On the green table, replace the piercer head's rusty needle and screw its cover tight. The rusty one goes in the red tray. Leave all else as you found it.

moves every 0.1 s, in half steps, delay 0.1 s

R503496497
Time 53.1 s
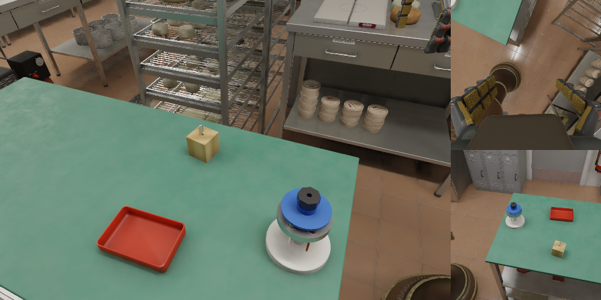C543 R610566419500600500493500600132e664421371

B502500501
B506502503
B513504506
B519505509
B525506512
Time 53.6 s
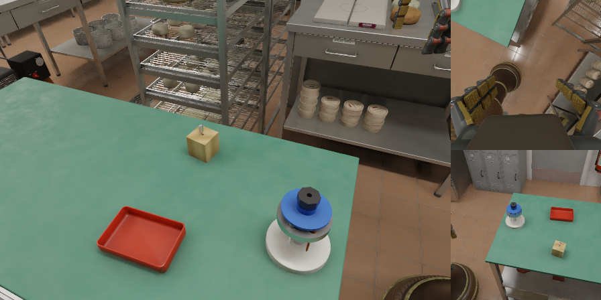C543 R604566416500600500492500600132e658421368

R498498498 B530508515
B535510517
B538510518
B540511519
B541511519
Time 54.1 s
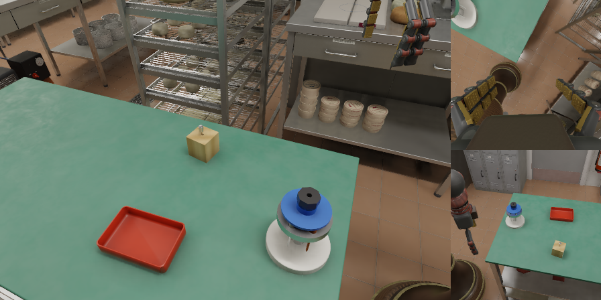C543 R581566403500600500486500599132e639421358

B541511519
B540510519
B537510518
B533509516
B529508514
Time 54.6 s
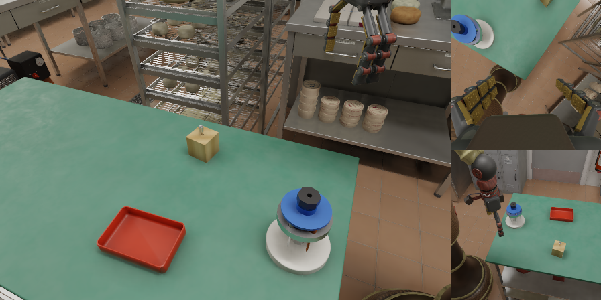C543 R557566387501600500479500598132e619421346

B524507512
B519505509
B512503505
hold
hold
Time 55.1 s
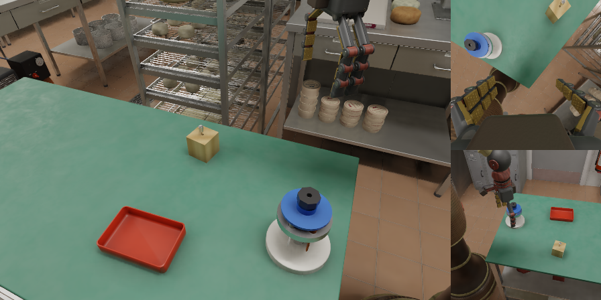C543 R548566379501600500477500597132e610421341

hold
hold
hold
hold
hold
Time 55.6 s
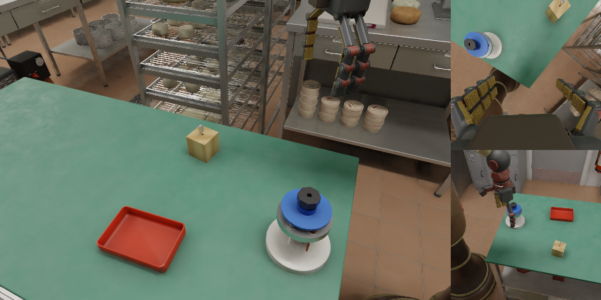C543 R548566380501600500477500597132e610421341

hold
hold
R501498488500506500460
R495502476500512500460
R487508459500522500460
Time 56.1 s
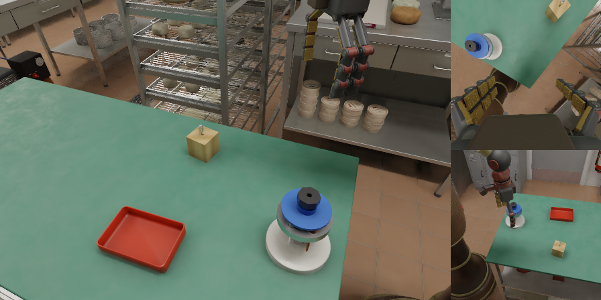C543 R548566378501600500481500598132e609421340

R483512447500528500500
R480512439500532500460
R480512437500534502460
R482512437500536502460
R482512437498536502464
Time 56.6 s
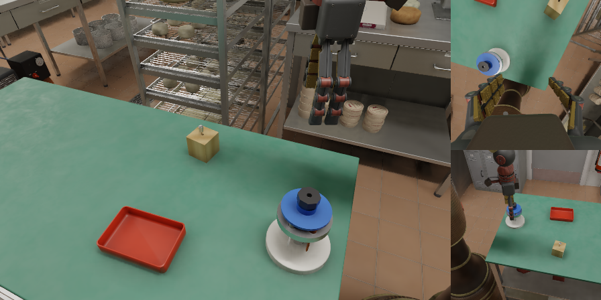C543 R542570363500600501510499599097e605423334

R480512437498534500500
R480514437498534500500
R480514437500534502500
R480512437500536502500
R482512437498536500500
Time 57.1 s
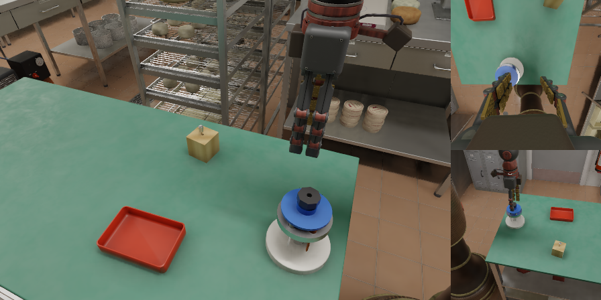C543 R537574348500600501538499592070e601424329

R482512437498534500500
R482512441498532502500
R483510447500530502500
R489508459500524500500
R492504470498522500500
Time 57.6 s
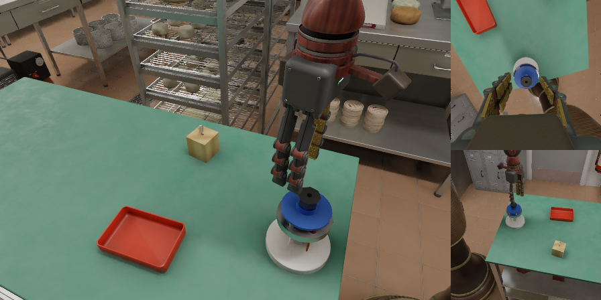C543 R531578332501600501565499576070e595427322

R497500484498550502500
R502498496498584502500
R504496500500604500500
R502496500500608500500
R500496500500606500500
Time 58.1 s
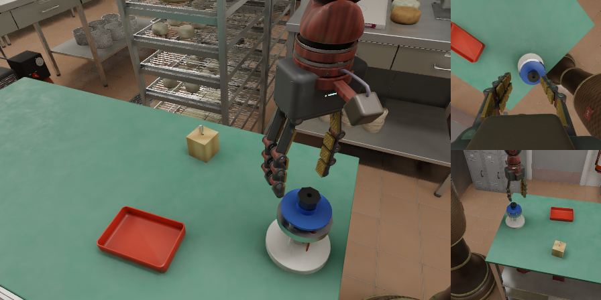C543 R530579331500600500597500523070e595427321

R502498500500606500500
R504496500500606500500
R504496498500606502500
R502496498500606502500
R502496500500600500500
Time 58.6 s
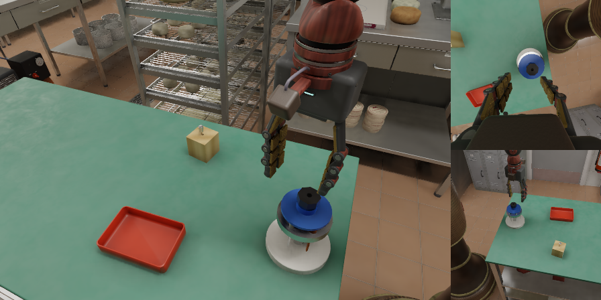C543 R530579330500600500575500433070e595427321

R502498500500564500500
R502498500500524500500
hold
hold
hold
hold
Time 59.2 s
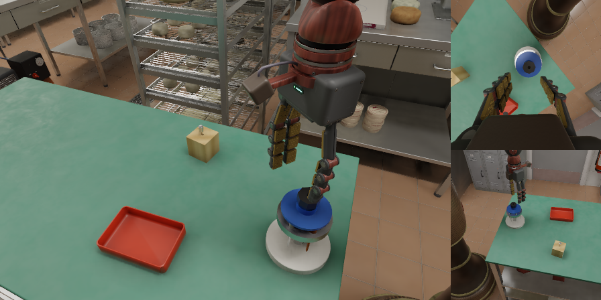C543 R530579331500600500544500410070e595428321

R506494498
R506492498
hold
hold
R502498500
R502498500500502500478
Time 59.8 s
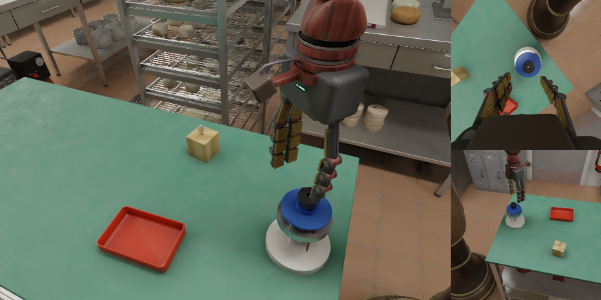C543 R531578330500600500544500410070e596427321

R508502500500512500500
R516506501500526500500
R522510501500534500500
R524512501500538502500
R522516501500534500500
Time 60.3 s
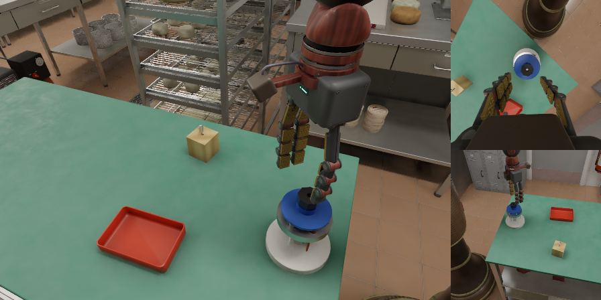C543 R533580331500600500527500404064e596427321

R518520501500530500500
R510530501500518500500
R506542500500508500500
R504540500
R502530500500500500460
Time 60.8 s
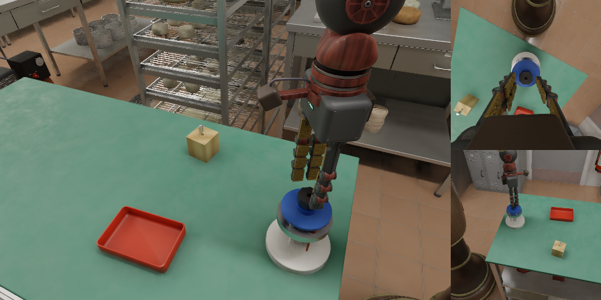C543 R536589331500600500508500400048e591432322

R504514500500500502460
R504504500500500502460
hold
R504496500500500500460
R502496498500500500460
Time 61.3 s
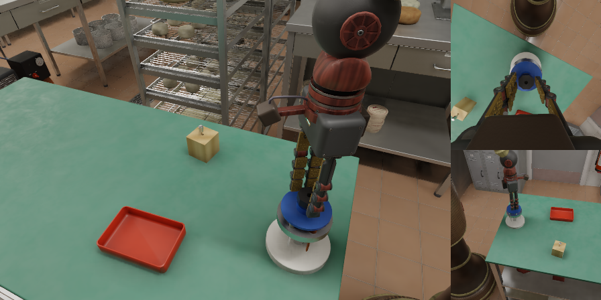C543 R536592331500600500508500400037e590433323

hold
hold
hold
hold
hold
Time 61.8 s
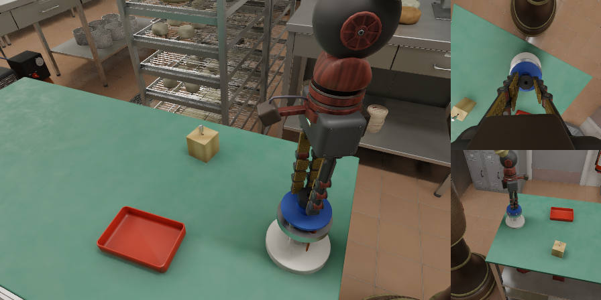C543 R536592331500600500508500400034e590433323

R502502500502494500500
R502506500502488500500
R502506500500472500500
R502506500500454500500
R502506500502424500500
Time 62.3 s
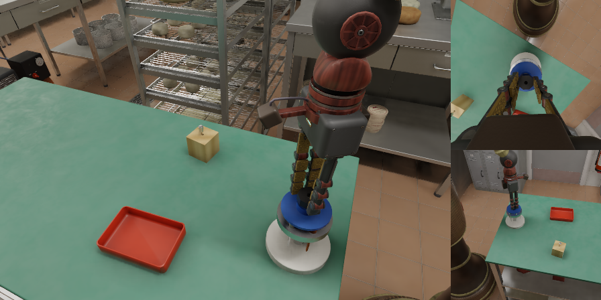C543 R536592331500600500518500402034e590434323

R502506500502400500500
R502506500500388500500
R502506500500386502500
R502506500500386502500
R502506500500388502500
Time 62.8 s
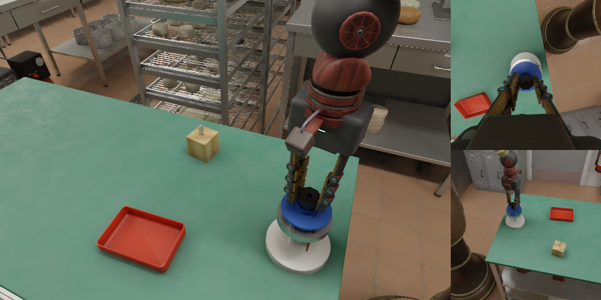C543 R536592331500600500590500457034e590434323

R502506500500390502500
R502504500500390502500
R502504500500390502500
R502504500500390502500
R502504500500390502500
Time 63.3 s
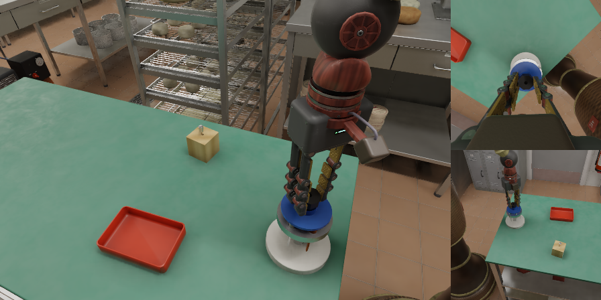C543 R536592331501600500585499552034e590434322

R502504500500390502500
R502502500500390502500
R502502500500390502500
R502502500500392500500
R502502500500392500500
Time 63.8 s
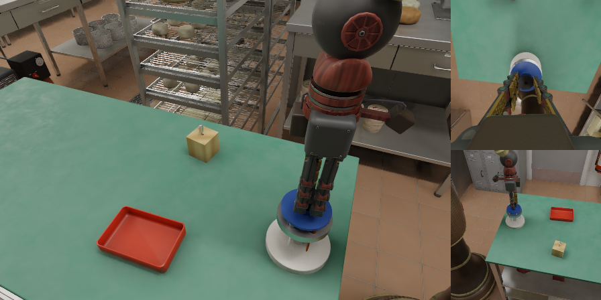C543 R536592331500600500514499599034e590434322

R500502500498390500500
R500500500498390500500
R502500500500390500500
R500500500500390500500
R500500500500390500500
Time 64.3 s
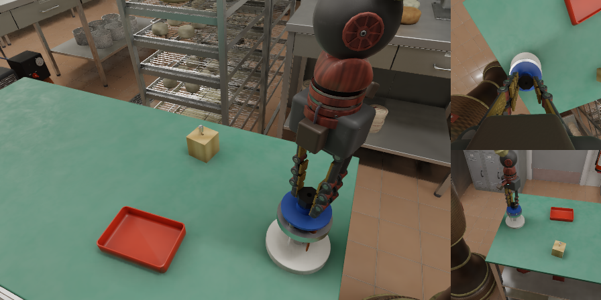C543 R536592331500600501419500559034e590434322

R502500500500390500500
R500500500500390500500
R502498500500390500500
R502498500500392500500
R502498500500392500500
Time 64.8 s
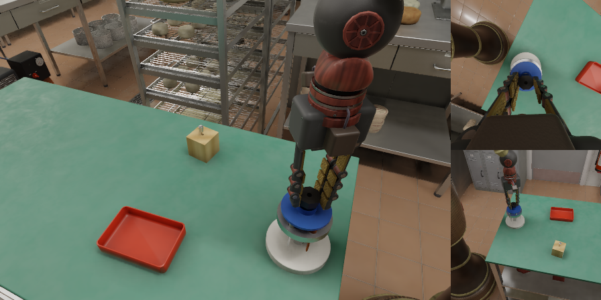C543 R536592331500600500403500475034e591434322

R502498500500392500500
R502498500500396500512
R502496500500426500500
R502498500500458500500
hold
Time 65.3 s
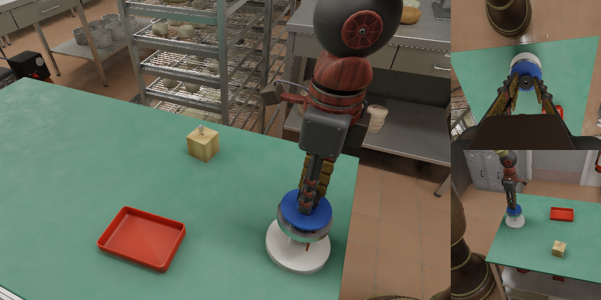C543 R536592331500600500461500408034e591434323

R502496500500496500500
hold
hold
hold
hold
R502498498500546500500
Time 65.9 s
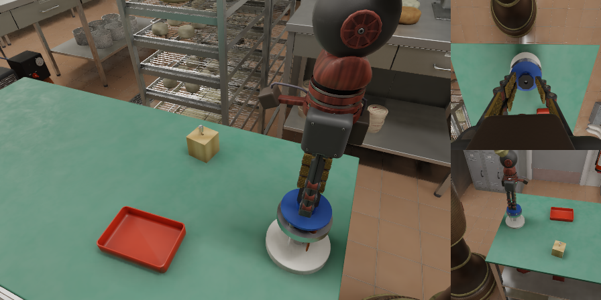C543 R536592331500600500465500406046e591434323

R502498498500592500500
R502498500500614500500
R502496500500614500500
R504496500500614500500
R504496500500616500500
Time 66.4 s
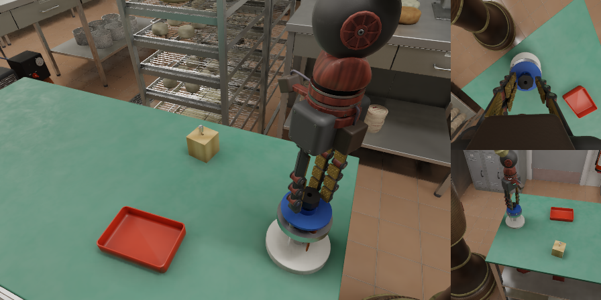C543 R536592331500600500411500454046e591434322

R502498500500616500500
R502496498500614500500
R502498498500614500500
R502496500500616500500
R502496500500616500500
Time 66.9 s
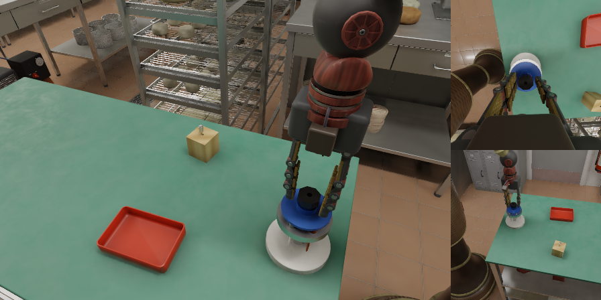C543 R536592331500600500422500562046e591434322

R504496500500614500500
R504498500500614500500
R502498500500614500500
R502496500500614500500
R502496498500616500500
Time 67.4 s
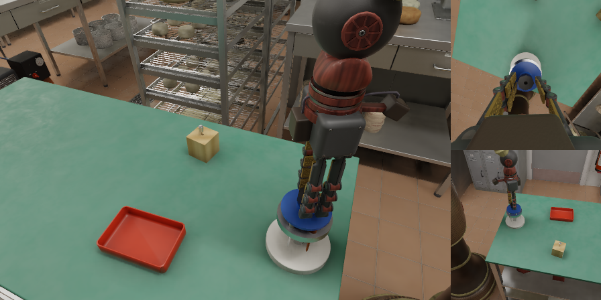C543 R536592331500600500504500600046e591434322

R502496498500616502500
R502496500500614502500
R504496500500614500500
R502496500498614500500
R502498500500614500500
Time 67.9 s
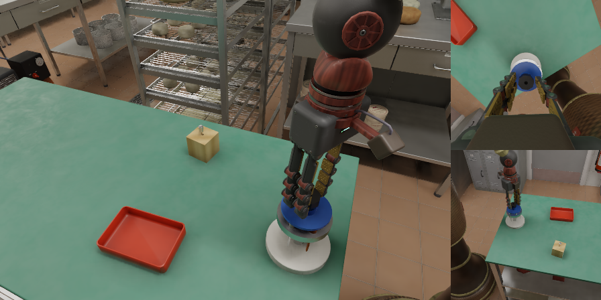C543 R536592331500600500588500547046e591434322

R502498500500616500500
R502496498500616500500
R502496498500614502500
R502496500500614502500
R504498500500608500460
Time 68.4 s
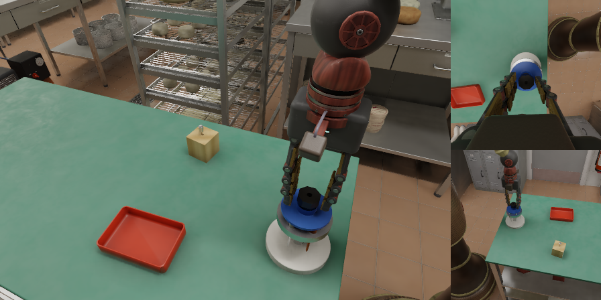C543 R536592331500600500585500448046e591434322

R502496500500578500460
R502496500500542500460
R502496498500516500500
hold
R502498500500500500460
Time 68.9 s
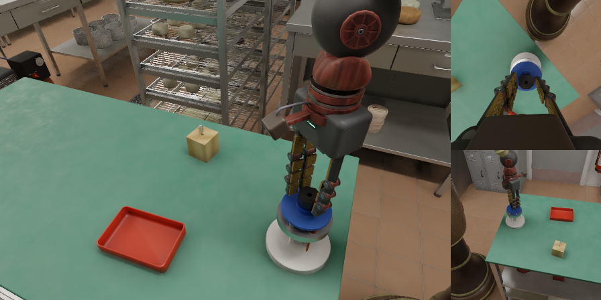C543 R536592331500600500542500409040e591434322

hold
hold
hold
hold
hold
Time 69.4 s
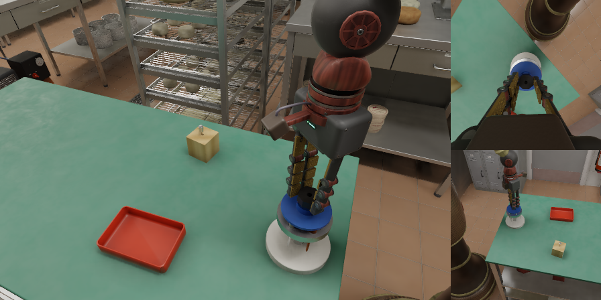C543 R536592331500600500541500409034e591434322

hold
R504498500500454500500
R504498500500408500500
R502498500500386500500
R502498500500386500500
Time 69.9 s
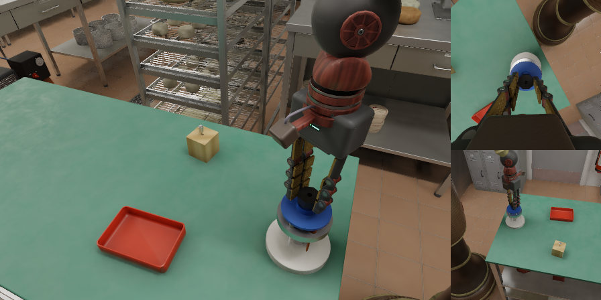C543 R536592331500600500568500427034e591434322

R502498500500386500500
R502498500500386500500
R502498500500384500500
R502498500500384500500
R502498500500384500500
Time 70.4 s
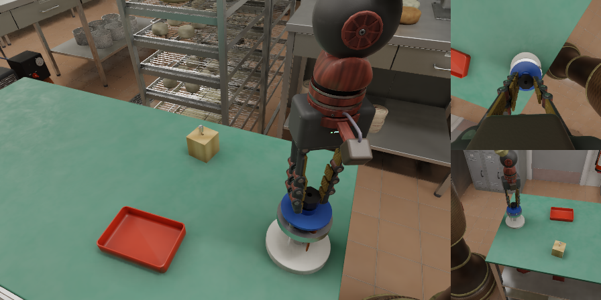C543 R536592331500600500598500521034e591434322

R500498500500386500500
R500498500500386500500
R500498500500384500500
R500498500500384500500
R500498500500386500500
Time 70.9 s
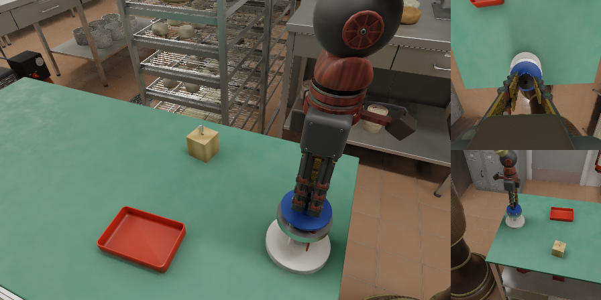C543 R537592331500600500531500595034e591434322

R500498500500386500500
R500498500500384500500
R500498500500384500500
R500498498500386500500
R500498498500386500500
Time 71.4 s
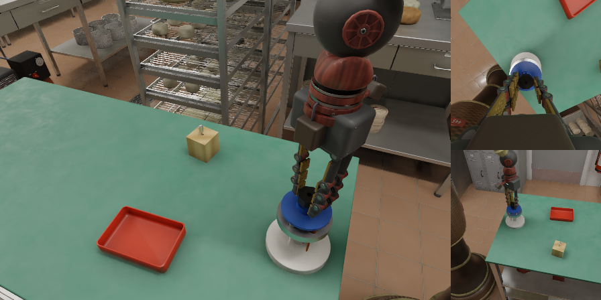C543 R537592331500600500426500567034e592434322

R500498498500384500500
R500498498500384500500
R502498498500386500500
R502498498500386500500
R502498498500384500500
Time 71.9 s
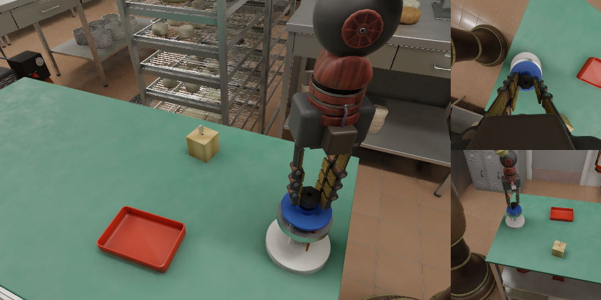C543 R536592331500600500404500471034e592434322

R502498498500384500500
R502498498500392500512
R502498498500422500500
R502498498500458500500
R502498498500484500500
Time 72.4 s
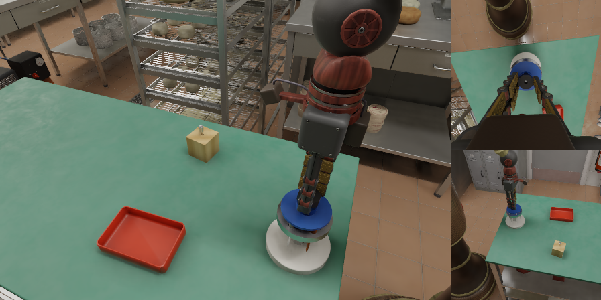C543 R536592331500600500458500409034e592434322

hold
R506496500
hold
hold
hold
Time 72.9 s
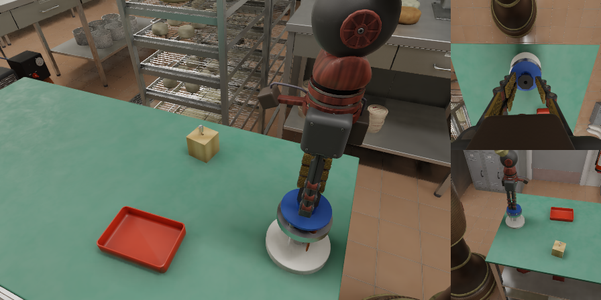C543 R536592331500600500465500407046e592434322

hold
R502498500500546500500
R502498500500592500500
R502496500500614500500
R502496498500614500500
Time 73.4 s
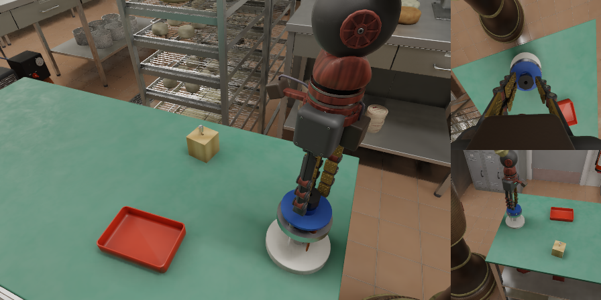C543 R536592331500600500422500437046e592434322

R502496498500614500500
R504498500500614500500
R502498500500614500500
R502496500500616500500
R502496500500616500500
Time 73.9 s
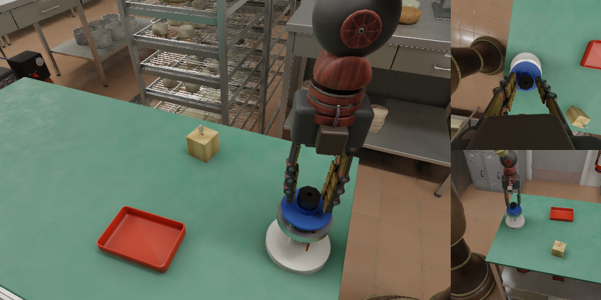C543 R536592331500600500403500525046e592434322

R504496500500614500500
R504498500500614500500
R502496498500614500500
R502496498500616500500
R502496500500616500500
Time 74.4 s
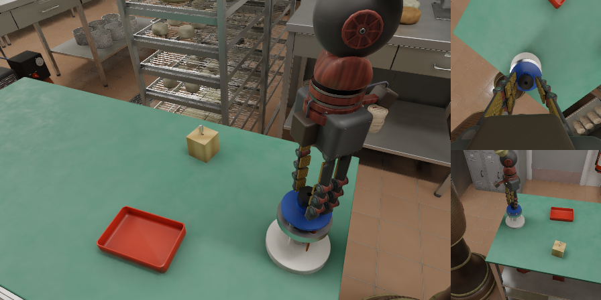C543 R536592331500600500483500599046e592434322

R502498500500614500500
R502498500500614500500
R502496500500614500500
R504496500500616500500
R504496500500616500500
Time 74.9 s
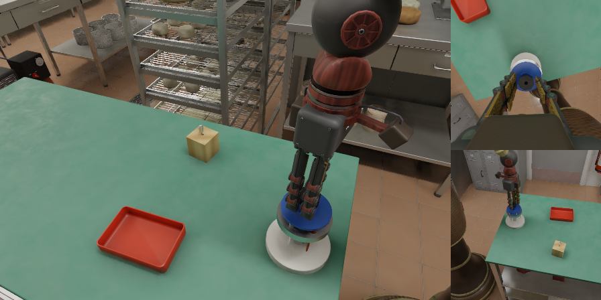C543 R536592331500600500577500564046e592434322

R504498500500614500500
R502496498500614502500
R502496498500614502500
R502496500500614500500
R502498500500616500500
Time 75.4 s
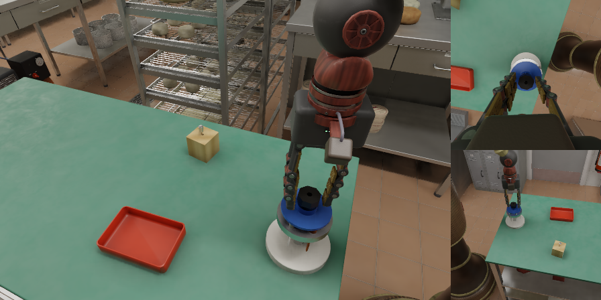C543 R536592331500600500597500477046e592434322

R502498500500616500500
R502496498500608500460
R502496500500576502460
R502496500500542502460
R504496500500518500500
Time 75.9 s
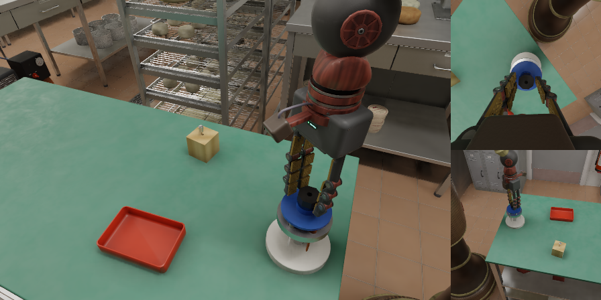C543 R536592331500600500543500410040e592434322

R502496498500506500460
hold
hold
hold
hold
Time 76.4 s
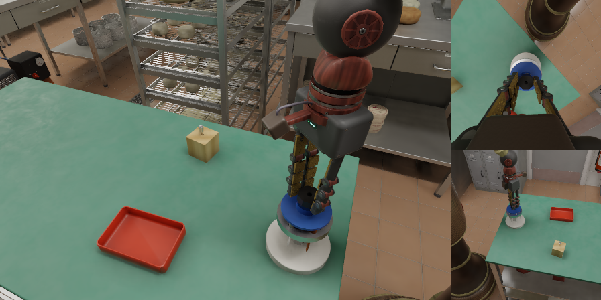C543 R536592331500600500541500409034e592434322

R502496500500452500500
R502496500500406500500
R502496500500386500500
R502496500500386500500
R502496500500384500500
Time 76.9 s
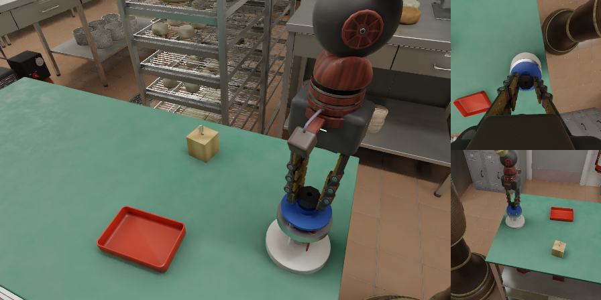C543 R536592331500600500592500460034e592434322

R502496500500384500500
R502496500500386500500
R502496500500386500500
R502496500500384500500
R502496500500384500500
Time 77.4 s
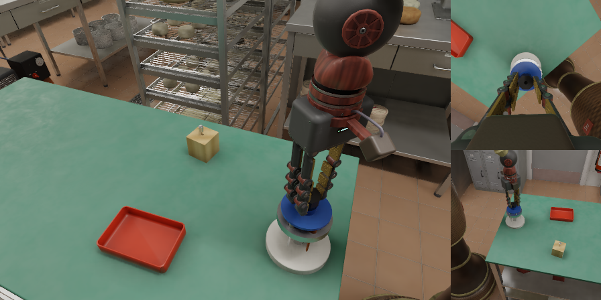C543 R536592331500600500581500559034e592434322

R502496500500386500500
R502496500500386500500
R502496500500384500500
R502496500500384500500
R502496500500384500500
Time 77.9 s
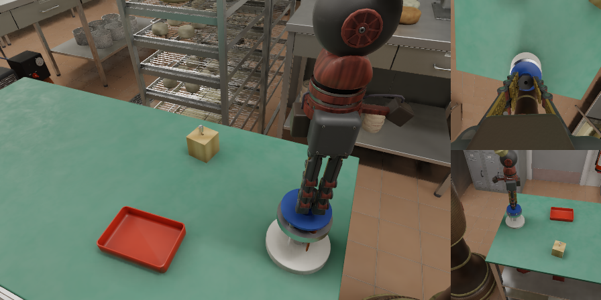C543 R536592331500600500490500599034e592434322

R502496500500386500500
R502496500500386500500
R502496500500384500500
R502496500500384500500
R502496500500386500500
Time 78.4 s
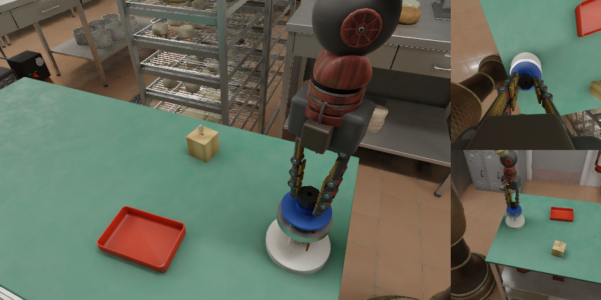C543 R536592331500600500409500541034e592434322

R502496500500386500500
R502496500500384502500
R502496500500384502500
R502496500500384500500
R502496500500386500500
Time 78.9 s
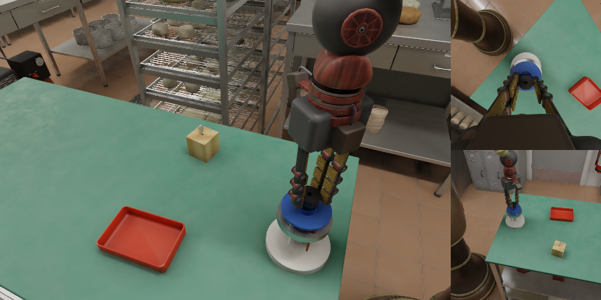C543 R536591331500600500413500451034e592434322

R502496500500392500512
R502496500500422500500
R502496500500458500500
R502496500500484500500
hold
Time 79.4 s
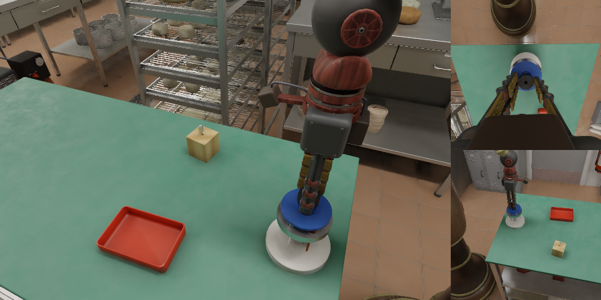C543 R536591331500600500464500407041e592434322

hold
hold
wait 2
R502498498500542502500
R502498498500584502500
R504498500500604500500
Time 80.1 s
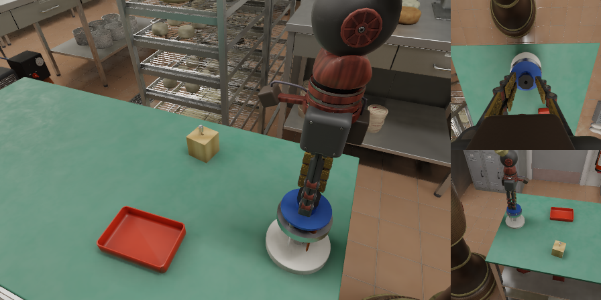C543 R536591331500600500455500411046e592434322

R504496500500606500500
R502496500500606500500
R502496500500606500500
R502498500500606500500
R502498500500606500500
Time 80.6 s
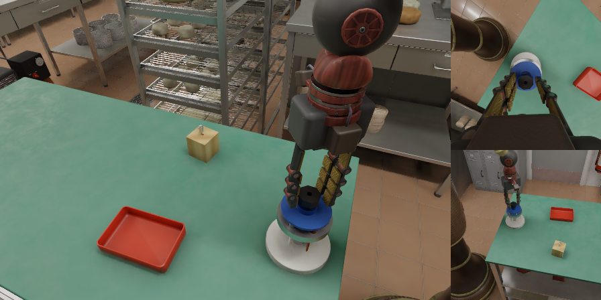C543 R536591331500600500400500495046e592434322

R502496500500606500500
R502496500500608502500
R502496498500608502500
R504498498500606500500
R504496500500606500500
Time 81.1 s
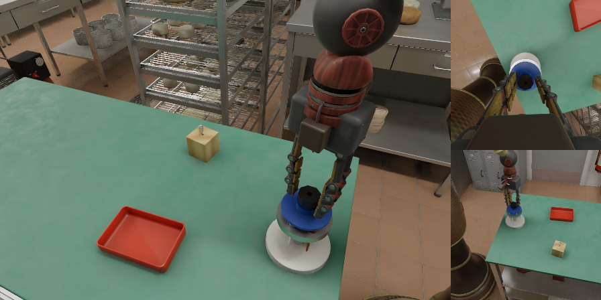C543 R536591331500600500432500573046e593434322

R502496500500606500500
R502496500498606500500
R502498500498606500500
R502498500500606500500
R502496500500606500500
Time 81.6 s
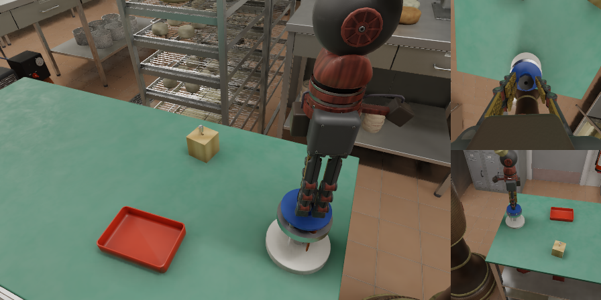C543 R536592331500600500531500595046e593434322

R502496498500606500500
R504496498500606500500
R504498500500606500500
R502498500500606500500
R502496500500606500500
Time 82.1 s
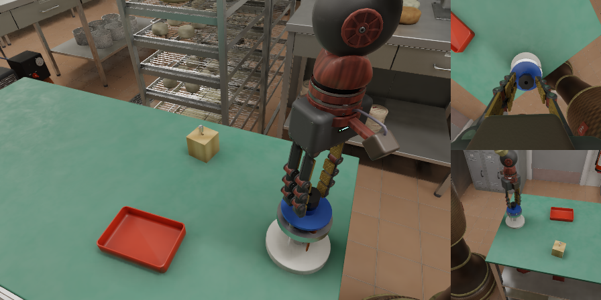C543 R536592331500600500596500529046e592434322

R502496500500600500460
R504496500500572502460
R504498498500540502460
R502496498500516500500
hold
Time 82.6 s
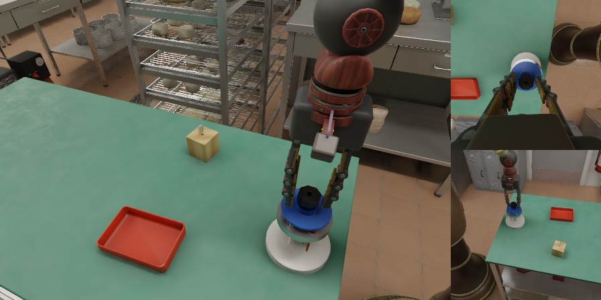C543 R536592331500600500594500466044e593434322

R502496500500500500460
hold
hold
hold
R502498500500458500500
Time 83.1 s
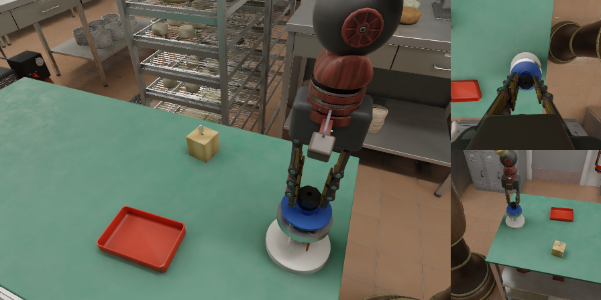C543 R536591331500600500594500465035e593434322

R502498500500414500500
R502498500500394500500
R502498500500394500500
R502498500500394500500
R502498500500394500500
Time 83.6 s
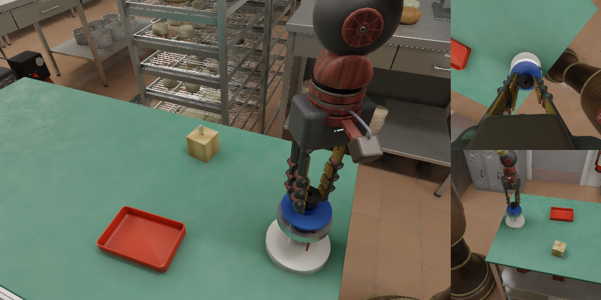C543 R536591331500600500595500532035e593434322

R500498500500394500500
R500498500500394500500
R500498500500394500500
R500498500500394500500
R500498500500392500500
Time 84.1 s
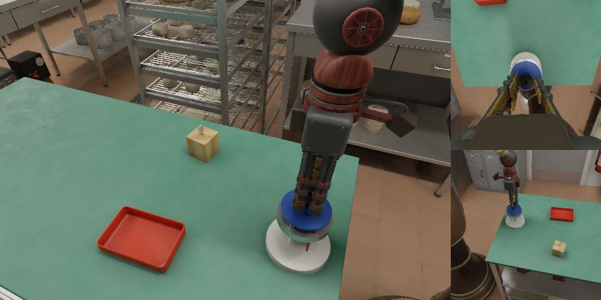C543 R537591331500600500528500596035e593434322

R500498500500392500500
R500498500500394500500
R500498498500394500500
R500498498500394500500
R500498498500394500500
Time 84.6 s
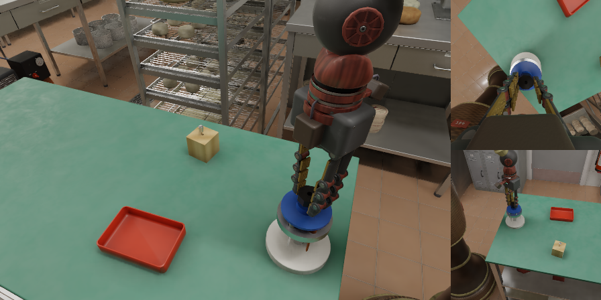C543 R537591331500600500430500571035e593434322

R500498498500394500500
R502498498500394500500
R502498498500394500500
R502498498500392500500
R502498498500392500500
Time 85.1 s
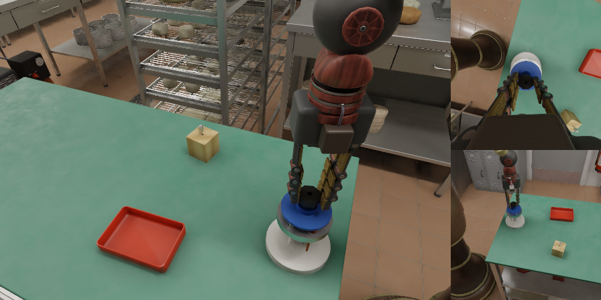C543 R536591331500600500400500493035e593434322

R502498498500394500500
R502498498500394500500
R502498498500400500511
R502498498500428500500
R502498498500460500500
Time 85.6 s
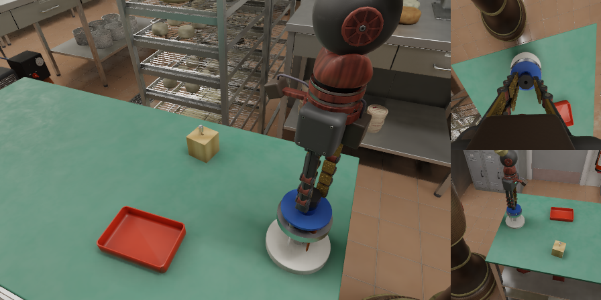C543 R536591331500600500448500415035e593434322

R502498498500482500500
hold
R504496500
hold
hold
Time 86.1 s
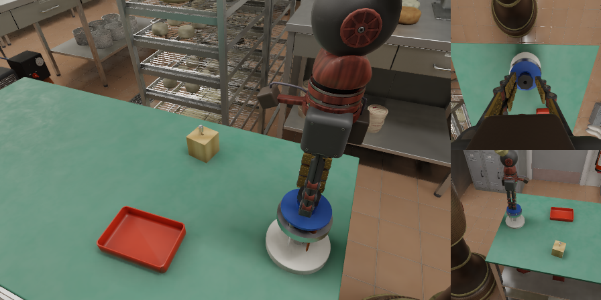C543 R536591331500600500465500406046e593434322

hold
R502496500500544500500
R502496500500586500500
R502496500500606500500
R504498500500606500500
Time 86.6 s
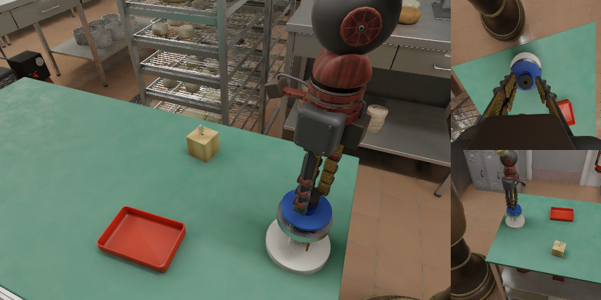C543 R536591331500600500432500427046e593434322

R504498500500606500500
R502498500500606500500
R502496498500606500500
R502496498500606500500
R502496500500606500500
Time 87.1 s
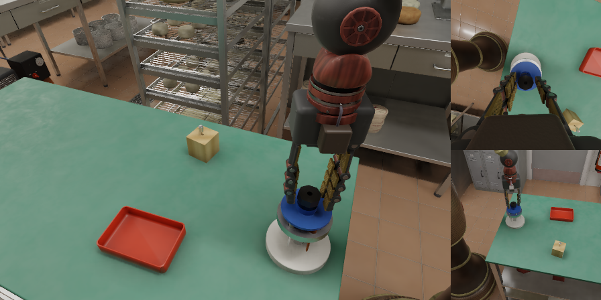C543 R536591331500600500403500524046e593434322

R502496500500606500500
R502498500500606500500
R504498500500606500500
R504496500500606500500
R502496500500606500500
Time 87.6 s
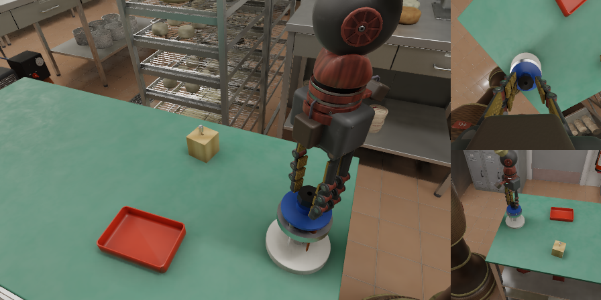C543 R536591331500600500455500590046e593434322

R502496500500606500500
R502498500500606500500
R502496500500608500500
R504496498500608500500
R504496498500606500500
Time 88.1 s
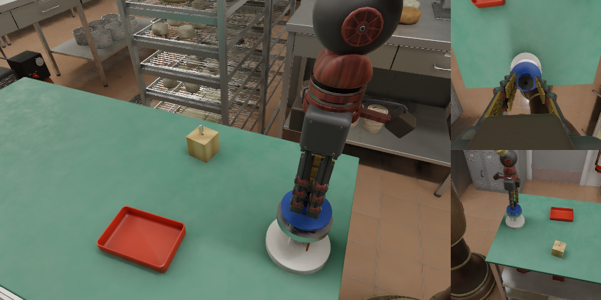C543 R536591331500600500549500587046e593434322

R504498500500606500500
R502498500500606500500
R502498500500606500500
R502496500500606500500
R502496500500600500460
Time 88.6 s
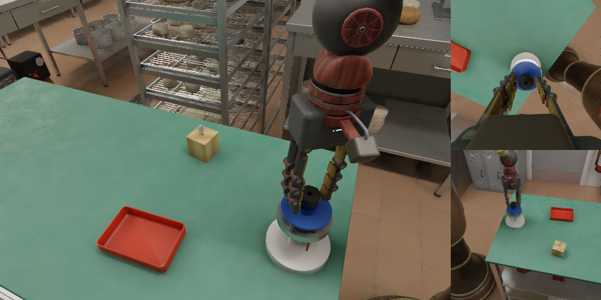C543 R536591331500600500600500500046e593434322

R502496498500572502460
R502496498500540502460
R504496500500516500500
hold
R502498500500500500460
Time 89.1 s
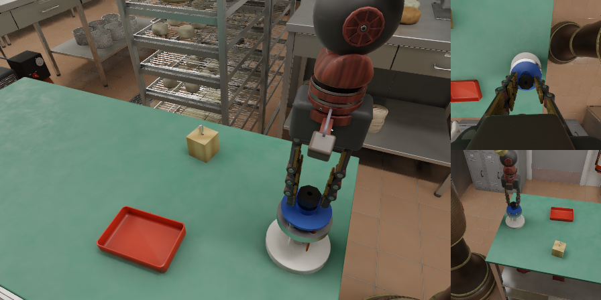C543 R536591331500600500594500465037e593434322

hold
hold
hold
R502498500500458500500
R502498500500416500500
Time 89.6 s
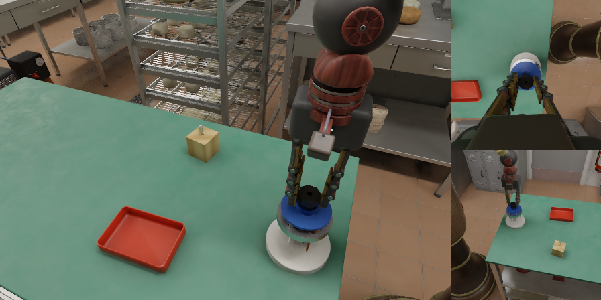C543 R536591331500600500594500467035e593434322

R502498500500398500500
R502498500500398500500
R502498500500396500500
R502498500500396500500
R502498500500396500500
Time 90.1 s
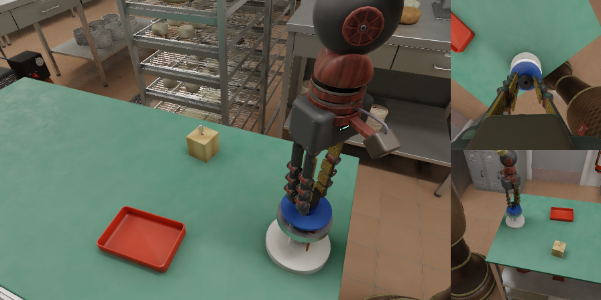C543 R536591331500600500578500563035e593434322

R502498500500396500500
R502498500500396500500
R502498500500396500500
R502498500500396500500
R502498500500396500500
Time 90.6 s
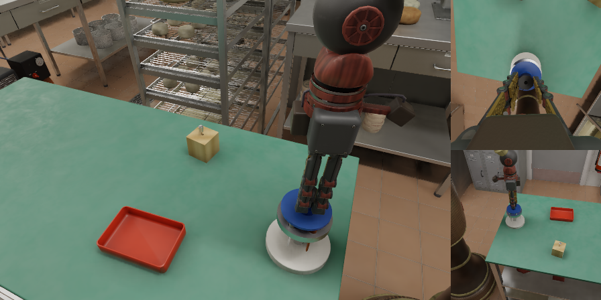C543 R536591331500600500504500600035e593434322

R502498500500396500500
R502498500500396500500
R502498500500396500500
R502498500500396500500
R502498500500396500500
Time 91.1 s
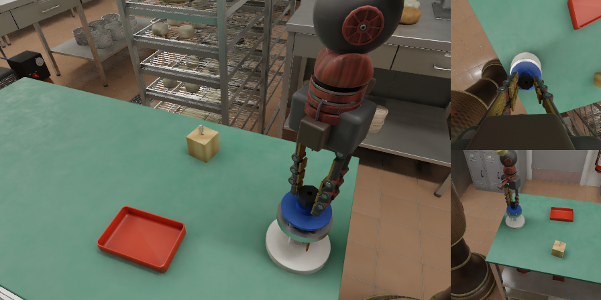C543 R536591331500600500422500562035e593434322

R502498500500398500500
R502498500500398500500
R502498500500396500500
R502496500500398500500
R502496500500402500500
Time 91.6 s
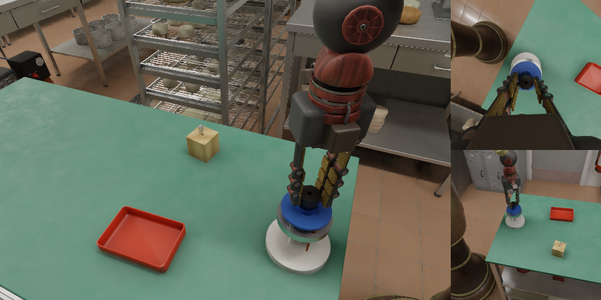C543 R536591331500600500406500465035e593434322

R502494500500404500500
R502492500500410502500
R502492500500442502500
hold
hold
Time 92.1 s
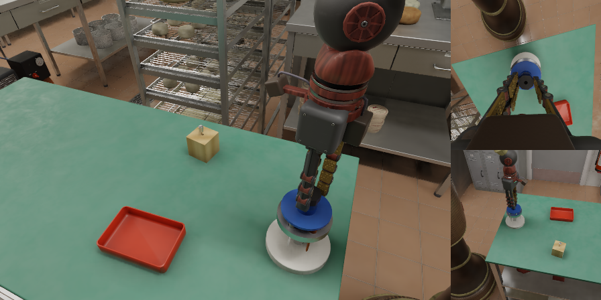C543 R536590331500600500443500418035e594434322

R502498498
hold
hold
R502480500500506500500
R504466504500512500500
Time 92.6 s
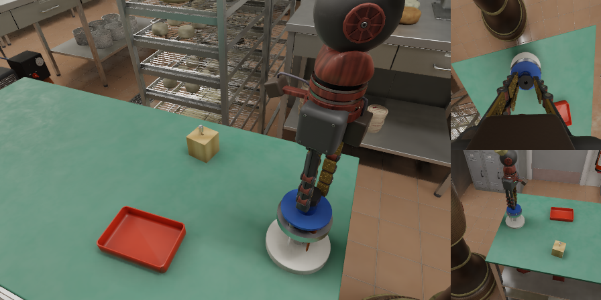C543 R536589331500600500441500419035e594433322

R507466518500520500500
R514482533500528500500
R515510553500532500500
R518534569500532500500
R521552581500532500500
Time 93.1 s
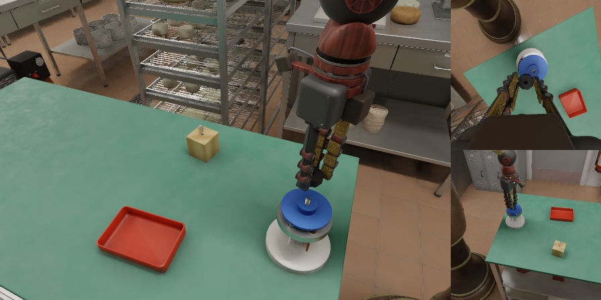C543 R539589341500600499424500436035e596433327

R521556585502534500500
R521558583502536500500
R523560575502536500500
R520566561502536500500
R515574543502536500500
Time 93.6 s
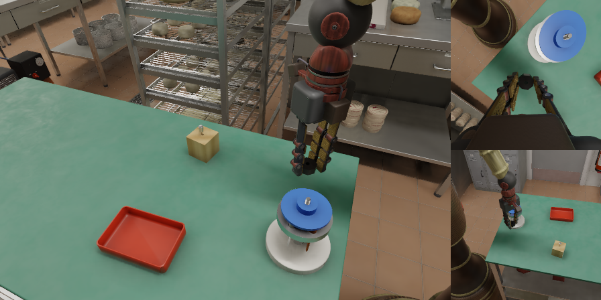C543 R543603360500600499408500460035e591441339

R509576523502532502500
R505570510502526502500
R502556502502518502500
R502544498502512500500
R504532496
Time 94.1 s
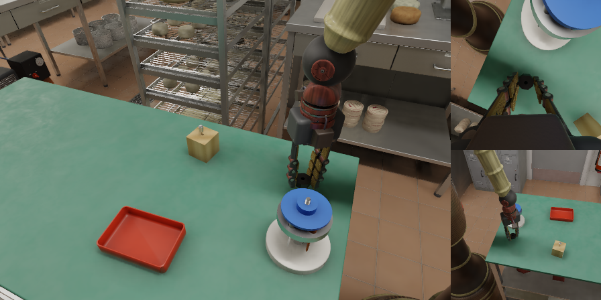C543 R544622365500600500402500483035e583455347

R502522498500502502513
R502512500500500502500
R502504500
hold
hold
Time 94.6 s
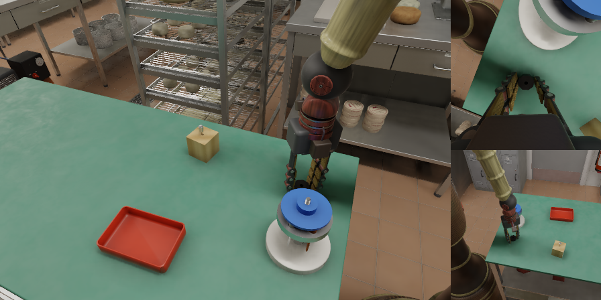C543 R545627365500600500401500484044e580460348

hold
hold
hold
R504480498500506500500
R504462498500514500500
R502438498500522500500
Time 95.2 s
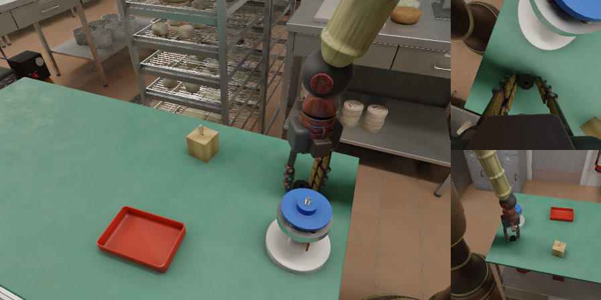C543 R545624365500600500401500487048e580459348

R502424496500528500516
R497414488500532500500
R497418476500534500500
R493426458500536498500
R488436443500536498500
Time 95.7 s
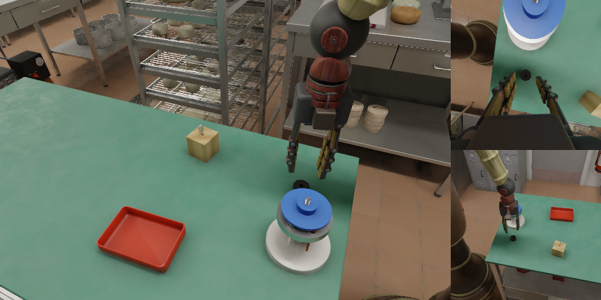C543 R544605362499600500401499514049e589445342

R484446429500536500500
R483450421498534500500
R483454419498534500500
R485458421498532500500
R488464431498528500500
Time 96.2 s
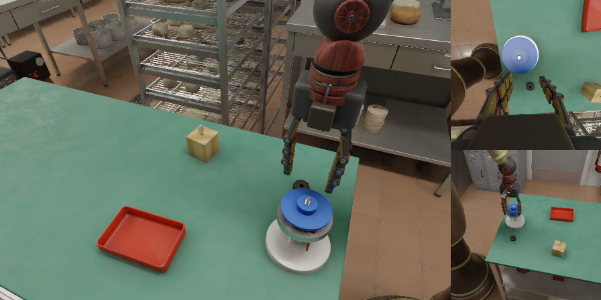C543 R539591341500600501412499547064e594434327

R490468442498524500500
R492476460498518500500
R494482472498512500500
hold
R500494496
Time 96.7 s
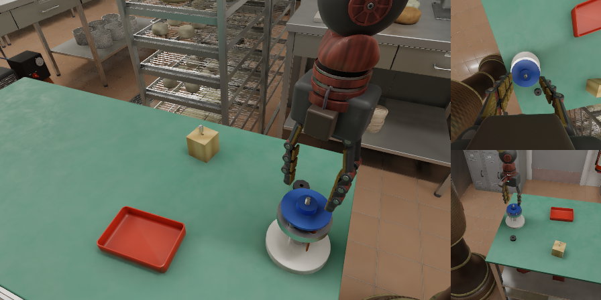C543 R536586331500600500420500560064e596432322

R502498500
R502498500500500500500
hold
hold
R504508500500500500482
R504522500
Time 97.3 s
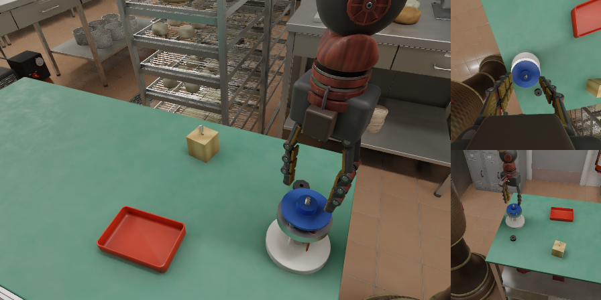C543 R536586331500600500420500560064e596431322

R504532500
R502530500
R502524500
R504516500500500500460
R504508500500500500460
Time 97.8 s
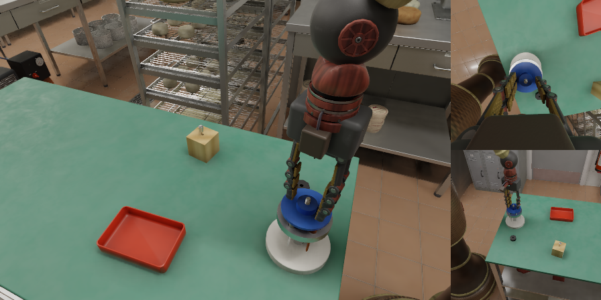C543 R536594331500600500420500560045e592436322

R502502500500500502460
R502498500500500502464
hold
hold
R502480498
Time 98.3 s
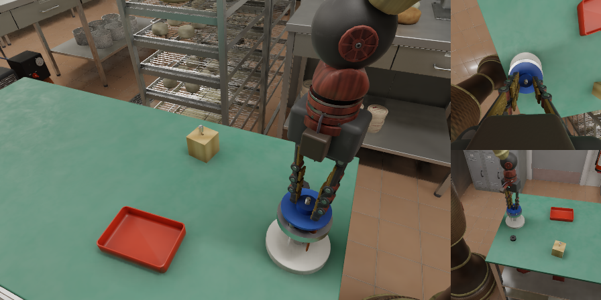C543 R537595331500600500420500560031e591437323

R502460498
R502442500
R498440504500502500500
R479454521500510500500
R458478541500520498500
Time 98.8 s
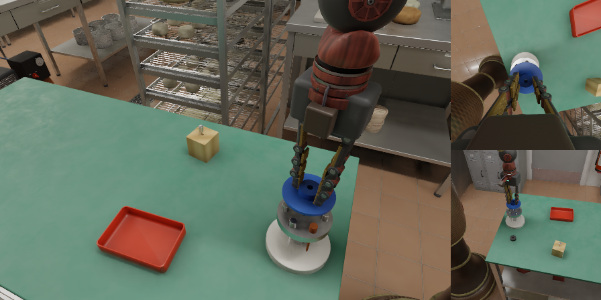C543 R535584333499600500422499562031e597431322

R438502560500530498500
R424514571500536500500
R426524573500538502500
R434528568502540502500
R451546553502540502500
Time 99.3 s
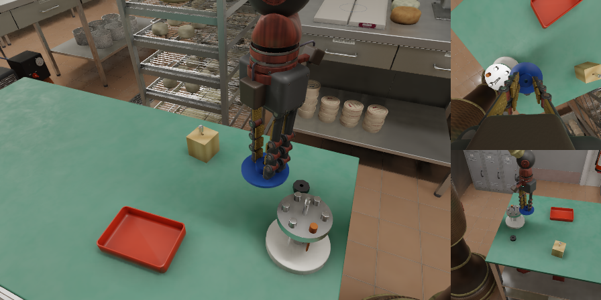C543 R517588350501600499445501583031e584441332

R464562536502538502500
R483584517502538502500
R494596504502538502500
R504596498502534502500
R504584498500528504500
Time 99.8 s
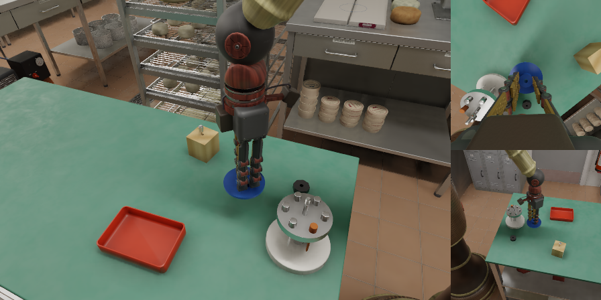C543 R511610355501600500476500597031e572458337

R504566498500520504500
R506550498500514502500
R504536498
R504526496500502500517
R504514496
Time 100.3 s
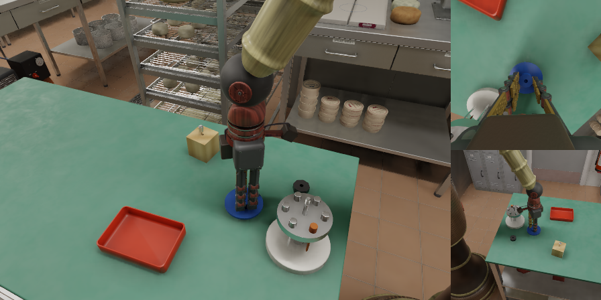C543 R511623355500600500487500599031e568467338

R504504498
hold
hold
hold
hold
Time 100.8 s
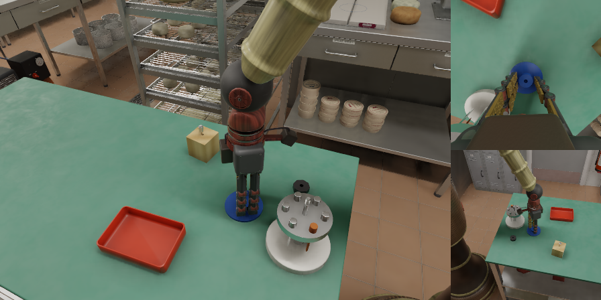C543 R511625355500600500487500599048e567469339

R502496498
hold
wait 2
R502482500500502500500
R502464500500504500500
R502440500500508502500
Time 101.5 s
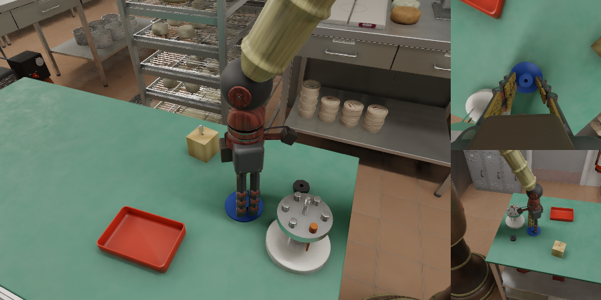C543 R511623355500600500488500599048e567468339

R506424498500510500500
R506408494500510500500
R511402489500512500514
R526406474500514500500
R544418459500516498500
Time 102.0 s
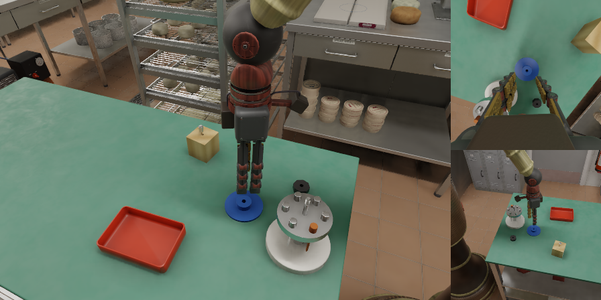C543 R513602354499600500497500600048e575453336

R561438444500514498500
R566454436500512498500
R568464436500512498500
R563470442500512498500
R553474453500510500500
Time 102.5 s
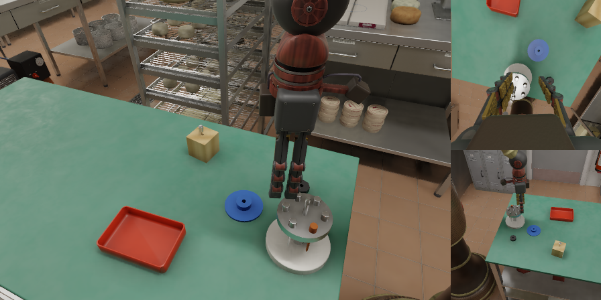C543 R529588338500600501511499599062e591435325

R542478461498506500500
R532484472498504498500
R523488479498504498500
hold
hold
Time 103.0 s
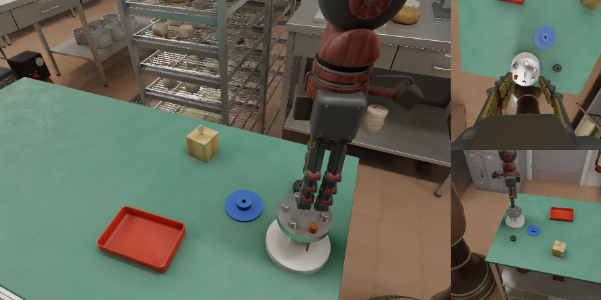C543 R537585331500600500515500599062e597431322

hold
hold
R504496500
R506498494500502500460
R507502486500508500460
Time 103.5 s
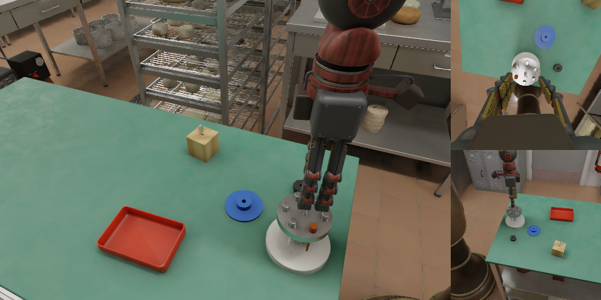C543 R537585331500600500515500599062e597431322

R507504480500512500460
R507504476500514500500
R507504476500514500500
R507506478500512500465
R507508480500512500500
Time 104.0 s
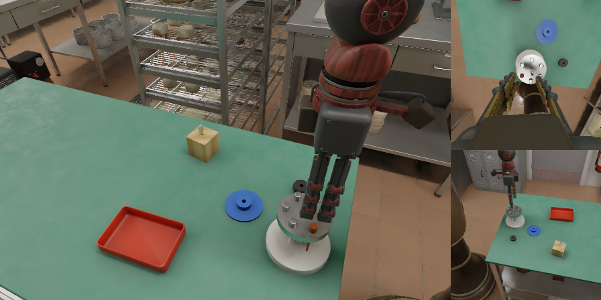C543 R538587325500600500526500597044e597431319

R507514482500510500500
R505524488500506500500
R502536496
R502540500
R502538502
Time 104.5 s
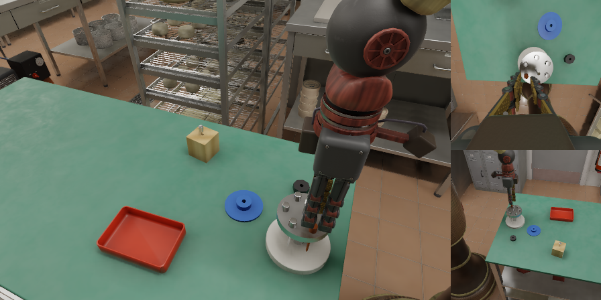C543 R538594322501600500531499595021e593435318

R502530502
R504520500
R504510500500502502488
R504504500
hold
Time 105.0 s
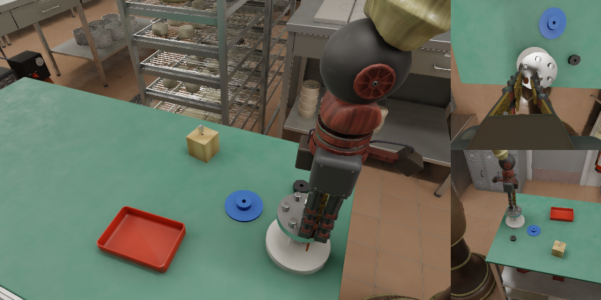C543 R538600322500600500532500595021e589439318

hold
hold
hold
hold
hold
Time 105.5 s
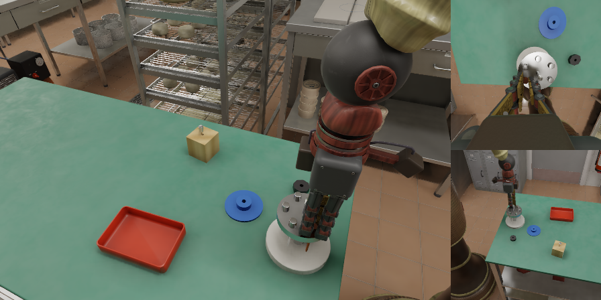C543 R538601322500600500532500595011e588440318

hold
R502480500
R502460500
R502434500
R502416500
R500406498
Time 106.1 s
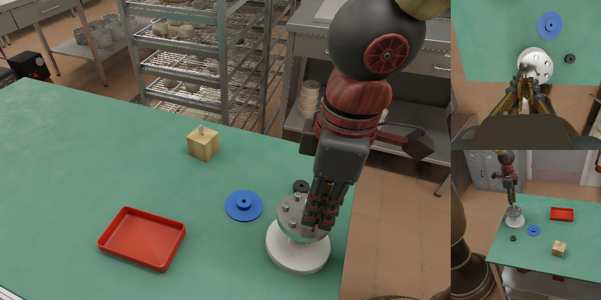C543 R538589323500600500532500595011e596432317

R496410498500500500500
R472436502502504508500
R448468505505510516500
R422496507509514521500
R406512508512516527500
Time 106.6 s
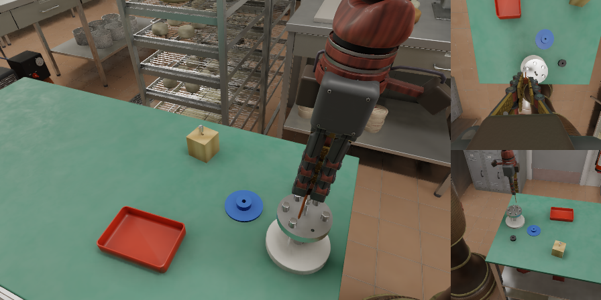C543 R528576323490599504538500593011e602427316

R400518508514518529500
R400518508514518531500
R402516508516518531500
R404518508518518531500
R400516508518518531500
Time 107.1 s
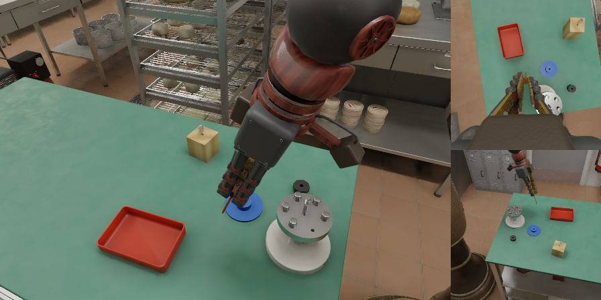C543 R502582326468592521553499585011e593439312

R400516508518518531500
R400516508520518529500
R402518508522518529500
R408522508522518529500
R420532507522518529500
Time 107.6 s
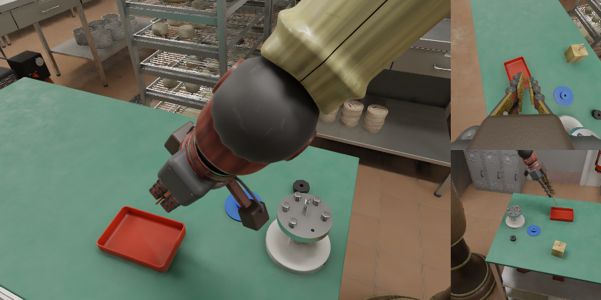C543 R475588328453577543566499575011e585463306

R440546506524518527500
R460558504524516525500
R480562503519512521500
R494558502515508515500
R502546502509504509500
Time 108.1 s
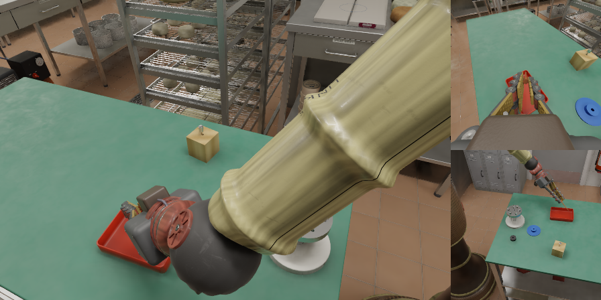C543 R465601329448560560575500566011e577485300

R504532502
R504514502
R504504502
hold
hold
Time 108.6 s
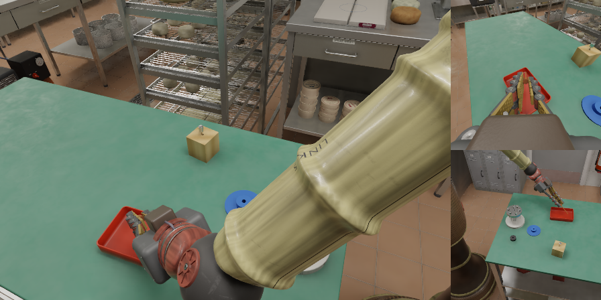C543 R465607329447557562576500565011e576494298

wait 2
R502496502
R500496504
hold
R502496502
hold
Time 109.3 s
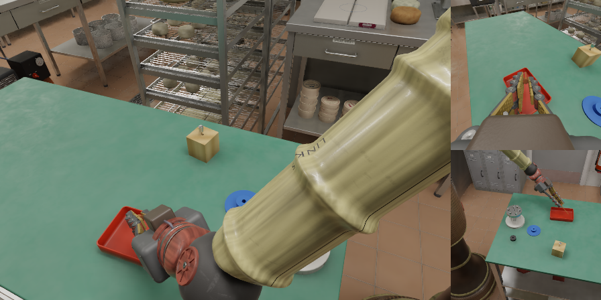C543 R465607329447557562576500565011e576494299

hold
R496510504
R488524507
R487536509
R489534509
R496526506
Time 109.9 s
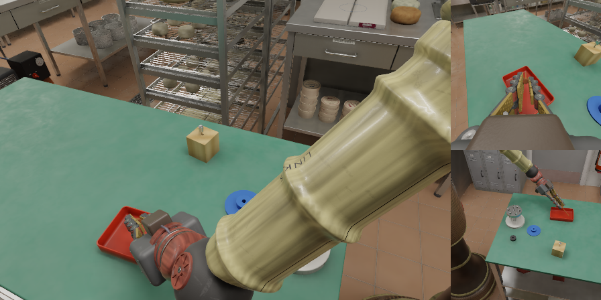C543 R462613330447557563576500565011e572500299

R502518502500500500514
R504508500
R504504500
hold
hold
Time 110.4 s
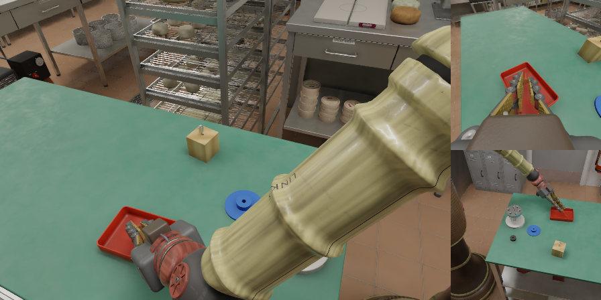C543 R462617331447557563576500565017e572503299

hold
hold
hold
hold
hold
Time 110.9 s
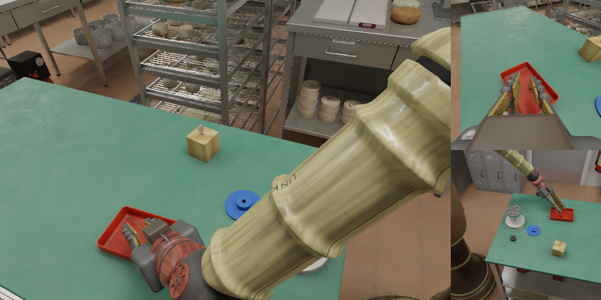C543 R461617331447557563576500565025e572503299

hold
R502480502496496496500
R502460502492492493500
R502434506485488489500
R509426515481486483531
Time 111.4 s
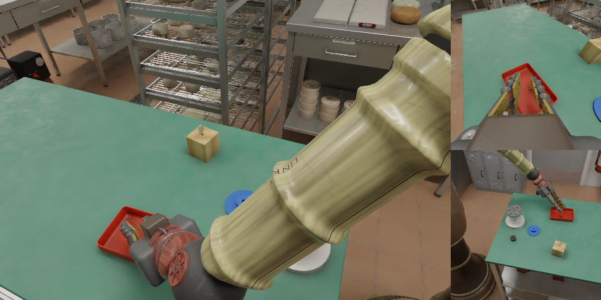C543 R461614331447560560574500567025e573498300

R512430535479484477500
R519448555476484475500
R525470579476482473500
R530484592478482473500
R532494594482484475500
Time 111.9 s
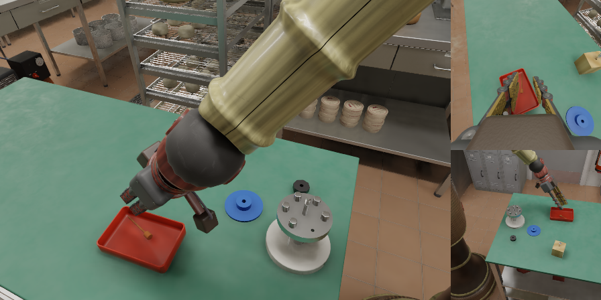C543 R466600344454581537562500578043e573469317

R531498586485486479500
R533498582485486479500
R533496578487486479500
R531496576487486477500
R533496582486484475500
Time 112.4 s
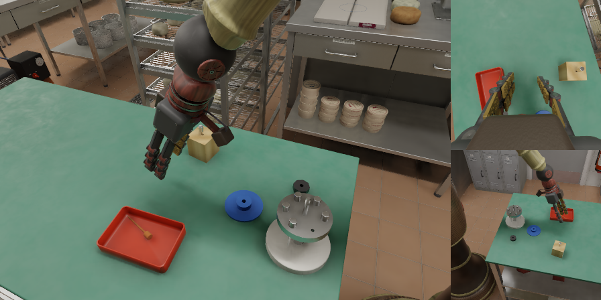C543 R473600364466592521553500585056e567460333

R536494592486482473500
R538494596486482473500
R536496594486482473500
R531496582490484475500
R526496569493488478500
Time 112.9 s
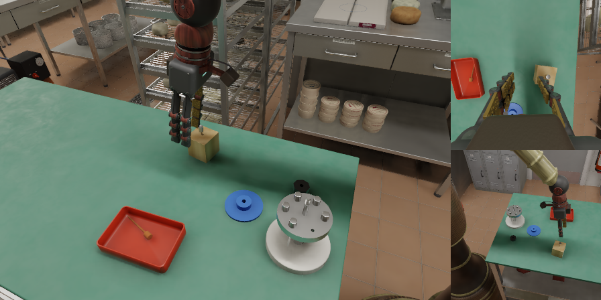C543 R482599391489599504538501593056e566468354

R521494549495492484500
R518494533497494490500
R511494519500496494500
hold
hold
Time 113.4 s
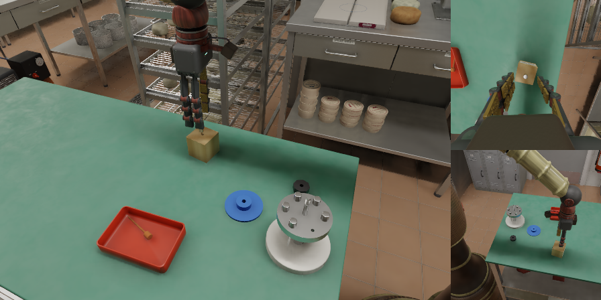C543 R486599401500600499532501595056e565473360

hold
hold
hold
R504496496
hold
hold
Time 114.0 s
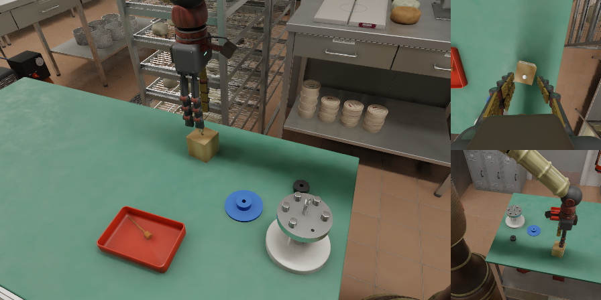C543 R486599401500600500532500595056e565473360

R504496498
hold
R504496498500500500470
R502504498
R502516498
R502526496
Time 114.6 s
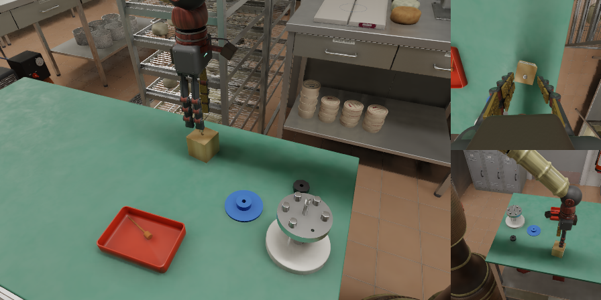C543 R486600401500600500532500595056e565474360

R502528496
R502524496
R504518498
hold
R504498500
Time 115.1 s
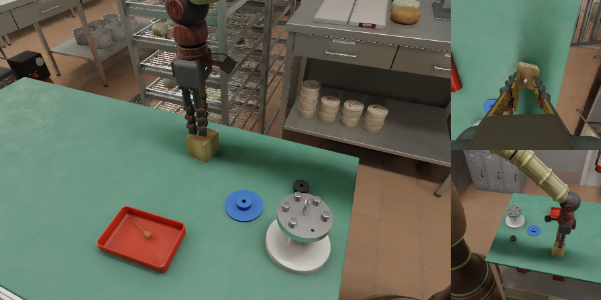C543 R486607400501600499532500595026e563479360

hold
R504498498502500500483
hold
hold
R502496498
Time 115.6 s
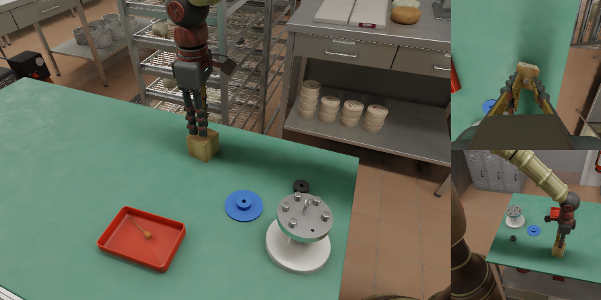C543 R486608400501600500532499595025e563479360

hold
hold
hold
hold
R504478500
R504456500
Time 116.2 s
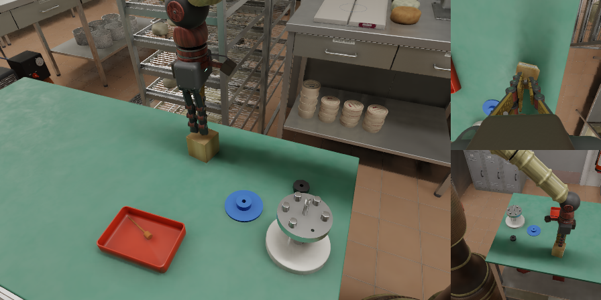C543 R486608400501600500532500595011e563478360

R502428498500500502500
R506412494
R511398485
R524400468
R540426441
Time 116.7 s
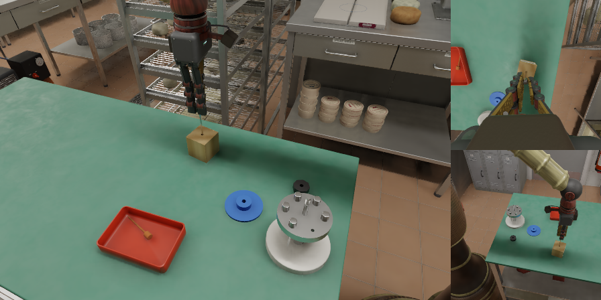C543 R486590399500600500532500595011e567466357

R555456418
R564476404
R564476404
R566478404
R564480406498500498500
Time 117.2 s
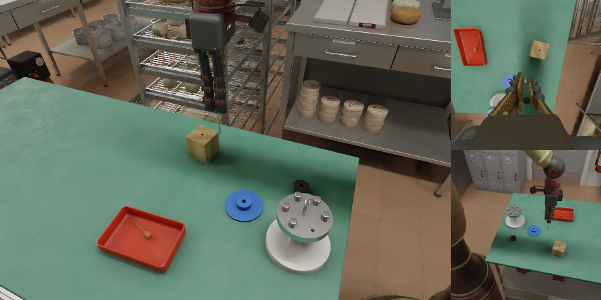C543 R500579379499600501532499595011e578446345

R564480406
R564480406
R566478404
R566480402
R564478404
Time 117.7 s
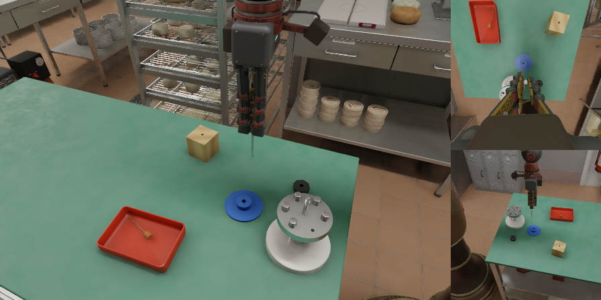C543 R516574355500600501532500595011e589432332

R564480406
R563480410
R559482414
R550490427
R538500442
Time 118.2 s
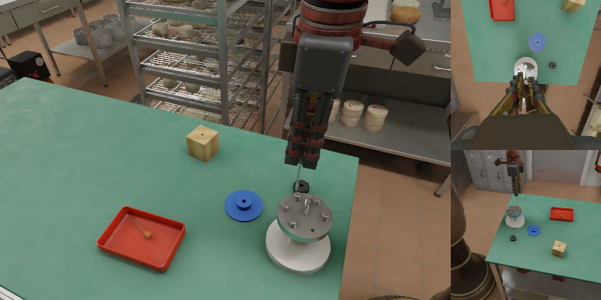C543 R533569329499600501532499595011e604421318

R524512466
R511520485
R504516498
hold
hold
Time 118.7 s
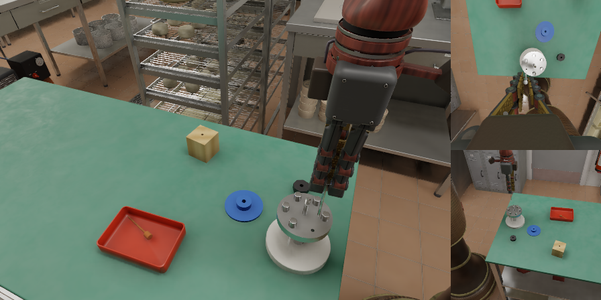C543 R538573322500600500532500595011e603422317

hold
R504496500
hold
hold
R502498502
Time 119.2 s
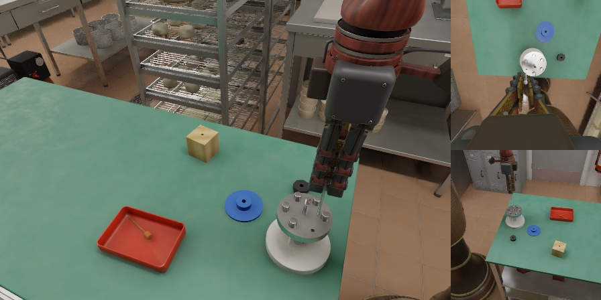C543 R538573322500600500532500595011e603422317

R502498502
hold
hold
R502512500
R502528500
R504536502
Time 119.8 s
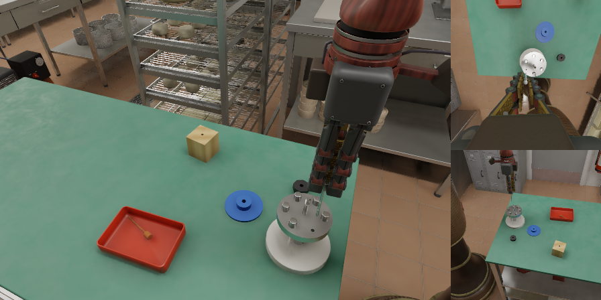C543 R538575322500600500532500595011e601424317

R502534502
R504528502
R504520500
R504514500
R504512500
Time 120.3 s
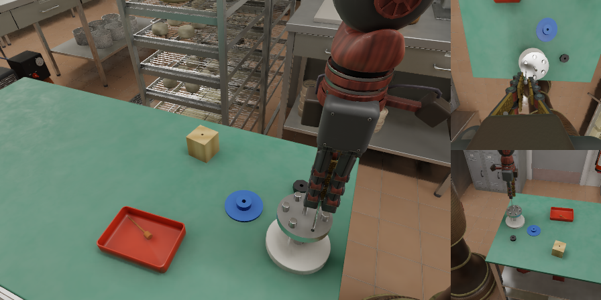C543 R538583323500600500532500595011e597427317

R502508500
hold
R502496500
hold
hold
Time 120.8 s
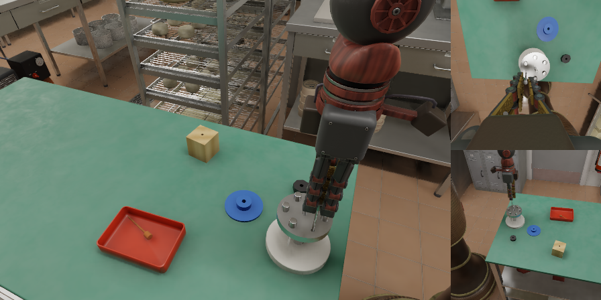C543 R538585323500600500532500595011e595428318

hold
R502510500
R504526500
R504542500
R504546500
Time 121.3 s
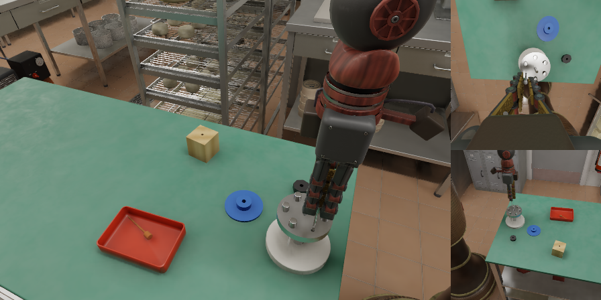C543 R538589323500600500532500595011e592431318

R504544500
R504540500
R504530500
R504518500500500500510
R504506500
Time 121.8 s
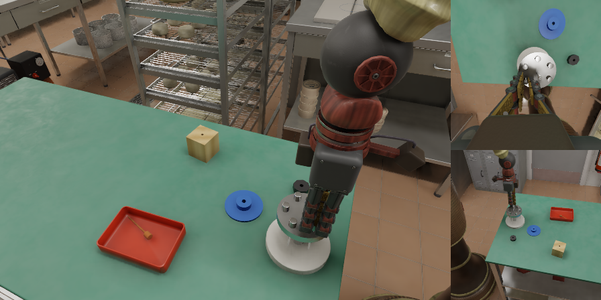C543 R538600323500600500532500595011e586438318

R504502500
hold
hold
hold
hold
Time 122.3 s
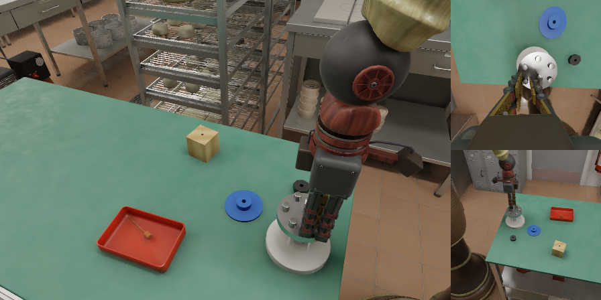C543 R538601323501600500532500595021e585438318

hold
hold
R502480500
R502462500
R502442500500500502500
R502432502500500502540
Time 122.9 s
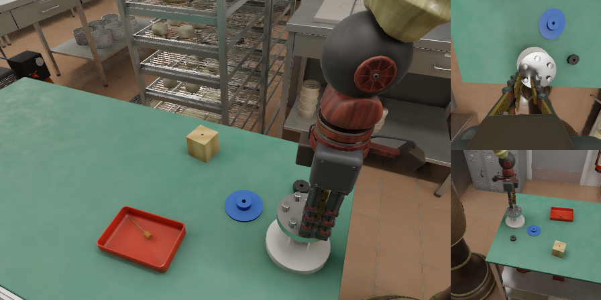C543 R538597323500600500532500595021e587436318

R493438510500494500540
R485456521500488498540
R470486536500478498540
R459508549500470500540
R453522557500466500500
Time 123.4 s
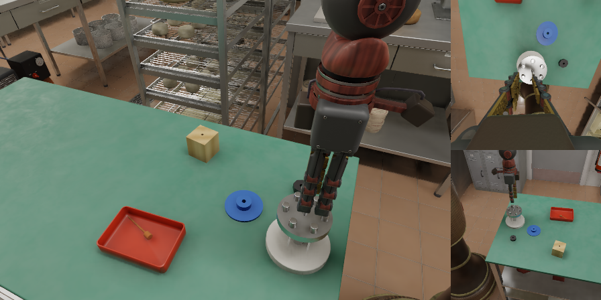C543 R535585327500600500523500597033e593430320

R452522559500464500500
R454520561502464502500
R456518559502464502500
R457520555500464502500
R457524553500464502500
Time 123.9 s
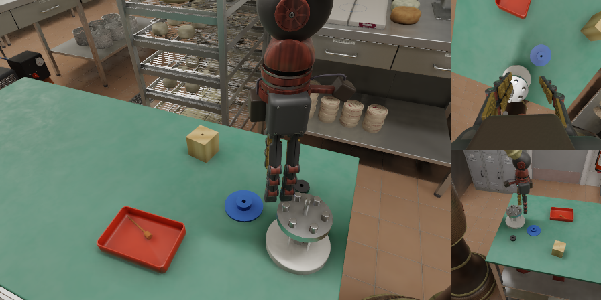C543 R522592342501600500491500600066e583439328

R463530546502464502500
R468538540502464502500
R478548527502464502500
R485554519502466502500
R495556510502472502500
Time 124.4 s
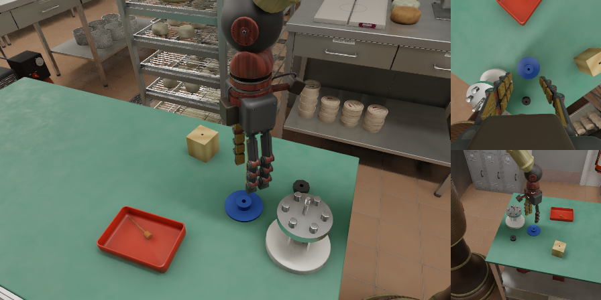C543 R512602354501600499459501591066e574450336

R500554504500480502500
R502542498500490502500
R502528498
R502512498
hold
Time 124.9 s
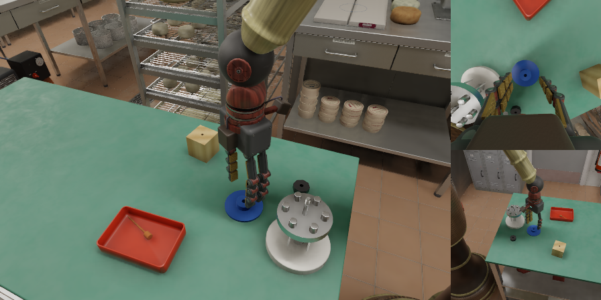C543 R511614355500600500445500584066e569459338

hold
hold
hold
hold
R502508498500500500480
R504522498
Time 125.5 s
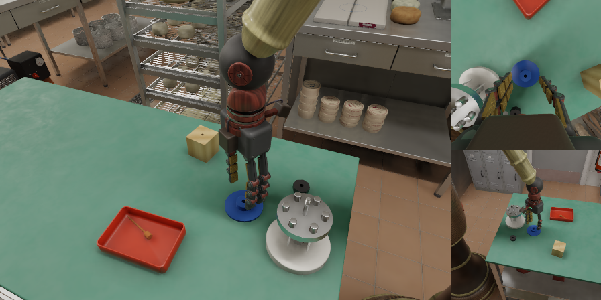C543 R511616355500600500446500584066e568460338

R504534498
R502534500
R504528500
R504516500
R504506498
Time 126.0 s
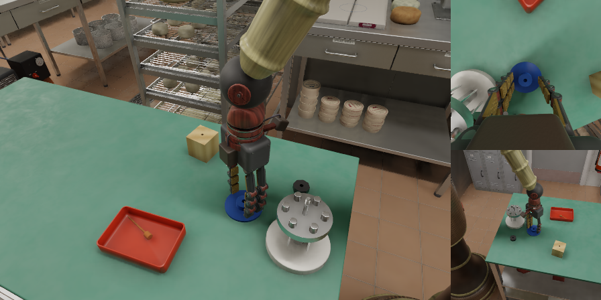C543 R511624356500600500446500584056e566466339

hold
hold
R502496498500500500460
R502496500500500500460
R502498500500500500460
hold
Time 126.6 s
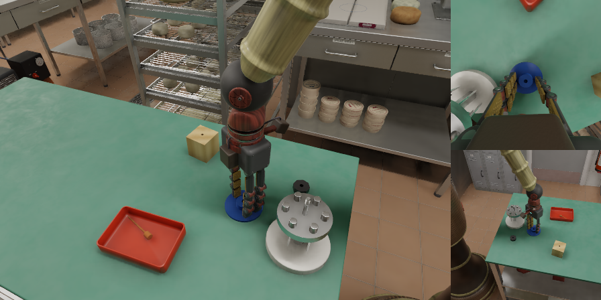C543 R511625355500600500446500584046e565467339

hold
R502496498500500500460
R502496498500500500463
hold
hold
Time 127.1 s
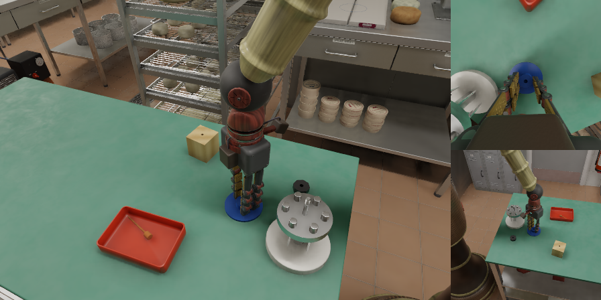C543 R511625355500600500446500584032e565467339

hold
hold
hold
hold
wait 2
R504478498500494500500
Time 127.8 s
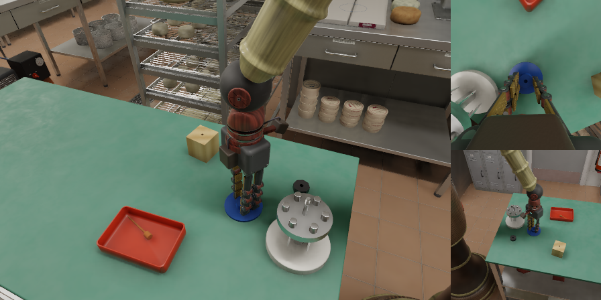C543 R511625355500600500446500584032e565467339

R504456498500486500500
R502428500500478502500
R504410498500472500500
R504394498500468500500
R507392492500464498500
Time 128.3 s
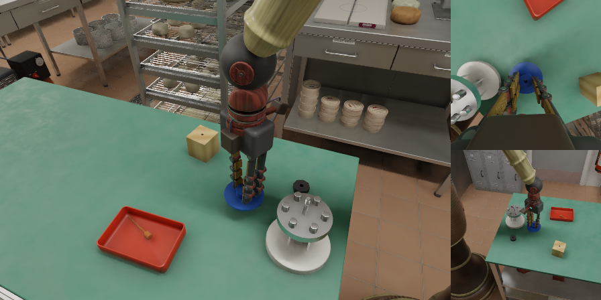C543 R511612355499600500434500575032e570458338

R521402481500462498500
R536416466500462498500
R557436448500462500500
R570450436500462500500
R576462429500462500500
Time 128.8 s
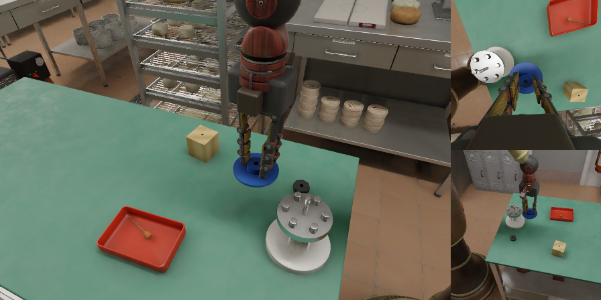C543 R518590349500600500413500549032e583439332

R574468431500466498500
R564478440500470498500
R551490453498476498500
R532508472498486498500
R513518489
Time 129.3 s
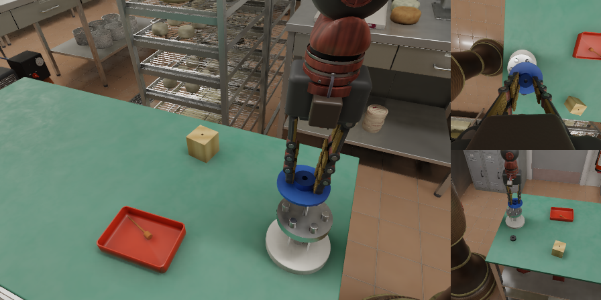C543 R535583333499600501402499522032e595429322

R504514498
hold
hold
hold
hold
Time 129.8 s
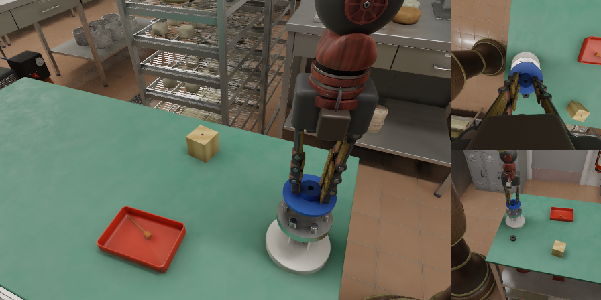C543 R536586331500600500402500520032e594430322

R504502498
R502510498
R502512500
R502510500
hold
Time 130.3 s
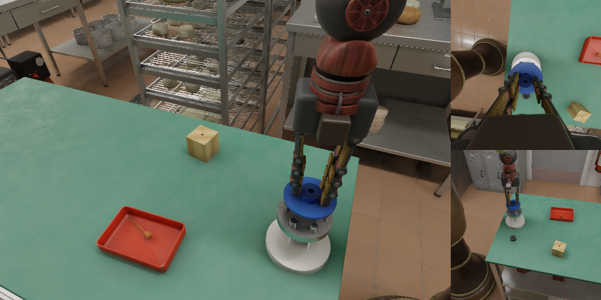C543 R537589331500600500402500520032e593432322

hold
hold
hold
R502512500
R502524500
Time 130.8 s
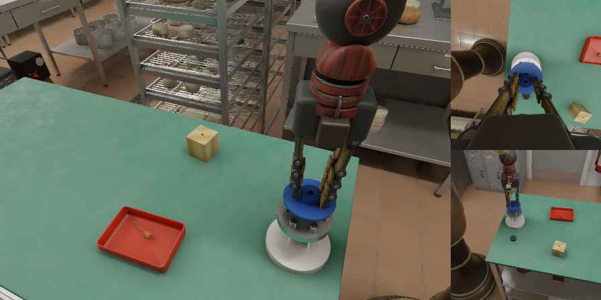C543 R537589331500600500402500520032e592432323

R504528500
R504522500500500500515
R504512500
R504502500
hold
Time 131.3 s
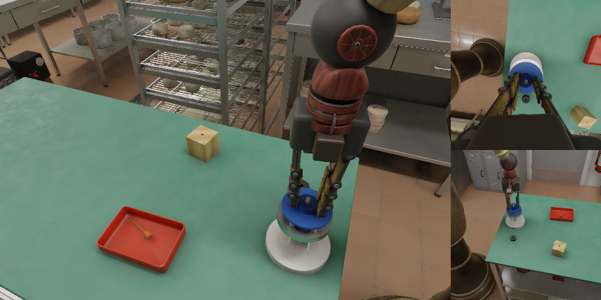C543 R537595331500600500402500520032e589435323

hold
hold
hold
hold
hold
R502480500
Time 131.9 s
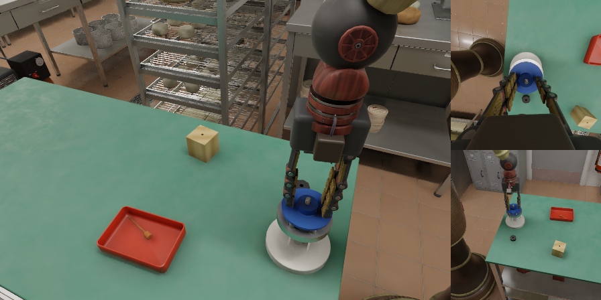C543 R537595331500600500402500520047e589436323

R502462500500498500517
R504450504
R507454510500498500500
R508476526500486500500
R512504539500474500500
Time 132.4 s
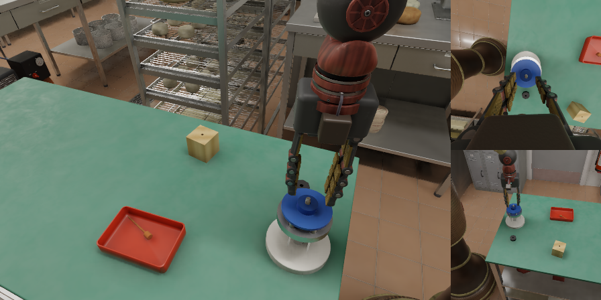C543 R537587332500600500402500519047e594430323

R513528553500466500500
R514536561502464500500
R516540565502464500500
R516538565502464500500
R520540563500464500500
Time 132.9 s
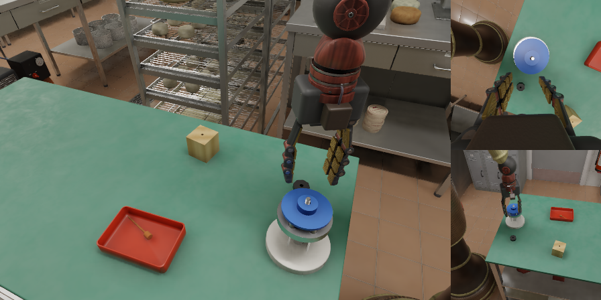C543 R540595348500600500401500486064e591436333

R518542561500462500500
R516544557502462502500
R515546549502466502500
R510548535502478500500
R509550523502488500500
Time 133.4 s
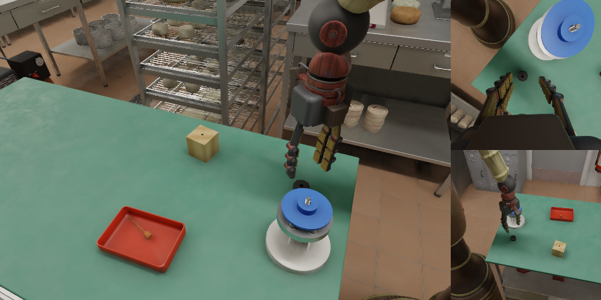C543 R544607363500600499410500456064e586446345

R505542510
R504528504
R504512500
hold
hold
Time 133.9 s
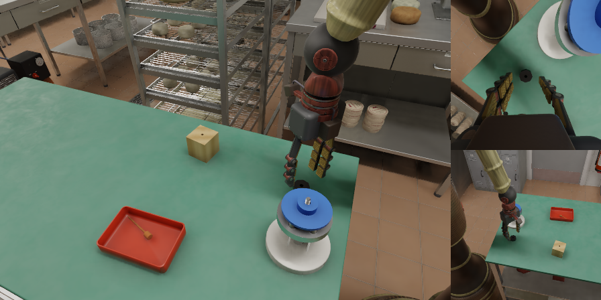C543 R544616365500600500412500453064e583451347

hold
R500506498500488500484
R500516498500478500500
R502524498500472500500
R504524500500470500500
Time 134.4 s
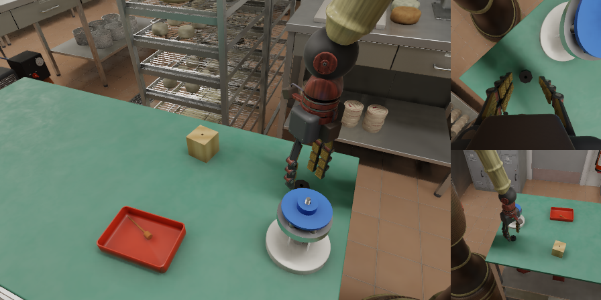C543 R544619365500600500417500444064e581454348

R504524500500470500500
R504522500500472502500
R502518498500482502500
R502514498500494500460
R502508498500500500460
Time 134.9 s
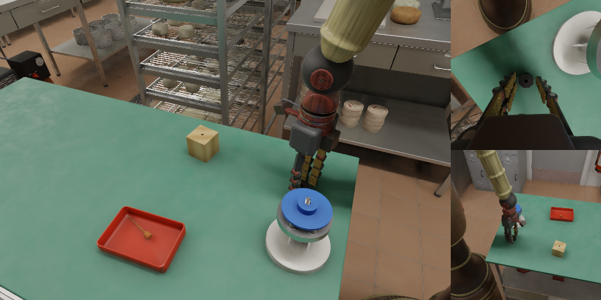C543 R544625365500600500431500427047e578459349

R502502500500500500460
R502498500502500502462
hold
R502496498500500500500
hold
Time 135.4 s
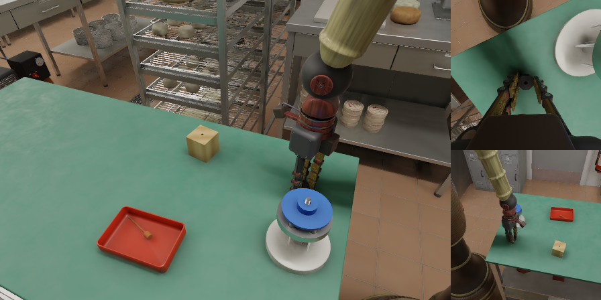C543 R545626365500600500431500427034e578459349

hold
R502482500500498500500
R504462500500496500500
R502438498500492502500
R504422496500490500500
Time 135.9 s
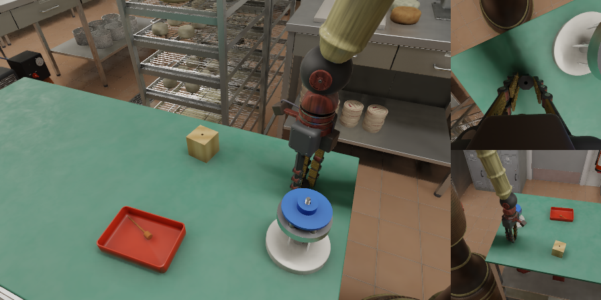C543 R544623365500600500432500426034e580456349

R499408486500488500500
R496404472500486498500
R491410450500484498500
R486422431500484498500
R483436417498484500500
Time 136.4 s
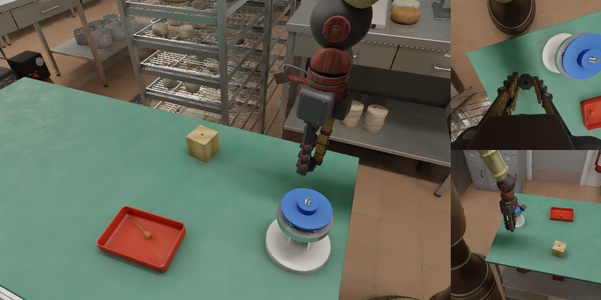C543 R543599358500600501442500418034e591437337

R482444411498486500500
R483448415498486500500
R485454421498488500500
R488468433498490500500
R491482444498490500500
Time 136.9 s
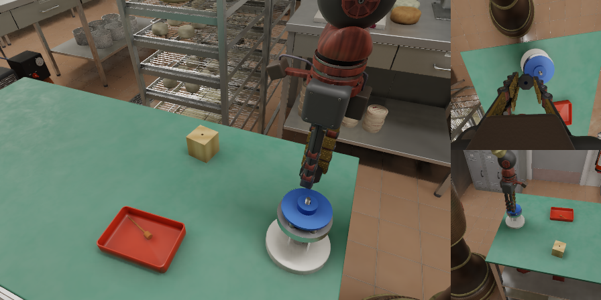C543 R538587339500600501452501412034e595430326

R494500466
R497514486
R502514498
R502502500500500500500
hold
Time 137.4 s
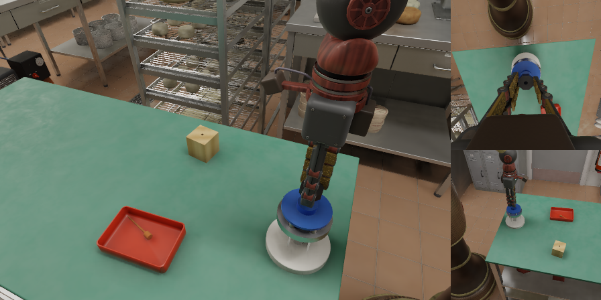C543 R537588331500600500456500410034e594431322

hold
R502502500
R500508500
R500512500
R502510500
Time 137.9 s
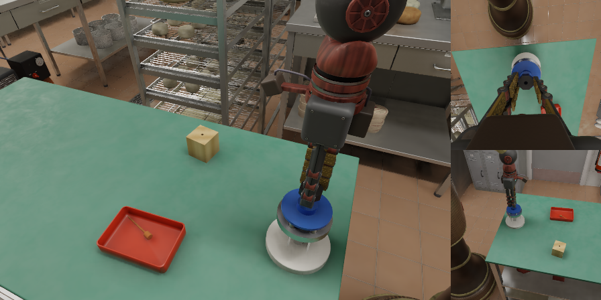C543 R537588331500600500456500410034e593432322

R504510500
R502510500
R502504500
hold
hold
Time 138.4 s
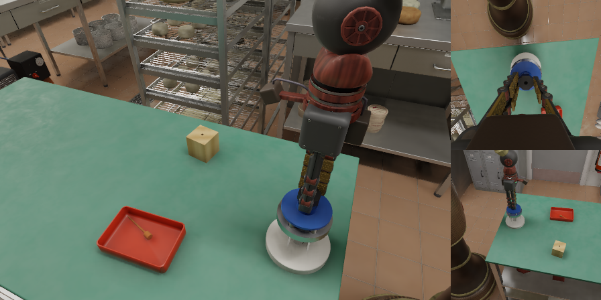C543 R536591331500600500456500410034e591433322

R502498500500546500500
R502500500500590500500
R502500500500610500500
R502500500500612500500
R502498500500614500500
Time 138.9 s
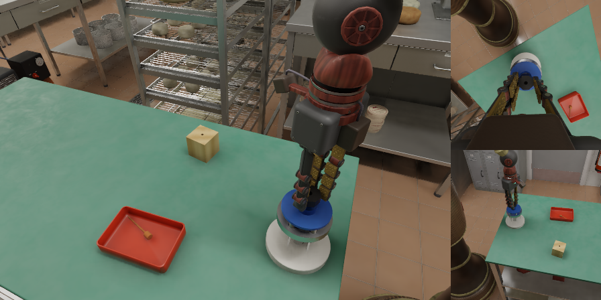C543 R536591331500600500418500443034e591433322

R502498500500612500500
R502498500500612500500
R502498500500612500500
R502498500500612500500
R502498500500612500500
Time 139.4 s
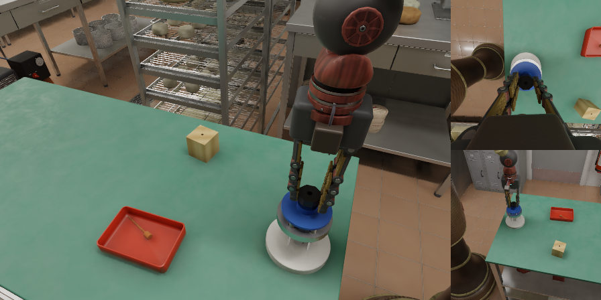C543 R536591331500600500408500540034e591433322

R502498500500612500500
R502498500500612500500
R502498500500612500500
R502498500500612500500
R502498500500612500500
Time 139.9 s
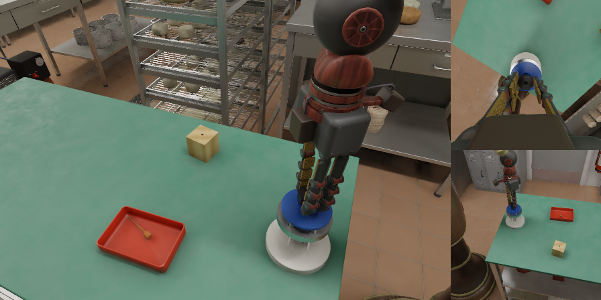C543 R536591331500600500496500600034e591433322

R502498500500612500500
R502498500500612500500
R502498500500612500500
R502498500500612500500
R502498500500612500500
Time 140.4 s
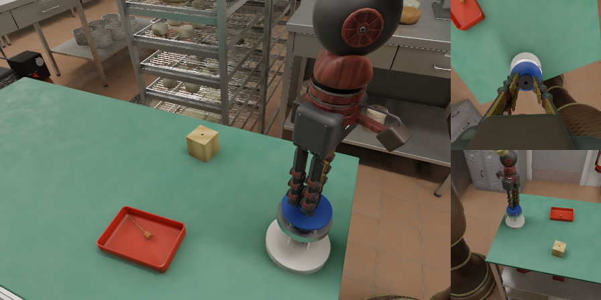C543 R536591331500600500583500556034e591434322

R502498500500612500500
R502498500500612500500
R502498500500612500500
R502498500500612502500
R502498500500612502500
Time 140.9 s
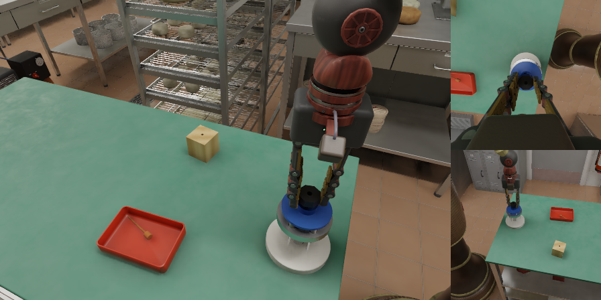C543 R536591331500600500595500469034e591434322

R502498500500612500500
R502498500500612500500
R502498500500608500512
R502498500500576500500
R502498500500542502500
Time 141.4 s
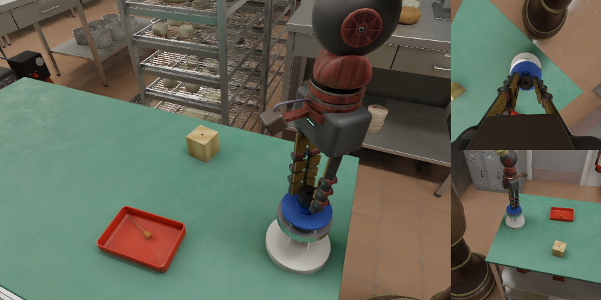C543 R536591331500600500518500402034e592434322

R502498500500516502500
hold
R502498500500500500500
hold
hold
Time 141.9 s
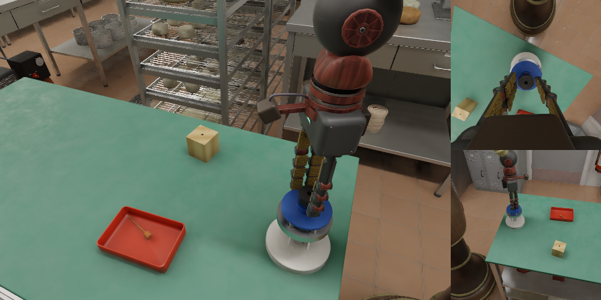C543 R536592331500600500506500400046e592434322

hold
R502496500500454500500
R502496500500408500500
R502496500500386500500
R504498498500386500500
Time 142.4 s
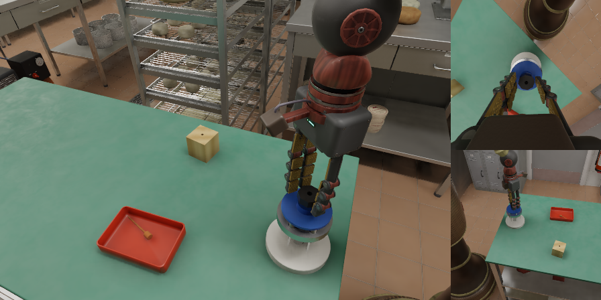C543 R536592331500600500556500417046e592434322

R504498498500386500500
R504496500500384500500
R502496500500384500500
R502496500500386500500
R504498500500386500500
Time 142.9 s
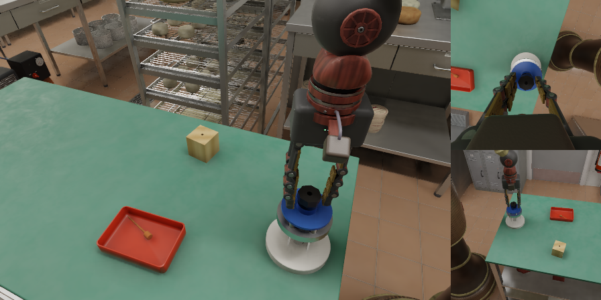C543 R536592331500600500600500506046e592434322

R504498500500386500500
R504498500500386500500
R502496500500384500500
R502496500500384500500
R502496500500386500500
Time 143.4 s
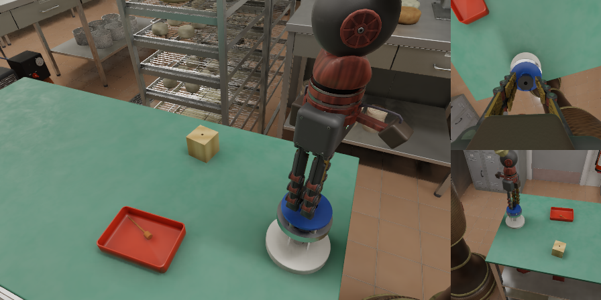C543 R536592331500600500554500584046e592434322

R502496498500386500500
R502496498500386500500
R502498500500384502500
R504498500500384502500
R504498500500386500500
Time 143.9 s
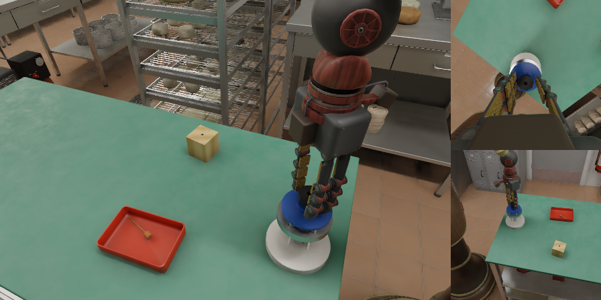C543 R536592331500600500455500589046e592434322

R502496500500386500500
R502496500500386500500
R502496500500386500500
R502496498500384500500
R502498498500384500500
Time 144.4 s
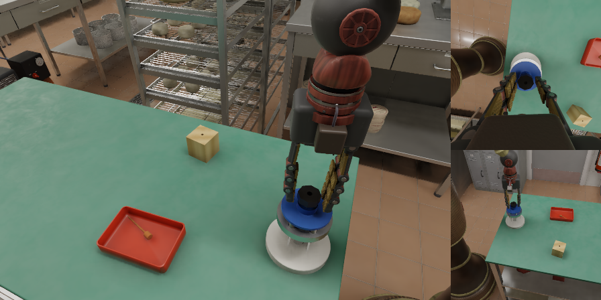C543 R536592331500600500400500496046e592434322

R504498500500386502500
R504496500500392502460
R502496500500422500460
R502496498500458500460
R502498498500484500500
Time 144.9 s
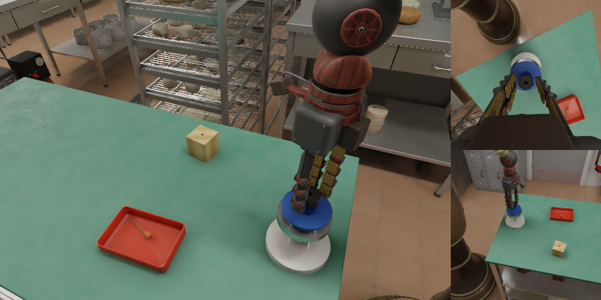C543 R536592331500600500432500426046e592434322

hold
R502496500500500500460
R502496500500500500462
R502496500
hold
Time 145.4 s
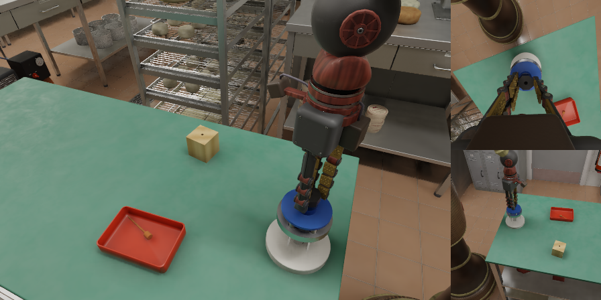C543 R536592331500600500434500425034e592434322

hold
R502496500500546500500
R502496500500594500500
R502496500500614500500
R502496500500614500500
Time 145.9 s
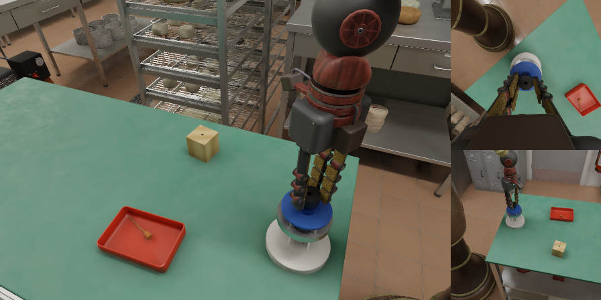C543 R536592331500600500409500459034e592434322

R502496500500614500500
R502496500500616500500
R502496500500616500500
R502496500500614500500
R502496500500614500500
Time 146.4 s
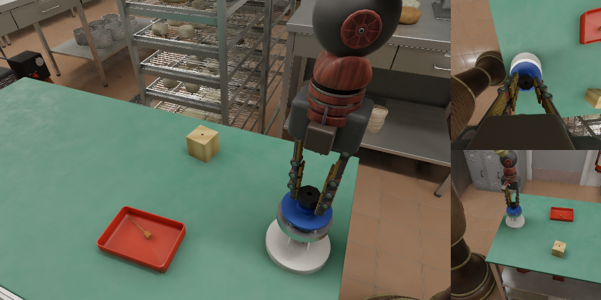C543 R536592331500600500425500566034e592434322

R502496500500616500500
R502496500500616500500
R502496500500614500500
R502496500500614500500
R502496500500616500500
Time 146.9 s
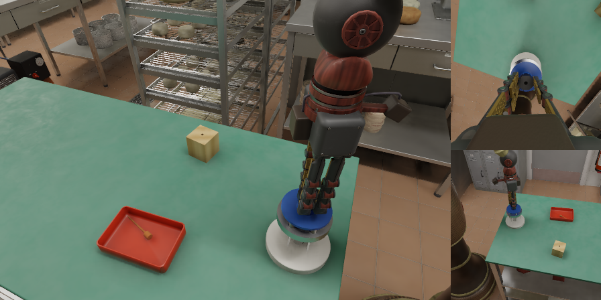C543 R536592331500600500508500600034e592434322

R502496500500616500500
R502496500500616500500
R502496500500614500500
R502496500500614500500
R502496500500616500500
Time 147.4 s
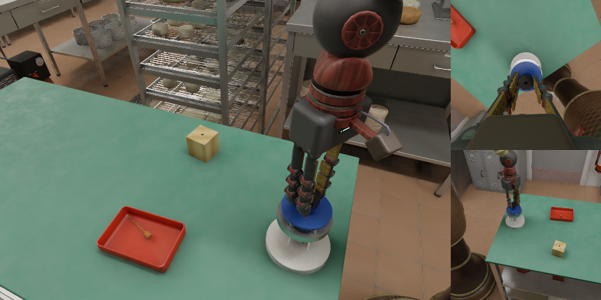C543 R536592331500600500594500533034e592434322

R502496500500616500500
R502496500500614500500
R502496500500614500500
R502496500500616500500
R502496500500616500500
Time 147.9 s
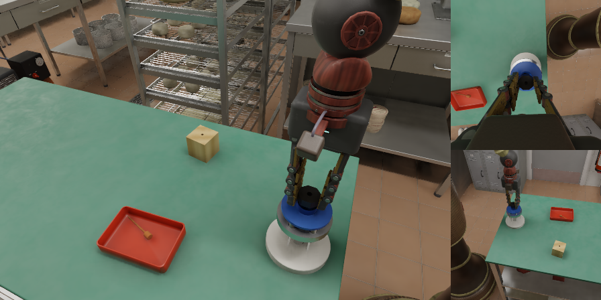C543 R536592331500600500576500435034e592434322

R502496500500616500500
R502496500500608500512
R502496500500578500500
R502496500500542500500
R502496500500516502500
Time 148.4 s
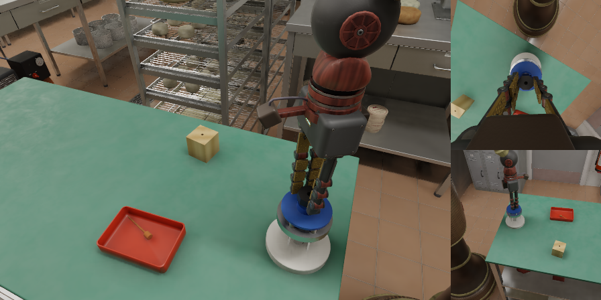C543 R536592331500600500508500400034e592435322

hold
R504496500500500500500
hold
hold
hold
R502498498500454500500
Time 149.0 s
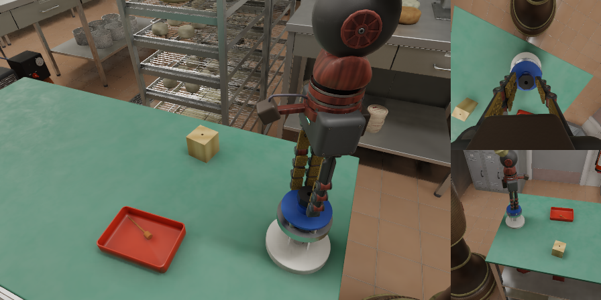C543 R536592331500600500506500400046e592434322

R504498500500408500500
R504498500500386500500
R502496500500386500500
R502496498500386500500
R502496500500386500500
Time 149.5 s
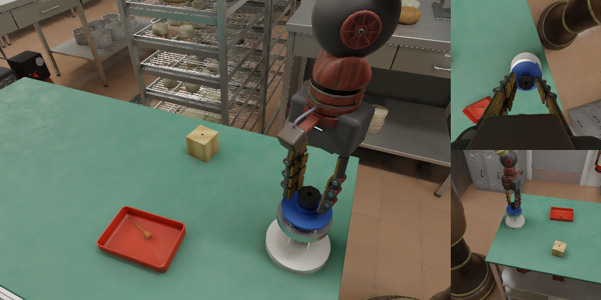C543 R536592331500600500584500446046e592434322

R504498500500384500500
R502496500500384500500
R502496500500386500500
R502496500500386500500
R504498500500386500500
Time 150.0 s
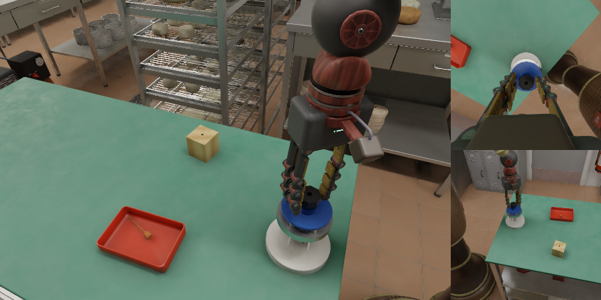C543 R536592331500600500589500546046e592434322

R504498500500384500500
R502496500500384500500
R502496498500386500500
R502496498500386500500
R502498500500386500500
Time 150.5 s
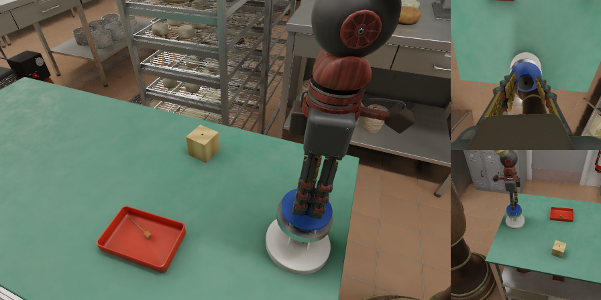C543 R536592331500600500516500599046e592434322

R502498500500386500500
R502498500500386500500
R502496500500384500500
R502496500500384500500
R504496500500386502500
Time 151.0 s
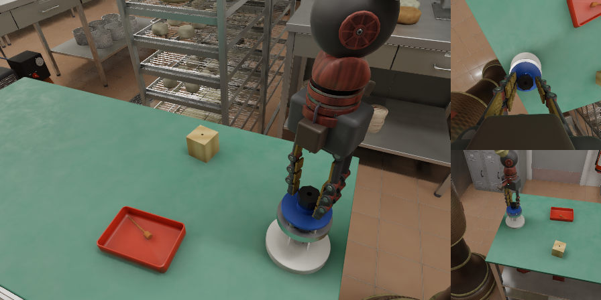C543 R536592331501600500422500563046e592435322

R504496498500386502500
R504496498500386500500
R502498500500384500500
R502498500500384500500
R502498500500392500460
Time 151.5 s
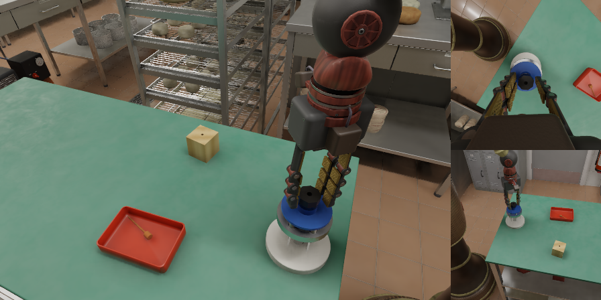C543 R536592331500600500406500465046e592435322

R502496500500424500460
R502496500500458500460
R502496500500482500500
hold
R502498498500500502460
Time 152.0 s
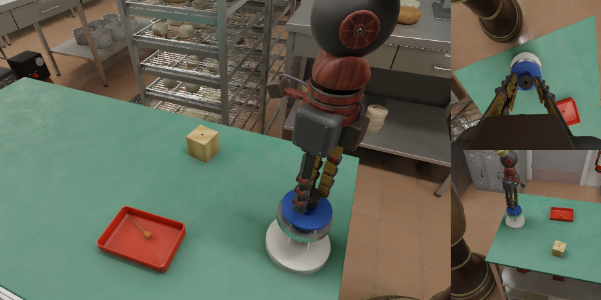C543 R536592331501600500434500425037e592435322

hold
hold
hold
R502496498500548500500
R502498498500594500500
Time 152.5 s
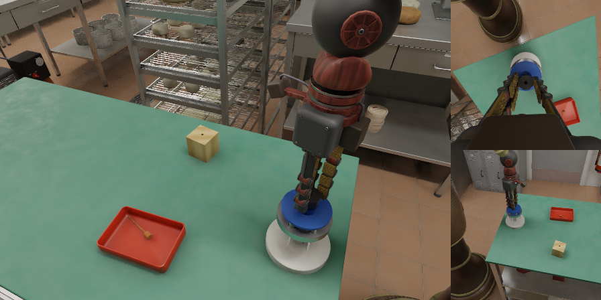C543 R536592331500600500426500433034e592435322

R502498498500614500500
R502498498500614500500
R502498498500616500500
R502498498500616500500
R502498498500616500500
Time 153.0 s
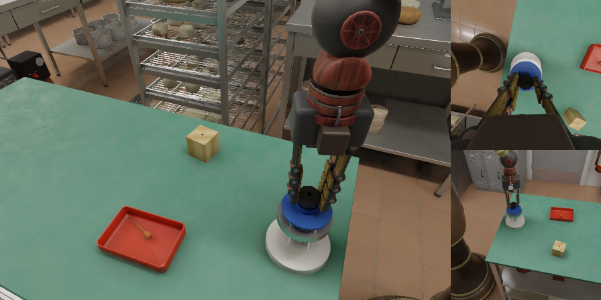C543 R536592331500600500404500529034e592435322

R502496498500616500500
R502496498500616500500
R500498498500616500500
R500498498500618500500
R500498500500618500500
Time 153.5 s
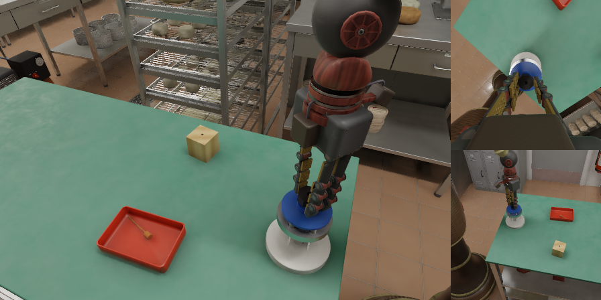C543 R537592331500600500467500594034e592435322

R500498500500616500500
R500498500500616500500
R500498500500616500500
R500498500500616500500
R500498500500616500500
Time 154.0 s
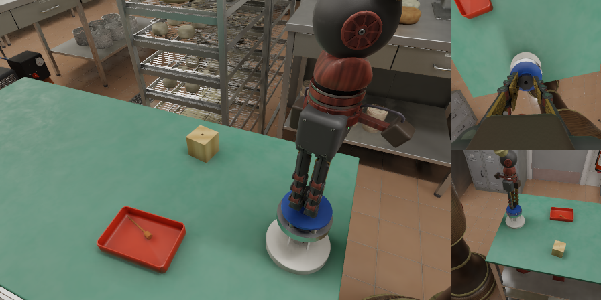C543 R537592331500600500573500569034e592435322

R500498500500616500500
R500498500500616500500
R502498502500616500500
R502498502500616500500
R502498502500616500500
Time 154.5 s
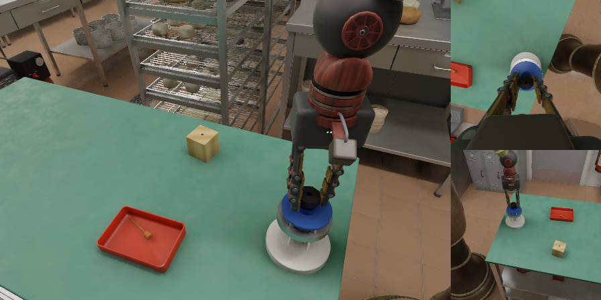C543 R536592331500600500596500472034e592435322

R502498502500616500500
R502498502500614500500
R502498500500614500500
R502498500500610500512
R502498500500578500500
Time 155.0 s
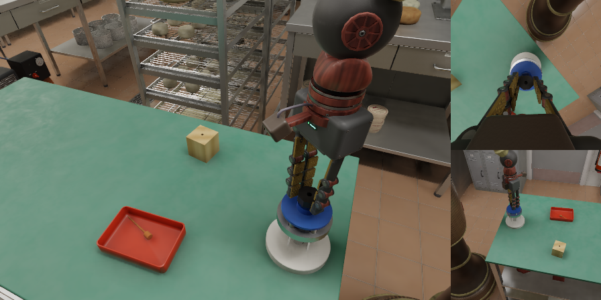C543 R536592331500600500525500403034e592435322

R504496500500542500500
R504496500500516500500
hold
R502498500
R502498500500500500500
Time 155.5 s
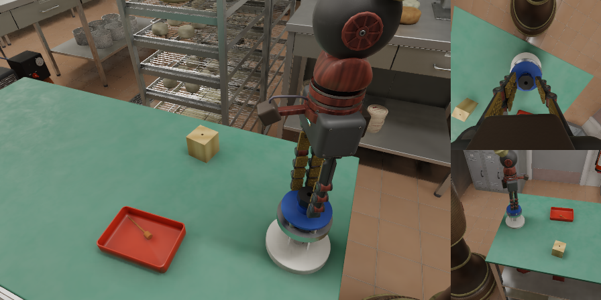C543 R536592331500600500506500400046e592435322

hold
hold
R502496500500454500500
R502496500500408500500
R502496498500386500500
R502496498500386500500
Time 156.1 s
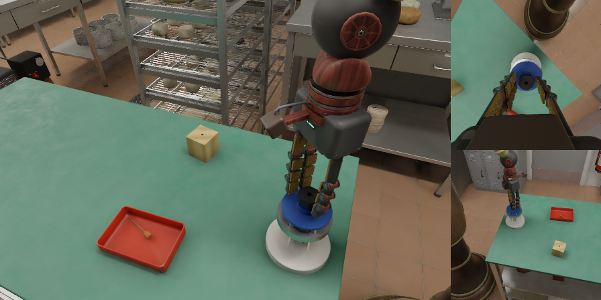C543 R536592331500600500556500417046e592435322

R502496500500386500500
R504498500500384500500
R504498500498384500500
R504496500500386500500
R502496500500386500500
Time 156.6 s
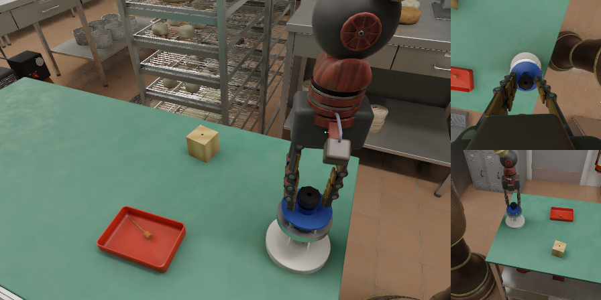C543 R536592331500600500600500506046e592435322

R502496500500384500500
R502498500500386500500
R502496500500386500500
R502496498500386500500
R502496500500384500500
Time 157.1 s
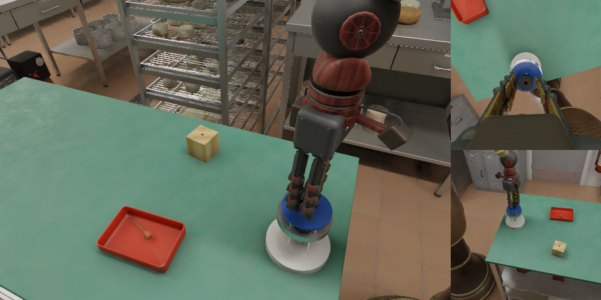C543 R536592331500600500554500584046e592435322

R502498500500384500500
R502498500500386500500
R502498500500386500500
R504496500500386502500
R504496498500386502500
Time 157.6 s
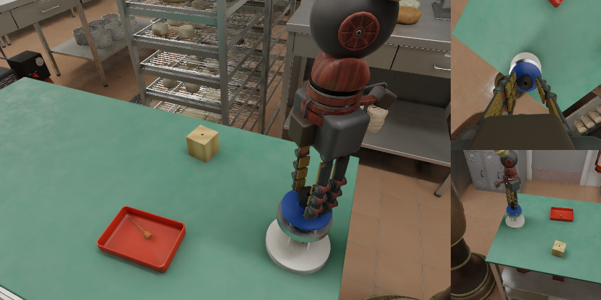C543 R536592331500600500446500584046e592435322

R502496498500384500500
R502498500500384500500
R502498500500386500500
R502496500500386500500
R502496500500384500500
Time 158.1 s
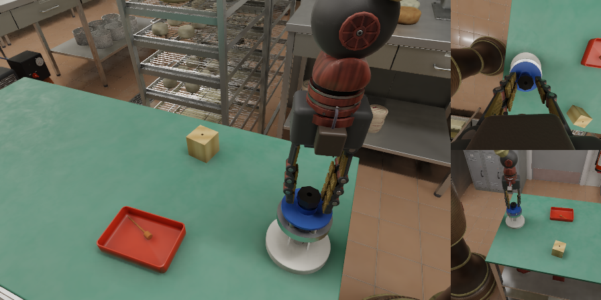C543 R536592331500600500400500496046e592435322

R504496500500384502500
R504498500500392502460
R502496498500424500460
R502496498500458500460
R502496500500484500500
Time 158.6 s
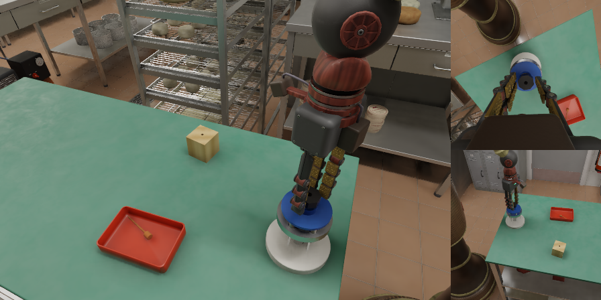C543 R536592331500600500431500428045e592435322

R504498500500496500460
R502498500500500500463
hold
hold
hold
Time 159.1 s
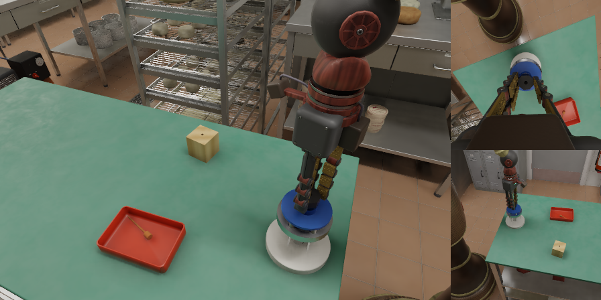C543 R536592331500600500434500425034e592435322

R502498500500546500500
R502498500500592500500
R502498500500614500500
R502498498500614500500
R502498498500616500500
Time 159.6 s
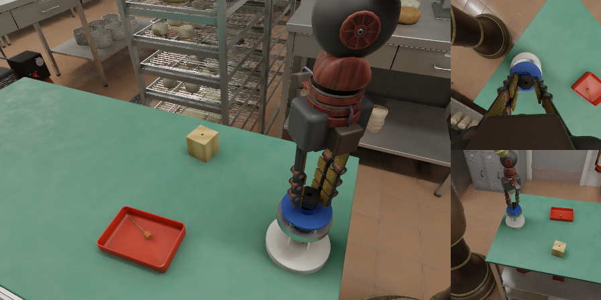C543 R536592331500600500402500478034e592435322

R502498498500616500500
R502498498500614500500
R502498498500614500500
R500498498500616500500
R500498500500616500500
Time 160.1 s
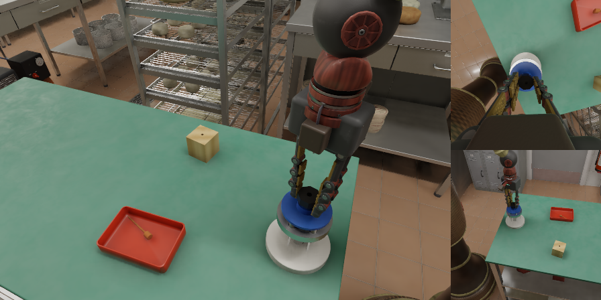C543 R537592331500600500440500580034e592435322

R500498500500614500500
R500498500500614500500
R500498500500616500500
R500498500500616500500
R500498500500616500500
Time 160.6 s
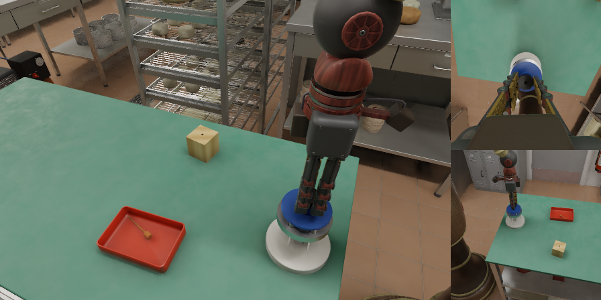C543 R537592331500600500539500592034e592435322

R500498500500614500500
R500498500500614500500
R500498500500616500500
R500498500500616500500
R502498500500614500500
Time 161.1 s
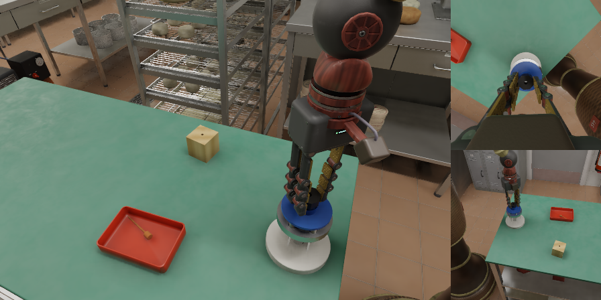C543 R536592331500600500599500513034e592435322

R502498500500614500500
R502498500500616500500
R502498500500616500500
R502498500500616500500
R502498500500614500500
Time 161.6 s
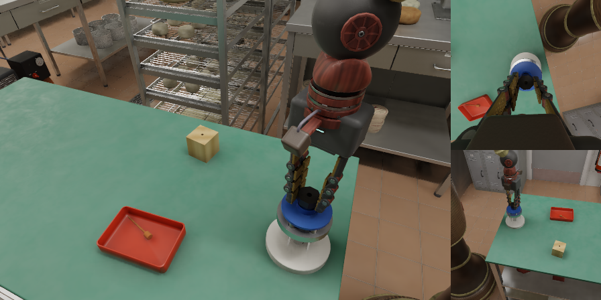C543 R536592331500600500569500428034e592435322

R502498500500608500512
R502498500500578500500
R502498500500542500500
R502498500500516500500
hold
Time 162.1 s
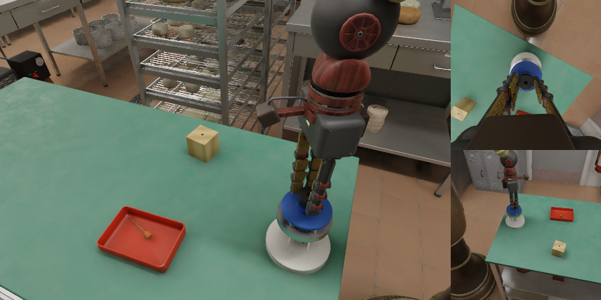C543 R536592331500600500507500400038e592435322

hold
hold
hold
hold
R502496500500458500500
R502496500500416500500
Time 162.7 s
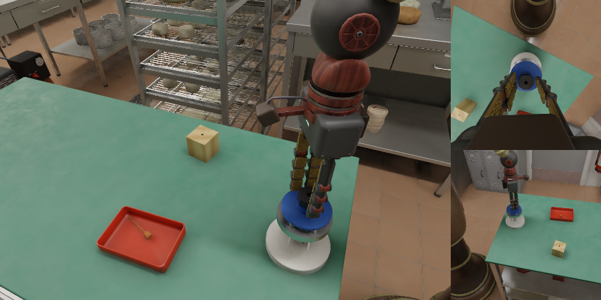C543 R536592331500600500517500401046e592435322

R502496500500396502500
R504498498498394502500
R504498498500394500500
R504498500500394500500
R502496500500392500500
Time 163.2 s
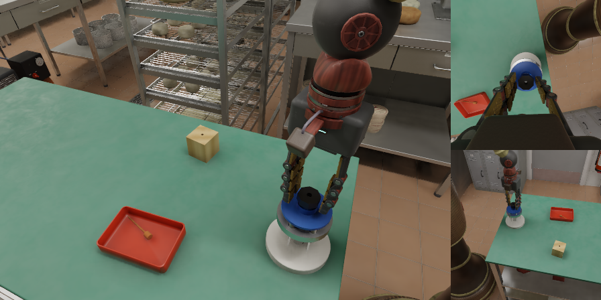C543 R536593331500600500590500457046e592435322

R502496500500394500500
R502496500500394500500
R504498500500394500500
R504498500500394500500
R502496500500394500500
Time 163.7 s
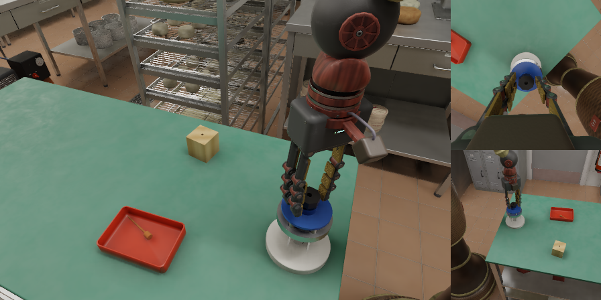C543 R536593331500600500591500541046e592435322

R502496500500394500500
R502496500500394502500
R502498500500394502500
R504496500500394500500
R504498500500392500500
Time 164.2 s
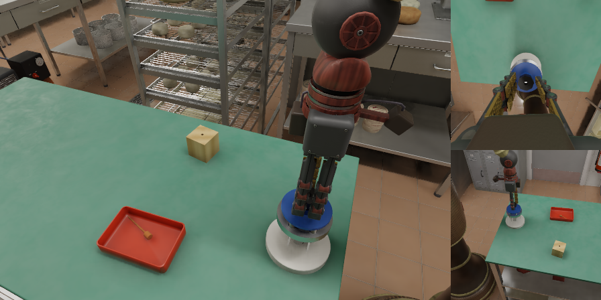C543 R536592331500600500509500600046e592435322

R502498498500392500500
R502498498500394500500
R502496500500394502500
R502496500500394502500
R504496500500394500500
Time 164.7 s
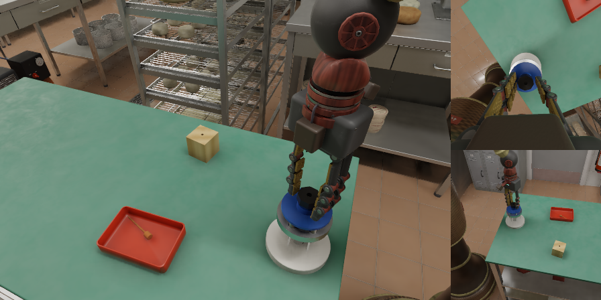C543 R536592331500600500423500563046e593435322

R502496500500394500500
R502496500500400502460
R502498500500428502460
R504498498500460500460
R502496498500484500500
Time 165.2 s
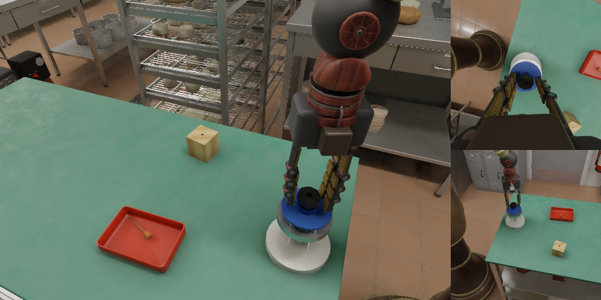C543 R536593331500600499400500496044e593435322

R502496500500496500460
R502496500500500500462
hold
hold
hold
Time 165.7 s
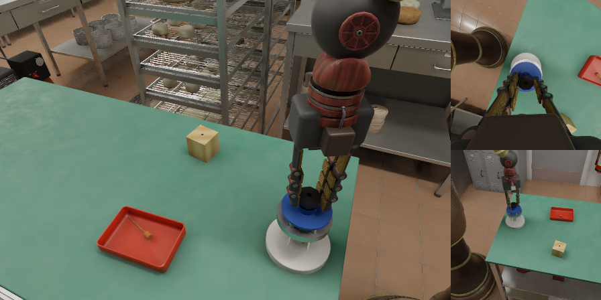C543 R536592331500600499400500494035e593435322

R502498500502542500500
R502498500502584500500
R502498500500604500500
R502500500500606500500
R502500500500606500500
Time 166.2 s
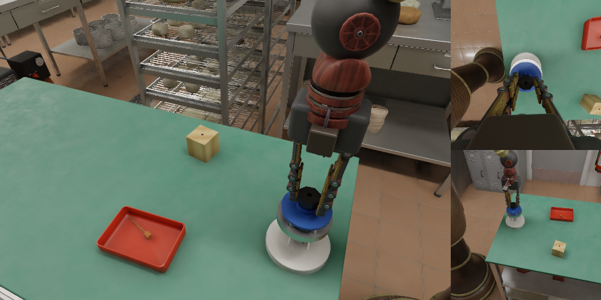C543 R536592331500600500418500557034e592435322

R502500500500606500500
R502500500500604500500
R502502500500604500500
R502502500500606500500
R502502500500606500500
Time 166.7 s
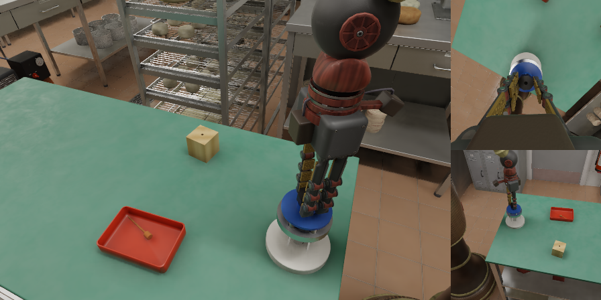C543 R536593331500600500499500600034e592435322

R502504500500606500500
R502504500500606500500
R502504500500604500500
R502504500500604500500
R502506500500606500500
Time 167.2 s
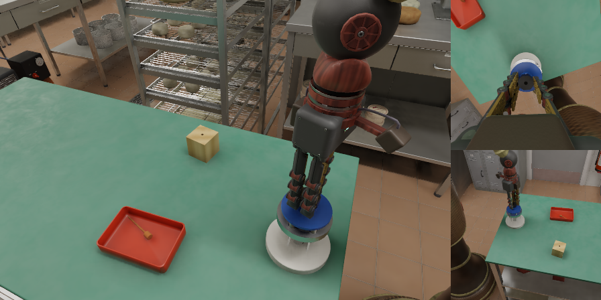C543 R536593331500600500575500566034e592435322

R502506500500604500500
R502506500500594500500
R502506500500582500500
R502506500500572500500
R502506500500562500500
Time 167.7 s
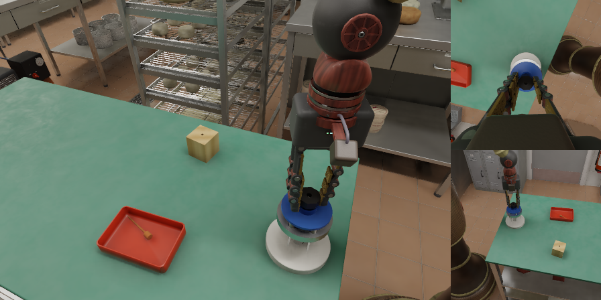C543 R536593331500600500599500483034e592436322

R502506500500552500500
R502506500500542500500
R502506500500526500500
R502506500498512500500
hold
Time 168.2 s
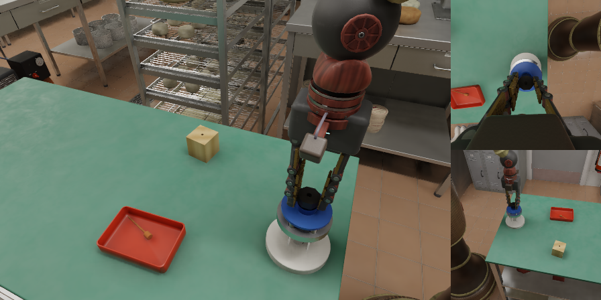C543 R536593331500600500590500456034e592436322

hold
R502506500500518500500
R502506500500530500500
R502506500500524500500
R504506500500512500500
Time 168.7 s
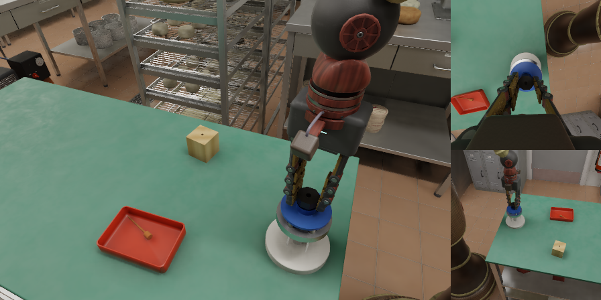C543 R536593331500600500583500445034e592436322

R504506500
hold
R504504500500504500521
R504502500
R504498500
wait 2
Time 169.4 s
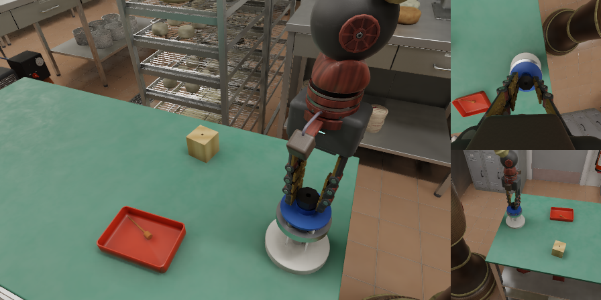C543 R536593331500600500582500443038e592436322

hold
hold
hold
hold
R502482500500500500519
R502464500
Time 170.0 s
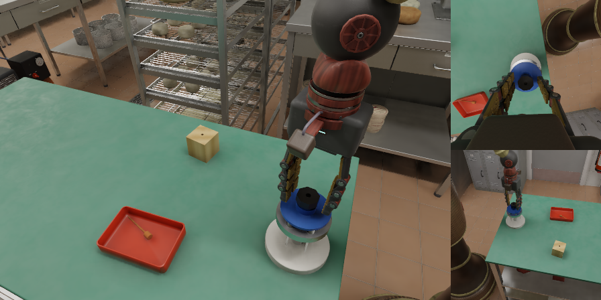C543 R536593331500600500581500442055e592435322

R502442500
R504430498
R502430498
R504440500
R502454500
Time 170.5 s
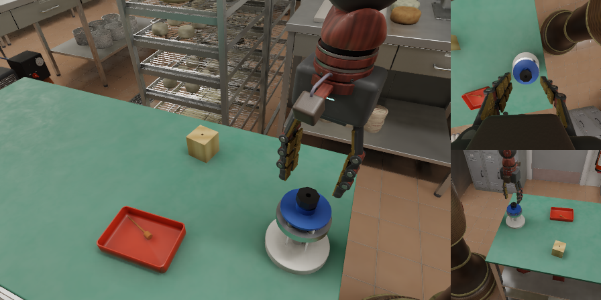C543 R537578331500600500581500442075e602426321

R500468500
R502482500
R502492500
hold
hold
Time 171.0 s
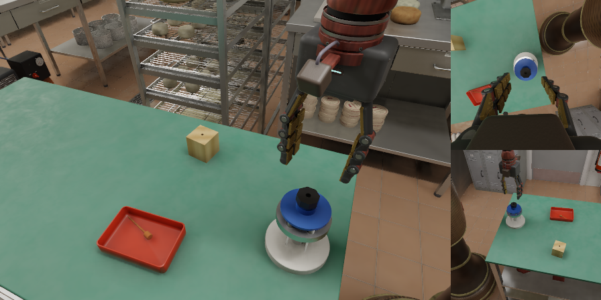C543 R536572331500600500581500442074e605425320

hold
hold
hold
hold
hold
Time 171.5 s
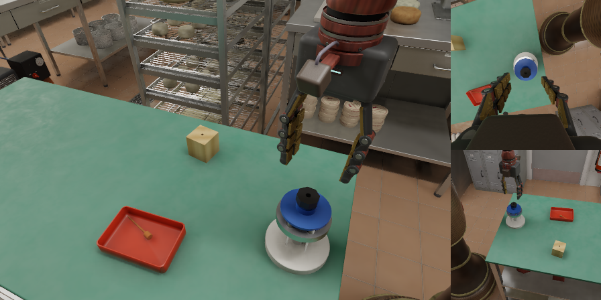C543 R536572331500600500581500442075e605425320

hold
hold
hold
hold
hold
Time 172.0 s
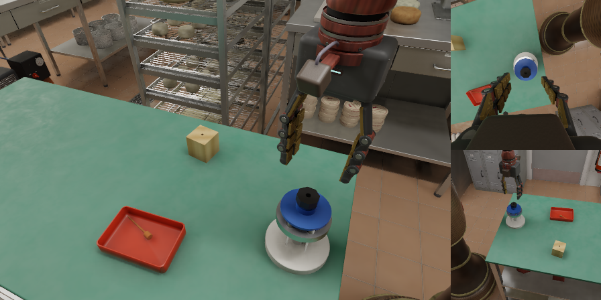C543 R536572331500600500581500442075e605425320

done
